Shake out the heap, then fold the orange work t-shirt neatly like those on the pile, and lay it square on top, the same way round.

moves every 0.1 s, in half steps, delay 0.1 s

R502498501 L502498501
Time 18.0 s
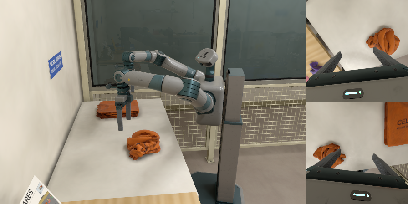C520 R460652691500600500521500598128e511599757 L462653574500600500521500598128e543595548

R503498503 L501498504
R503498510 L500496508 B500501501
R504498515 L498496515 B500503503
R504498522500502500500 L498496521500502500500 B499504505
R505498526 L495498526500504500500 B499506506
R505498532500504500500 L493498533 B499507507
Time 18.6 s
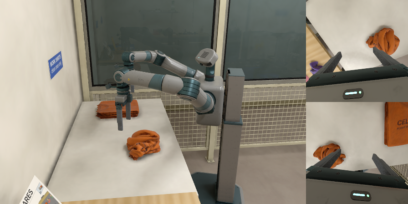C520 R460652690500600500521500598128e510599757 L462653573500600500521500598128e543594547

R505498540500504500500 L488498541500504500500 B499508508
R503500547500506500500 L486498545500504500500 B498509510
R505498555 L486496554501506502500 B498510511
R506496559500506500500 L483496557501506502500 B498511512
R507498562500506500500e510498551 L482498563501506502500 B498512513
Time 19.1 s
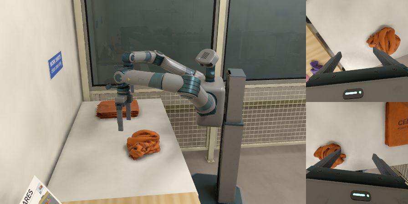C520 R459652689500600500521500598128e509599757 L463653572500600500521500598128e543591545

R507498569500508500500 L478498569500506500500 B498513514
R506498573500508500500 L477498573500506500500 B498514515
R507498577500506500500 L476498577500508500500 B497515516
R505498579500506500500 L476498579501508502500 B497516516
R508498581500508500500 L477498581501508502500 B497516517
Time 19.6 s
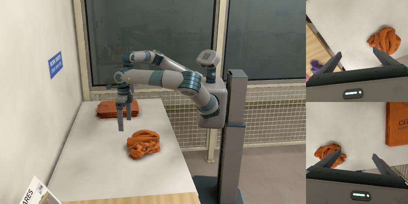C520 R459652688500600500520500598128e507599758 L463653571500600500520500598128e543585542

R507496585500508500500e518502566 L474496584502508501500 B497516517
R506498588500510500500 L472498587502508499500 B497516518
R506498590500508500500 L471496589500508500500 B497517518
R506498590500508500500 L471498589500508500500 B497517518
R506498590500508500500 L471498589500508500500 B497517518
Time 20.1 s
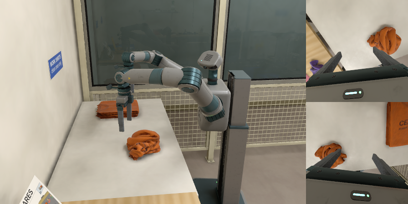C520 R459652687500600500520500598128e506600757 L464653570500600500520500598128e542580538

R506498590500508500500 L473498589501510502500 B497517518
R506498590502510499500e523506562 L472498587501510502500 B497517518
R507498585502508499500e525504560 L474498586501508502500 B497516517
R507498583500508500500e524506558 L473498582502508499500 B498516517
R506500581500508500500e524510558 L473498582500508500500e446508544 B498515516
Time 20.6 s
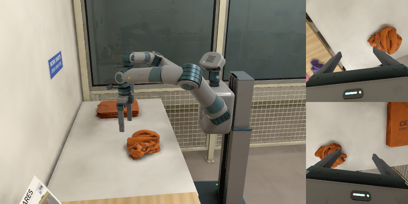C520 R459652687500600500520500598128e506601756 L464653570500600500520500598128e542577536

R505500579500508500500 L474498578500508500500e443524528 B498515516
R504498574500508500500 L475498575500508500500e440538515 B497514515
R507496569500506500500 L478498569e440546508 B497513514
R506496565500506500500 L480498564502506501500e441552504 B498512513
R504498561500506500500 L481498559501506502500e441556504 B498511512
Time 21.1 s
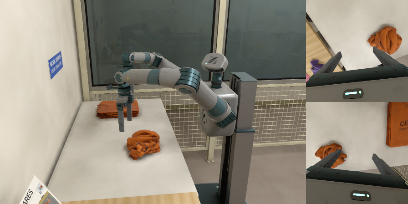C520 R459652686500600500519500598128e507602755 L464653570501600499520500598128e539581530

R503500555502506499500 L482500555e443560503 B498510511
R503500549 L484500548500504500500e443562503 B499509509
R504498543500504500500 L487498541502504499500e445564503 B499508508
R502498537500504500500 L487498535502504499500e449566502 B499507507
R502498531 L492500529e452566501 B499505506
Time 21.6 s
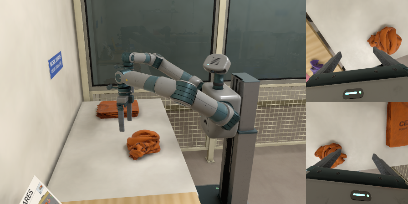C520 R459652687500600500519500598128e508604754 L464653570500600500519500598128e534593523

R504498524500502500500 L496498522e456566500 B499504504
R502498516 L496498516e463558500 B499503503
R503500510 Le473544501
R503498503 L501498504
hold
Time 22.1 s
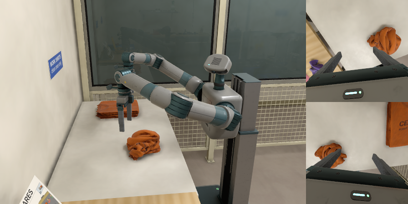C520 R459652687500600500519500598128e509605754 L464653570500600500519500598128e529605519

hold
L502498501500502500500
hold
hold
hold
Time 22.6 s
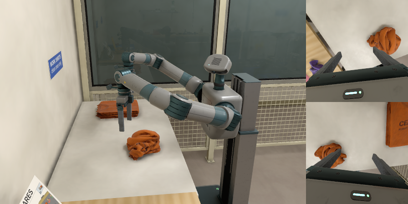C520 R459652688500600500519500598128e509605754 L464653571500600500520500598128e528606519

R507500457500494500500 L513498488e510492493
R511500414500486500500 L524498475500498500500e526482482
R516502377500482500500 L533498462500496500500e540474472
R517504369500480500500 L536498457e544472471
R517508373500480500500 L534498459500496500500e544470473
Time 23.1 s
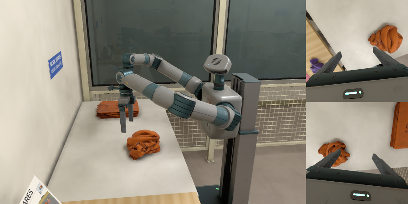C520 R461652674500600500512500599128e505604746 L467653567500600500518500598128e532603516

R517512381500480500500 L535498461e543472476
R516514386498480501500 L534498464500496500500e544472478
R515518390498480501500 L535498463e544476479
R514518394498480501500 L535496463500496500500e539486477
R513520399498480501500 L535498463e534496474
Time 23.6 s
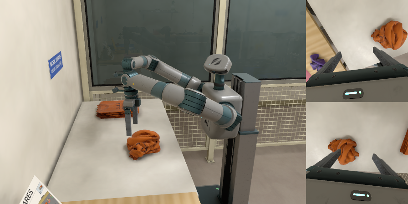C520 R464655649500600500497500600128e498602727 L474653558500600500516500599128e542597510

R511520406498480501500 L535498463500496500500e532504472
R511524412500480500500 L535500463e529508471
R511526418501480502500 L534498464e529510471
R510524425499480502500 L534496464500498500500e529512471
R510526431498480501500 L535498463500496500500
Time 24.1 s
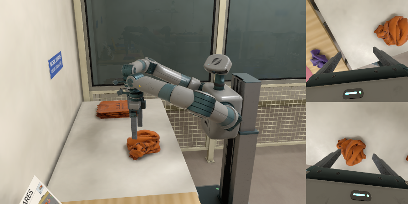C520 R466660629500600501482499598128e494603710 L481653550500600500514500599128e551597504

R510528437498480501495 L535498463
R509530442500480500500 L534498464498496501500
R508532446500480500496 L534496464
R506536448498482501500 L535498463499496498500
R508542452498482501495 L535498463e536498482
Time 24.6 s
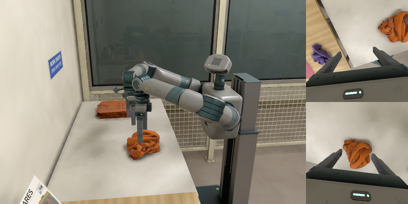C520 R467667615500600501468500595119e492607697 L488653542500600500512500599128e559599498

R508548454498480501500 L534498466500496500500e539496483
R507554457500480500496 L534496466e536502482
R505556459501480502500 L534496466500496500500
R504560462501480502495 L534498464
R503564466498480501500e493538467 L534498464500496500500
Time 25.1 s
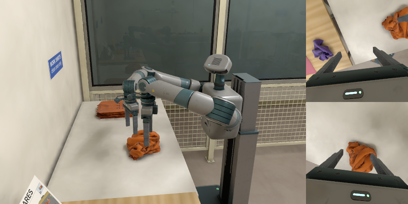C520 R468678605500600501455500589104e490614688 L495653534500600501509499600128e567600493

R505568472498480501495 L535498463
R504570476498480501500 L535498463498496501500
R503566482500482500500 L534498466
R503548489500488500500 L523498477
hold
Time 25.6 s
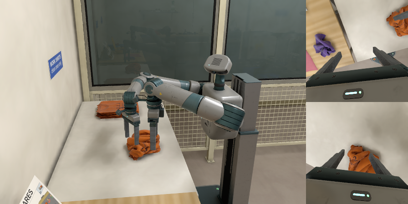C520 R468694599500600500442500581100e488624682 L502653525499600500507500600128e576605487

hold
hold
L503498503
hold
hold
hold
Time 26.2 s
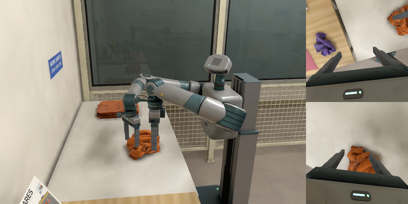C520 R469695599500600500441500581100e488625682 L502653524500600500507500600128e577605487

R503496503 L504496505
L504494505
hold
L503496503
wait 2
R503520503
R503542503
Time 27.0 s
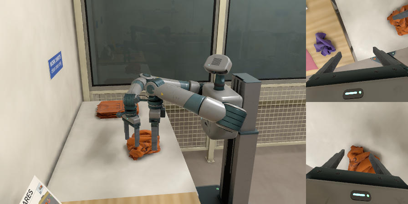C520 R469694599500600500441500581100e488624682 L503653525500600500507500600128e577605487

R503560503
R501566502e493538498
R501566502e495536495
R502566501
R502566501
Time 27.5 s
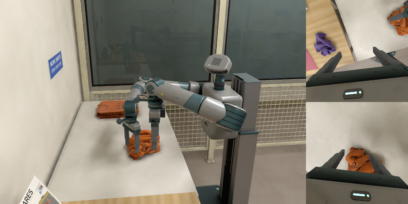C520 R469706599500600500441500581100e486631682 L503653525500600500507500600128e577604487

R502562501
R503544503
hold
hold
R501498502
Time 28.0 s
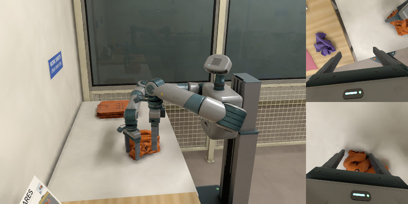C520 R469717599500600500441500581100e485637682 L503653525500600500507500600128e577604487

hold
hold
hold
R502500501
R502504501
R502508501
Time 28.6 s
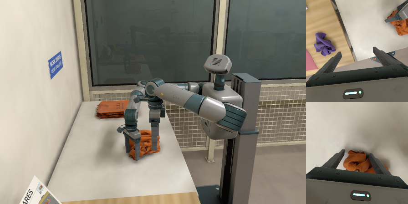C520 R469718599500600500441500581100e485638682 L503653525500600500507500600128e577604487

R501512502
R501512504
R501514504
R501512504
R502514501
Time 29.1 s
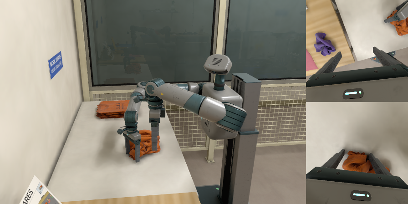C520 R469720599500600500441500581100e485639681 L503653525500600500507500600128e577604487

R502510501
R502498501
hold
hold
hold
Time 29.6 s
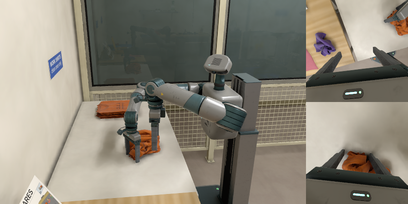C520 R469721599500600500441500581100e485640681 L503653525500600500507500600128e577605487

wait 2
R503498503500498500484
R503498503500498500467
hold
R503498503
R503498503
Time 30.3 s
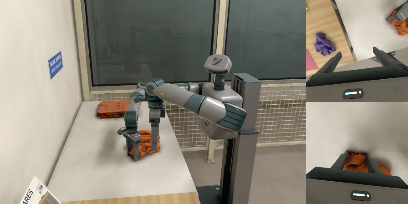C520 R469721599500600500441500580067e485640682 L503653525500600500507500600128e577604487

R503498503500502500490
R503498503500500500490
R503498503500500500493
hold
hold
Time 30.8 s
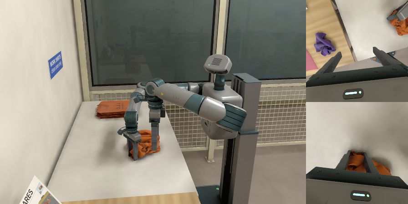C520 R469721599500600500441500581050e485640682 L503653525500600500507500600128e577604487

hold
R502498501498500501490
R503498503498500501490
R503498503500500500493
hold
R502498501500500500490
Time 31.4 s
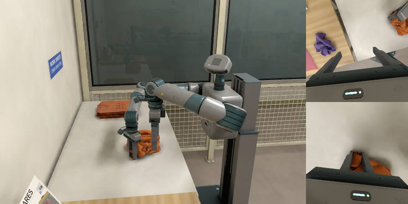C520 R469721600500600500441500581034e485640682 L503653525500600500507500600128e577604487

R502498501500500500490
R501498502500500500493
hold
hold
hold
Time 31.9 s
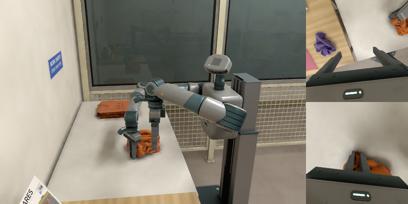C520 R469721600500600500441500581018e485640682 L503653525500600500507500600128e577604487

R503498503499500502491
R503498503499500502491
R503498503500500500494
R502498501500500500494
R502498501500500500495
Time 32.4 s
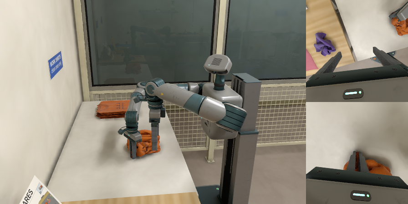C520 R469721600500600500441500581010e485640683 L503653525500600500507500600128e577604487

R502498501500500500495
R501498502500500500495
hold
hold
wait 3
R501478502
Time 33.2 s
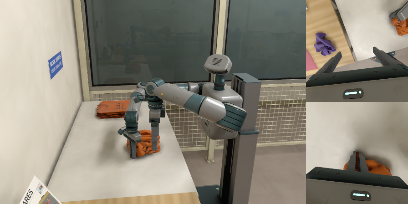C520 R469721600500600500441500581010e485640682 L503653525500600500507500600128e577604487

R501458504
R499440504
R498434507
R496430507
R496426509e505460505
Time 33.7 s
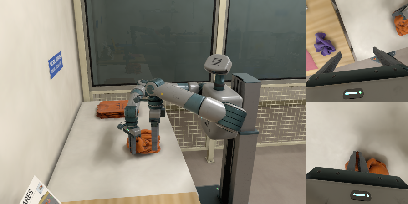C520 R469710600500600500441500581010e486634683 L503653525500600500507500600128e577604487

R496422509e507456502
R495418512e508452500
R495416512
R495412512
R496408514
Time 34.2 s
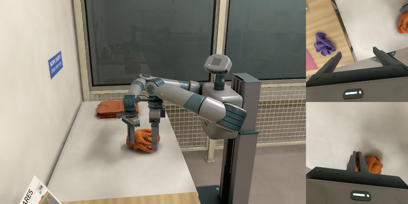C520 R467695602500600500441500581010e487626685 L503653525500600500507500600128e577605487

R495404518
R493400521
R492396525e516448506
R493392527e518444505
R493388529e520444505
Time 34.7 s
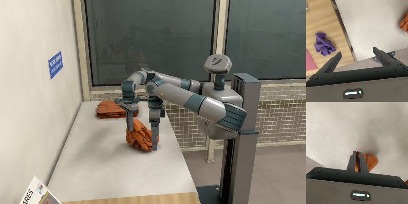C520 R466675605500600500441500581010e489616687 L503653525500600500507500600128e577605487

R492384529e521446502
R492382531e523446500
R491378534e526444497
R493382533
R494414524
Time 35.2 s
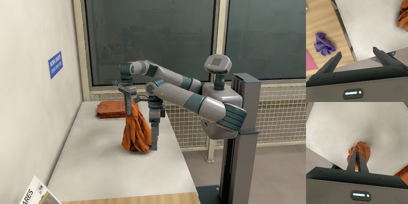C520 R463648612500600500441500581010e495601689 L503653525500600500507500600128e577605487

R498454515
hold
R501496504
hold
hold
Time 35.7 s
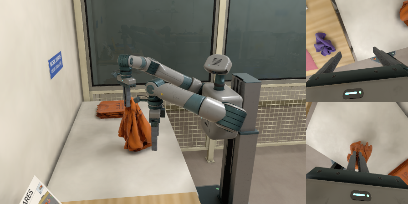C520 R462642614500600500441500581010e496599688 L503653525500600500507500600128e577605487

hold
hold
hold
hold
hold
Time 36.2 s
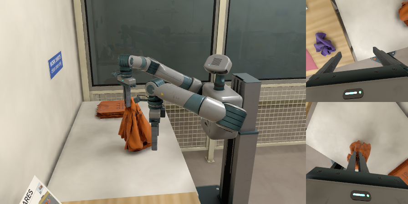C520 R463642614500600500441500581010e497599688 L503653525500600500507500600128e577605487

hold
hold
hold
hold
hold
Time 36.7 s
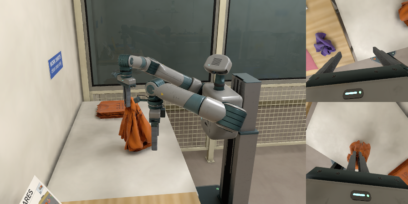C520 R463642614500600500441500581010e496599688 L503653525500600500507500600128e577605487

hold
hold
hold
hold
hold
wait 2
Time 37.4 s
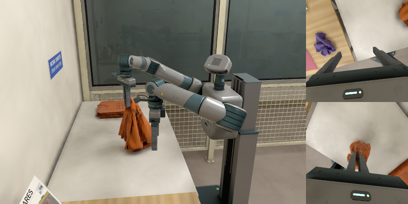C520 R463642614500600500441500581010e496599688 L503653525500600500507500600128e577605487

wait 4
R503494503 L502494501
R503488503e498492494 L502488501e496490501
R502480501e498484494 L503480503e496482501
R502470501e498474494 L503470503e496472501
R503462503e498466494 L503462503e496464501
R503454503e499458496 L501454502e494456502
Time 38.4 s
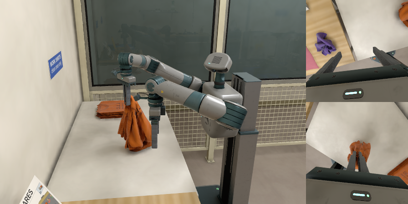C520 R463639614500600500441500581010e497596688 L503650525500600500507500600128e577602487

R503446503e498452494 L501446502e494448502
R503438503e500446494 L501438504e495444504
R503430503e504444491 L503430503e495440505
R503434503e502446491 L503434503e495444504
R502438501e502448491 L503438503e497444503
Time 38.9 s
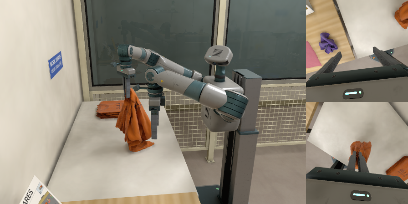C520 R463625614500600500441500581010e497583688 L503636525500600500507500600128e577589488

R502444501e500450492 L502444501e496446501
R501446502e500450494 L502444501e496446501
R503444503e498450494 L502444501e496446501
R503446503e499450496 L503446503e496448501
R503444503e498450494 L503444503e494448502
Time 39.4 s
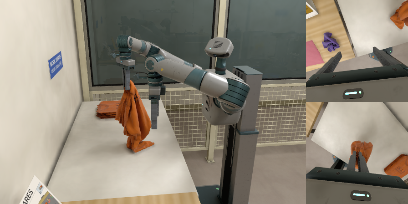C520 R463615614500600500441500581010e497573688 L503626525500600500507500600128e577579488

R503446503e498450494 L503446503e494448502
R503444503e498450494 L501444504e494446502
R503442503e500448494 L503442503e494444502
R503442503e498448494 L503442503e494446502
R503440503e500448494 L502440501e496444501
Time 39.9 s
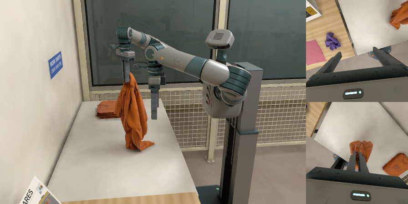C520 R463603614500600500441500581010e497562688 L503614525500600500507500600128e577568488

R503444503e498450494 L502444501e496446501
R503446503e498450494 L502446501e496446501
R503444503e500448494 L503444503e494446502
R503444503e500450494 L501444504e494446502
R503442503e500450492 L501442504e494446502
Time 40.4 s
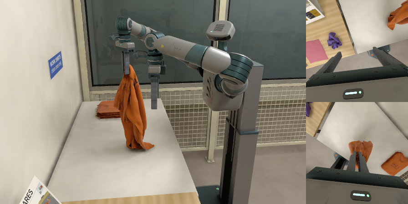C520 R463591614500600500441500581010e497548688 L503602525500600500507500600128e577554487

R503444503e498450492 L503444503e494446502
R503444503e498448492 L503444503e496446501
R503444503e500448492 L503444503e496446501
R503442503e500450492 L503444503e494446502
R503442503e500450492 L503442503e494446502
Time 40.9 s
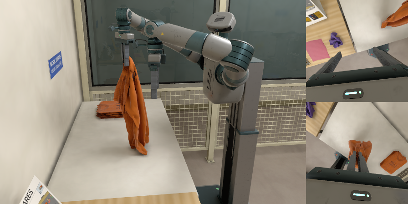C520 R463580614500600500441500581010e497539688 L503591525500600500507500600128e577545487

R503444503e500450492 L503444503e494446502
R503446503e500450492 L503446503e494448502
R503446503e500450492 L503446503e494448502
R503444503e500450492 L503444503e494448502
R503446503e498452492 L503446503e494448502
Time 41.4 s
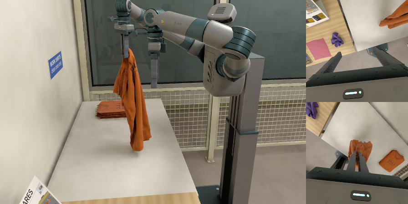C520 R463569614500600500441500581010e497527688 L503580525500600500507500600128e577533487

R503444503e498452492 L503444503e494448502
R503446503e498450492 L503446503e494446502
R503446503e498450494 L503446503e494446502
R503450503e496452495 L503450503e496448499
R503456503e497456497 L503456503e496454499
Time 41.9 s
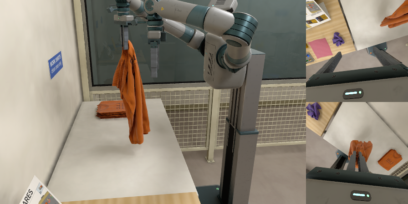C520 R462558614500600500441500581010e497516688 L503569525500600500507500600128e577522487

R503464503e497466497 L503466503e494464500
R503474503e498478494 L503476503e494476502
Re500490494 L502484501
hold
hold
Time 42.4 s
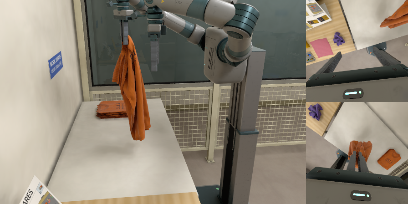C520 R462553614500600500441500581010e496509689 L503563525500600500507500600128e577515487

hold
hold
L504496505
hold
hold
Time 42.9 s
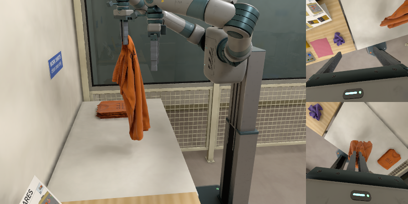C520 R462552613500600500441500581010e497508689 L503563525500600500507500600128e577515487

hold
hold
hold
hold
hold
hold
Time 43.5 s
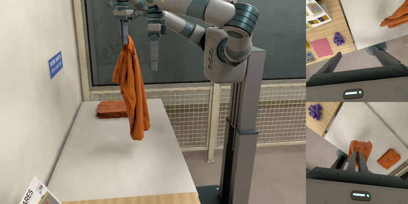C520 R462552613500600500441500581010e497508689 L503563525500600500507500600128e577515487

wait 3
R504496505500490500500
R504498505500478500500
R504498507500468500500
R504498505499466498500
R504498505499466498500e503498495
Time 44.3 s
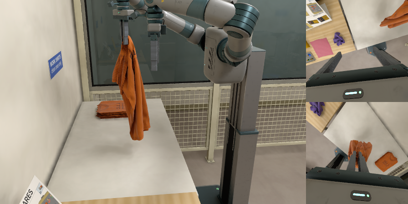C520 R462552614500600500429500571010e496509689 L503563525500600500507500600128e577515487

R504498505500466500500e507488496
R504498507500464500500
R504498507500464500500
R504498507500464500500
R502498506500466500500
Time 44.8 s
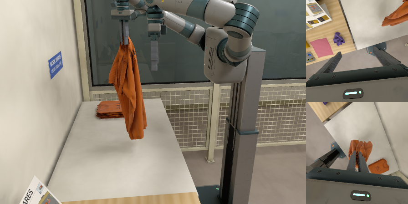C520 R463553614500600500415500553010e497508690 L503563525500600500507500600128e577515487

R502498506500466500500
R502498506500466500500
R504498505500466500500e499504496
R504498505500466500500
R504498505500466500500
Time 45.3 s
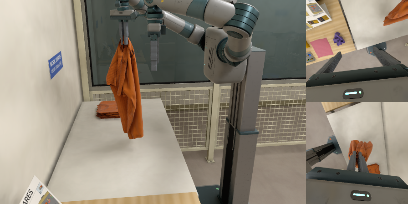C520 R462553615500600500405500530009e496510690 L503563525500600500507500600128e577515487

R504498505500464500500e503498497
R504498505500464500500e508490498
R504498507501464502500
R504498507501466502500
R504498507500466500500
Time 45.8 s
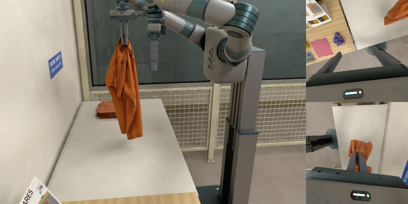C520 R462553615500600500400500505009e496508690 L503563525500600500507500600128e577515487

R504498505500466500500
R502498506500466500500
R502500506500466500500
R504498505500466500500e499506496
R504498505500476500500
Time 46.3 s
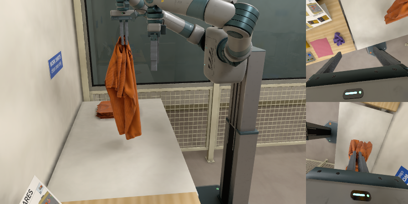C520 R462553616500600500403500477009e495510691 L503563525500600500507500600128e577515487

hold
hold
hold
hold
hold
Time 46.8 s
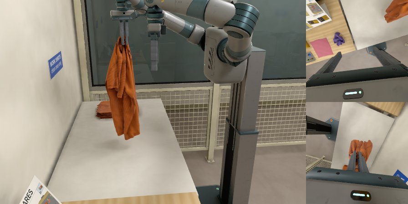C520 R462553616500600500404500472009e496510691 L503563525500600500507500600128e577515487

hold
R505498505
hold
hold
hold
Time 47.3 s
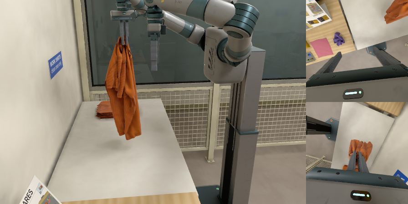C520 R463553616500600500404500472009e496510691 L503563525500600500507500600128e577515487

hold
hold
hold
L504498501500498500500
L506500498502494501500
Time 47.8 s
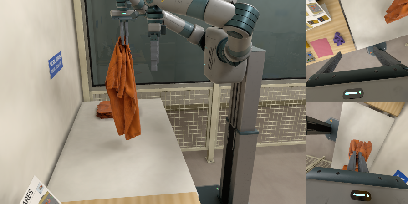C520 R462553616500600500404500472009e496510691 L503563525500600500507500600128e577515487

L509500493504490501500e511502495
R503498503 L514502490508486500500e519504493
L517504487511482501500e525504491
L520506484513478501500e532510487
L520510482515476502500e537514485
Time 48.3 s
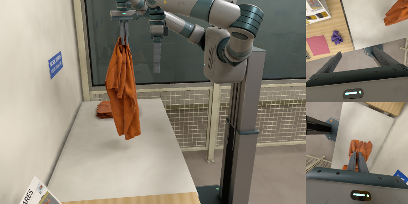C520 R462553616500600500404500472009e496510691 L504564522499600505498495600128e581516486

L521512480519472501500e541518484
L523516479523468500500e547522483
L523518479525464501500e550530480
L524520481529462500500e552534479
L522524483531460500500e554540479
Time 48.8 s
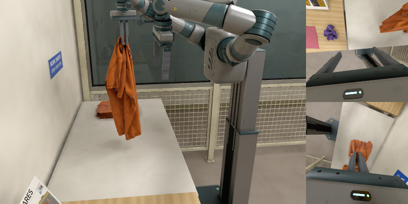C520 R462553616500600500404500472009e496510691 L509568517495598520475479595128e591520482

L522528488535458499500e555544481
L518530491539456498500e553552481
L512532497543456496500e548564480
L507534502545456496500e543568482
L500536508548458493500e537572484
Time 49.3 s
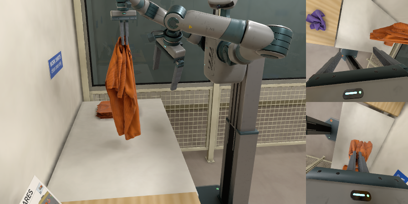C520 R463553616500600500404500472009e495510691 L512574514487589544448456573128e603531477

L494538516550460492500e534576487
L487538522553460489500e520582488
L481536530553462489500e516580491
L475534536554466487500
L469530544554470485500
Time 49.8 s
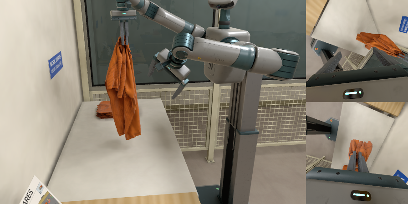C520 R462553616500600500404500472009e495510691 L509583518475568568428440534128e610549474

L464530549555472483500e485584498
L459528555555476481500e480588501
L455524562554478479500e464592504
L450518568552484477500e452590507
L448514573549486476500e447586511
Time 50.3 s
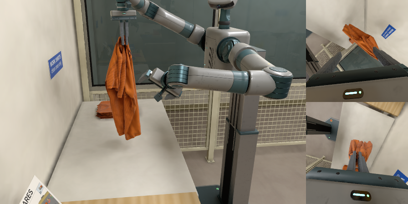C520 R462553616500600500404500472009e495510692 L499589528468541585417445495128e607566474

L446510575545490475500e439576513
L447508579541492476500e438568515
L447504579539494475500e436558516
L449502578535496476500e436552518
L452500575532498474500e434542518
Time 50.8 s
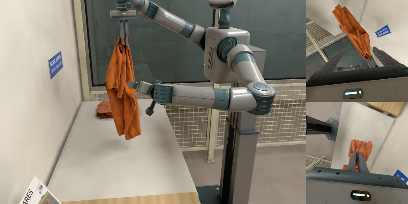C520 R462553616500600500404500472009e495510692 L486592546468516593409469474128e594583477

L458498574527500478500e436534518
L461498569523502479500e436526518
L466496565519502480500e445524517
L471496560517502481500e447518517
L476496554514502484500e454514515
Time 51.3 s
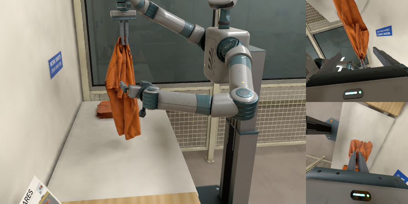C520 R462553616500600500404500472009e496510691 L477592560470504595405490471128e582588480

L480496547513502486500e458510514
L484496538509502489500
L490496530506502492500
L495496520503500495500
L499498513501500498500
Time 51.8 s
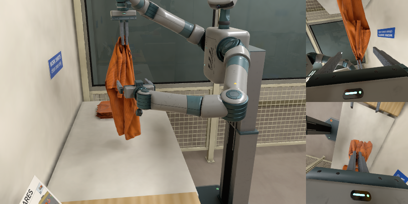C520 R462553616500600500404500472009e496510691 L474591567472500596404499472128e576590482

hold
hold
hold
L498492523500496500487
L493486543500494500475e486518510
L490480561500492500500e483528515
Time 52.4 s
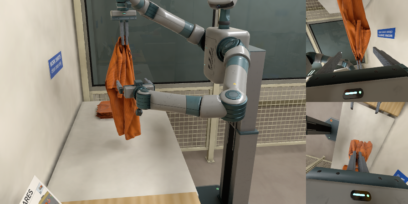C520 R462553616500600500404500472009e496510691 L473591568472500596404500472116e575590482

L489478565500492500487e480534518
L489478565500490500500e478532519
L490480567500490500487e478530519
L489480565500490500500e473530522
L489478565500492500487e469526523
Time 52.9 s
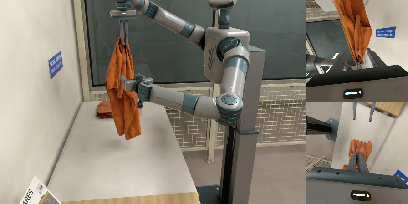C520 R462553616500600500404500472009e496510691 L470588581466500594406500466077e572596485

L489478565500492500500e466518520
L489478565500492500487
L489478565500490500500
L489480565500490500487
L489478565500490500500
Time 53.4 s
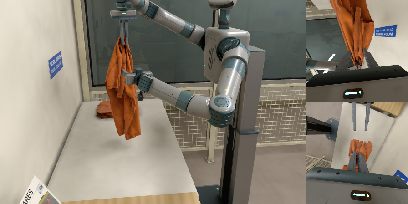C520 R462553616500600500404500472009e496510691 L467583596459500591409501459040e564597489

L489480565498492501488
L489480565498492501500
L490480563499492502500
L494484545500494500500
hold
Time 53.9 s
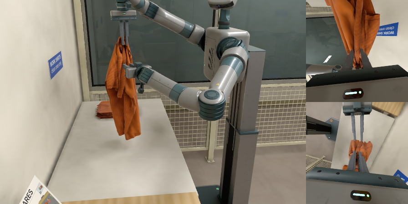C520 R462553616500600500404500472009e496510691 L464580608454500589411500454026e557591490

L502496508500498500500
hold
hold
hold
hold
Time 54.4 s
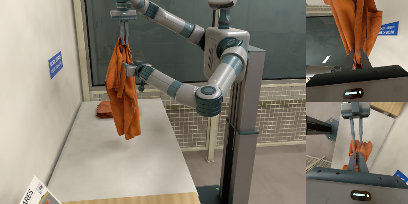C520 R463553616500600500404500472009e496510691 L464579610453500588412500453026e555588490

hold
L502496508
hold
hold
hold
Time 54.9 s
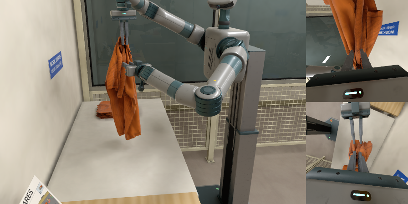C520 R462553616500600500404500472009e496510691 L464579611453500588412500453026e554588491

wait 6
L502498506
L496498516
L490498525
L486498533
L484498533
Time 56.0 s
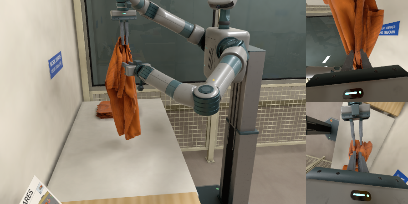C520 R462553616500600500404500472009e496510691 L463579613453500588412500453026e553588491

L486498531
L487498528
L490496525
L493496521
L496496516
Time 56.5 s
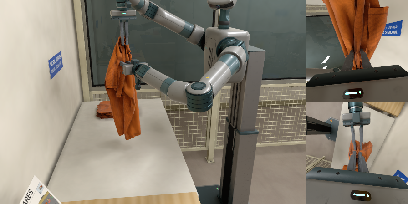C520 R462553616500600500404500472009e496510691 L459579619453500588412500453026e546585495

L497500513
hold
hold
hold
L503496503500500500490
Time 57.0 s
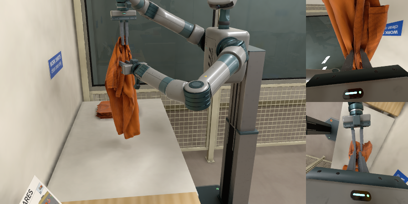C520 R462553616500600500404500472009e496510691 L458579620453500588412500453026e545584496

hold
hold
hold
L504498505500500500493
hold
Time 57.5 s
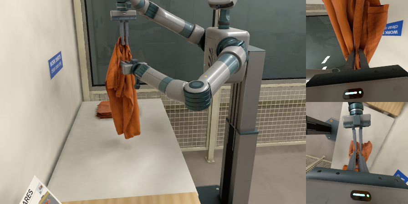C520 R462553616500600500404500472009e496510691 L458579620453500588412500453009e545585496

hold
hold
L503498503500500500495
hold
hold
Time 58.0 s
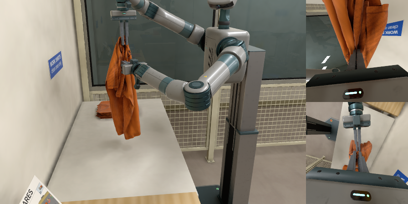C520 R462553616500600500404500472009e496510691 L458579620453500588412500453003e545585496

hold
hold
hold
hold
hold
hold
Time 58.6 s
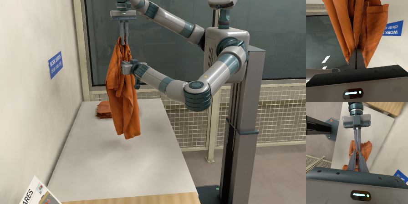C520 R462553616500600500404500472009e496510691 L458579620453500588412501453003e545585496

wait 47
L508496492491502496500
L511494480484504494500
L514492469477506492500
L516492467476506490500
L516492469476508488500
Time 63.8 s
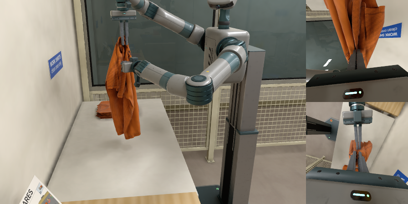C520 R462553616500600500404500472009e496510691 L460578616455509589411499455003e546578493

L514490469476508488500e505438488
L515488471476508488500e502442493
L513486472476506488500
L513486472476506488500
L513486472474506489500
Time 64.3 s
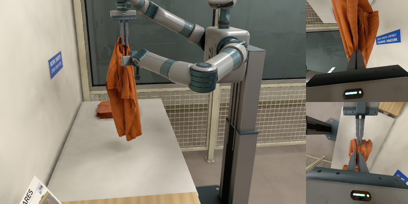C520 R462553616500600500404500472009e495509692 L462576608462530587408500460003e548563490

L515482473475508490500
L513480473475508490500
L513478473475508490500
L512476476473508491500
L512474476473506491500
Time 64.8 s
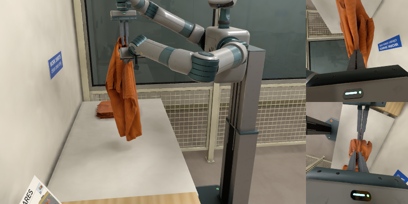C520 R462553616500600500404500472009e495509692 L464573602469546583406500465003e548555490

L512472476473506491500
L512470476475506490500
L512468476475508490500
L512466476475508490500
L511466478475506492500
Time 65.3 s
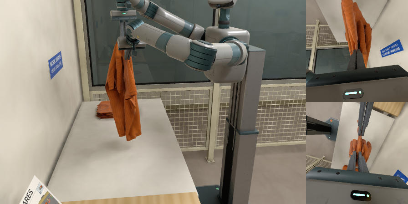C520 R462553616500600500404500472009e495509692 L466567596477564573405500470003e545543493

L509476487482504495500
hold
L504494499
hold
hold
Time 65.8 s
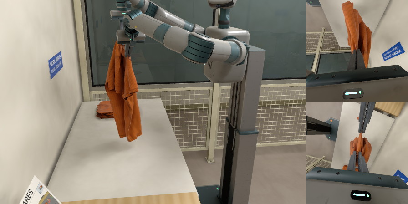C520 R462553616500600500404500472009e495509691 L467564594480571568404500472003e543538495

L503498503
hold
hold
hold
hold
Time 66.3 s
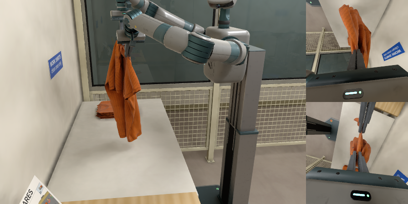C520 R462553616500600500404500472009e495509692 L467564594480570568404500472003e543538495

hold
hold
hold
hold
hold
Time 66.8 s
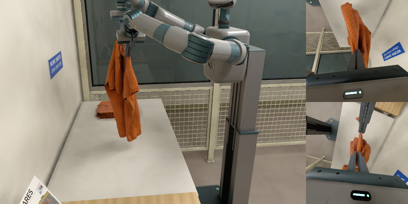C520 R462553616500600500404500472009e495509692 L467564594480570568404500472003e543538495

hold
hold
hold
hold
hold
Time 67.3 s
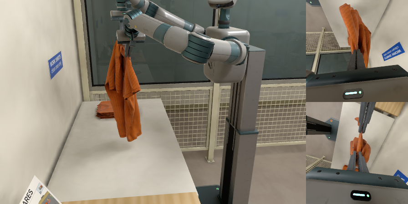C520 R462553616500600500404500472009e495509692 L467564594480570568404500472003e543538495

hold
hold
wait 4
R504498505500500500510
R504498505500500500508
hold
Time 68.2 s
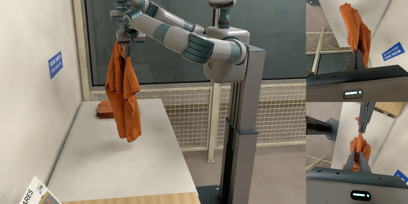C520 R462553616501600500404501472019e495509692 L467564594480571568404500472003e543538495

hold
hold
hold
R503498503500500500517
hold
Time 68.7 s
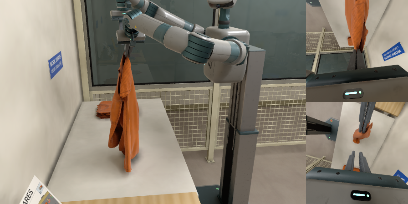C520 R462553616501600500404501472017e495509692 L467564594480571568404500472003e543538495

R503498503
hold
R503498503498500501516
hold
hold
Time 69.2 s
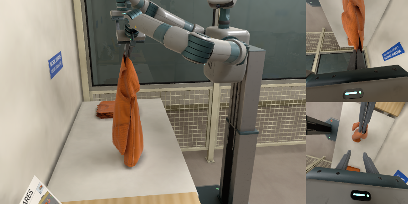C520 R462553616501600500404500472050e495509692 L467564594480571568404500472003e543538495

R503496510494502500500
R502494516485502498504
R503490532481504497500
R502486545479504498500
R500482560479504498500
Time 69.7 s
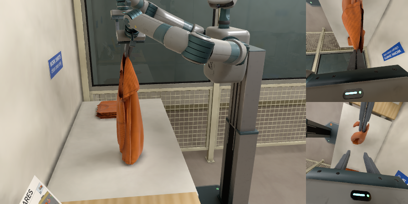C520 R462552619501600492404499474054e494511698 L467564594480571568404500472003e543538495

R500480566478504496504
R499480571478504496500e503522593 L503496503496502501500
R501482570478504496500e507522592 L503494503494502500500
R500484566478504496500 L503488503493502498500
R501488564478504496500 L504482505493502498500
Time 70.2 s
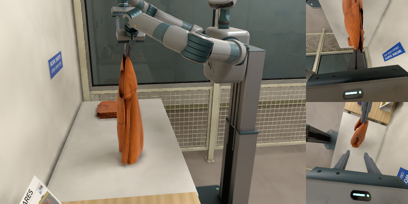C520 R462549632503597476403497477058e495514718 L467564594481572567404500472003e543538496

R502498560478504496500 L506476507493502498500e486472518
R503508557479504498503 L505474511494504500500
R505518555479504498500 L505470511494504500500
R507528554479504498500 L506466513494504500500
R509538554478504496500 L505462511491502498500
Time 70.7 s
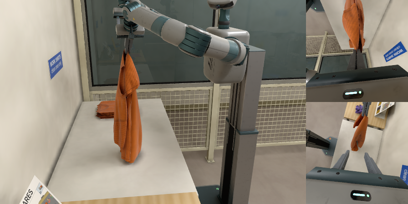C520 R462551645504591459402496481061e497524740 L467558596483576563403500475003e540532499

R509548554478504496500e521562583 L506460513491502498500
R510554551478504496500 L504458513491502498500
R509558547478504496500 L506456513494502500500
R511560540478504496500 L506456513494502500500
R511562532479504498500 L506458513493502498500
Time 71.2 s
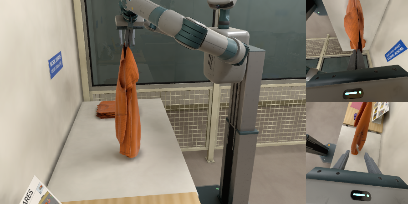C520 R463561655505584446401496484061e502535755 L468551598485579559403500476003e538526504

R510560522481504497500 L506458513493502498500
R510558514479504498500 L505460511493502498500
R510556506478504496500 L505460509494502500500
R511554501478504496500e525556537 L505464509494504500500
R510552497478504496500e523550531 L505466509494502500500
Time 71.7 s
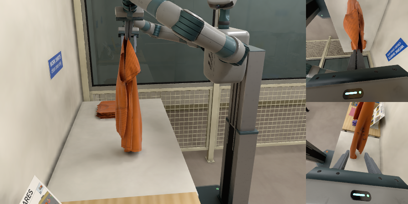C520 R464575659505573432401496488061e509552769 L468542601487583555402500478003e535519510

R511552495479504498500 L507470509493502498500
R511556495479504498500 L505474505493502498500
R510556497479504498500 L505478505493504498500
R508556498479504498500 L505482503494504500500
R507556496479504498500 L504488501494502500500
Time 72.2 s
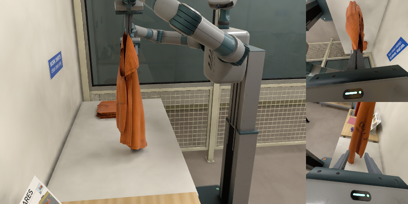C520 R466586658505563422400497491061e514561775 L468537602490585551402500480003e533515514

R509558495478504496500
R509560495478504496500
R509562495479504498500
R507562496479504498500e524554510
R508562498479504498500 L504498499500500500500
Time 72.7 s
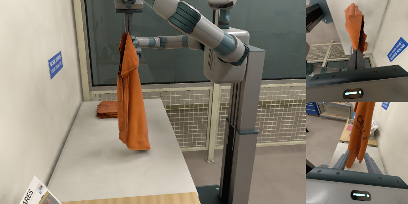C520 R467599658504550413400498494061e520573779 L469536602490586549402500480003e532513516

R508564498478504496500
R507564496479504498500 L504498499
R505560496481504497500
R503540497
R504520499
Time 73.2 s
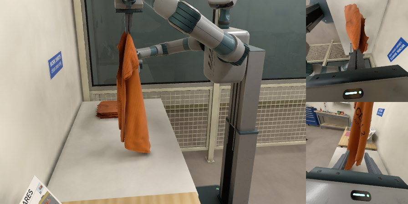C520 R467613657502535406400500497061e526588781 L469536602490587549402500480003e532513516

hold
hold
hold
hold
hold
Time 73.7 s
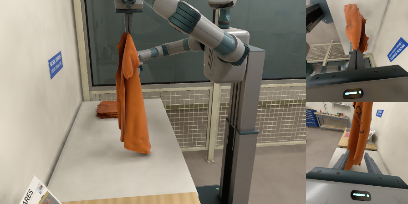C520 R468614657502534406400500498061e527588781 L469536602490587549402500480003e532513516

R503498497 L503498497
R502498493 L504498493
hold
hold
hold
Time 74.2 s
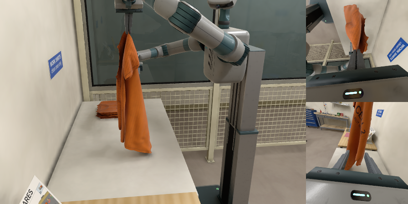C520 R468614657502534406400500498061e526588780 L469536602490587549402500480003e533513516

hold
hold
hold
hold
hold
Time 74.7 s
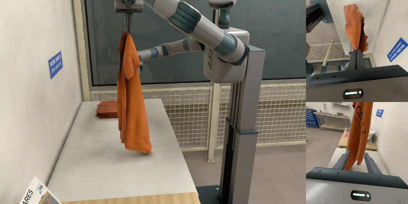C520 R468614657502534406400500498061e526588780 L469536602490587549402500480003e533513516

hold
hold
hold
hold
hold
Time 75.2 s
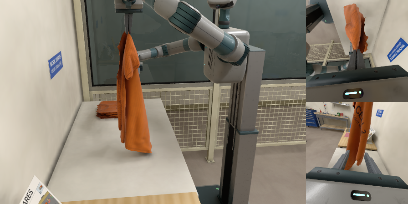C520 R468614656502534406400500498061e526588780 L469536602490587549402500480003e533513516

hold
hold
hold
hold
hold
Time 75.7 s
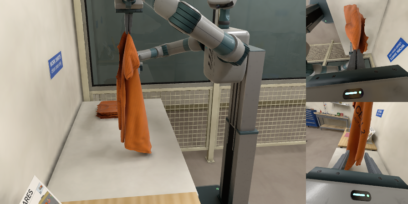C520 R468614656502534406400500498061e526588780 L469536602490587549402500480003e533513516

hold
hold
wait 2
L504498499496508499500
L504498499491516498500
L504496499487522497500
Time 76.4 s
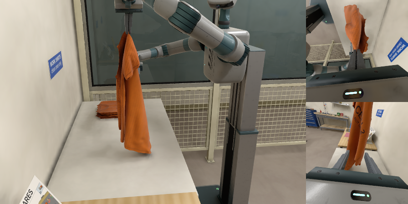C520 R468614656502535406400500498061e526588780 L469536601491587548402500482003e532513516

L502496499487524499500
L502496499485526500500
L502498499485528500500
L501498498485530500500
L501498498486530502500e477486546
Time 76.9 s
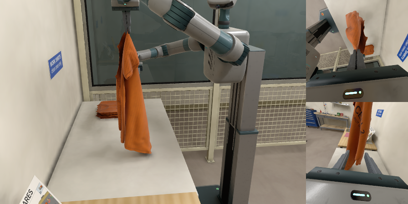C520 R468614657502534406400500498061e526588780 L468536602501592539400500503003e526511526

L501496498486532502500
L501496498486532502500
L499496498487534504500
L499496496487534504500
L499496496487536506500
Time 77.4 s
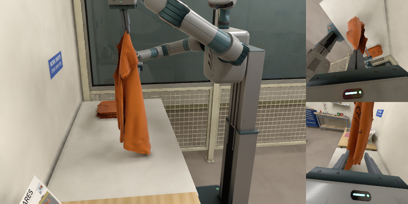C520 R468614657502534406400500498061e526588780 L468536602508595529403500525003e523508532

L499496496487536506500e487484543
L499496498487536506500e495474543
L499496496487536506500e502466543
L497496497488538508500e503466541
L497496497488540508500e504468538
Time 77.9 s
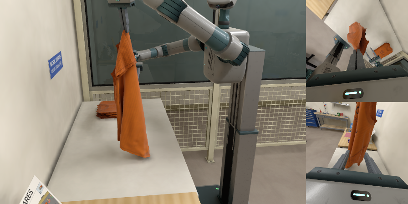C520 R468614657502534406400500498061e526588780 L466536601510598517415500552003e522503542

L497496497488540510500e504470536
L496496495488540510500
L496496495491540511500e505480526
L496496495491540511500e506478523
L496496495491542511500
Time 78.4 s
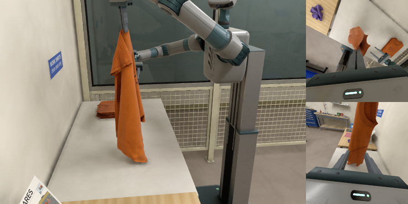C520 R467614657502534406400500498061e526588780 L465535601507600506434500575003e524497547

L499496496493542510500
L497496497493542510500
L496496495494542510500e497500505
L495496495498542507500
L496496495499542504500e500498508
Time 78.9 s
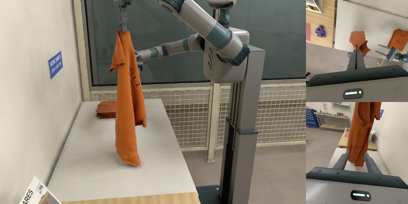C520 R468614657502534406400500498061e526588780 L463535601501600500457500590003e524496548

L497496497501542502500e501494512
L497496497500542500500
R504496499 L497494497500544500500
L496496495500544500500
L495496495500542500500e490508509
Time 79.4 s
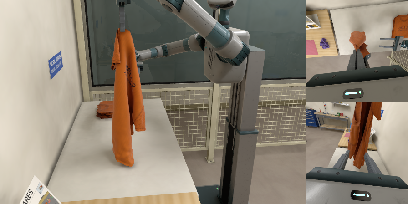C520 R468614657502534406400500498061e526588780 L462534600500600500488500599003e525495549

L496496495500542500500e495500512
L497496497500542500500e500492516
L499496496500542500500
L499496496500540500500
L496496495501540502500
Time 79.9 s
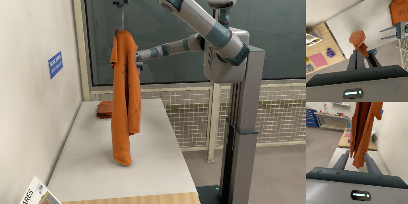C520 R468614657502534406400500498061e526588780 L460534600500600500519500598003e524494550

L496496495500540500500
L496496495500540500500
L497496497500540500500e491506513
L497496497500538500500e497498513
L499496498500538500500e502492514
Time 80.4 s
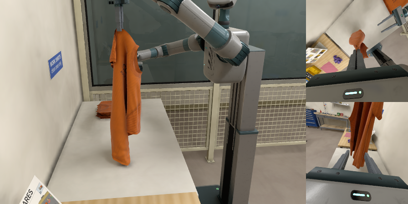C520 R467614657502534406400500498061e526588780 L458534600500600500547500588003e523496551

L499496498501536502500
L499496496501536502500
L499496496500536500500
L498496494500534500500
L499498496500534500500e491506513
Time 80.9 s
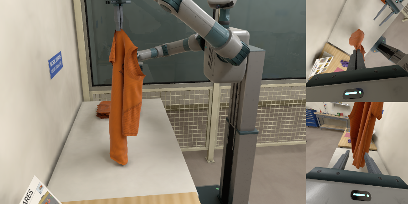C520 R468614657502534406400500498061e526588780 L457533599500600500570500571003e523496552

L501498498500532500500
L501496498500532500500
L503496497500530500500e497500511
L501496496500528500500e501494512
L501498496500528500500
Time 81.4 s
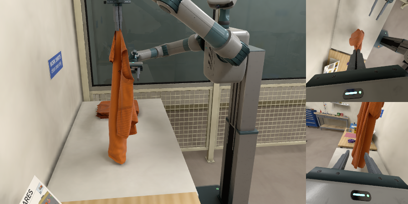C520 R468614657502534406400500498061e526588781 L457533599500600500584500555003e522496553

L501496496501526502500
L503498497501526502500
L503498497500522500500
L503498497500516500500
hold
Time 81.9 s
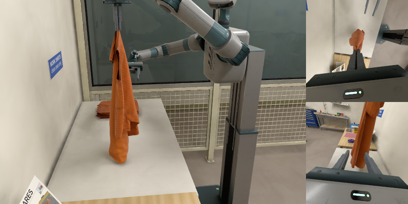C520 R468614657502534406400500498061e526588780 L456533599500600500592500538003e523495553

hold
hold
hold
hold
L505498496
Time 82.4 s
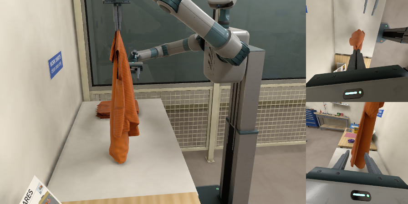C520 R468614657502534406400500498061e526588780 L456533599500600500593500536003e522496553

L507498494
hold
hold
hold
hold
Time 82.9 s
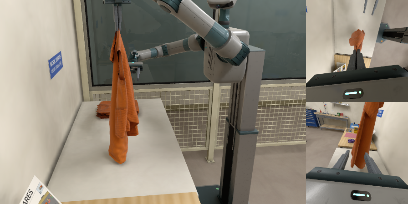C520 R468614657502534406400500498061e526588780 L457533599500600500593500536003e523496553

hold
L504498499
hold
hold
hold
hold
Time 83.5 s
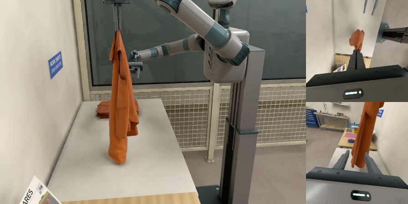C520 R468614657502534406400500498061e526588780 L457533599500600500593500536003e523496553

hold
hold
hold
hold
hold
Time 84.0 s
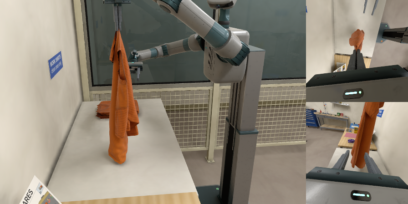C520 R468614657502534406400500498061e526588780 L457533599500600500593500536003e522496553

hold
hold
hold
hold
hold
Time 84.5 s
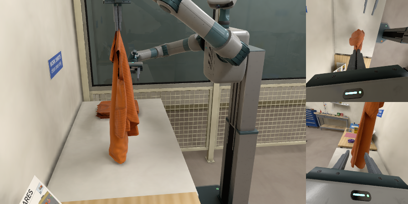C520 R468614657502534406400500498061e526588780 L457533599500600500593500536003e522496553

hold
hold
hold
hold
hold
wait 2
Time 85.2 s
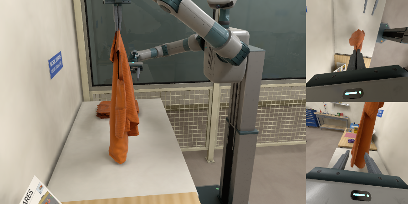C520 R468614657502534406400500498061e526588780 L457533599500600500593500536003e522496553

hold
hold
hold
hold
hold
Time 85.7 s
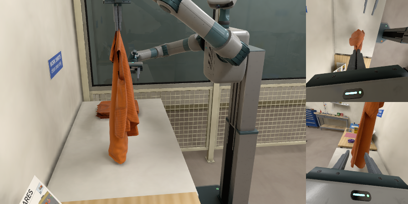C520 R468614657502534406400500498061e526588780 L457533599500600500593500536003e522496553

hold
hold
hold
hold
hold
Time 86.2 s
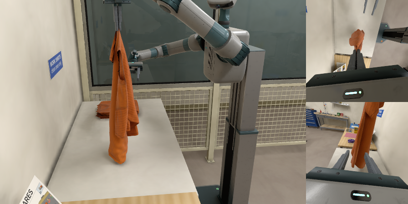C520 R468614657502534406400500498061e526588780 L457533599500600500593500536003e522496553

hold
L503498497500498500500
L505498496500496500500
L505498496500494500500
L505496496500492500500
L505496496500490500500e500498508
L505498496500486500500e500496508
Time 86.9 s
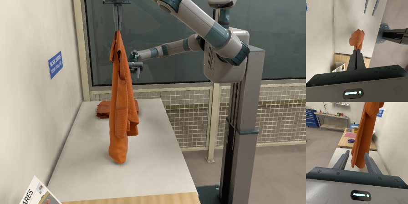C520 R468614657502534406400500498061e526588780 L457533599500600500592500539003e523496553

L505498495500484500500
L505498495500482500500
L505498495500480500500
L505498495501478502500
L505498495501478502500
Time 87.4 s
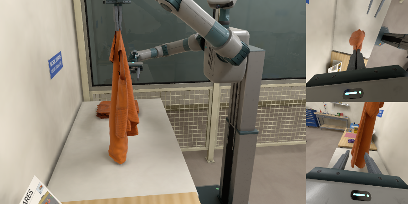C520 R468614657502534406400500498061e526588780 L457533598500600499587500550003e523494553

L505498495500476500500
L507498496502474499500
L507498496502472499500
L507498494500470500500
L504498493500468500500e503496510
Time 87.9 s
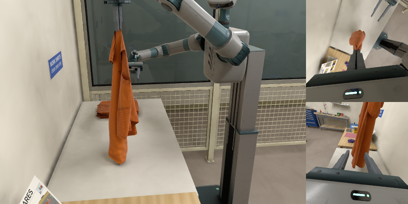C520 R468614657502534406400500498061e526588780 L457533598500600500576500565003e524494552

L505496495500468500500
L505496495500466500500
L507496494500466500500
L506498492500464500500
L506498492500464500500
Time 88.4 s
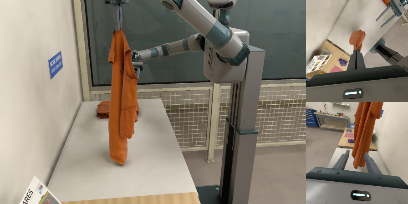C520 R468614657502534406400500498061e526588781 L457533597500600500559500581003e525493552

L507498494500462500500
L507498494500462500500
L507498494500460500500e504492505
L506498492500460500500e504492505
L506496492501458502500e504492505
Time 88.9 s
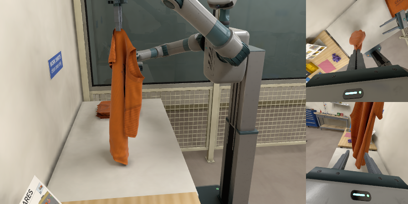C520 R468614657502534406400500498061e526588780 L458533596501600500531500595003e527491552

L506498492501458502500e502496506
L506498492500458500500e502498506
L506498492500458500500e500496506
L505498495500458500500e500496506
L507496494500458500500
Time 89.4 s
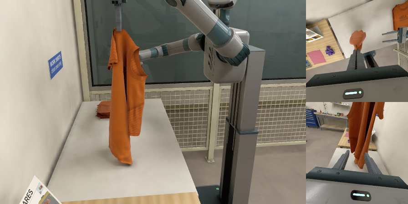C520 R468614657502534406400500498061e526588780 L458533595500600500500500600003e529489552

L507498494500458500500
L506498492500458500500
L506498492500458500500
L506498492500458500500
L506498492500458500500e505494509
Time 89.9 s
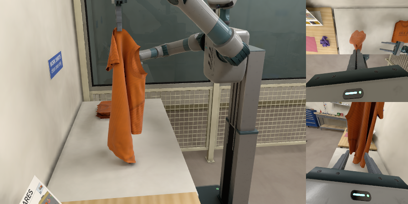C520 R468614657502534406400500498061e526588780 L458533594500600500470500595003e530488552

L506498492501458502500
L507496494501458502500
L507496494501460502500
L506498492500460500500
L504498493500460500500
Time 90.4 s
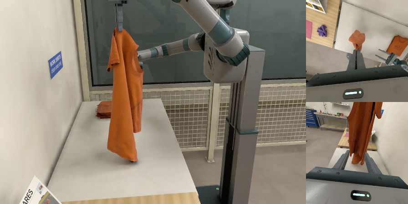C520 R468614657502534406400500498061e526588780 L459533593500600500445500583003e532486552

L504498493500460500500
L505496495500462500500e503494512
L507498494500464500500
L507498494500464500500
L507498494500464500500
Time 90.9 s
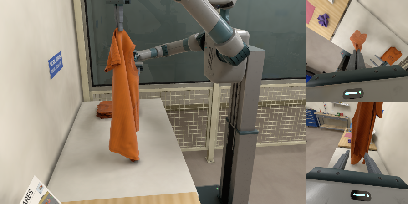C520 R467614657502534406400500498061e526588780 L459533592500600500423500564003e533484553

L507498494500466500500
L504498493500468500500
L504498493501470502500e491510496
L505496495501470502500
L507498494500472500500
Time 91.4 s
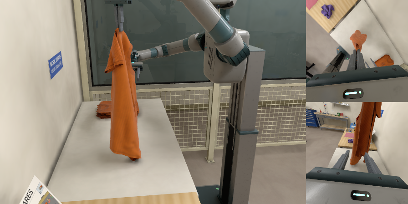C520 R468614657502534406400500498061e526588780 L459533592500600500410500543003e534483553

L507498494500472500500
L507498494500474500500
L505496496500476500500
L505496496500478500500
L505498495500480500500
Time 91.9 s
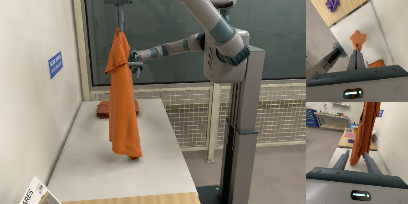C520 R468614657502534406400500498061e526588780 L460533591500600500403500522003e534483552

L505498495500482500500
L505498495500484500500
L505498496501488502500
L505498496501490502500e490512494
L505498496500492500500
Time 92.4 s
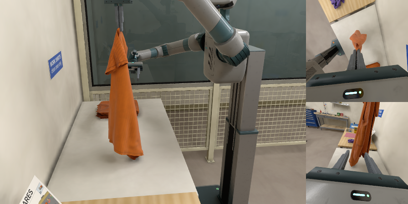C520 R468614657502534406400500498061e526588780 L460533591500600500401500511003e535483552

L503498497502494499500
L503498497502496499500
hold
L505498496500498500500
hold
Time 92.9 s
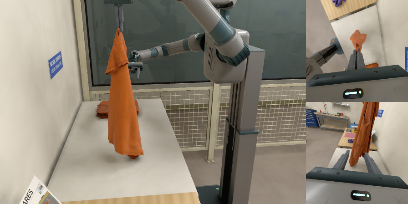C520 R467614657502534406400500498061e526588780 L460533590500600500400500507003e534484551

hold
hold
hold
hold
hold
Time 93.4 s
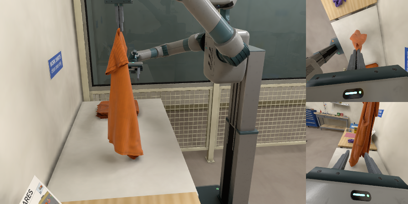C520 R468614657502534406400500498061e526588780 L460533590500600500400500507003e534484551

hold
hold
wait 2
R498502484498494501500
R492506471498486499500e462516461
R487510460498480499500e450522446
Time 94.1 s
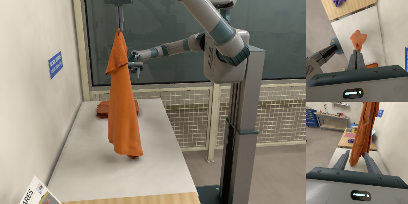C520 R467614656503534406400500497061e526589780 L460533590500600500400500507003e534484551

R484510457498478499500e446522438
R486512456498478499500e447524436
R486512458498478499500e448522433
R489510460498480501500
R487510460498480501500
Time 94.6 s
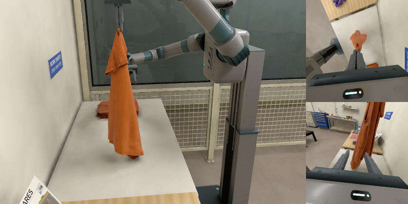C520 R464617648518532407402501481061e515593768 L460533590500600500400500507003e534484551

R487510460498480501500
R486510458498478499500
R486510458498478499500
R486512458498478499500
R485512461498480501500
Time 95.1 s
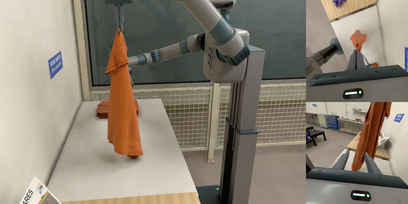C520 R460620639534530411407501464061e504597750 L460533590500600500400500507003e534484551

R487510462498480501503
R485510463498480501500
R485512463498478499500
R485512461498478499500
R487510460498478499500
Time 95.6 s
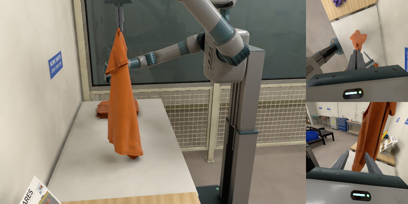C520 R456622632547528416412501452064e497598735 L460533590500600500400500507003e534483551

R487510460498478501500
R488510464498480501500
R493506475498486501500
hold
hold
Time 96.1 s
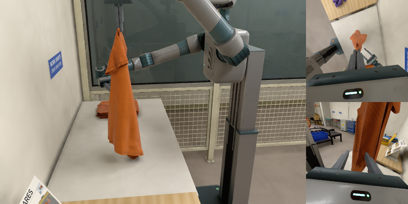C520 R453625624559525424421500439064e490595711 L460533590500600500400500507003e534483551

hold
hold
hold
hold
hold
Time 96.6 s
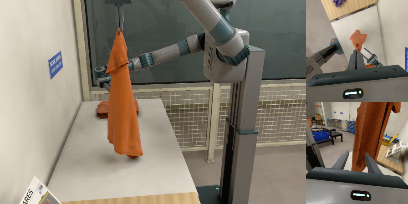C520 R453625624560526424421500438064e490595710 L460533590500600500400500507003e534483551

hold
hold
hold
hold
hold
hold
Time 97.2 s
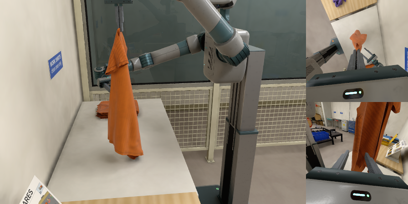C520 R453625624560526424421500438064e490595710 L460533590500600500400500507003e534483551

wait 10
R516502489
R527506476500500500497e502506499
R535510469
R535510468
R531508471
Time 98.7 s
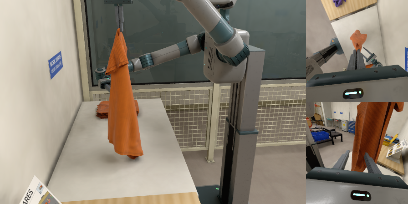C520 R455626621560526424422500438061e491596711 L460533590500600500400500507003e534484551

R530508473500500500497
R527508476
R523508479
R519504484
R514502490
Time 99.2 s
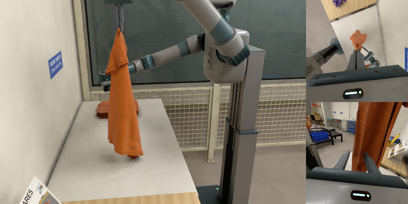C520 R461629615560525424422501438058e492599712 L460533590500600500400500507003e534484551

hold
hold
hold
R504498501500500500487
hold
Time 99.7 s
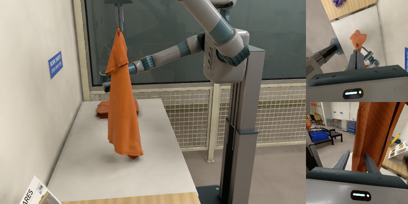C520 R462629614560525424421500438057e492600712 L460533590500600500400500507003e534484551

hold
hold
R502498501501500502489
hold
R502496499500500500489
R504496499500500500500
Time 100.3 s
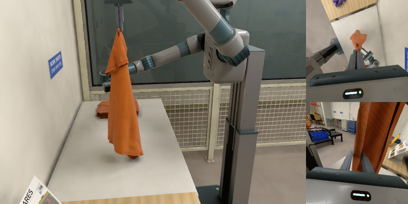C520 R462629614560526424422500438034e492600713 L460533590500600500400500507003e534484551

hold
R504498501
hold
hold
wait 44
R504498501500500500490
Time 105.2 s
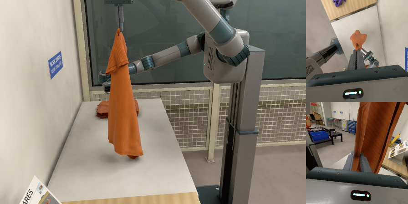C520 R462629614560526424422500438023e492600713 L460533590500600500400500507003e534484551

R504498501500500500490
hold
R504498499500500500497
hold
hold
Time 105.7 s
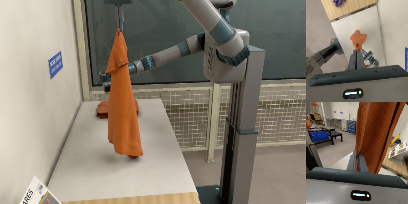C520 R462629614560526424422500438010e492600713 L460533590500600500400500507003e534484551

hold
R502496501500500500495
R502496501500500500495
hold
R504498501
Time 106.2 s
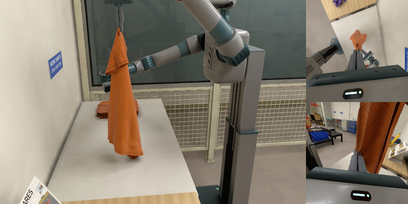C520 R462629614560526424422501438003e492600712 L460533590500600500400500507003e534484551

hold
hold
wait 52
R505494509503502503500 L504498501501500502500
R504490515505504505500 L506498498
R504486522508506506500 L508498498499498504500
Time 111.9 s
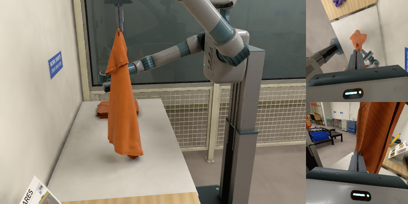C520 R462629614560527424421500438003e493600715 L460533590500600500400500507003e535484550

R504482524508506508500 L510498497
R504480528510506507500 L509498495499498504500
R502480531513508509500e498470546 L507500496
R501478533513508509500 L507500494501498504500
R502474537513510511500 L509500493501498504500
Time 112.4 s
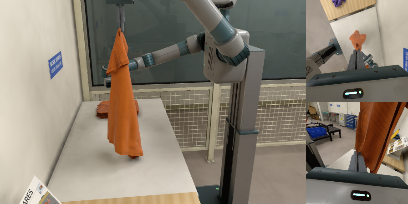C520 R462626620554536424418501442003e493595726 L461533589497600500400497505003e537483548

R503470541515510510500 L510500493500496506500
R502468543516510512500 L510498493
R503466547518510512500 L510498493500498506500
R501462549518510512500 L510498493500498506500
R502458551518512514500e507444554 L510500491500498506500
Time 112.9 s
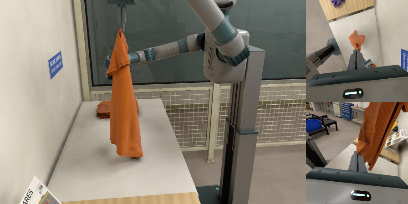C520 R462620628546547425415500448003e494589737 L462534588494600500400494504003e539482545

R502454551518512514500e509438554 L510502491500496506500
R500450554520512513500 L512502490500496506500
R501448556520512513500 L512500490500496506500
R499442556521512515500 L512500490500496506500
R501440556521512515500 L512500490502496506500
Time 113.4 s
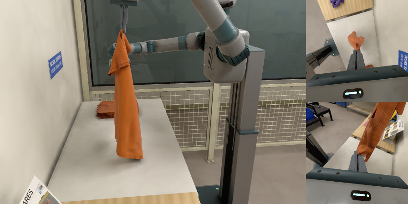C520 R462611639534562429410498456003e497576749 L463535586490599499401490501003e543480542

R501434556521512515500 L510500491502498506500
R501432556523512514500 L511500489500498506500
R501428556523514514500e515428531 L511500489500496508500
R500426554523514514500e515424525 L511500489500496508500
R502422551521514517500 L511500489500496508500
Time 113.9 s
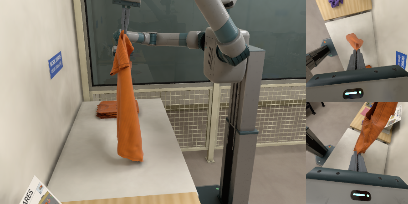C520 R461598651520575437407494464003e501562759 L465535584485599499401485499003e546480538

R503420547523512516500 L512500490500496506500
R502420545523512514500 L512502490500496506500
R501418541523514514500 L512502490500496506500
R500420537521514515500 L509500489500498508500
R501418533521514515500e509430493 L511500489500498508500
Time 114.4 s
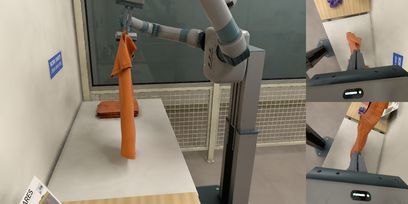C520 R461582662505586449405489472003e505547763 L467536583480598499402480496003e550479534

R502420531521512515500 L511500489500498506500
R506422528523512514500 L512500490500496506500e503510481
R504426524523512514500 L512500490500496506500e498516478
R503428520521512515500 L510500491500496506500e497518476
R502430516518512514500 L509502489500496506500
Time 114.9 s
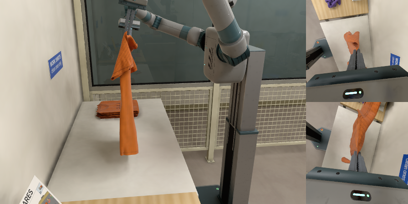C520 R461565669491593463404482479003e507533762 L469536581475597498403475494003e553480530

R504432515518512514500 L510502491500498506500
R506436513518512514500 L510500493500498506500
R505440511518512514500 L510500493500498506500
R505444509518510512500 L510498493
R504448507517510510500 L508500492499498504500
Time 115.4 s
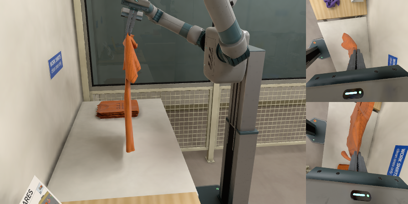C520 R461552672478595477404475485003e509521758 L470537579471596497405471492003e555481526

R504452505515510510500e505456474 L508500492499496504500
R505456503513510511500e506458476 L509500493
R505460505513508509500e506462478 L509500495501498504500
R507464504511508509500 L509498495501498504500
R505468503510506507500 L507500496
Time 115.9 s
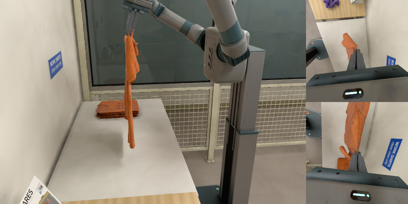C520 R461542673470595490406469488003e510511752 L471537578468595496406468491003e558480525

R504474501508506506500 L505500496499498504500
R504482499505504505500
L504498499
R504496501 L504496501500500500500
L504496501
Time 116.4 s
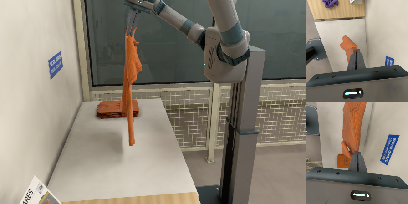C520 R461537673466594496407466490003e511507749 L471538577466594496407466490003e559481523

hold
hold
hold
hold
L502498501
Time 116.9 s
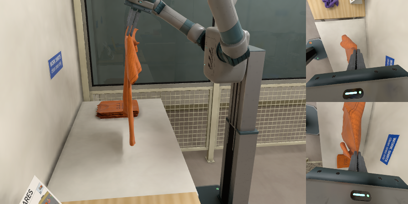C520 R461537673466594496407466490003e511507749 L472537577466594496407466490003e559481523

hold
hold
L502498501
hold
hold
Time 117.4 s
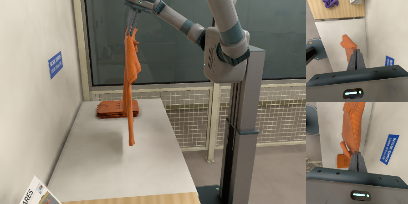C520 R461537673466594496407466490003e511507749 L471537577466594496407466490003e559481523

hold
hold
hold
hold
hold
hold
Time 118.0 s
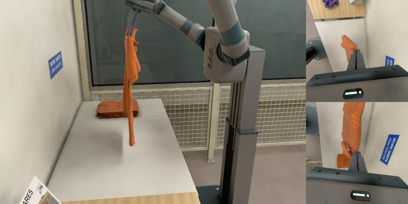C520 R461537673466594496407466490003e511507749 L471537577466594496407466490003e559481524

hold
hold
hold
hold
hold
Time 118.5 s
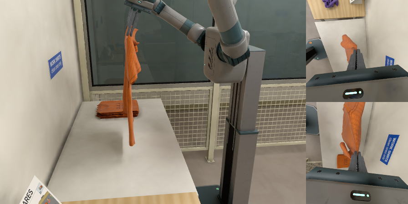C520 R461537673466594496407466490003e511507749 L471537577466594496407466490003e559481524

hold
hold
hold
hold
hold
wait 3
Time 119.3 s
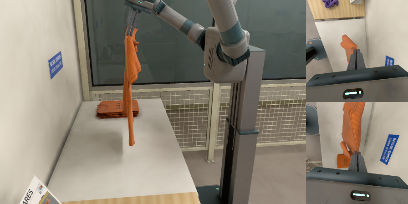C520 R461537673466594496407466490003e511507749 L471537577466594496407466490003e559481524

hold
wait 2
R504496501501494498500 L506496500498504499500
R513488501510472491500e507480490 L513488503491528490500
R523478502520444482500e515462479 L524478504486556479500
R534466503526416474500e512456470 L532468504481584468500
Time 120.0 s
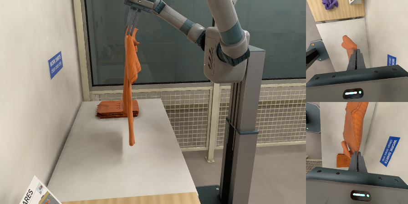C520 R462537673469595496407469481003e511507749 L472536577469595496405469498003e558481524

R540460503526398468500e508458460 L540462503481602462500
R540460501521388463500e493472452 L540462503486612458500
R528472503516388462500e483484447 L528474503493612458500
R468532496511398472500e460518447 L468532496495602468500
R398604491506412484500e435558445 L397604489497588482500
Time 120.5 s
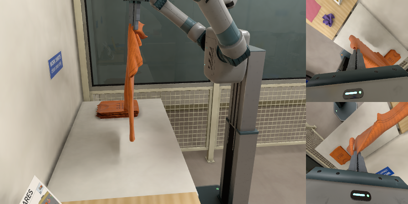C520 R468531674497600499448498414003e511499739 L478531578497600500431498572003e545487528

R368634489502430493500e431574453 L370634486498572492500
R400600492502446499500e455546467 L401600488499554498500
R489510499501464502500e503492495 L489512499499536502500
R607396510499480504500e553436525 L607398512
R664342517e572418534 L664344517
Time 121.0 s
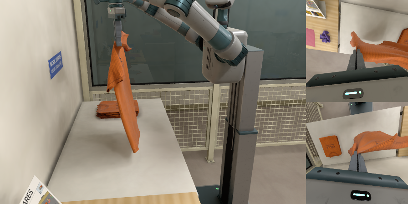C520 R450547672502600500483501402003e503507734 L460548576502600500462501593003e532498531

R639372515 L639372513
R537474504 L536474502
R395598490e442556464 L395598490e426556525
R327658482e422582451 L327656482e397580533
R355630484 L355630484e424562525
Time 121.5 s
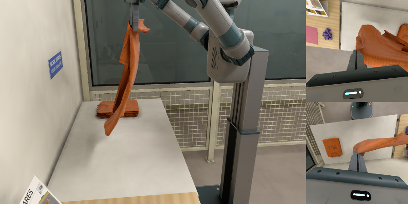C520 R465536673499600500485499401003e510499738 L475536577499600500464500593003e540491528

R464528498 L463528496e488510503
R603402511 L603404511e557452482
R676340520500504506500e570422537 L675342518500496506500e587426476
R650368517500514506500e561428518 L652370516500488506500
R555456505501530502500e535452490 L555456505501470502500
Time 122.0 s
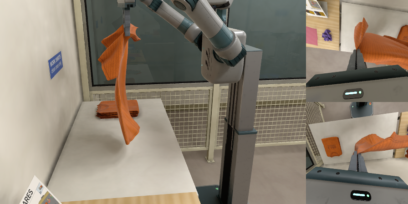C520 R465533674500600500483500401003e510499739 L475533578499600500462500593003e540492528

R442548493499554498500e500482469 L442548493501446496500
R389588487500574494500e484500463 L387588488502426493500
R406572491501586496500e489500474 L406574491501414496500
R460530497499588498500e503488487 L462532496500412500500
R513496501501588502500e514480492 L513496503499412502500
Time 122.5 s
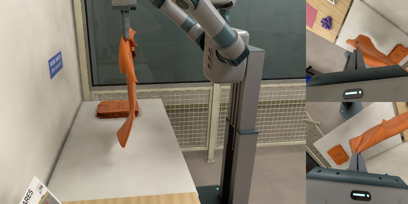C520 R455541672502600500442501419003e513494735 L466542576502600500426501567003e538491531

R539480506499574504500 L538480504499426504500
R532484504499548504500 L532484504499452504500
hold
hold
hold
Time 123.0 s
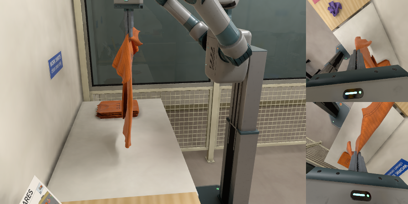C520 R461539673500600500415499448003e516490734 L471539577499600500405499532003e541488532

L489504497
hold
L517490502
hold
hold
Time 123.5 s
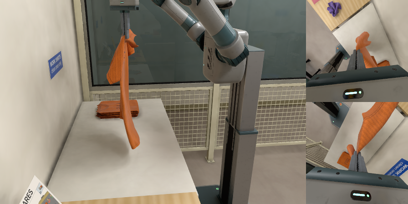C520 R459540673500600500415500448003e516490735 L469540577500600500405500532003e541488532

hold
hold
hold
hold
hold
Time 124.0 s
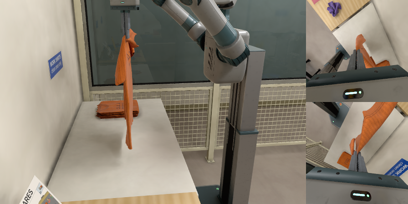C520 R458540673500600500415500448003e516491734 L468540577500600500405500532003e541488532

hold
hold
hold
hold
hold
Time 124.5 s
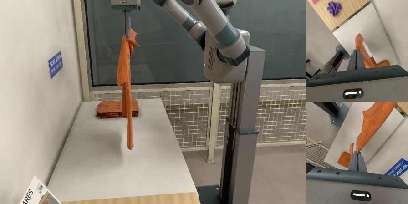C520 R459540673500600500415500448003e516490735 L469540577500600500405500532003e541488532

hold
hold
hold
hold
hold
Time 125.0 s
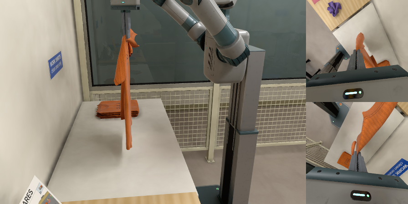C520 R459540673500600500415500448003e516490735 L469540577500600500405500532003e541488532

hold
hold
hold
hold
hold
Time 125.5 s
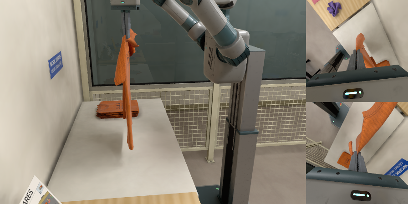C520 R459540673500600500415500448003e516490735 L469540577500600500405500532003e541488532

hold
hold
hold
hold
hold
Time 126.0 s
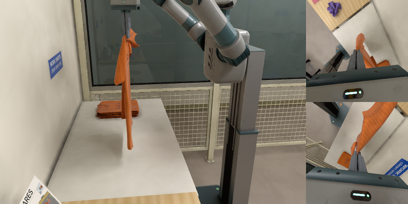C520 R459540673500600500415500448003e516490735 L469540577500600500405500532003e541488532

hold
hold
hold
hold
hold
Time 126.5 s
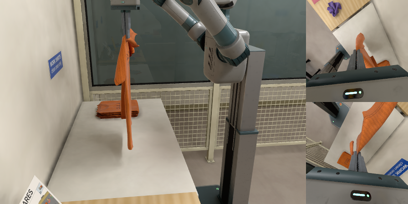C520 R459540673500600500415500448003e516490735 L469540577500600500405500532003e541488532

hold
hold
hold
hold
hold
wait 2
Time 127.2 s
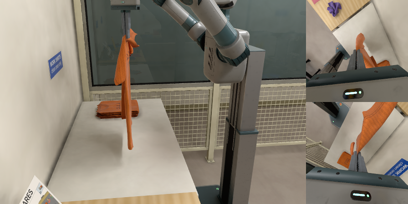C520 R459540673500600500415500448003e516490735 L469540577500600500405500532003e541488532

hold
hold
hold
hold
hold
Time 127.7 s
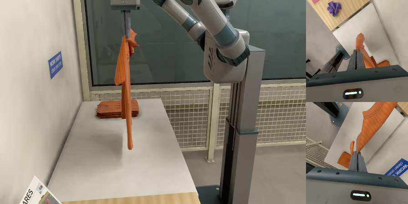C520 R459540673500600500415500448003e516490735 L469540577500600500405500532003e541488532

hold
hold
hold
hold
hold
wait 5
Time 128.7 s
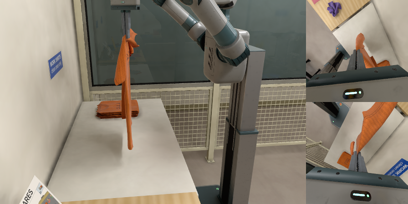C520 R459540673500600500415500448003e516490735 L469540577500600500405500532003e541488532

hold
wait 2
R500498500500500508500 L500498500500500508500
R494500500498500517500 L494500500498498517500
R485500500498500523500 L485500500498498523500
R477500500497502526500 L477500500497498526500
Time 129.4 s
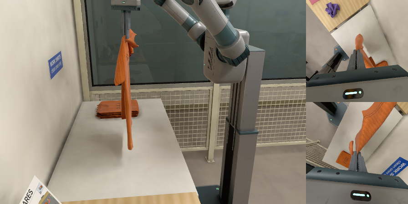C520 R457540673493600499415493448003e517490737 L467540577493600499405493532003e543487530

R466502499497502526500 L465502499497500526500
R454506498497502526500e502502508 L454506498497500526500e499502498
R441508498497502526500e497504503 L441508498499498525500e494504502
R435508497497502526500e494508500 L435508497499498527500e491506505
R429508497497502526500e487512497 L429508497499498527500e483510507
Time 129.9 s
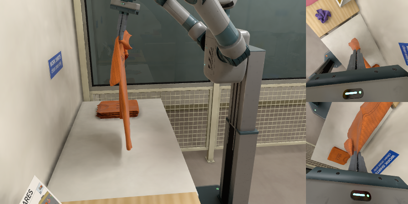C520 R448541672476597497417478450003e518490739 L459542576476597497408478531003e544487529

R425508498497502526500e484516496 L424508496497498528500
R418510498497502528500e479518493 L418510496497498528500
R412512497495502528500e476520490 L413510495497498528500
R408512497495502528500e473522487 L408512497497498528500
R403512496495502526500e470526483 L404512498499498527500
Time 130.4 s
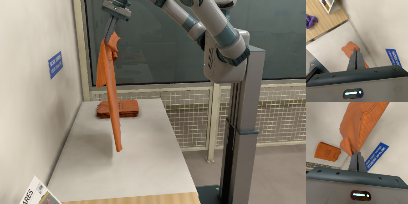C520 R431544672458591495421461452003e516493739 L441544575458591495413461531003e541489530

R401512496497502526500e467528480 L402512498499498527500
R399512497497502526500e467530478 L401512494499498527500
R401512496495502528500e465532479 L401512494497498528500
R401512496495502528500e465534479 L401512494497498528500
R401512496495502528500e464536475 L401510496499498527500
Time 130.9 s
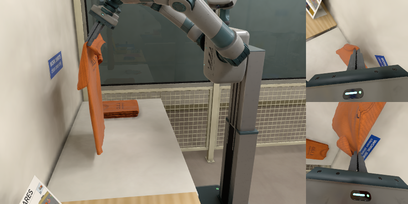C520 R409547671442582494429446454003e510498735 L419548575442581494421446530003e533494534

R403512496495502528500e463536473 L404512498499498527500
R406510497495502528500e465536470 L405512495499498527500
R408510497495502528500 L407512495499498527500
R412510495495502526500 L412510495500498529500
R418510496495502526500 L418508496498498530500
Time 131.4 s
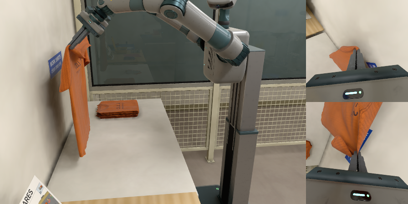C520 R388550670428569492440432457003e503504731 L398551574428569492432433529003e524501540

R424508496495502526500 L425508498497498528500e455558519
R431506496495500528500 L429506497497498528500e457558518
R437506499495500528500 L437506497499498527500e463554516
R444504499495500528500 L445506497499500527500e468552511
R454504500497502528500 L456504498499500527500e472554504
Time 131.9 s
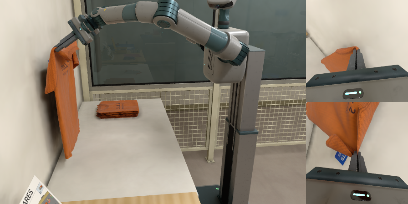C520 R371553669416554490454421460003e498512727 L381553573416554490446421529003e517510543

R465502499497502528500 L464502498497500528500e475552499
R476502496497500526500 L474500497497500528500e479552491
R485500498497500526500 L485500498497500526500e484552486
L494498500499500519500e487544489
R500498500499500511500
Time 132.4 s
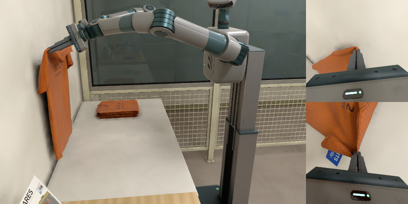C520 R364554669408537490469413462003e495518727 L374554573408537490461413531003e513519541

hold
hold
hold
hold
hold
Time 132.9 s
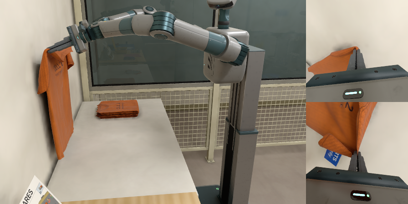C520 R364554669407534490472412463003e495519728 L374554573407535490464412530003e513522540

hold
hold
hold
hold
hold
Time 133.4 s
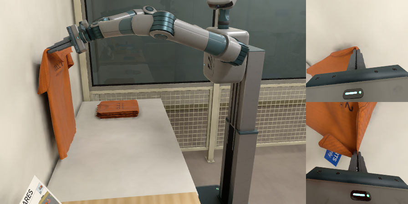C520 R364554669407534490472412463003e495519728 L374554573407535490464412530003e513522540

hold
hold
hold
hold
hold
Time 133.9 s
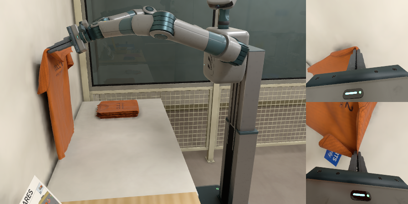C520 R364554669407534490472412463003e495519728 L374554573407535490464412530003e513522540

hold
hold
hold
hold
hold
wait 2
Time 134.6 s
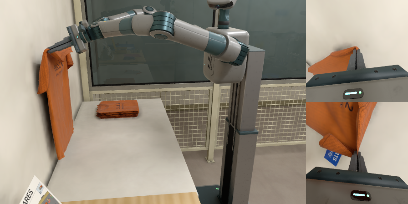C520 R364554669407534490472412463003e495519728 L374554573407535490464412530003e513522540

hold
hold
hold
hold
hold
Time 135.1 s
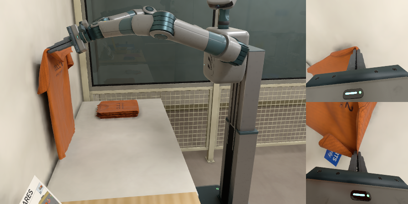C520 R364554669407534490472412463003e495519728 L374554573407535490464412530003e513522540

hold
R506504500 L506504500
R510510499 L511510501
R515518500 L515518500
R517522502 L517522502e495526489
R521524502499500498500 L521524500500500500500e495536483
R526526503 L525528501
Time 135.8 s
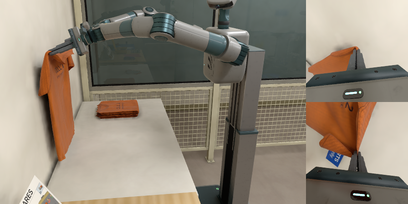C520 R365557669407534490472412462003e495521729 L375557573407535490464412530003e513523538

R528528503e500508506 L527530501499500498500
R530532504501500498500e498510509 L530530502
R535534505e499510511 L536534502501500498500
R541538505 L541540505501500498500e502532477
R549544505499500496500 L549544505501500496500e504544468
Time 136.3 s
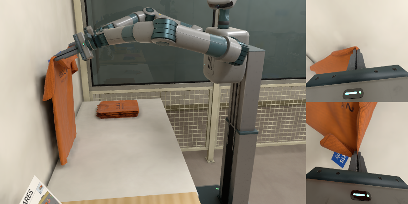C520 R371564670407536490470412462003e496522733 L381564574407536490463412530003e514528533

R557548505501500496500 L557548505e502556464
R566552507500500494500 L566552507501500496500e507562459
R574556506 L572556507501500496500e512566455
R579560507501500496500 L579560507501500496500e512566459
R583562508500500494500 L583562508501500496500e515570458
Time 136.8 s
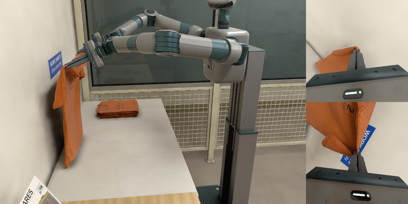C520 R385577671408539490467414462003e498525742 L395577575409539490459414530003e517540521

R586564509500500494500 L586564509500500494500e515574463
R588566509500500494500 L586564509e517576464
R586566509500500494500 L586564509500500494500e515578471
R584564510500500494500 L583564508
R582562511e502518516 L583564506501500496500e518572476
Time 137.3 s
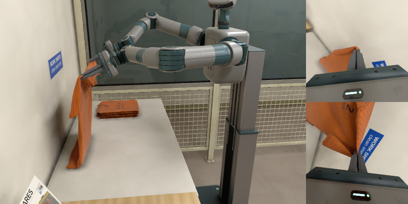C520 R401589673410543490464415462003e500529749 L411590577410543490456415530003e521553515

R583566508501500496500e501534520 L583566508501500496500e515572479
R583566508501500496500 L583566508501500496500e520582482
R585568508500500494500 L584566510501500496500e521584486
R588568509500500494500 L586570509501500496500e527596486
R590570510 L588570509501500496500
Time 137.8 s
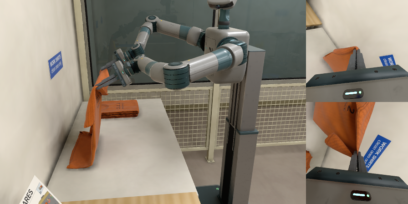C520 R418604675412546490461416462003e501536754 L428604579412546491453416529003e525568509

R592572510501500496500 L590572510499500496500e529586492
R592572510501500496500 L592570510499500496500e531584493
R589572508501500496500e501572518 L592572510499498496500e533592499
R589572508501500496500e503580518 L589572508501498496500e537590500
R589572508501500496500 L588572511501500496500
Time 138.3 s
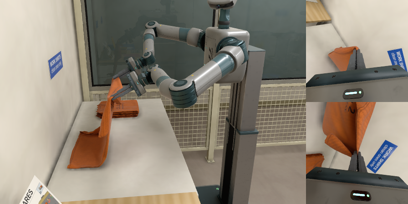C520 R437619677413549490458418461003e502546758 L447620581413549491451418529003e532587507

R588568511501500496500 L588570511501500496500e542578501
R588566509501500496500 L588566509501500496500e545578504
R585566508501500496500e503568503 L585566508
R583564508501500496500e510582507 L581562507499500496500e545568504
R579562509501500496500 L579562507499500496500e550572507
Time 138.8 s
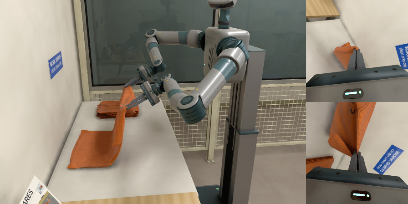C520 R457636679415552491455420461003e503565761 L467636583415552491448420529003e543606507

R577558510 L577560510e550568507
R577558508501500496500e516576504 L577558510501498496500e557570509
R579558507e522584506 L579558509e563568510
R579558507501500496500 L579558507501500496500e565564509
R579556509e526580503 L579558507e573566509
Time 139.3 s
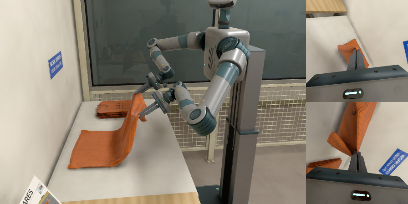C520 R471647681417555491453421460003e505578762 L481648585416554491446421528003e553618508

R577556508499500498500e533584507 L577556508499500496500e571560509
R575554508499500496500e535580507 L574554506e565548509
R572550507e542576509 L571550507499500496500
R564546507501500498500e543572511 L564546507e558534507
R560542506501500498500e541564507 L558542507501500498500e565538509
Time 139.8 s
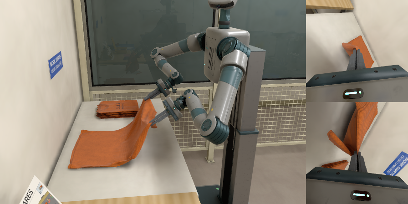C520 R488660682418557491451422460003e514598764 L498660586418556491444423529003e570631510

R549534505e540554510 L551536505
R542528503e539546512 L542528503
R532522504e532536510 L532522502
R526518503 L526518503
R519512501 L519514503
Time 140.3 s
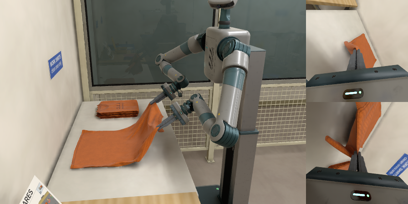C520 R496666683419557491450423460003e521607765 L506666587418557491443423528003e578635510

R515508500 L515508502
hold
R506502500
hold
hold
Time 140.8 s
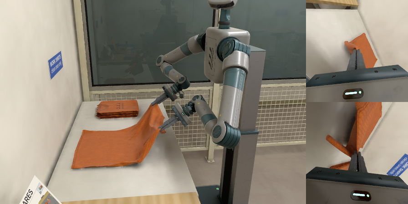C520 R498668683419557491450423460003e522610765 L508668587418557491443423528003e581637511

hold
hold
hold
hold
R500498500 L500498500
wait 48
R504498499 L504500501500498500500
R511506501502498499500 L511508501508494500500
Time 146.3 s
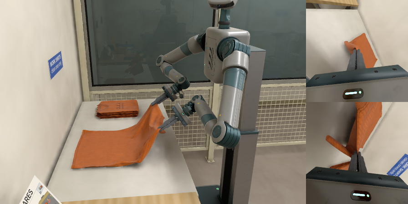C520 R498668683419557491450423460003e522610765 L508668587418557491443423528003e580637511

R519514501504498499500e516516504 L515516502516488500500e534516509
R524522504506496498500e527524509 L521522500523484500500e558524513
R528526503508496498500e529526507 L523524502525482499500e571530518
R528528503508496498500e519520503 L525526501523482500500e576532520
R528528503506496498500 L525528501523482500500e577530524
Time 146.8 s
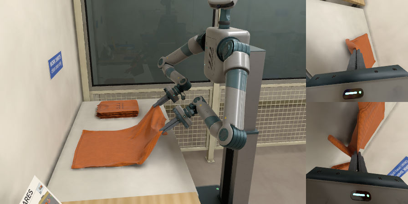C520 R502672684419559491450425456003e526613766 L511672588420559491440421512003e588640513

R528530503505496496500 L523530502523482500500e580530526
R530530502505496496500 L524530504523484500500e582526527
R532532502505496496500e523524500 L525532501523484500500e585522528
R533532499506496498500e534530503 L529534498523482502500e587518528
R534534497506496498500e534534501 L530534496523480502500e589514529
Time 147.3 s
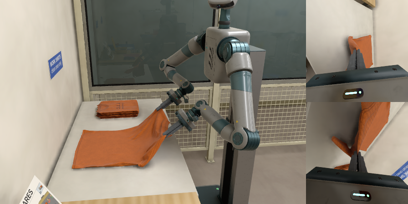C520 R507679684421561491450428452003e529617766 L516679588421561491440421491003e605646518

R538536494506496498500e523530494 L531536493525480501500e589510529
R537538492506496498500 L532538489525480499500e592508531
R537540490505496496500 L532540487525480499500e592504531
R538540487505496496500e525534487 L532540487523482500500e590500533
R538540487505496496500e537538492 L532540487523482500500e584496535
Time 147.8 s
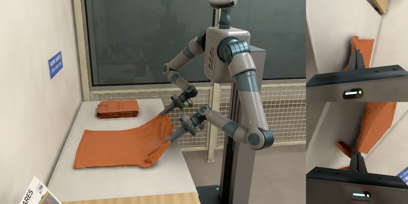C520 R515687683422562492450431448003e534624764 L522687587422563491443424468003e624648525

R540540489503496497500e538536494 L532538487519484501500e585496539
R539538491503496497500 L532538487516486500500e583496545
R535536492 L530538490512490499500e577496545
R533536493 L529536492508492498500e566496542
R532536495501500498500 L527536493504496499500e557496540
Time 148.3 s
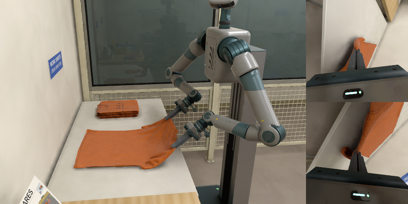C520 R522696681424564491450433445003e541631762 L528696584424564492446430453003e642648533

R531534498499502496500 L526534495e554496543
R531532498 L526534497498502499500e552494544
R532534497495504497500 L527534499495504497500e548494545
R533534499495504497500 L527534499495506495500e544494546
R531534500493506496500 L527534499493506496500e542496546
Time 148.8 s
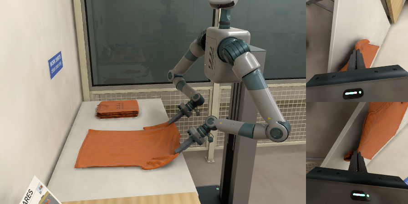C520 R529703680425565492448433446003e544635759 L533704583425565492445431454003e653646542

R529532500493506496500 L525532499493506496500e538496546
R527530499491508496500 L525532499491506498500e535496542
R525528499491508496500 L520528499491508498500e529494536
R523526500491508496500 L518526499489508499500e522494527
R519522501491508496500 L515522500491508496500e515496523
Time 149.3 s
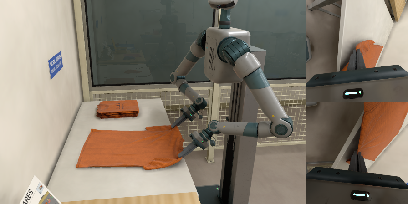C520 R534711680426567492443432454003e550639758 L538711583426566492441429462003e662645552

R515520500491510498500 L513520501491508496500e512498520
R510516499491510498500 L510516499491508498500e511500516
R506512500491510498500 L506512500489510499500e508500514
R506508500489510499500 L504508501489510499500e508500514
R504506501489508499500 L504506499489510499500e506500513
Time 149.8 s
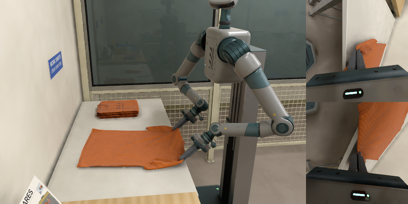C520 R537714680426567492439429463003e553641758 L540714583426567492437427471003e664645556

R502504499492506500500 L504504499
hold
hold
hold
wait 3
R502500501498502501500 L506500500496504501500
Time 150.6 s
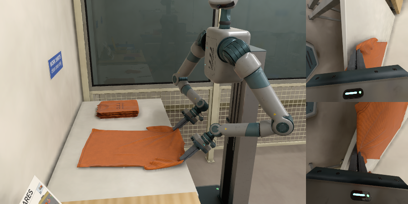C520 R537715680426567492439428467003e554641758 L540715583426567492436427475003e664645557

R504500501496504501500 L511502501492506502500
R505502503496504501500 L515502502488510503500
R504502501496504501500 L515502502488510503500
R504502501494504502500 L515502502488510503500
R504500501494504502500 L515502502488510503500
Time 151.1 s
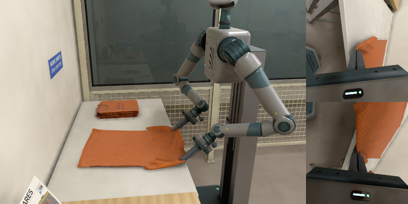C520 R537715680425566492438427471003e555642758 L543716584424565492437424484003e667643557

R504500501494504502500 L515502502488510501500
R505502503494504502500 L517502502488508501500
R504502501494506502500 L515502502488508503500
R504502501494506502500 L516502504488508503500
R504502501 L515502502488510503500
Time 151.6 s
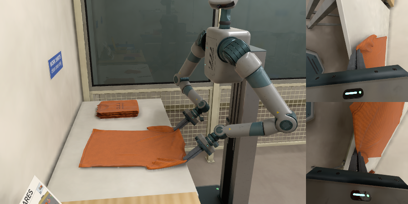C520 R538716681425565492438425476003e556642758 L545716584423563491437423494003e669642558

R505502503496504501500 L515502502488510503500
hold
R502500499498502501500 L506500500
hold
hold
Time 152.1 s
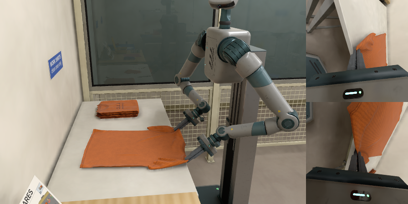C520 R538716681424564492438424479003e558643758 L548717585422561492438421502003e671641559

R500498500
hold
hold
hold
R500500500 L499500498
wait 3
R500498500500500500521 L500500500500500500521
hold
hold
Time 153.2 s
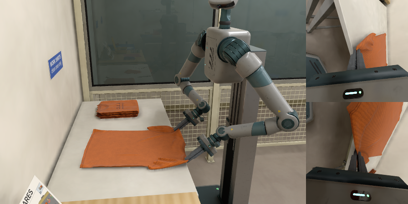C520 R538716681424564492438424479016e558643758 L547717584422561491438421502007e671641559

hold
R502500499 L502498499
R508498500 L508498500e505494495
R519496501 L519496501
R534492503 L530492502
R542488503 L538488504
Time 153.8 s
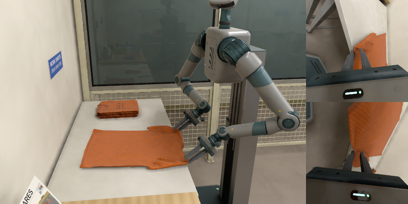C520 R541716681424565492438424479024e559643759 L550716585422562492438421502024e673639559

R543484505 L538486504
R535482505 L530484504
R521480502e505500503 L517480502
R510478499499502498503 L508478500501500498503
R502474499496502495500 L501474498503498495500
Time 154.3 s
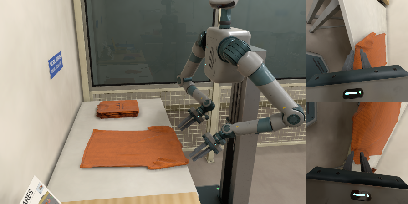C520 R547713682424564492438424479024e562644759 L555713585422562491438421502025e678635561

R500470500496504493506 L499470498504498491504e491498461
R498464501495504491500 L499464498503496489500e486500456
R498460501495506489504 L499460498504496486504e483500453
R496456501494508485500 L501456498506496486500e482500457
R496452501493508483505 L501452498508496483505
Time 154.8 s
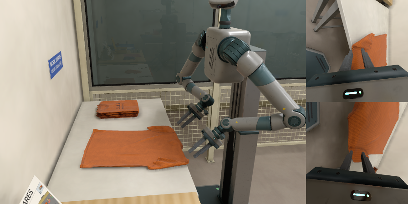C520 R547705682429570492432429484035e560640763 L555705585427568492432427498035e676634552

R494448502493510483500 L501448498509494481500
R495448504493510483500 L499448498509494481500
R496462501 L500462500506496486500
R498478501496504495500
hold
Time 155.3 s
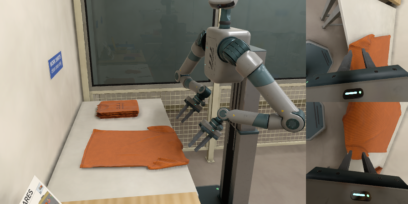C520 R546696683436577493424436491040e559637766 L555696585436577493424436492040e672636547

hold
hold
hold
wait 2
R469500500496508499500e480490501 L472506497496506495500
R438500503491516498500e467480507 L445512495495514489503
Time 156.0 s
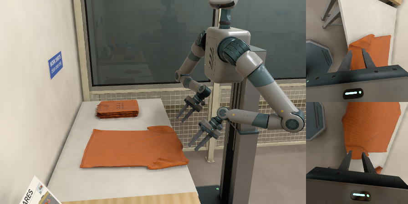C520 R545696683436577493424436493040e558637766 L555696585436577493424436492040e671637547

R412500504487522497500e459472509 L421514493493518483500
R405500503484522496500e462470513 L415514492495520481500
R405500503484524496500e464472512 L417510494495522481500
R405498503484524496500e465472510 L424506496493522483500
R409498502484524496500e467474507 L429504499493522483500
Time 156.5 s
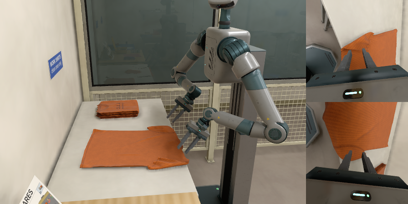C520 R528696683437578495423438510040e551632768 L539699583445583498417445505043e650647540

R409498502485522498500e466474505 L434504502493520483503
R410498504485522498500 L438502503493520483500
R410498504485524498500 L443500505493520483500
R410498504484524496500 L452498505493522483500e396514485
R412498504484524496500 L457498508495522483500
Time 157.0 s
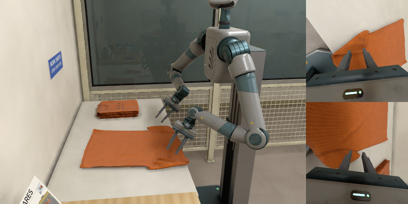C520 R506696684438579498425442533040e543627768 L524700584456590501412457523046e622655535

R410496504485524498500 L462496513495522483500
R411498502485524498500e469484494 L464494520495520483500
R409494502485522498500 L467490530493520483500
R407492503485522498500 L468486542493520483500
R401484503485524498500 L467480555493520483500
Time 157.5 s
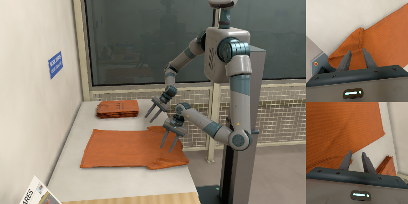C520 R488696685440580499430448549040e538624767 L517699588467594502412469536046e606656535

R399480501484524496500 L466476563493520483500
R395472502484524496500e458478485 L468474571493522481500
R393466503485522498500e456476483 L469472577493522481500
R388460502485522498500e455476481 L471470583493520483500
R388456502485524498500e454476477 L474468586493520483500
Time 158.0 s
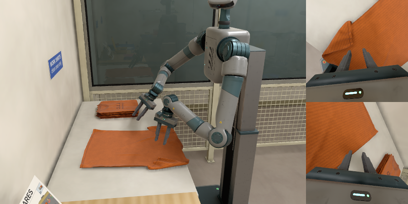C520 R463691685442581500440457567040e529619764 L509694604481598501416484552046e580659550

R388452502485524498500 L477468587495520483500e395484569
R388448500485524498500 L478466587495522483500e379466544
R388446500485524498500 L483468581497524488500e383458526
R390442499485524498500 L487468578498526492500e398458522
R394442500485522498500 L492472575499528496500e418464527
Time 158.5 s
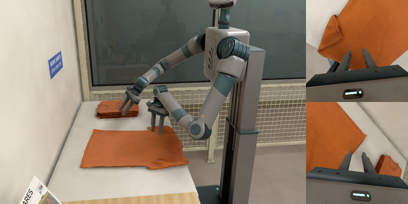C520 R441682686444583501451466580040e521615759 L504688621491600499424494565046e561655560

R399442501485522498500 L496470574499530496500e428466532
R402442500485524498500 L498470573499532498500e431464534
R407444501485524498500 L498470573501532498500e425454527
R413446499485524498500 L499470573501530498500e417444523
R419450500485524498500 L501470572501530496500e413436522
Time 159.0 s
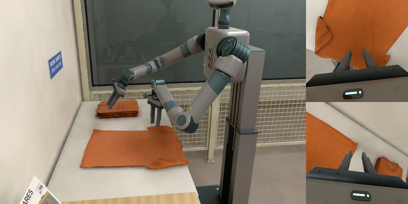C520 R419670686446584501465476591040e511610751 L503682637493600499440496580046e545647566

R427452498485524498500 L506470573501530496500e412430527
R435456499485524498500 L508468575501530496500e415426532
R446462500485522498500 L511468576501530498500e419422537
R456466500485522498500 L513466575499530498500e422418542
R466474499485524498500 L513468575499530496500e426414548
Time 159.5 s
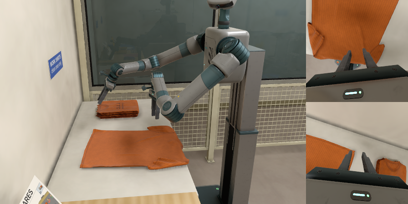C520 R404661686448586501481488597040e504605743 L504676653495600500459498591046e527632572

R477478498485524498500 L515466577501530496500e430410553
R487484497485524498500 L518466578501530496500e435408557
R493488498487522497500 L521466577501530496500e451420563
R498492499491516498500 L523466577499530496500e468440571
R499492496 L526466578499530496500
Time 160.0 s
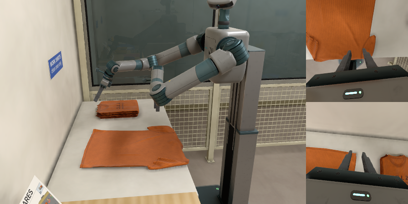C520 R399658686450587500498499600040e501604738 L507670670498600500480500598046e513614584

L528464579501530498500
R499494498 L528464579501528498500
R499494498 L533462580501520498500e491450581
L535464580e493446581
L537462581e500452583
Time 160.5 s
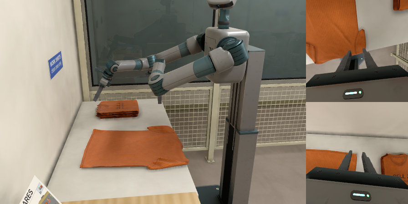C520 R399657686451587500500500600040e501604737 L512662687500600500500500600046e510606601

L538466577e510468580
L528474555e510480557
L516484529e506492529
R501496498
hold
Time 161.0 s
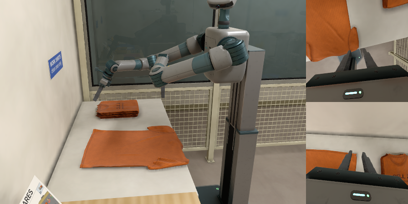C520 R399657686450587500500500600040e500603737 L518657700500600500500500600046e511599615

hold
hold
hold
hold
R506496498 L506498498
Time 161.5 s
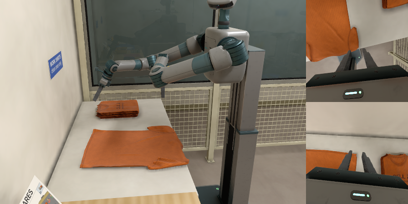C520 R399657686450587500500500600040e500604737 L518657700500600500500500600046e511599615

hold
L505498496
hold
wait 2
R504500499 L502500499
R504506499e499510496 L501508498e501508502
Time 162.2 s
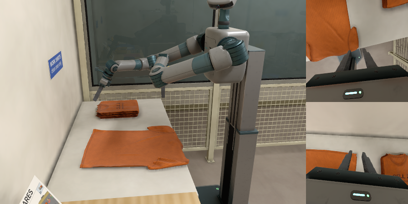C520 R399657686450587500500500600040e500604737 L518657700500600500500500600046e511599615

R503518497e499522496 L503518497e501520502
R503530497e499534496 L503532497e501534502
R503542497e498546494 L503544497e501544502
R503554497e500554494 L502554499e502554501
R503562497e500558494 L502562499e502558501
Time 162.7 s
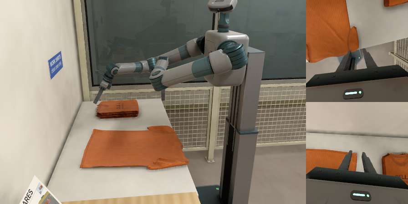C520 R399663686450587500500500600040e501608737 L518663699500600500500500600046e511604615

R502562499e500558494 L502562499e502558501
R502552499e499554496 L503554497e500554500
R502550499e499554496 L503552497e500554500
R503546497e497552497 L501548498e500552500
R503550497e499554496 L501550498e501554502
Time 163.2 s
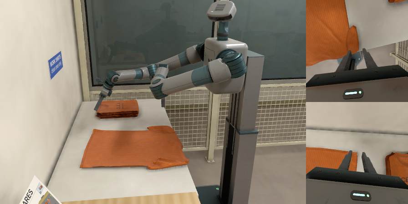C520 R399676686450587500500500600040e501620737 L518676700500600500500500600046e512616615

R503550497e498554494 L501552498e501554502
R502550499e499554496 L503552497e501552502
R502550499e499554496 L502552499e501552502
R502550499e499554496 L502552499e501554502
R503552497e499554496 L502552499e501554502
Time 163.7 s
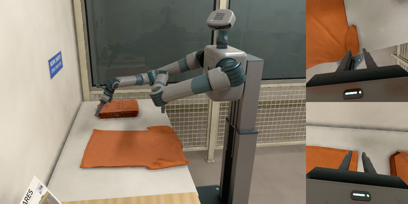C520 R399689686450587500500500600040e501634737 L518689700500600500500500600046e512630615

R503552497e499554496 L503552497e500554500
R503550497e499554496 L503550497e500552500
R501546498e499552496 L501548498e500552500
R502548499e499552496 L501548498e501552502
R502550499e499552496 L501550498e501552502
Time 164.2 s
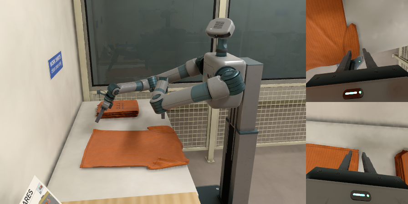C520 R399700686450587500500500600040e501645737 L518700699500600500500500600046e512641615

R502550499e499552496 L504550499e501552502
R502548499e499552496 L502550499e501552502
R501542498e497550497 L502544499e499548502
R503534497e497546497 L501536498e499544502
R503522497e498532499 L501522498e498530501
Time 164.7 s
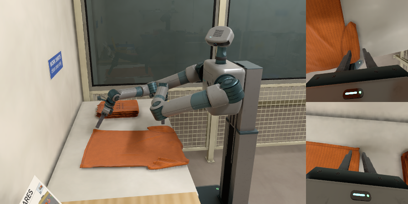C520 R399709686450587500500500600040e501654737 L518710700500600500500500600046e512650615

L503510497
hold
hold
hold
hold
R498508499 L502510499
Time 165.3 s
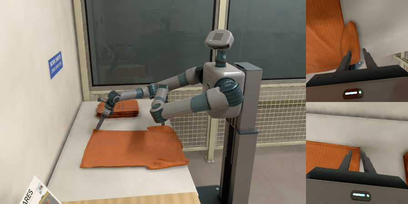C520 R399711686450587500500500600040e500658737 L518712699500600500500500600046e511654615

R491516498 L502520499
R489524497 L501526498
R486524496 L499528498
R486524496 L499528498
R488522495 L499526498
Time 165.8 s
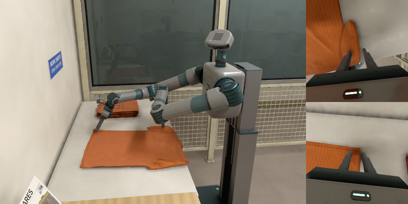C520 R397715686451587500500500600040e500659735 L518716699501600500500500600046e512656615

R493516496 L501518498
hold
hold
hold
hold
hold
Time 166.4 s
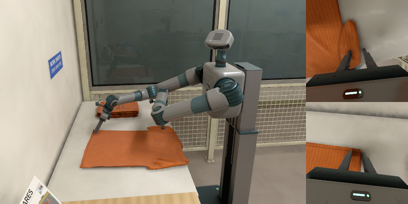C520 R395719685450587500500500600040e500660733 L518719699500600500500500600046e513657615

R499498498
R499498496
hold
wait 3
R502500499 L501502498
L501504498
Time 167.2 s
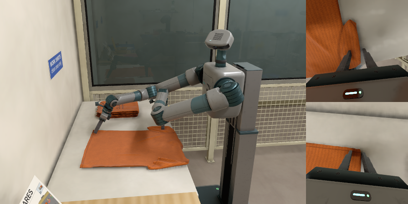C520 R395719685450587500500500600040e499660732 L518719699500600500500500600046e513658615

R501502498 L501506498
L502504499
R501502498 L502504499
hold
hold
R502504499500500500494 L501504498500500500491
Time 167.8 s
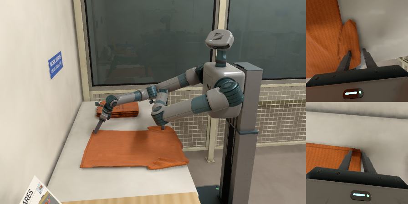C520 R395719685450587500500500600040e499660732 L518720699500600500500500600046e513658615

hold
R502504499500500500495
R502504499502500499497
hold
hold
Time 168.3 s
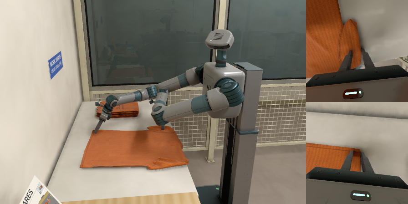C520 R394719685450587499500501600031e499660732 L518720699500600500500500600037e513658615

R502504501502500499495 L502504499501500502490
hold
hold
L502502499502500499500
R502506501500500500492 L502504499502500499492
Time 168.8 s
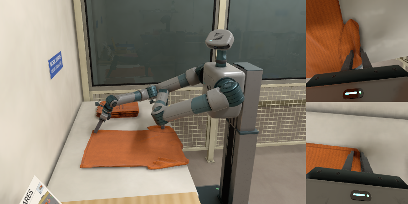C520 R394719685450587500500500600026e499660732 L518720699500600499500501600027e513658615

hold
R502504501502500499491 L502504499502500499490
R502504501502500499491 L502504499500500500490
R502506501502502499495 L501504498500500500495
R502506501502502499495 L502502499500500500495
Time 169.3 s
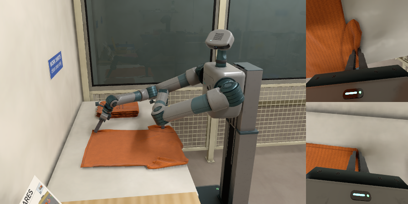C520 R394719685450586499500500600010e500660732 L518720699500600500500500600011e513658615

R502506501502500499495 L502504499502500499495
hold
R502504501
hold
R502506501499502498490 L501504498500500500490
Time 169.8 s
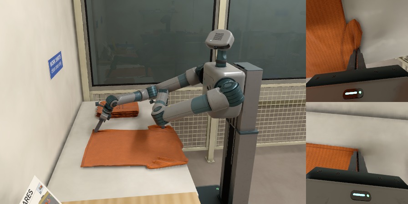C520 R394719685450586500500500600004e500660732 L518720699500600500501500600004e513658615

hold
hold
R504504501502500499500
hold
hold
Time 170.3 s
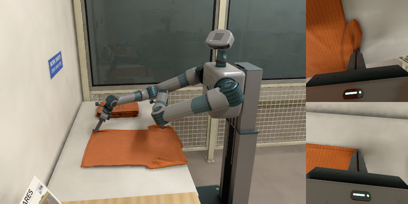C520 R394719685450586500500500600004e500660732 L518720699500600500501500600004e513658615

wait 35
R502500499502500499500 L501492496502500501500
R503492497506500498500 L500482494504500501500
R502486493508500498500 L501472489506500500500
R501480489508500500500 L502464485508500500500
R503476487508500500500 L505458480508500500500
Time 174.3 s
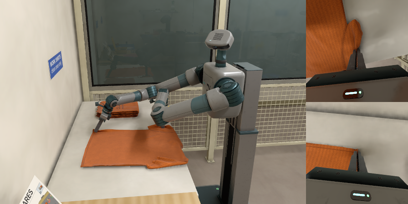C520 R394718685450587502500498600004e499659731 L518717698500600502500498600004e512657612

R504472486511500501500 L504456476510500499500
R503472482511500501500 L503454472510500499500
R503472481513500501500 L503454466510500499500
R502474477512500499500 L503454460511500501500
R503474472512500499500 L503456451513500501500
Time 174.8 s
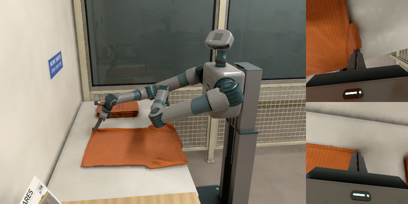C520 R395713681450586509500490600004e496657726 L518708693500600510500490600004e509656602

R502474468513500501500 L504458447513500501500
R503476466513500501500 L504460441512500499500
R504480462515500500500 L503464437512500499500
R503482460515500500500 L502470433512500499500
R503484458515500500500 L503478429514500498500
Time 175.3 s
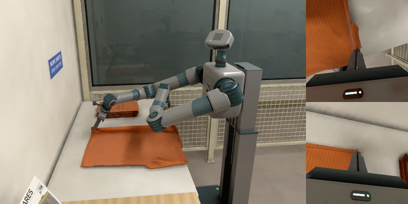C520 R395709676450585515500482598004e493654720 L518700683500598518500482598004e507657590

R503488458515500500500 L504484426515500500500e505510399
R503492458515500500500 L504492424515500500500
R502494456515500500500 L504498424513500501500
R503500458515500500500 L504506426512500499500
R503502458513500501500 L503510429512500499500
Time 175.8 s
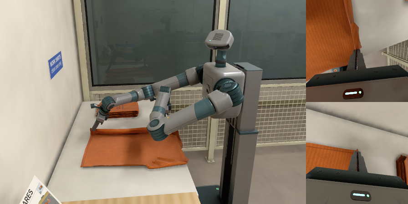C520 R395707667451583524500472596004e491652708 L519698667500596528500472596004e508659569

R503506460513500501500 L504518432512500499500
R504508462513500501500 L503524437513500501500
R503512466515500500500 L505530443513500501500
R504514470513500501500 L504532447513500501500
R503516474513500501500 L504534453513500501500
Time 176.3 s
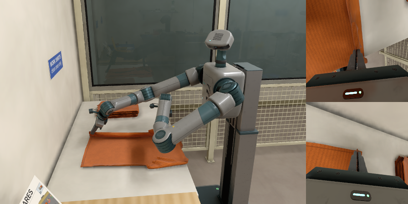C520 R395709657451580533500462592004e490651693 L519702652500593538500462593004e519666545

R504516478511500501500 L501536460512500499500
R503516482511500501500 L501538466510500499500
R504516484511500501500 L503538472510500499500
R503516489510500499500 L502536479511500501500
R504514491510500499500 L503534482509500502500
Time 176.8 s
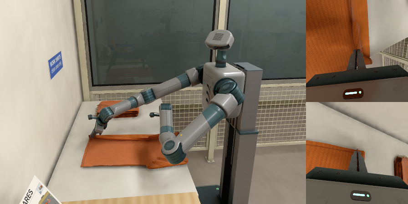C520 R395713653450577540500454589004e492651682 L519710644500589545500455589004e529672531

R504512493508500500500 L503530487509500502500
R503510497506500500500 L504526491
R504508499 L503518495
L502508499502500499500
hold
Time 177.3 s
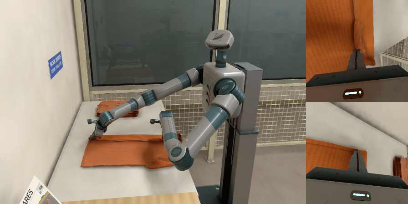C520 R395716652451575544500450587004e493651677 L519716641500587550500450587004e535675527

hold
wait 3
R503496503
R504498505 L501500504
hold
hold
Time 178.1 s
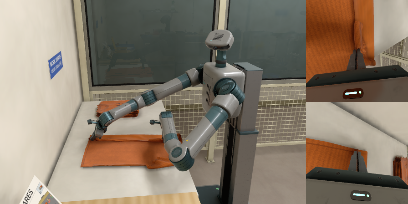C520 R395716652451575543500450587004e493651677 L519716642500587550500450587004e535675527

hold
hold
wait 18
R504496501500500500520 L502496501500500500520
R506494500 L502496499
R507492496 L501492496
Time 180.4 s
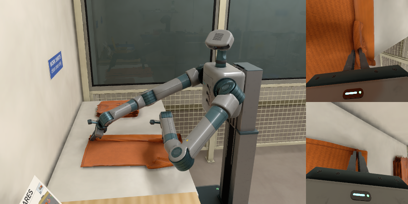C520 R395716652451575544500450587022e493652677 L519716642500587550500450587024e535675527

R508490492 L501488489
R511486480 L501480481
R513480473 L503476472
R516478469 L503472466
R518474468500500500503 L502468464500500500503
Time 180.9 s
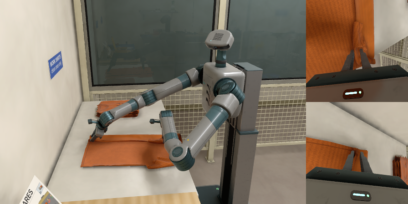C520 R397714648451575544500450587024e493651676 L519713638500587550500450587024e535673524

R521472471e500484484 L498466461
R522468475500500500503 L491464459500500500503
R527462478 L483462453
R528460480 L478462452
R521468486 L484472463
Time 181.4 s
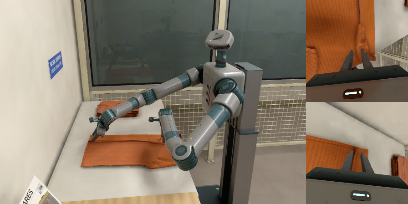C520 R401708642451575543500450587030e492649675 L517706629500586550500450586030e538667516

hold
hold
hold
hold
hold
R518490505497500497503 L483490467495498505503
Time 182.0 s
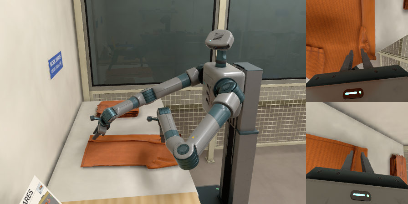C520 R403705640451575544500450587030e492648675 L515703625500586550500450586030e539663512

R534482509492502492505 L460482432492498508504e517456456
R547476512489504489500 L442476404489496511500
R551474511489504489503 L437476399487496512500
R555476510489504489500 L433480402487496512500
R559478511488504487500 L431480407487498514504
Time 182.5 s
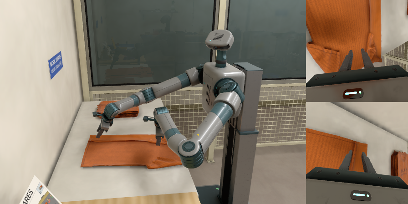C520 R410701641456581540499455589038e491649683 L506700610494589545501455589034e543655504

R563482510488504487500 L429484418487498514500
R565484511488504487503e499508540 L430484426487496512500
R573488509488504487500 L428488441487496512500
R579488509488504487500 L423492455487496512500
R589488506488504487500e502510543 L417496469487496514500
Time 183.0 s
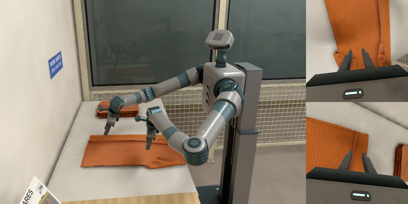C520 R423698643464587533497464593041e490651693 L490697593485592536503464593038e546648498

R598488502488504487500e497494549 L411500479487496514503
R608490501488504487500e492478554 L404502483487496514500
R615490497487504485503e490466553 L400504484485496514500
R621492495487504485500e487456551 L394506484485496513500
R625490492487504485500e486448545 L389508483487496514500
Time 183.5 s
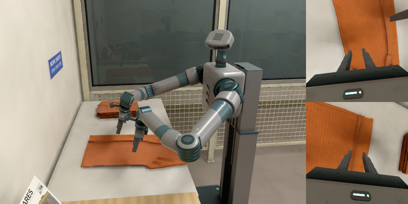C520 R445696643472593525496473596044e490650704 L470698588475593527504473596041e539646502

R626492490487504485500e486442539 L384508485487496514500
R625492488487506485500e486438531 L384512485487496514500
R622494485487506485500e487438522 L382512485487496514500
R616494482487506485500e488442518 L384514485487496514500
R608494478487504485500e490444507 L386514484487496514500
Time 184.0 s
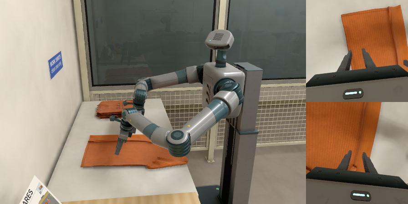C520 R470695640481597517497482598044e487639712 L445701584467593518503482598041e529646511

R599496477487504485503e490446503 L388514485485496514500
R586496474487504485500e494466500 L395514488485496514500
R574498473487504485500e498490499 L401516488485496514500
R562498468486504485500 L410516490488496516500
R554500464486504485500 L416514490488496516500
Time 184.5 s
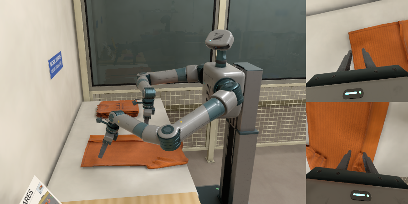C520 R490694634492599508498492600047e485630713 L420705581457590508502492600041e518645526

R549504459486504485500 L429514493488496516500
R547506454488504487500 L440512494487496514500
R546510448 L455512496
R545510444 L468510498
R543514438498500499500 L481510497
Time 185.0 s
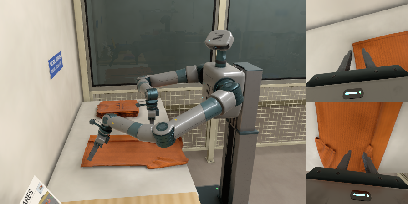C520 R499696626500600501500499600047e486634709 L408708579451587501500499600041e514646533

R544516434 L489508499e494498514
R543520430 L494508500
R542520426 L496506501
R538522421 L498506501
R535524418 L498508501
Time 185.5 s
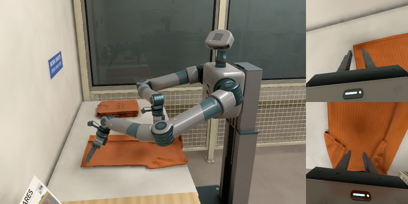C520 R508700609501600501500499600047e487639690 L406710579450587500500500600041e513646536

R532526414 L498506501
R531528410 L499506502
R528530407e524512408 L499504502
R525530404 L501506502
R523532402 L501506502
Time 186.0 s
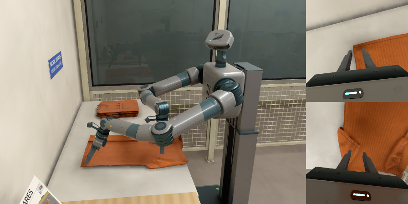C520 R514706592501600501500499600047e490642674 L405712579450587500500500600041e513647537

R519530405 L501504502
R513522434 L501502502
hold
R502502491
hold
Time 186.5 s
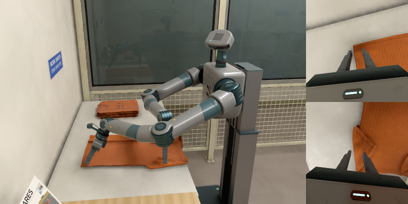C520 R517711577501600501500499600047e496644659 L405713578450587500500500600041e513647537

R501498502
hold
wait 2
L502496501
hold
R501498502
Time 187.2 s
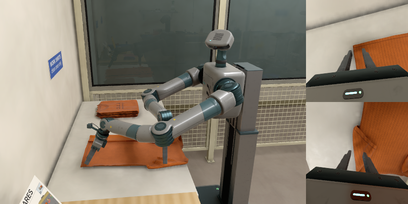C520 R517711576501600500500500600047e496645659 L405713579450587500500500600041e513647537

L502496501
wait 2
R507508504 L501504502
R512520505 L496512501
R518528505 L494520502
R518532505 L492520502
R520532505 L492522500
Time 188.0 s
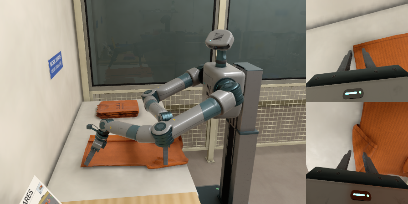C520 R518714577501600500500500600047e497646659 L404715579450587500500500600041e513648538

R518528505 L494520500
R513520503
L499504502
hold
hold
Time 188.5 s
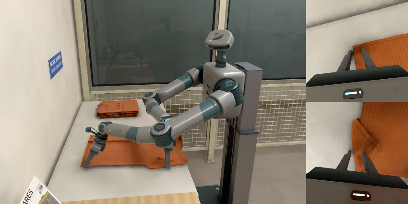C520 R521720577501600500500500600047e498650659 L402719578450587500500500600041e512650541

hold
L502498501
R503502503 L501500502
R503504503 L501504502
R503506503 L499504502
L501506502
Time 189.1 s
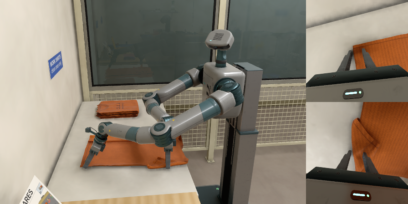C520 R521720577501600500500500600047e498650659 L402719578450587500500500600041e512650541

L501506502
hold
R502504501
R502504501500500500490 L502506501498500501492
hold
L502506499
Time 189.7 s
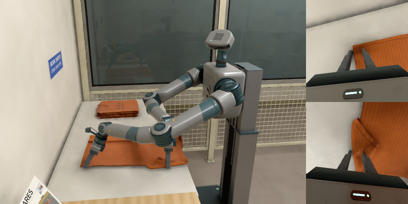C520 R521720577500600501500499600037e499650659 L402719579450586501500499600033e512650541

hold
R501504502498500499490 L502506499499500498493
hold
hold
hold
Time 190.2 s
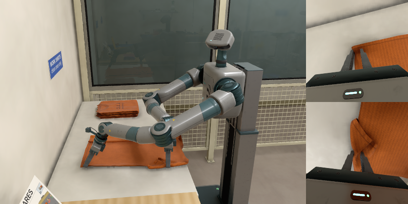C520 R521720577501600501500499600027e499650659 L402719579450586501500499600026e512650542

R501502502500500500492 L501506498498500501492
R502504501
R502504499500500500497 L503508497
hold
R500504500498500501491 L504508499499500498491
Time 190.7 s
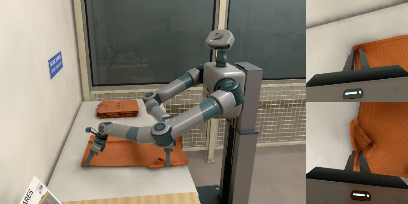C520 R521720577501600501500499600018e499650658 L402719579449586501500499600019e512650541

R501504502498500501491 L502508499499500498491
L502508499498500499495
L504508499498500499495
hold
L503508497
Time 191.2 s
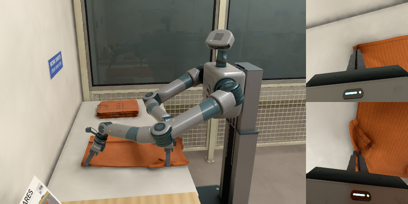C520 R521720577500600501500499600009e499650659 L402719579449586501500500600004e512650542

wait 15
L501508498
hold
hold
hold
hold
hold
hold
hold
L504508499
hold
hold
hold
hold
hold
hold
L501508498
hold
hold
hold
hold
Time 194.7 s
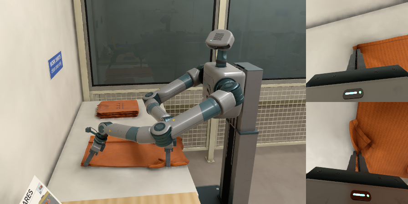C520 R521720577500600500500500600009e499651659 L402719579450586501501500600004e512650542

hold
hold
L504508499
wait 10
R501496502498500501500 L502502499498498499500
R502486506496500499500 L502496501496498499500
R500478508494500500500 L502490506494500500500
R501470512492500500495 L503482510492500500500
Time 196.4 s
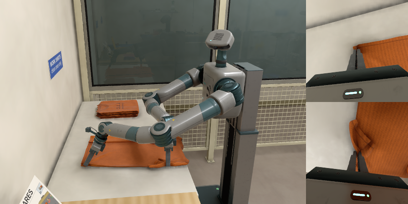C520 R521719578501600499500501600008e498650659 L402719579450586499500501600003e512650542

R502466514492500500500 L502474514492500500500
R503462518490500501500 L502470516490500501500
R502462522490500501500 L503470520489500499500
R503462526489500499500 L503472524489500499500
R500464531489500499500 L501470527489500499500
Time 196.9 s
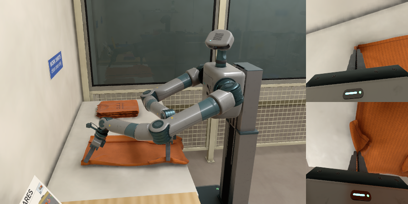C520 R521712581500600493500507600005e495649665 L402714581450586494500507600003e510648544

R501464535489500499500 L500472531487500499500
R501466539490500501500 L501474535487500499500
R502468543488500501500 L502474539488500501500
R503470547487500499500 L501476541488500501500
R502476551487500499500 L502480545487500499500
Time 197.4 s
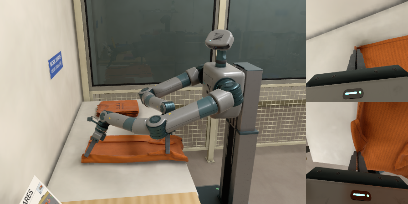C520 R521705589500599484500516599005e492648676 L402709588450586486500516599003e507645550

R502480553487500499500 L501484548487500499500
R501486556487500499500e491502579 L501488548487500499500
R501492556487500499500 L503492547487500499500
R503496555487500499500 L503494549486500502500
R503502555487500499500 L503500547486500502500
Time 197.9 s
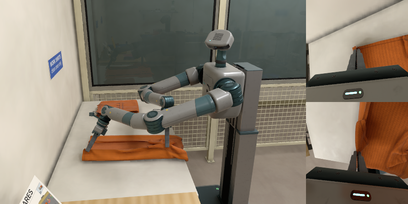C520 R521702600500597475500525597005e489648692 L401707598451584479500525597003e503643560

R502508553487500499500 L503504547485500500500e491494571
R501514549488500501500 L502508543487500499500e491492571
R501516548490500501500 L501510541487500499500e495496572
R504520543490500501500 L502512537488500501500
R502524539489500499500 L503514532488500501500
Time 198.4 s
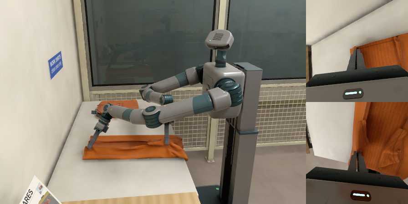C520 R521704611500594466500534594005e491653710 L401708607450582470500534594003e501641573

R503526532487500499500 L504518528490500501500
R502528529487500499500 L503518524490500501500
R503528524490502501500 L504520522490500501500
R501528520490500501500 L503518518490500501500
R502526516492500500500 L504516513492500500500
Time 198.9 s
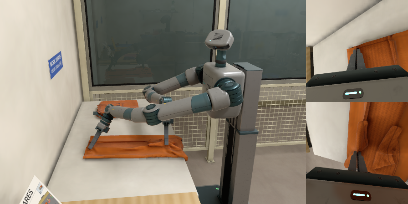C520 R521710617500591458501542591005e496659724 L401713613450579464500542591003e502643586

R502524514492500500500 L503514510492500500500
R503522510492500502500 L504514507494500500500
R502520506494500502500 L504512505494500500500
R501512502496500501500
L504502501
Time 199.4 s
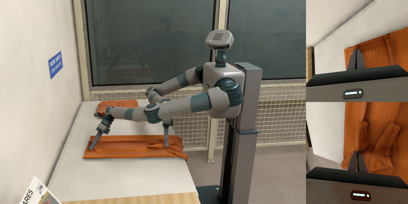C520 R521715620500588453500547588005e501663732 L401716616451577460500546589003e503645594

L503500497
hold
hold
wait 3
R503500495 L505498496
hold
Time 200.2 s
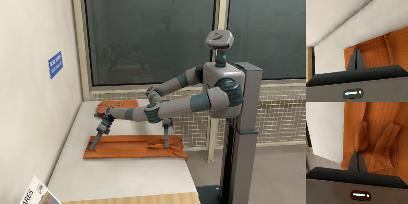C520 R521715620500588453500547588005e502664733 L401717616451577459500547588003e503645596

hold
hold
hold
R503498503 L503496503
R504498505 L504496507
R503498510 L503496512
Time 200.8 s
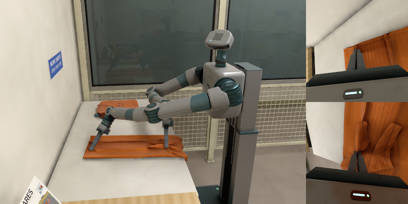C520 R521715620500588453500547588005e502664733 L401717616451577459500547588003e503645596

R503500510 L504496513
R503500510 L504498515
R503498510 L504498513
R502498508 L504498507
hold
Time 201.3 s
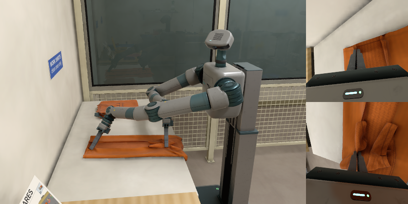C520 R521716622500588453500547588005e503664735 L401717619451577459500547588003e504645600

hold
hold
hold
R502498499500500500520 L504496499500500500521
R502496499 L506494500
R501492504 L507492504
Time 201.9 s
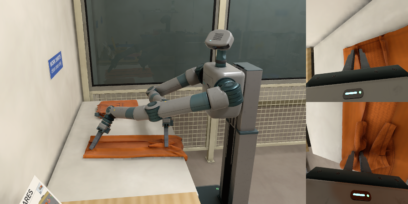C520 R521715623500588453500547588025e503664736 L401717619451577459500547588024e504645601

R503488510 L508490508
R503480518 L511484516
R503474524e497474528 L515480523
R502470529e498470532 L518476526
R502468531e499468535 L519474524500500500503
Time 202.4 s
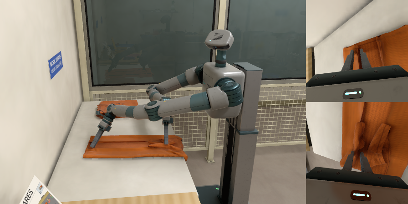C520 R521712626500588453500547588025e503662739 L403714623451577459500547588024e504644601

R502468531 L520472519
R502468531500500500503 L521470515
R502468531 L522468513
R503466532 L524464512500500500503
R503462532 L526462511
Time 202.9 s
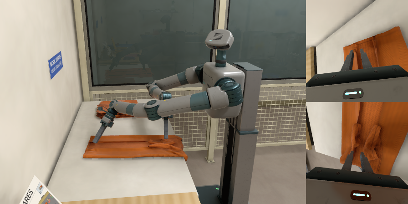C520 R521706633500588453500547588028e503656746 L406709627451577459500547588030e503642599

R503464532 L527462509
R502474522 L521472507
R503486512500500500503
hold
hold
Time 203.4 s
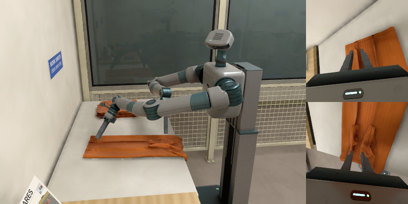C520 R521700638500588453501547588031e504650752 L410703629451577459500547588030e502640595

hold
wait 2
B497500500
B490500500
B479500500
B468501499
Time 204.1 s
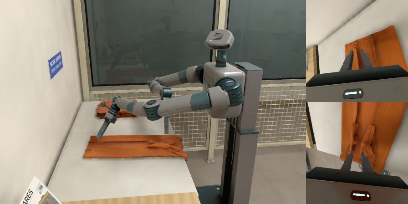C520 R524700639500588453501547588031e509650753 L413704629451577459501547588030e506640596

B457501499
B448501499
B441500499
B437501499
B434501499
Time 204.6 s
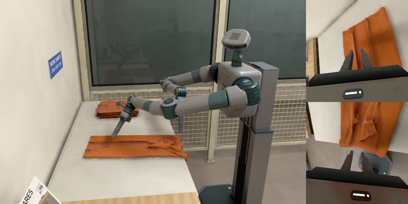C520 R553700642500588452501548588031e537650756 L442703633451577459501547588030e533640599

B433501499
B433501499
B435501499
B439501499
B446501499
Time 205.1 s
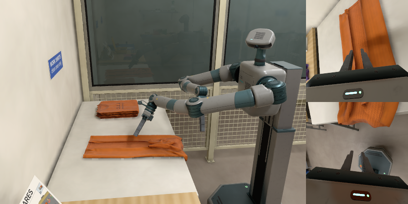C520 R585700645499588453501547588031e566650759 L474703637450577459501547588030e562640602

B454501499
B464500499
B474500500
B485500500
hold
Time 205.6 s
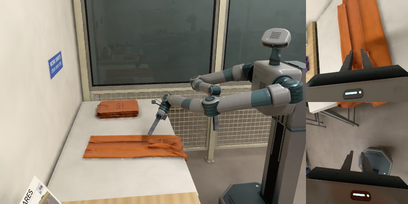C520 R605700648499588452501548588031e589650762 L494703639450577459501547588030e584640605

hold
hold
hold
hold
hold
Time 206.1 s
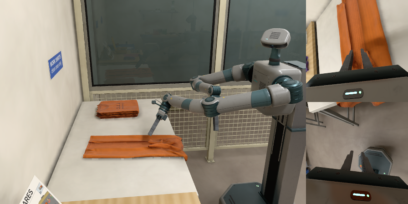C520 R605700648500588453501547588031e590650762 L494703640450577460501547588030e586640605

hold
hold
R484500509508492512500 L521490478495508504500
R466500518515482525504 L540480456491514507503
R453500524522474533500 L555474437488520510500
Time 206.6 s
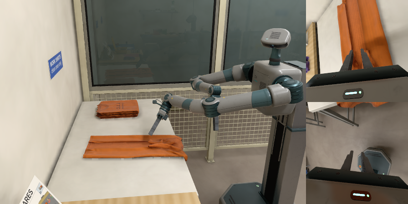C520 R603700649496589455495545589031e589649761 L496702637448575459504549587033e585641598

R449502525522472535505 L560476433488522508500
R447502527523474537500 L561478437486522508500
R448502529523474537507 L561480442486522508503e508494396
R450502528525474537500 L560482446486522508500
R453504525525472537500 L560484446486522508500
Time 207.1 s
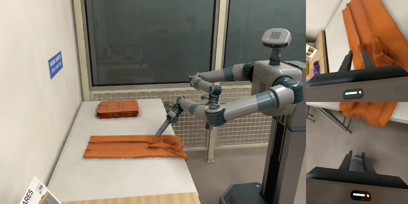C520 R592701654481592467470527591039e586643759 L507698626437568462513557581036e586641577

R454506523525472537500 L560486448486522508500
R456506522523474537503 L561488452486522508503
R458506522523474537500e488484487 L562490456486522508500
R458506522523474537500 L562492462486522508500
R462506519523474537500 L561494466486522508500
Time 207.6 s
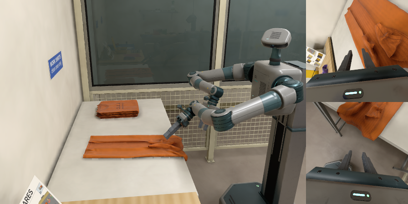C520 R582702659462590477448501586042e583640756 L520695616427560467522566572039e589640558

R465506516523472537504 L562496468486520508503e519494447
R466506513523472537500 L565498472486520508500e518492452
R468508513523474537500 L568500475486522510500e518492453
R472508512523474537500 L571502478486522510500
R475508509523474537505 L575504479486522508503
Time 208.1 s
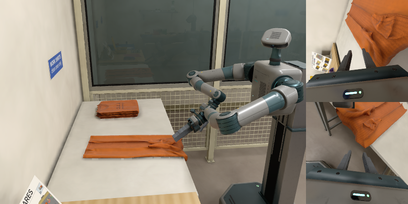C520 R574704663443580481436471571046e581639753 L533695609418551474528575560042e593639546

R481508505523472537500 L580508480486522508500
R482508503523474537500 L580510482486522508500
R486510502523474537500e492510477 L578512482486522510500e521512469
R487510499523474537500 L575512485486522510504e518510474
R489510497522472535500e499516482 L569514487486522508500
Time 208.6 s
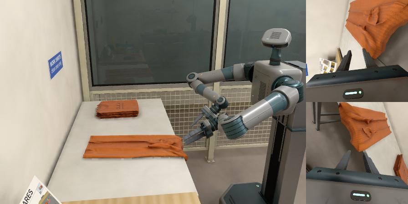C520 R570707664427565480435443551051e580642749 L549697606411543483531582547049e598640538

R489510497522472535500e513536503 L560516492488522508500e525524472
R489512499522472535500e529554521 L548516495488522508500e536534465
R490514501523474537500e538562533 L538518496486522510500e541542462
R490514501523474537500e544562540 L527516499486522510500e543538461
R490514501523474537503e548558545 L518518499486522510503e545536461
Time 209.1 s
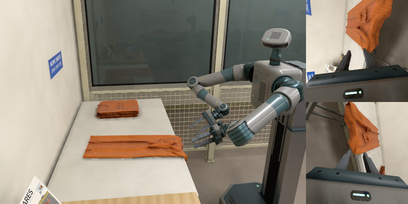C520 R567709663416548474446421527051e583650750 L560701604407537494533588533049e604646532

R492516500523472537500e551552550 L511520501486522510500e545534461
R492516500523472537500e551544550 L511522501486522510500e547530460
R494518500523472537500e545534543 L509522502486522510500e546528458
R494518500520474536500e542528540 L511524501486522508500e547526460
R494520500515480525500e531520529 L508528500486522508500e542516463
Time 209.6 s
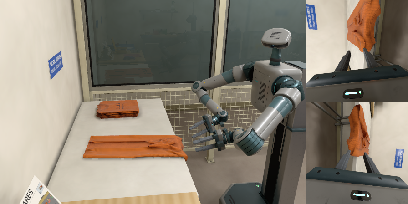C520 R565713663412530464466406504054e593660759 L562706604405530506531593519052e613653524

R496520499 L508528500486524510503e540512466
R496520499 L506532500486524510500e534508472
R496520499500500500503 L506532500488522510500e532510474
R496520499 L506534500491516507500e525512485
R498520501 L506536500
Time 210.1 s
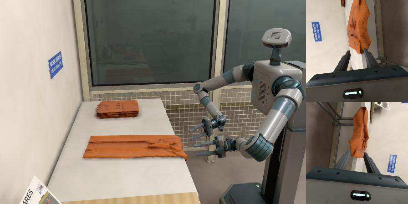C520 R563718663412525459474403497057e598664762 L564712604405525519526596505055e622656517

R500522500 L504536501
R500522500 L502536501
R500514500 L502524501
hold
hold
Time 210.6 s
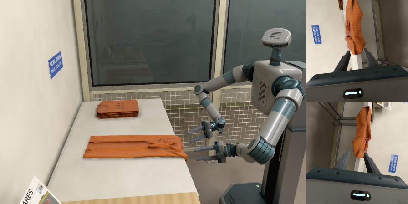C520 R563722663412525460474403497057e598666761 L564720604405524521525597503055e625660517

hold
hold
hold
L500498500
R501498504 L499498502
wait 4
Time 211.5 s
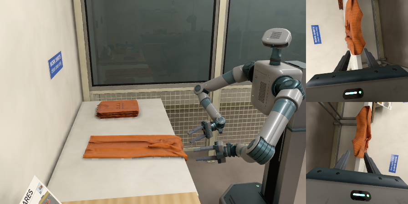C520 R563722663412525460474403497057e599666762 L564720605405524521526597503055e624661517

R490502501500500500508 L492508500500500500509
R477508500500500500515 L481514499500500500517
R467510501 L473520499
R465510499500500500509e488488493 L468518498500500500508e485498513
R464506498e485488492 L469514500
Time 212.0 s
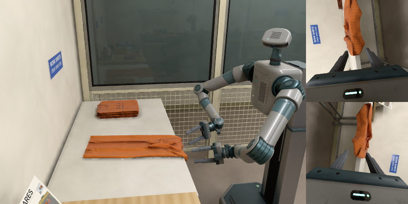C520 R559724663412525460474404497081e598665762 L560722604405524521526597503080e624661518

R464504498e485486492 L467508501
R460502497e485486492 L466504499
R457498495 L462500498
R454498492 L460498499
R454498490 L460498499
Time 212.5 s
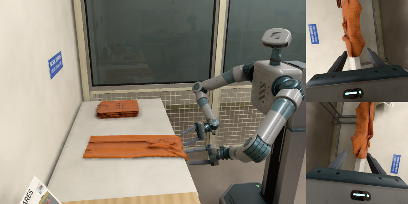C520 R550725663412525460474403497081e595663760 L553724604405524521526597503080e621660520

R460498492 L466498499
R471496493500500500497 L475498499500500500497
R482492497 L485494500
R491490498500500500497 L494488502500500500495
R498484501e491488498 L501484502e492488500
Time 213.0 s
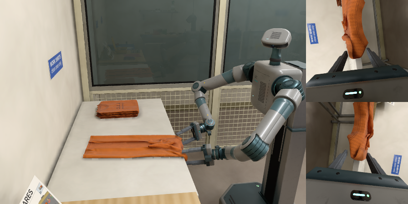C520 R543724661412525459474403497074e593661759 L546724604405524521526597503074e619659521

R501482502500500500495 L504480501500500500495
R502482501 L506480500
R504484501501500502495 L508482500498500501495
R506482500 L511484501
R506484500500500500495 L513486501500500500495
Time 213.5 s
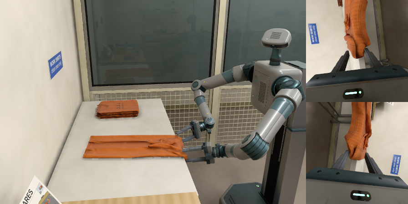C520 R543721661412525460474403497065e592659759 L547720604405525521526597503064e618656520

R506484500 L515486502
R506484500500500500495 L515484502500500500495
R506484500 L515484502
R506484500500500500496 L515484500500500500496
R504486501 L513484501
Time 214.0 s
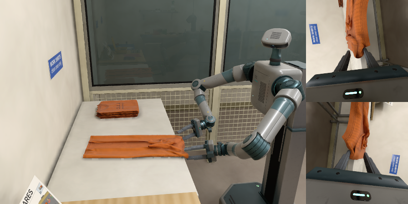C520 R544718661412525460474403497050e592658760 L550718604405525521526597503050e619656519

R504488501500500500495 L509482502500500500496
R502490499 L507482502
R500492500 L505482503e496490499
R498494501 L502484499e494488500
R498496501500500500496 L498484499501500502496
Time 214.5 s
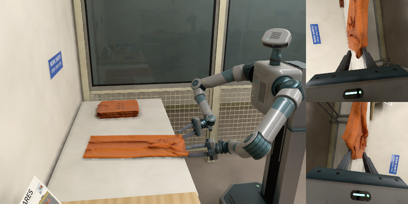C520 R544716661412525460474404497046e592657761 L551714605405525521526596503046e620654518

R496498499 L494488500
R494498500 L489490499
R494498500 L487494499
R496498499 L485496500
R496498499 L484498500
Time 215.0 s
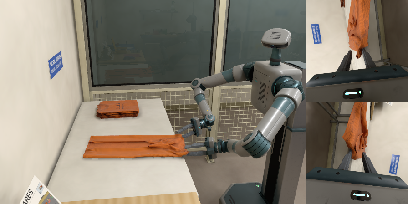C520 R543716661412525460474404497042e592656761 L549713604405524521526597503042e619653518

R496498499e494494493 L481498499500500500497
R496498499 L479498498
R496500501 L479498500
R498500501 L485500500
hold
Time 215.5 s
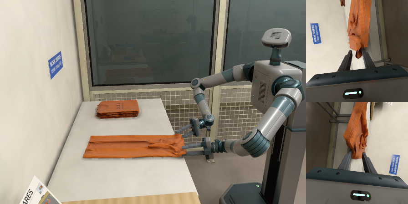C520 R541716661412525460474404497042e591655760 L545713604405524521526597503039e618652518

hold
hold
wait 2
R502500499500500500478 L500498500500500500481
R502502499500500500460 L498500499500500500461
R502502499500500500462 L496500499
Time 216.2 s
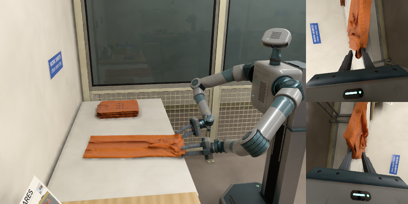C520 R541716661412525460474404497008e591656760 L544713604405525521526597503005e617651519

R502502501
L498500501
hold
R502498499
hold
L502496501
R502496499
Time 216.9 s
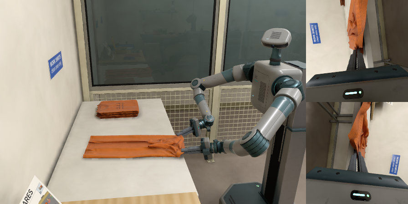C520 R541717661412525460474404497005e591656760 L543713604405525521526597503004e617652519

hold
hold
L502498499
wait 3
R505488503499500498500 L506490500499500496500
R509478502500500494500 L511482501500500494500e493478496
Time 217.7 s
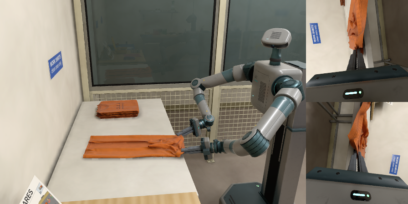C520 R541717661412525460474404497005e591656760 L543713604405525521526597503004e617651519

R513470503502500491500 L515474502501500489500
R515468502501500489500 L517474502501500489500
R515468502501500489500 L517474502501500489500
R513468503501500489500e492468508 L517474502501500489500
R513468503501500489500e490464507 L516474500501500489500
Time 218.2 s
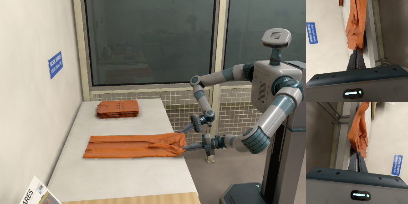C520 R544710661414532460467406496005e590650763 L546708604408532521533594504004e617645516

R513468503501500489500 L517474502501500489500
R515468502501500489500 L517474502501500489500
R515468502501500489500 L517474502501500489500
R515468502501500489500 L517474502501500489500
R515468500501500489500 L516474500501500489500
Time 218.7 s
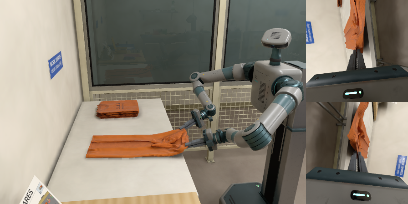C520 R547704662417539460459409495005e589643765 L549703604410539521541591505004e617639514

R515468500501500487500 L517476502501500489500
R513470503501500489500 L515476502501500489500
R511478501500500492500 L513482503
hold
hold
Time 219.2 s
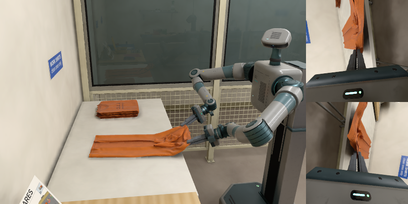C520 R549699662420545460453412495005e588638766 L552699604413544522546588505004e617635513

hold
hold
R502498501
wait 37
R507490504500500492500e495476504 L509490504500500492500e492476502
R513482509502500485500 L514484506502500483500e487458504
R518474514502500479500 L522476511502500479500
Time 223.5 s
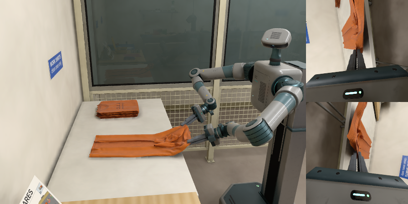C520 R549698663421548460450413495005e588635767 L553698605415548522550587506004e616632513

R521474515504500476500 L524474512502500477500
R522472513504500476500 L524472512502500477500
R520472513504500476500 L524470510502500477500
R522472513502500477500 L525472510504500476500
R523470514502500477500 L526472511504500476500
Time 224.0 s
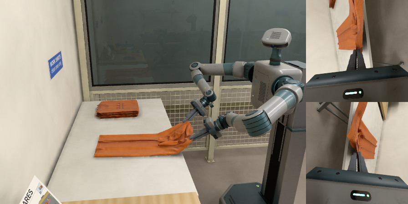C520 R553693665430560462437422493005e588625769 L557693607423560522562578507004e614623513

R525470514501500475500 L528470511504500476500
R525468514503500474500 L526468511502500477500
R524468512504500476500e507432510 L528468513502500477500e495460504
R526468511502500477500e509432510 L528468513502500477500e491434513
R527466513502500477500 L530468512501500475500
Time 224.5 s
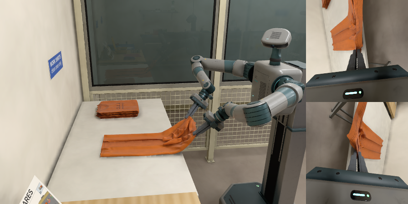C520 R558687668441572463425434492005e590613773 L562687609434572524575566509004e613612513

R528464513502500477500 L530464512501500475500
R530462517503500474500 L533462514503500474500
R531462516503500474500 L535460515503500474500
R533460514503500474500 L537460515503500474500
R535460513503500474500 L537458515503500474500
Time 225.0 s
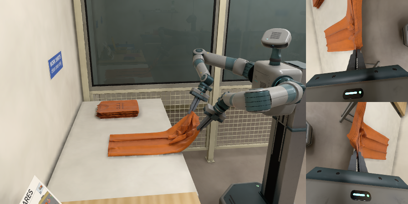C520 R563680671455582464414449491005e593599776 L569679612448582525585551510004e612598515

R535458515503500474500 L537458515504500476500
R533458516504500476500 L537458515502500477500
R533458514502500477500 L537460515502502477500
R532460512502500479500 L535462513502500479500
R530462510500500479500 L532464512503500481500
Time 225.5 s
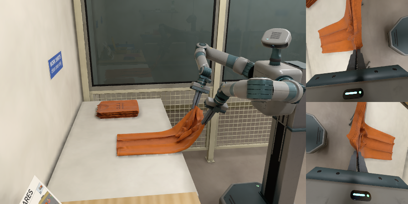C520 R570671674470589466407465490005e598588778 L576671615463589527593535510004e614586517

R529466508501498481500e516468504 L529466508502500483500e508464506
R525468508502500483500e513472503 L527470507502500483500
R522472506502500485500 L522472506502500485500
R521474507503500487500 L521474507502500485500
R520474505503500489500 L520474505501500487500
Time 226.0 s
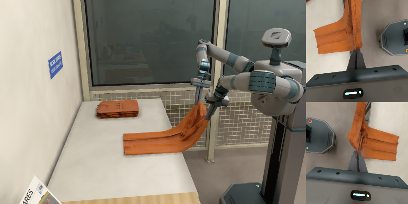C520 R575665676482593467403477490005e602582780 L582665617475593528597523511004e616579518

R520474505501500489500 L520476505501500489500
R519476503501500489500 L518476505502502491500
R518478503501500489500 L516478504502500491500
R515480502 L515480502502500491500
L511486501
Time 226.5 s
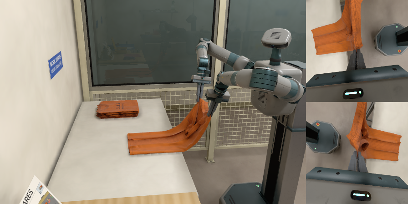C520 R579659677489594468402485489005e603579780 L585659618482594529598515511004e617576518

R506492500499500498500
hold
hold
hold
hold
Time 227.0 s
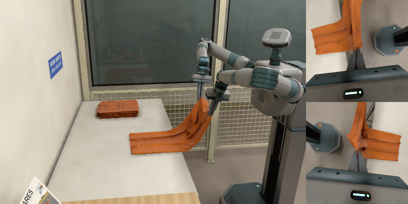C520 R579659677490594468402486489005e604579781 L586659618484594530598514511004e617576518

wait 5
R507496504501500498500 L507496504499500498500
R510492507501500496500 L513492509499500496500
R514488513500500494500 L518490512501500496500
R516488514500500494500 L520488513500500494500
R516488514500500494500 L520490513500500494500
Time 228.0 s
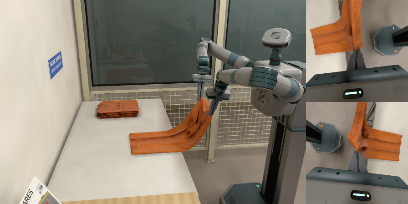C520 R580658679492594468401488489005e605579781 L587658619485594529599512511004e617575519

R518488512500500494500 L518488514500500494500e495488512
R516488512500500494500 L518490514500500494500
R518490512500500494500 L518488514500500494500
R516490512500500494500 L518490514500500494500
R516490512 L518490512501500496500
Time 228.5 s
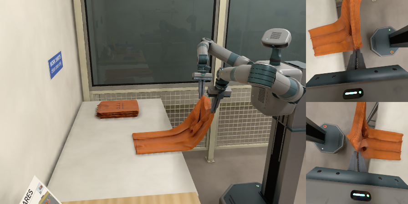C520 R583656681496595468401492489005e607579784 L591656622489595530599508511004e616572522

R511492509501500496500 L513492509501500496500
R507494504
hold
hold
hold
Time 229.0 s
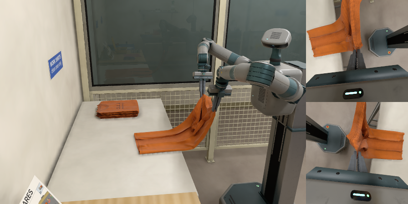C520 R585655683499595469401495489005e609580785 L593655624492595530599505511004e615572523

R504498499
L504498499
hold
R504498499 L505500496
Re498492494
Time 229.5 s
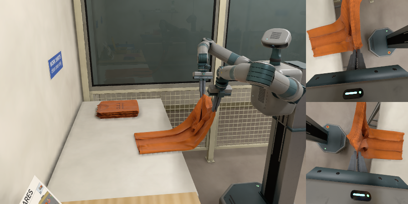C520 R585655683499595469401495489005e609580785 L593655624492595530599505511004e615572523

hold
L504498499
R504498499
hold
hold
hold
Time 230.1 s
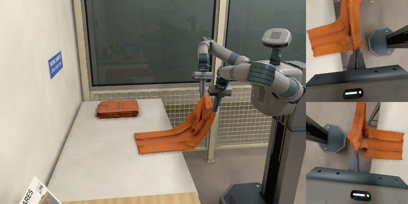C520 R586655683499595469401495489005e609578785 L593655624492595530599505511004e615572523

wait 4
B502500500
B509500500
B519500500
B529500500
B538500500
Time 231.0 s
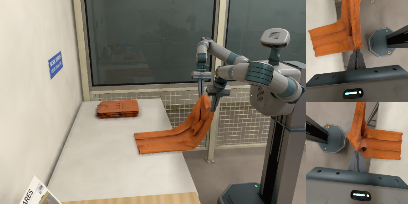C520 R581654683498595469401495489005e605578785 L589654624491595530599506511004e612572522

B546500499
B551500499
B553500500
B553500500
B551500500
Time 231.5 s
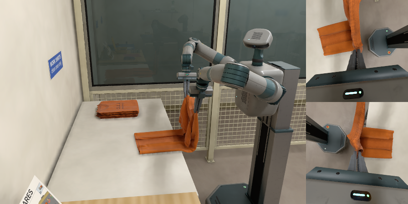C520 R552655679499595469401495490005e576578781 L559655620492595530599505511004e582572519

B547500500
B541500500
B534500499
B525500500
B515500500
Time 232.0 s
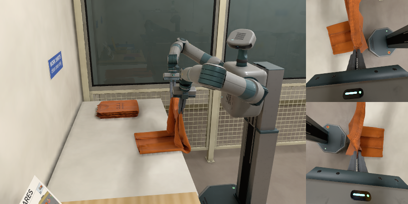C520 R531655677499595469401495490005e556578780 L539655618492595530599505511004e561571517

L506496500501500502500
hold
hold
hold
hold
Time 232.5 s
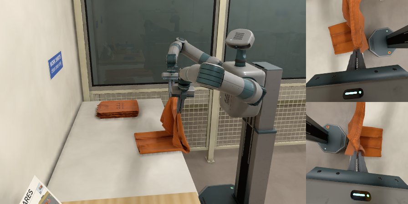C520 R531654677498595469401495490005e554578779 L539654618491595530599506511004e560571517

L498502499
hold
hold
hold
hold
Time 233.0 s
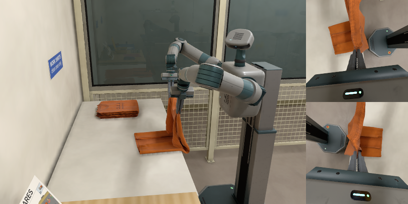C520 R531655677499595469401495490005e554578779 L538655618491595530599505511004e560572517

hold
hold
hold
hold
hold
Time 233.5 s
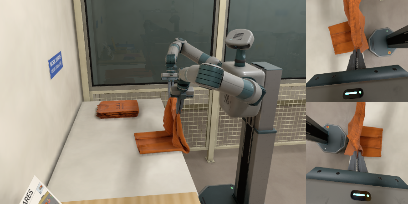C520 R530655677499595469401495490005e554578779 L538655618492595530599505511004e560572517

hold
hold
hold
hold
hold
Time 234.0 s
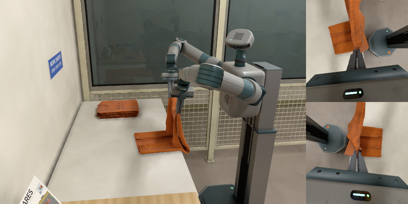C520 R530655677499595469401495490005e554578779 L538655618491595530599505511004e560572517

hold
hold
hold
hold
hold
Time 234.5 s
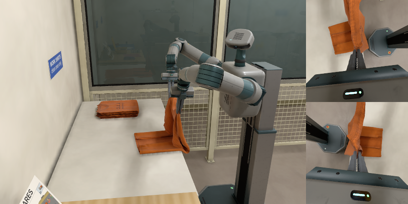C520 R531655677499595469401495490005e554578779 L538655618491595530599505511004e560572517

hold
hold
hold
hold
hold
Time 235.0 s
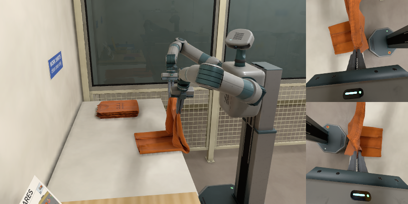C520 R531655677499595469401495490005e554578779 L538655618491595530599505511004e560572517

hold
hold
hold
hold
hold
R485506498501500496500 L487506497501500496500
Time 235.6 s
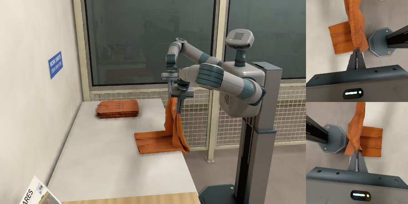C520 R531655677499595469401495490005e554578779 L538655618491595530599505511004e560572517

R468514498502498491500 L470514498501500489500
R456520498503498487500 L458520497503500487500
R451524497503500487500 L453524496502500485500
R451524495501500487500 L455524496503500487500
R455524496501500487500 L458524497503500487500
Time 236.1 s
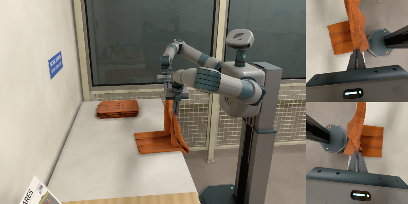C520 R524658677505595470401502489005e550581776 L532658618498595531599498511004e557577517

R458526497501500487500e464516468 L458524497501500487500
R456528498503500487500e464514466 L460528497500500485500
R455530496502500485500e461518463 L460530497500498485500
R455528496502500485500e461522463 L459530495503498487500
R459530495502500485500e460524461 L459530495503498487500
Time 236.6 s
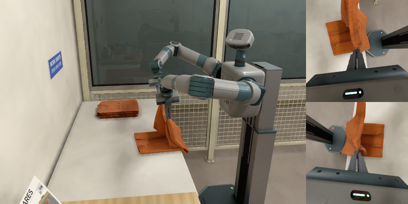C520 R514664676515594471401512489005e543584770 L522664617508594532599488511004e552584520

R459530495503502487500 L462530496503500487500
R461532494503502487500 L463532496502500485500
R461534494503500487500 L463534496502500485500e472536526
R461536494500500485500 L463536494500500485500
R462538496502500485500 L463540494500500485500
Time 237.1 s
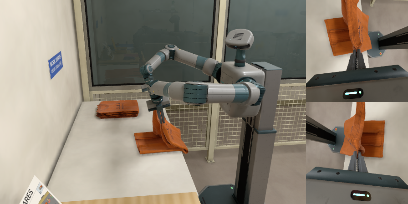C520 R505671675525593472403523489005e535589763 L513671617519592534597477511004e547592524

R462540496502500485500 L463540496502500485500
R463542496502500485500 L465542495502500485500
R465542493502500485500 L465542495502500485500
R465544493502500485500e463540442 L467544495502500485500
R465544495502500485500 L468544496502500485500
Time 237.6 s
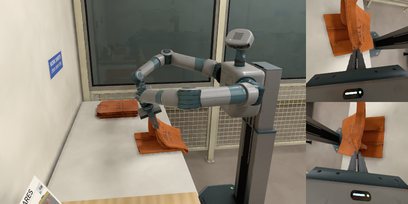C520 R496680674536589473407535489005e527598754 L505680615529589534593465510004e541601530

R468544496502500485500 L470544496502500485500
R470542496503502487500 L472542495500500485500
R472542495503502487500 L474542495501498487500e475542546
R474540495503500487500 L476542496501498487500e477542550
R476540496501500487500 L476540496501500489500
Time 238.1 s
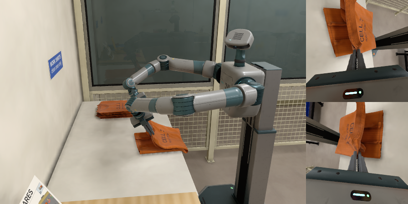C520 R488689674546585474411545490005e521606743 L498689615540585536589455510004e536611538

R476540496501500489500 L478542496501500487500
R478542496501500489500 L478540496501500489500
R478540496501500489500 L481540497501500489500
R481540497503500489500 L481540497501500489500
R481538497503500489500 L482538497501500489500
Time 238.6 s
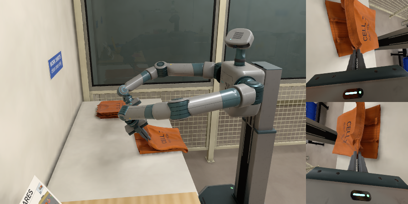C520 R483698673554580475416553490005e517616731 L493698614547580537584447509004e532620547

R482538497503500489500 L482538497501500489500
R484538496501500489500 L485538498501500489500
R489536497502500491500 L487536499501500489500
R496524499500500494500 L494526500
hold
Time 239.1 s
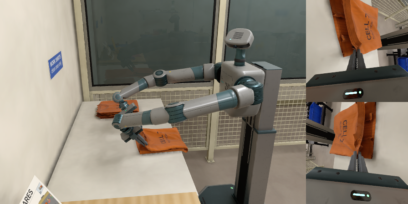C520 R478708672561575475421561491005e515631711 L488708613554575538579439509004e530632563

R504500501
hold
hold
hold
hold
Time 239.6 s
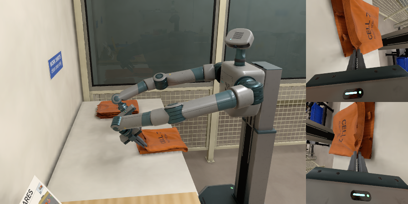C520 R477709672561575475422561491005e515632710 L488709613555575538578439509004e530633564

hold
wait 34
R508504500 L506504500
R510508499 L504510501
R512514499 L504514501
R512514499 L504514501
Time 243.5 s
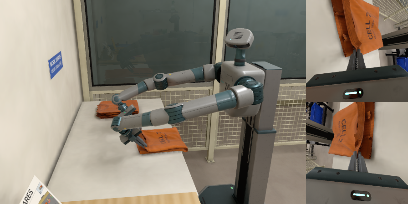C520 R478710672561575475422561491005e515632710 L488710613555575538578439509004e530633564

R510514499 L506516500
R510512499 L504514501
R508508500 L504510501
R508504500
hold
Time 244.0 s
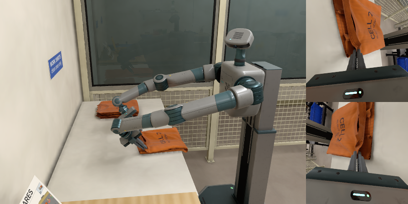C520 R479713672562575476422561491005e516634710 L487713614555575538578438509004e530636567

hold
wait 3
R508494500 L506496500
hold
hold
R508496500
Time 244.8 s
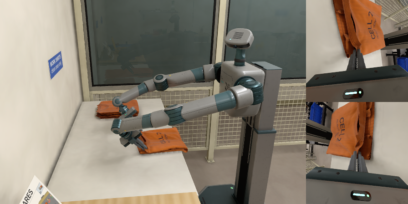C520 R479713672561575475422561491005e516634710 L488713614555575538578439509004e530636567

hold
hold
hold
R506496500500500500515 L506496498500500500516
R504496501501500504500 L504496499499500504500
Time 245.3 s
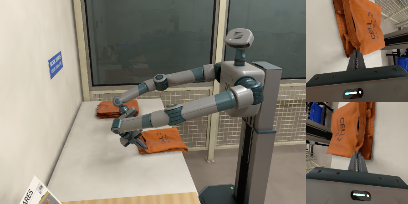C520 R479713672561575475422561491007e516634711 L488713614555575538578439509008e530636567

R502494501500500508514 L504494499498500509513
R498490501499500513500 L498492499499500511500e500480479
R492488500497500513500e497476518 L493490496499500513500
R484490500497500513500 L484490494499500513500
R473490501497500513500 L477488492499500513500
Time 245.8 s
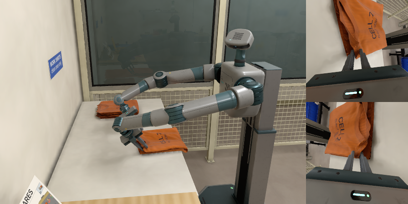C520 R478712672557579475418556491021e515630717 L487712614550579537582444509021e530632562

R469490502499500513500 L472490489497500513500
R468488503499500513503 L470490488497500513503
R470486504499500513500 L472488487498500515500
R472486506498500515505 L475486486500500515504
R477484508499500519500 L480482487498500517500
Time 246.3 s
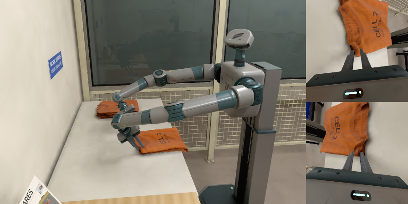C520 R470710672548584474413547490027e515626716 L479710611541584536588453510027e530628560

R482480509498500521503 L484478486498500521503
R485474513498500523500 L486472485496500524500
R485466514497500526503 L489466482499500525503
R486462516497500526500 L490464480499500525500
R486458516497500526503e514452556 L492458477499500525503e516452446
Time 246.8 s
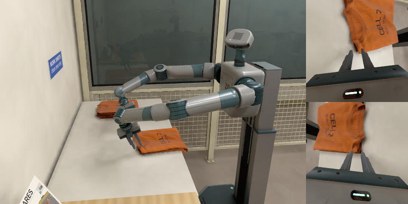C520 R466706675535590473406533490033e516620726 L476706608528590534594466510033e531622551

R488454518496500524500e517452553 L492454477499500525500
R491454519496500524500 L494454477498500523500
R496464514 L498466484498500517500
hold
hold
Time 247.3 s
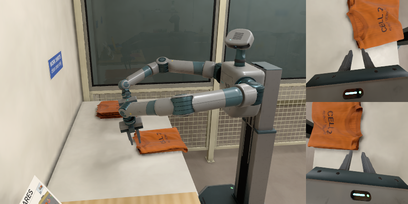C520 R464697678520594471402518489036e520609740 L474697604513594533598482511036e536612539

hold
hold
hold
hold
R502498499
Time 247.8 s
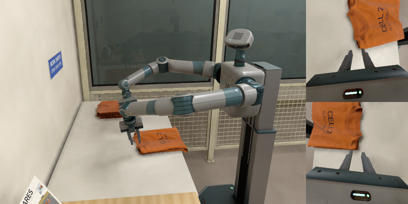C520 R463697678520594471402518489036e520609740 L474697604513594533598483511036e536611538

R498498501 L501498498
hold
hold
L502498499
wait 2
B497498500
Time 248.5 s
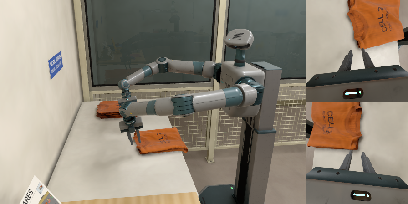C520 R463697678520594471402518489036e520609740 L474697604513594533598483511036e536611538

B486494501
B472488501
B459482502
B451477502
B448476502
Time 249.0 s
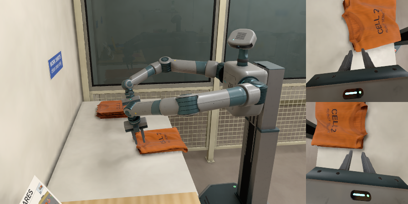C520 R472698683521594471402518489036e530608746 L483698608513593533598482511036e546611543

B450478502
B458481502
B470486502
B485493501
hold
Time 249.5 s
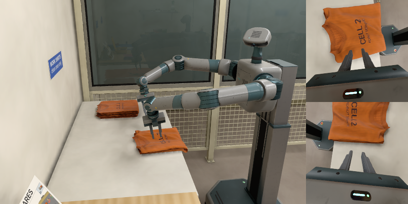C520 R496697696520594471402517488036e552609758 L508697622512594533598483512036e570611557

hold
hold
R507494502501500502500
R509492504
hold
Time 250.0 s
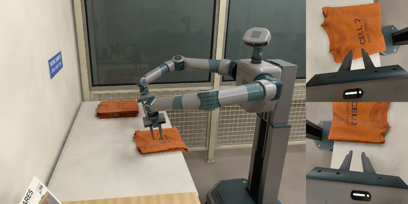C520 R495698696521594471402518488036e552609758 L507698621513594533598482512036e570611557

hold
hold
hold
hold
hold
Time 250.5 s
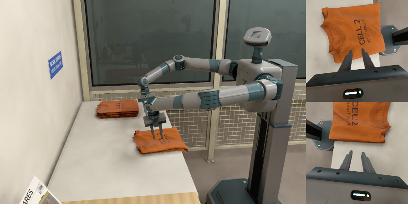C520 R495698696520594471402517488036e552609758 L507698621513594533598483512036e570611557

hold
R526498491502500506500 L525498501500500506500
R551500482503500512497 L549500503499500511497
R574498475502500516500 L569500502498500515500
R580498476502500516500e522464544 L575498502498500517500e533474445
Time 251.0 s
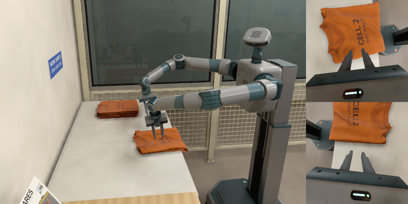C520 R500698694516595473402514488033e554605764 L512698622509594532598487512033e573609550

R578498476502502516500 L574500504498500517500e530476452
R577502477502502516500 L570502505498500515500e528476459
R575504479502500516500 L570504505500500515500e529478461
R575504479502500516497 L569504504500502515497
R576504481502500516497e510484512 L572504505498502515500
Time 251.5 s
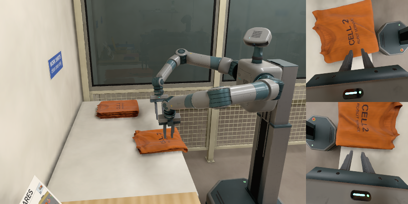C520 R515698690505597474401502489033e558598770 L525698622498595531599498512033e579603542

R576504481502500516500e509502516 L570504505498500515500
R574504482502500516500e506508513 L570506505498500515500
R572506484502500516500e504502507 L569506508498500515500
R574508484502500516500 L573506509498502515500
R579510484502500516500 L575508508498502515500
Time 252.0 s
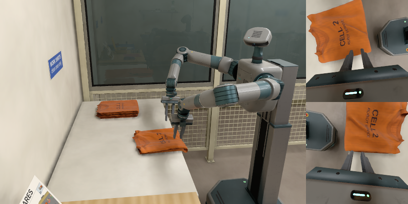C520 R531700686492597477401489489030e561595773 L541700624486595529599511512030e585599535

R583512485504502515500 L579510509498500517500
R584514487504502515500 L581514509498500517500
R582516488504502515500 L579518509498500515500
R573518488502500516500 L571518509498500515500
R559520490503500518500 L558520507498500515500
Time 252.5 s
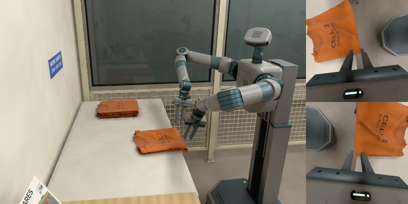C520 R547703683481596480403479490030e559597772 L556703625476593528597522511030e588603531

R545522492503500518503 L545522506498500517503
R530526496501500525500 L530526504498502523500
R516530498498500532500 L519530503496500532500e499576502
R510536499496500537500 L511534503496500537500e501592504
R506538498496500538504 L508536506496500538504e501600512
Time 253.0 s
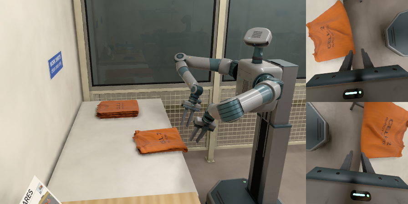C520 R556708682466592481408463489033e556609767 L565708626462589527593536510033e588616530

R505540496494500539500e502616485 L505538505497500540500e507608510
R505536496494500539503e514630490 L505536505497500540503
R506528498495500541500e526638503 L505530503497500540500
R504520499495500541504e536634509 L503520503497500540504
R502510501495500541500e541622512 L503512503497500540500e533598507
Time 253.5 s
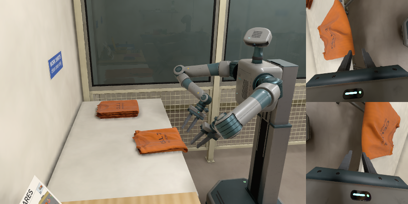C520 R556716681439576477423436491044e558639765 L566716627437574524577563509044e591642533

R500504500495500541504e545610512 L502506501497500540504e546602502
R500500500495500541500e549602511 L502502499495500541500e559602496
R502498499497500540504e551596513 L501500498495500541504e562594497
R502498499497500540500e554588514 L500500500495500541500
R501498502495500541504e556582514 L502500499497500540504e553572504
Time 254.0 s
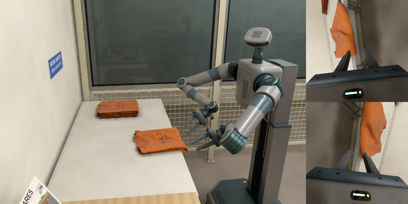C520 R556718681422557475442419493052e566657767 L566718627420555522558581506052e599659533

R498498501495500541500e556574516 L501500502497500540500
R498498501494500539504e558570515 L500500500497500540504e549562505
R498496501494500539500e558564515 L498498501497500540500
R500498500496500538500e556556514 L500498500496500537500e545550506
R500498500497500528500 L500496500497500526500
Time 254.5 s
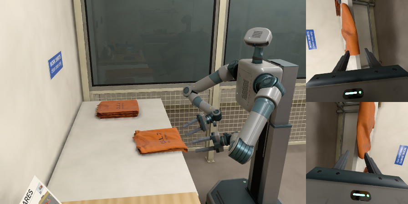C520 R556717681409532474468405497060e578674770 L565718627407530521532595504060e609673535

hold
R502498499 L500498500500500506500
hold
hold
hold
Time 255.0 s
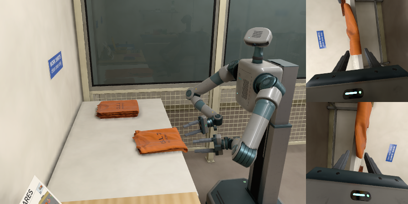C520 R556717681406520474479402498060e583678771 L565718627404519520520598502060e613677535

hold
hold
R500500500
L501498502
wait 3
R489492499500500500507e508500512 L484500500500500500513
R477486498500500500514e512498522 L463502502500500500526
R466484499e508492521 L451500503
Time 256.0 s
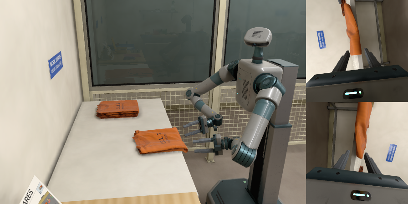C520 R554717681406521474479402498074e584678772 L564718627404520520520598502085e612676536

R464488498 L451500503
R463492496 L453498503
R463494496 L455500502
R463496494 L457498502
R463496494 L458498499
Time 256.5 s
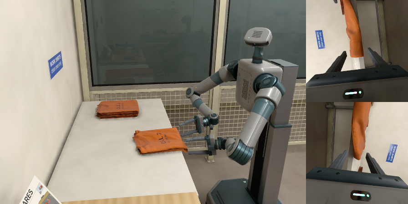C520 R546715680406521474479402498074e583676774 L553719628404519520520598502086e608673536

R465498493 L461498501e480484503
R467498493 L467498501e480484503
R476498494 L473498501
R484498496500500500490 L484498500500500500486
R493498498 L492496500
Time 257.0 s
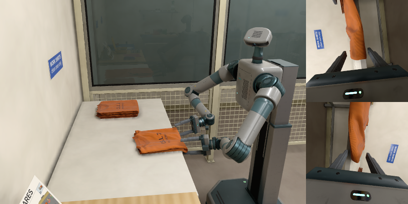C520 R540715679406521474479402498074e581674773 L546719628404519520520598502086e605671537

R498498499500500500483 L500494500500500500485
R502500499 L504490499
R504500501500500500489 L506488500500500500487
L506490500
R506500500501500502489e495498497 L506492500500500500490
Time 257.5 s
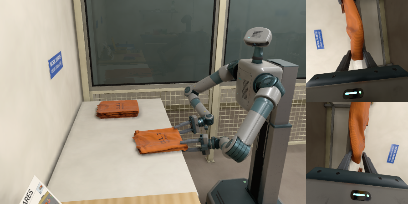C520 R539715678406521474479402498043e580674773 L545718628404520520521598502046e605670537

R506500500 L506494500500500500490
R506500500500500500490 L506494500500500500490
R504502501500500500490 L504496501500500500490
R504504501500500500490 L504500501500500500490
R507508502500500500490 L506506500500500500490
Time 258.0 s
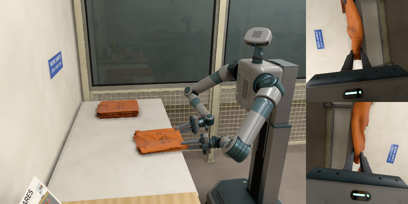C520 R540716678406521474479402498022e580674772 L546717628404520520521598502026e605670536

R506510500500500500494 L507510502500500500492
R506508500500500500494 L506508500500500500492
L504504501500500500495
L502500501500500500495
R502498501 L502498501
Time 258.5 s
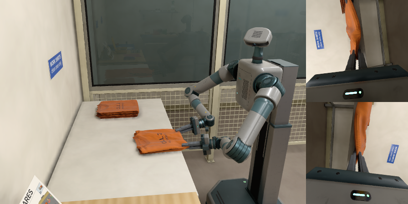C520 R540718679406520474479402498009e581675772 L547718628404520520521598502009e606671537

hold
L502496499
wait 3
R502488499 L502488499
R500480500499500498500 L502478499
R500470500 L502470499501500498500e490482494
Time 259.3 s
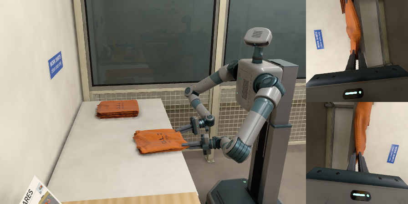C520 R540717679406521474479402498009e581675772 L547718628404520520521598502009e606671537

R500464500501500498500 L500466500e488478493
R500460500501500496500 L500462500501500496500
R498456499501500496500 L498458501501500496500
R496452499500500494500e481470505 L496454499500500494500
R491448498500500494500e476466504 L494450500500500494500
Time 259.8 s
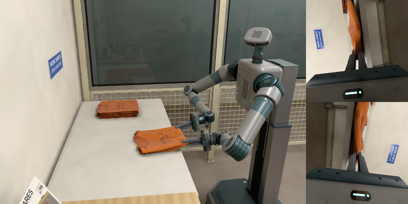C520 R540710679406523474476403497008e579671774 L546711628405522520523597503009e604667535

R485442498502500491500e472458504 L487446497502500491500
R480438495502500491500e470454504 L482442497504500491500
R474432495503500489500 L476436494503500489500
R469428494503500487500 L471432493503500487500
R465424493502500485500 L467430495502500485500e471424485
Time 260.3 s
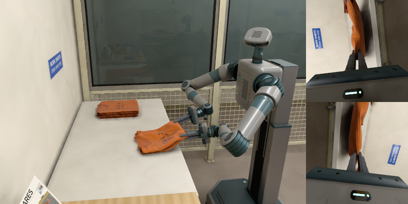C520 R536699678408530474470405496008e574663775 L543700627406528521530595504009e600658532

R462422492502500485500 L463428494502500485500e470416483
R458422491502500485500 L460426492504500484500e473412487
R456424491504500484500 L460426492504500484500
R456424491502500485500 L460428492504500484500
R456426491502500485500e473418499 L459430493502500485500
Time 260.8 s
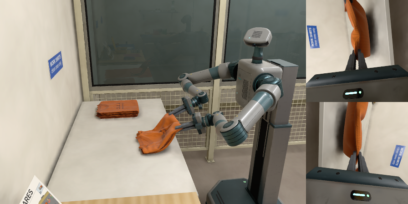C520 R527683676412541475460409494008e566648775 L535685626410538522540591506009e595642528

R454428492503500487500e475418499 L458432491503500487500
R452430492503500487500 L456432491503500487500
R448430492503500487500 L452432491503500487500
R445430490503500487500 L448432492503500487500
R441430489503500487500 L443430491503500487500e495416497
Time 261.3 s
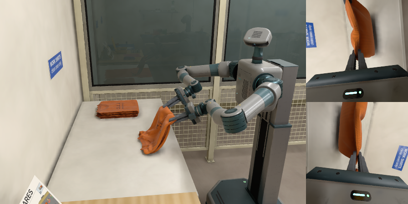C520 R517668674417550476450414492008e561631774 L525671624415547522550586508009e593625526

R439430488503500487500 L441432489503500487500
R437430489503500487500 L439432488503500487500
R437432489501500487500 L439434490503500487500
R437436489501500489500 L439436490503500489500
R437438490501500489500e490448480 L442438491501500489500e494466508
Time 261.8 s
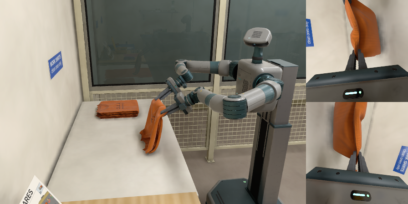C520 R504654672422559477442419490008e558617772 L512657621420555523558581509009e592608526

R440442492502500491500e488452478 L443442491502500491500e494446514
R442442491500500494500 L446446492502500493500
R446446494501500496500 L448446494501500496500
R449450497 L451452497501498496500
R450452499499498498500 L452452501
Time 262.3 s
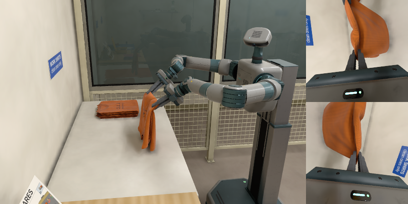C520 R489641670427564477436424489008e556606767 L498645619424560524564576510008e591596530

R448454500499498498500 L454454500501498498500
R449456502499498498500 L457456502501498498500
R451456503501498498500 L460456505499496498500
R452460505501496498500 L460460507499496498500
R454464507 L461464509499496498500
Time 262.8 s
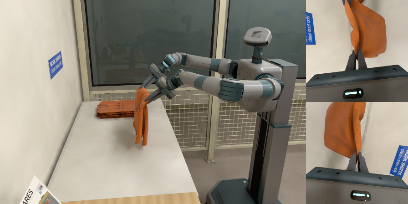C520 R479633670428566477435425488008e555602765 L489636619425561523565575512008e588591534

R455470508500496500500 L461470509500496500500
R455474508498496501500 L463474510500494500500
R455480508499496502500 L465480510
R455484510501494502500 L466482512500494500500e477492536
R458486512501494502500e497496488 L466486513501494502500e477492536
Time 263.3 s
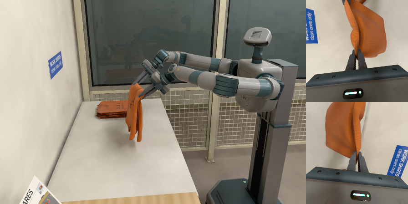C520 R468627671430567474434426486008e554600762 L480631621425562521565574514008e584588540

R456486514501494502500 L467486515501494502500
R456486514499494502500 L467488517501494502500
R455488517499494502500 L468486519501492502500
R455488519499492502500 L469488521499492502500
R456488521499492504500 L470488525499490504500
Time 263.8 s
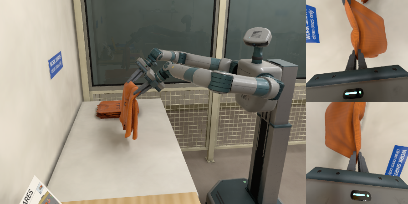C520 R458625674431566471436425483008e554600761 L472628625423562518564575517008e579586547

R456488522499490504500 L472490526499490504500
R456488522499490504500 L473490528499490504500
R455488525497490505500 L473490530499490504500
R455490525498490507500 L474490532497490505500
R456492529498490507500 L474492534498488507500
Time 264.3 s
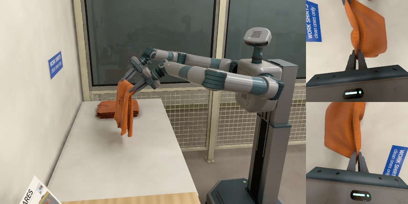C520 R448623678431564466439424479008e553601760 L466626630421560512561576521008e574585557

R456492529498488507500 L475492536498488507500
R457492531498488507500 L475492538498486507500
R457494531498488507500 L478492539498486507500e476498571
R457494533496488507500 L479494543498486507500
R457494533496488509500 L481494543496486507500
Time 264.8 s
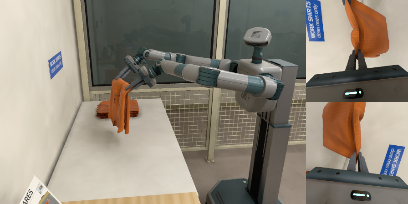C520 R438622685432561459444421476008e552604759 L459625638418557503556579525008e569585569

R460494534496486509500 L481494545496486507500
R461496532496486509500 L483496544496486507500
R473496522 L488496530498490507500
L496496516
hold
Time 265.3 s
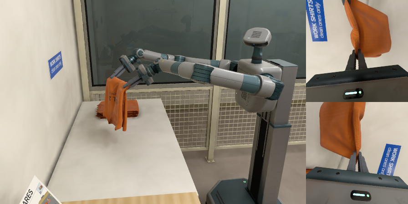C520 R429622692433556450451417473008e551607755 L455625648415553494550582527008e565585585

hold
hold
L504498499
hold
hold
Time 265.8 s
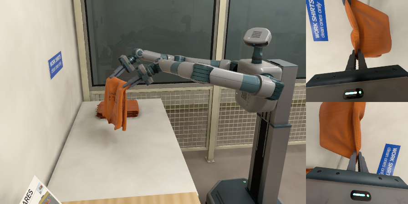C520 R428622692433555450451417473008e551607754 L455625648415552493549583528008e565585585

R506496498 L503498497
hold
hold
R505496496
hold
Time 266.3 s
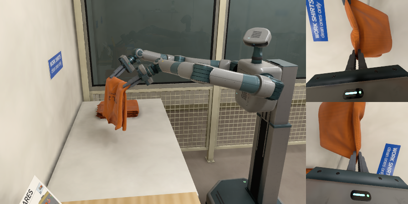C520 R428622692433555450451417473008e551607755 L455625648415552493549583528008e565585585

hold
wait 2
B502500498
B507499494
B514499488
B521498482
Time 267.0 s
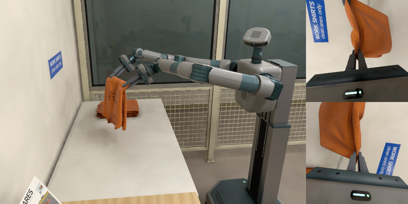C520 R427621694432555451451417473008e550607756 L453624651415552494549583527008e563585586

B528497477
B534496472
B539496468
B542495464
B545495461
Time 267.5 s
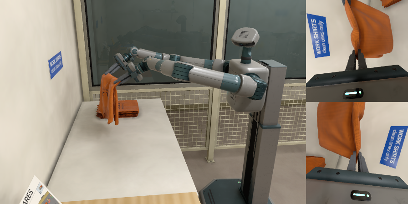C520 R414622719428555458449417478008e543607766 L435625673415552503551583522008e541586597

B547494459
B549494458
B549494459
B547494460
B545494461
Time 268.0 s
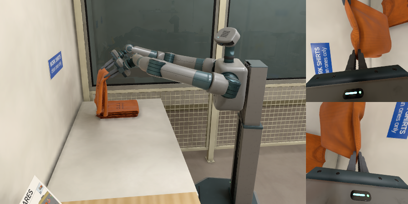C520 R399622760423555469446417487008e535607787 L413625711416552515554583514008e507585619

L507494496 B542495464
B538496467
B532496472
B527497477
B521498483
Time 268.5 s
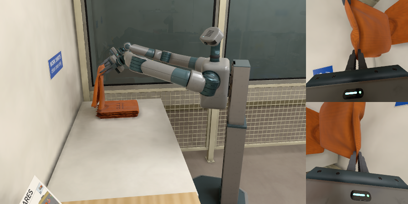C520 R393622794419555479445417493008e531607805 L401625743419552525556583507008e481585642

B514499488
B506500494
hold
hold
hold
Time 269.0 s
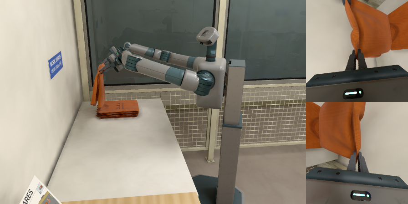C520 R392622802419555481445417495008e530607810 L399625751419552528556583506008e474585649

hold
hold
hold
hold
hold
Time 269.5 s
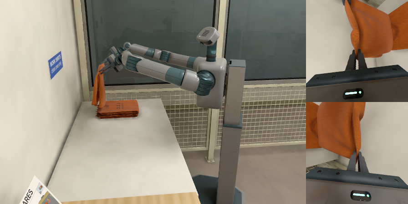C520 R392622802419555481445417495008e529607810 L398625751419552528556583506008e474585649

hold
hold
hold
hold
hold
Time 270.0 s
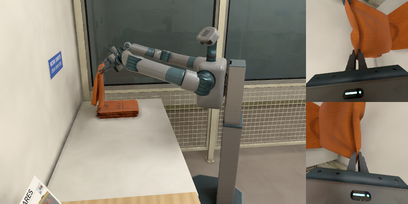C520 R392622802419555481445417495008e529607810 L398625751419552528556583506008e474585649

hold
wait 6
R498498499 L496498499
R492500502 L488500503
R487502504 L485502504
R487502506 L483502505
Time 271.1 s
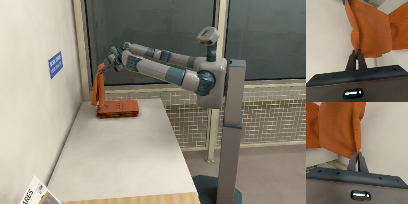C520 R391622802419555481445417495008e529607809 L398625752419552528556583506008e474586650

R487504506 L485504504
R490504503 L487504504
R492506502500502500500 L490506503500502500500
R492506502 L492508500
R494506500 L494508500
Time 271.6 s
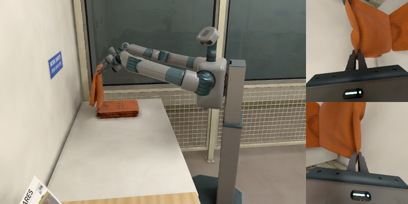C520 R388623804419555481445417495008e525607805 L394626753419552528556583506008e474588652

R496508499 L496510499
R499510498 L498510499
R502510499 L499510498
R503512497 L499512498
R503514497 L499514498
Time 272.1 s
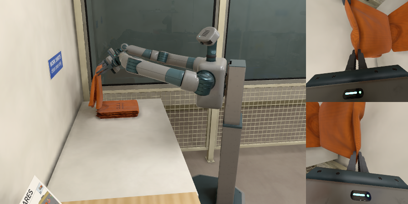C520 R386626805419555482444417495008e524608803 L392629754420552528556583505008e474590653

R503516497 L499518498
R503516497 L501520498
R503518497 L501520498
R503520495 L503520495
L501512496
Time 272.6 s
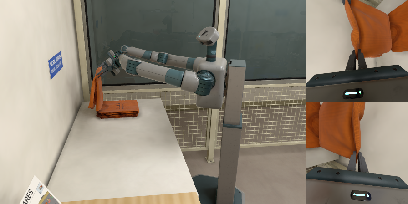C520 R386630805419555482444417495008e524610803 L392633754420552528556583505008e473592653

R505506495
R505498496
L503498497
hold
hold
hold
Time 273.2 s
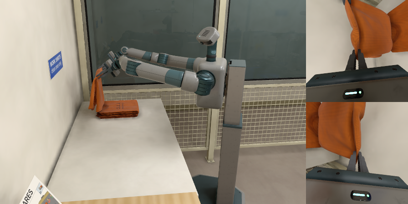C520 R386632805419555482444417495008e524611804 L392635754420552528556583505008e473594653

hold
R504494493 L503496495
hold
hold
L503496495
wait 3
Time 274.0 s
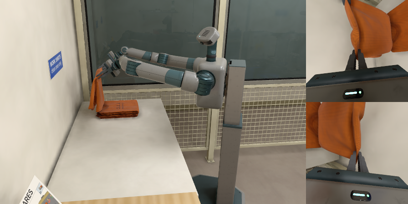C520 R386632804419555482444417495008e524611804 L392635754420552528556583505008e473594653

hold
hold
hold
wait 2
R501490496 L497490497
R496484495 L495484495501500502500
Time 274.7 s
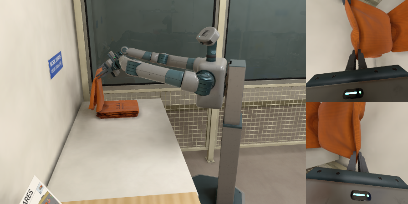C520 R386632804419555482444417495008e524611804 L392635754420552528556583505008e473594653

R494478493501500502500 L491478496
R492480492 L490480494499500502500
R492484494 L490484494499500502500
R493488496501502502500 L493488496
R495492495501502504500 L493494496501500504500
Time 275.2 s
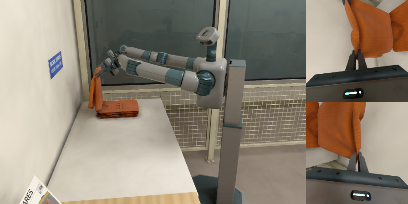C520 R384629804419555482445417495008e522609800 L390632753419552528555583505008e473593654

R494496493 L493496496
R495498495499500504500 L493500496e502504508
R494500493 L490500494499500502500
R496502495 L493500496
R500502494501500502500 L496502495499500502500
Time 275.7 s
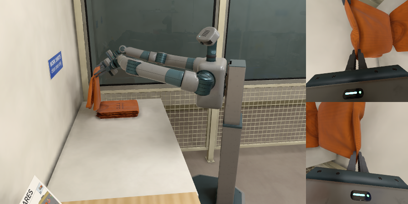C520 R381629804417553482447416496008e520609797 L388632753418550528554584505008e474592654

R503504495 L501504496
R507506496 L503508495
R507510496 L503510497
R509514495 L503514497
R509516495 L506518498
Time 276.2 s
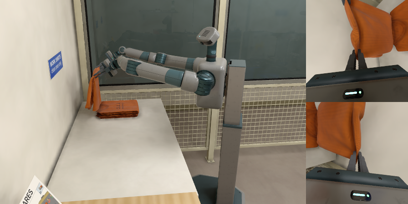C520 R381631804417553482447415495008e519610797 L387634753418550528553585504008e473594654

R512518497 L508520498
R513516496 L512518497
R520516497 L516516498
R527516499 L524516497
R535516499e527518538 L531516500
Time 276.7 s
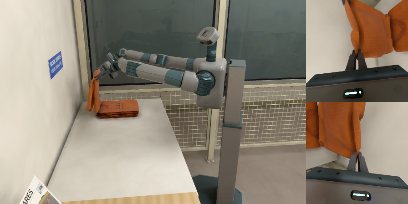C520 R382635804417553482447415496008e523615802 L389638753418550528553585504008e473596654

R542516501 L537516500
R546516500 L540516503
R548518501 L542518503
R546518500 L542520503
R544520500 L542520501
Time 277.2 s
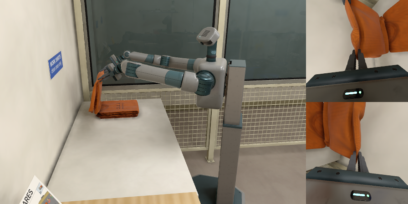C520 R390639805417553482447415496008e530618811 L395642754418550528553585504008e472597653

R543520498 L542522501e500508500
R544522500 L542522501e501508502
R546524502 L542524501e500510508
R546524502499500502500 L542526501501500502500e500514506
R546526502 L542526501
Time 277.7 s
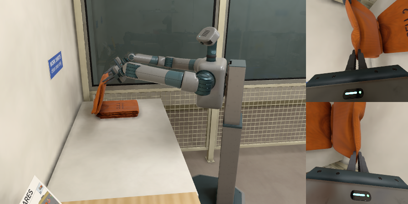C520 R399644806417553482447415496008e540622820 L404647755418550528553585505008e472598653

R546526502 L544526502
R546524500501498502500 L544524502
R546526500501498502500 L544526502499500502500
R546526500 L544526500
R546528502499500502500 L544528502
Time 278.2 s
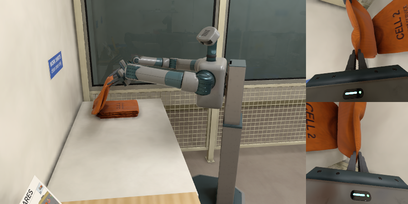C520 R408650807416551482449414496008e549626827 L413653756417549528552586504008e472601654

R548528501499500502500 L544528502501500502500
R546528502499500504500 L544530500501500504500
R548530499 L544528500
R546530500 L544530500499500504500e505516517
R546532502501500504500 L542530503
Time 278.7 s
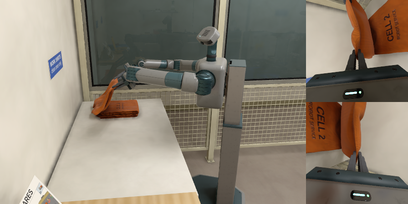C520 R417657808415549482451413496008e559630832 L422660757416547528550587504008e472605656

R544532502499500504500 L542532503499500504500
R546534502499500504500 L542532503499500504500
R544534500499498504500 L542532501499500504500
R544534500499498504500 L542532501500500506500
R544534502500500506500 L542534501500500506500
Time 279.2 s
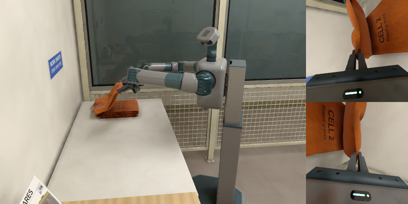C520 R427665809414547482453412496008e569635836 L430667758415544528547588504008e473609660

R544534502500500506500e541514512 L542536501500500506500
R544538500500500506500 L542534501500500506500
R541536499500500506500 L540532501500500506500
R531526498 L527522501
L515512500
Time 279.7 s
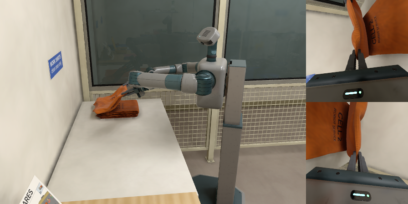C520 R435673810412543481457410497008e579639838 L439675759413541528543590503008e475615664

hold
hold
hold
hold
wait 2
R500498500 L501496498
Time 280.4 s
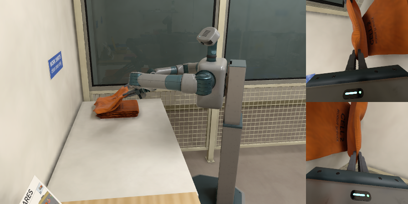C520 R437675810411542481458410497008e581640839 L440677759413540528543590503008e475617665

hold
hold
hold
hold
R518512497499500504500 L516512500499500504500
R533528499 L531528500500500506500e511520524
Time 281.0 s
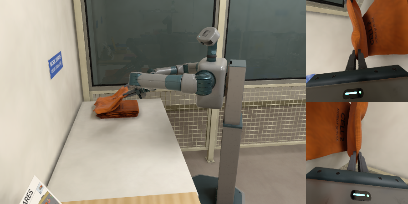C520 R437675810411542481458409497008e580639839 L440677759413540528543590503008e475617665

R544542502500500506500 L542540503500500506500
R544542502500500506500 L545540504500500506500
R542540501500500508500 L540538501500498506500
R539542499500500506500 L539540499500500506500
R537542498500500506500 L533540499500500506500
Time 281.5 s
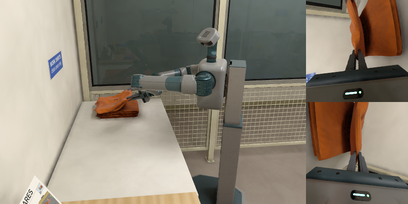C520 R445684811409538481462408497008e588645840 L448685760411536527538592503008e478622670

R535540499500500506500 L534538501499500504500
R533540499500500506500 L530538502499500504500
R529540500499500504500 L527536501499500504500
R527538499499500504500 L527536499500500506500
R525536499499500504500 L525534499e521530523
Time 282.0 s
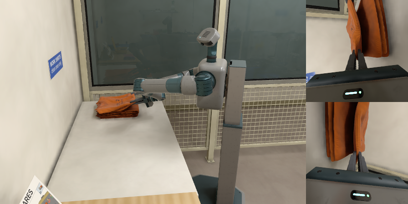C520 R452693812408535481465406497008e596651839 L455693761410533527535594502008e481630675

R523536500499500504500 L522534498499500504500
R523534500499500504500 L521530500499500504500
R520536499499500504500 L520534499499500504500
R516532498499500504500 L515528500
R510520497 L510520499
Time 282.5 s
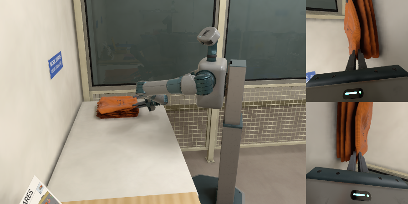C520 R456701812407532481468405498008e600656837 L459701761409530527532595502008e485637679

R507510496 L506508498501500502500
R505504496
hold
hold
hold
hold
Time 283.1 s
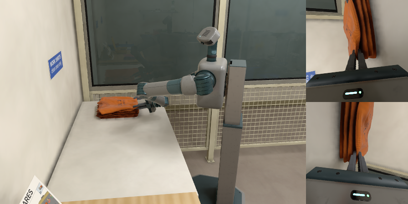C520 R457703812407530481469405498008e601658836 L460703761408529527531595502008e486639679

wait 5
R502498499 L503498495
R503498503 L504500491
R504498505 L503500489
R503498510 L503500489
hold
hold
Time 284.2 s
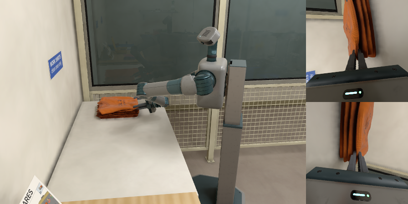C520 R457703813407530480469405498008e601657837 L460703760408529527531595502008e486639679

hold
hold
hold
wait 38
R502494499502502499517 L501492498500500500517
R503488497 L501486498
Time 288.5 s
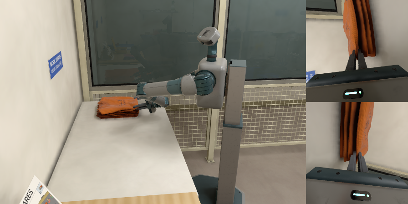C520 R457703814407530480469405498008e600656837 L460703760408529527531595502008e486639678

R505486496 L506490498
R510494497 L508492498
R518496499 L517494495
R530496502 L526496491e504500507
R543498505 L540496487e507502510
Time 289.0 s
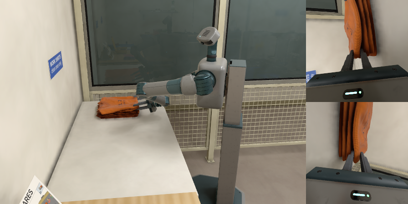C520 R458701814407531481469405498025e602657837 L462702759408529527531595502025e485639678

R554500508 L550498484e510506512
R562498508 L559498481e512510513
R568498512 L564496478
R569494510 L564492478
R565492511 L561490479
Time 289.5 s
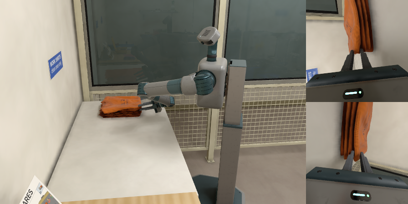C520 R470701816407530481469405498024e612655838 L473701756408529528531595502025e487640681

R545492504500498500500 L542492486
R523492500 L523494492
R508494498
hold
hold
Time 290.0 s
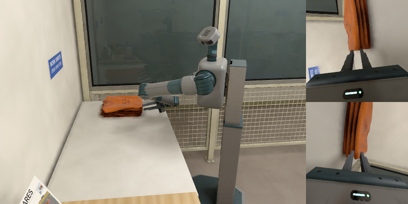C520 R477700818407531480469405498025e619650839 L479700754408529527531595502025e489641682

hold
hold
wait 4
R507508494500500494492 L508508506501498496491
R514518492501498489484 L514516515501498489484
R516524489502496485500 L519524522500496485500
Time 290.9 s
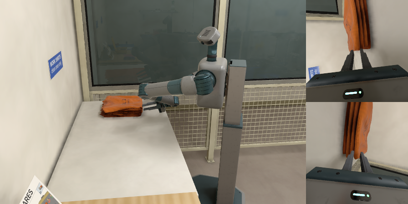C520 R477701818407531480469405498024e619650839 L479701755408530527531595502022e489642682

R518526489502496483492 L515526523502496483491
R513528488502496483500 L511526524502496483500
R511528489502496483500 L506528523502498483500e508510508
R507528488502496483500 L505528526502498483500
R505526488502496483500 L501528527502498483500
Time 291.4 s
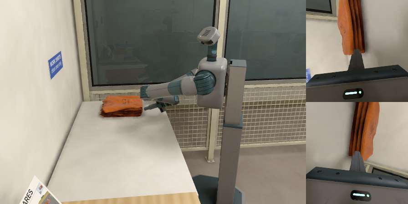C520 R479707816412542478458409496000e615643842 L482706760412540525542591504000e491645684

R504528486500496484500 L499528527502496483500
R502528485502498483500 L497528526502496483500
R500528484502496483500 L495528526502496483500
R498528484502496483500 L494526524502498483500
L497518518
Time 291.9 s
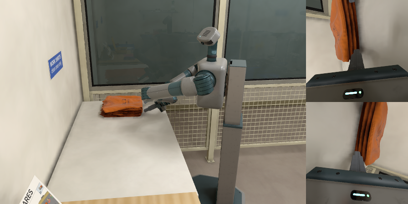C520 R480713814418552476447415495000e608636844 L482713766417550522553585506000e493648685

hold
R503502495
hold
hold
hold
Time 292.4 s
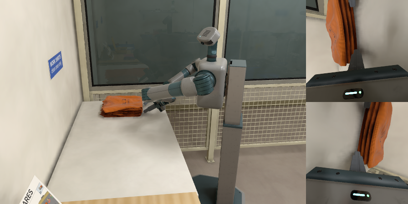C520 R479716813421556475443418494000e603632844 L481715768419555522557582506000e494649685

hold
hold
R500498494 L499498498
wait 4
R498498494 L499498496
R495500495 L495500497
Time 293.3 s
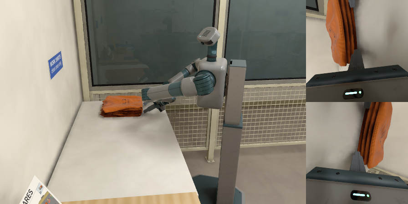C520 R479716813421556475443418494000e603633844 L481716769419555522557582506000e494649685

R492502494 L493502496
R490502494 L491502496
R488502495 L488502495
R486500494 L486502496
R486498494 L489500497
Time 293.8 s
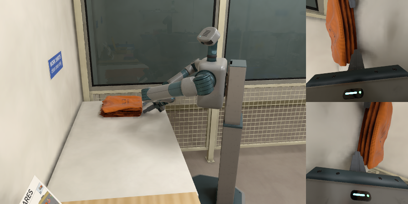C520 R477716813421556475443418494000e601633844 L479716768419554522557582506000e493649685

R486496494 L489498497
R488496493 L491496496
R488496493 L490496494
R487498491 L490498494
R485498492 L492498494
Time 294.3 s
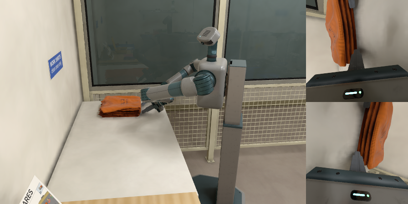C520 R474716812421556475443418494000e598634844 L477716768419555522557582506000e492649683

R487498491 L492498494
R487498491 L492498494
R487498491 L492498494
R487498491 L492498494
R487498491 L492498494
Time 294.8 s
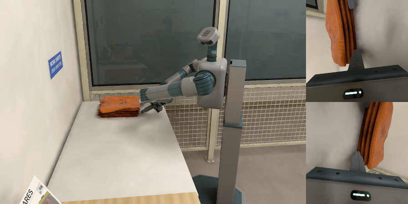C520 R471716811421556475443418494000e595635843 L474716767419555522557582506000e491649682

R487498491 L492498494e498492501
R487498489e486510496 L492498494
R487498489 L492496494
R489498489 L494498493
R491498490
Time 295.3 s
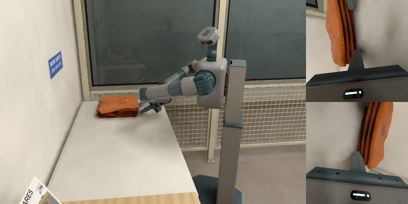C520 R468716810421556475443418494000e594636842 L473716766419554522557582506000e490647681

L496498495
R498498494 L499498496
hold
hold
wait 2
R514494498 L515494496
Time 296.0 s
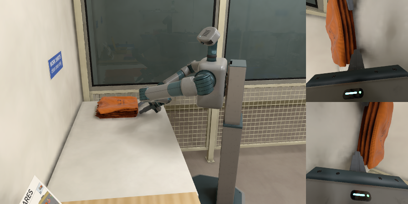C520 R467717810421556475443418494000e593637842 L472716766419555522557582506000e490647681

R527490501 L530488496
R545474504 L546472493
R554454506499500498520 L554454491500500500520
R554428506 L554428491499500498500
R547408504501500496526 L547408489501500496529e491454511
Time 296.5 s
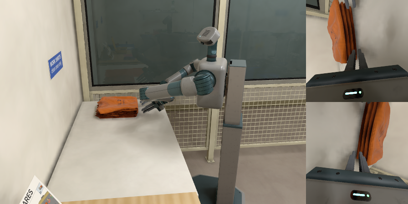C520 R474712811421557476443418494021e599634844 L479711765419555523557582506020e490647682

R535392501500500494500 L537390490500498494500e486440508
R526384497502500491512 L528384488500498494512e482434503
R515382496 L518382489500500494500e484436500
R509386495500498494512 L507386488500500494513e481440493
R503388495500498494500 L503390489500500494500e481428493
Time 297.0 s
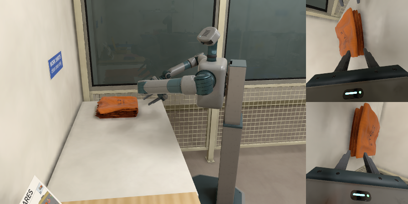C520 R480689812424560476439421493064e609620846 L486689763422558523561579507064e487635683

R501392496500500492513 L501392489500500494512e485402498
R501394496500500494500 L502394491500500494500e487376499
R501394498500500494513e502486499 L502394491500500494513e493362498
R502396499500500494500e498480501 L502398491500498494500e500356494
R501404498500500494500 L502404491502498493500e509366493
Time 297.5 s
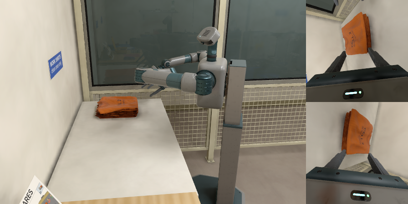C520 R480667812427564476436424493091e612614846 L486666761425562523565576507090e483614681

R501432498501500496500 L502432493e509404493
R501464496
hold
hold
hold
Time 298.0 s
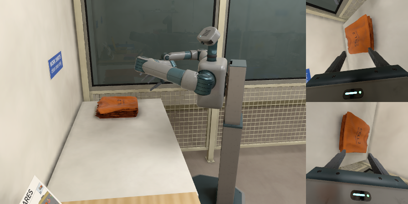C520 R480656812429566476433426493091e611611846 L486656761427564523567574508090e484595680

hold
hold
hold
L503498495
hold
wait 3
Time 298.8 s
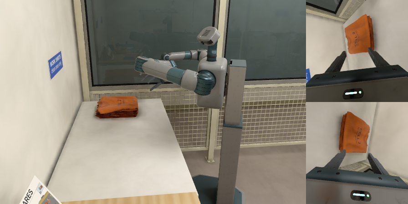C520 R480656812429566476433426493091e611611846 L486656761426564523567574508090e484595680

hold
hold
hold
hold
hold
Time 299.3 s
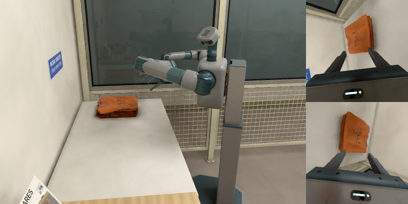C520 R480656812429566476433426493091e611611846 L486656761426564523567574508090e484595680

done
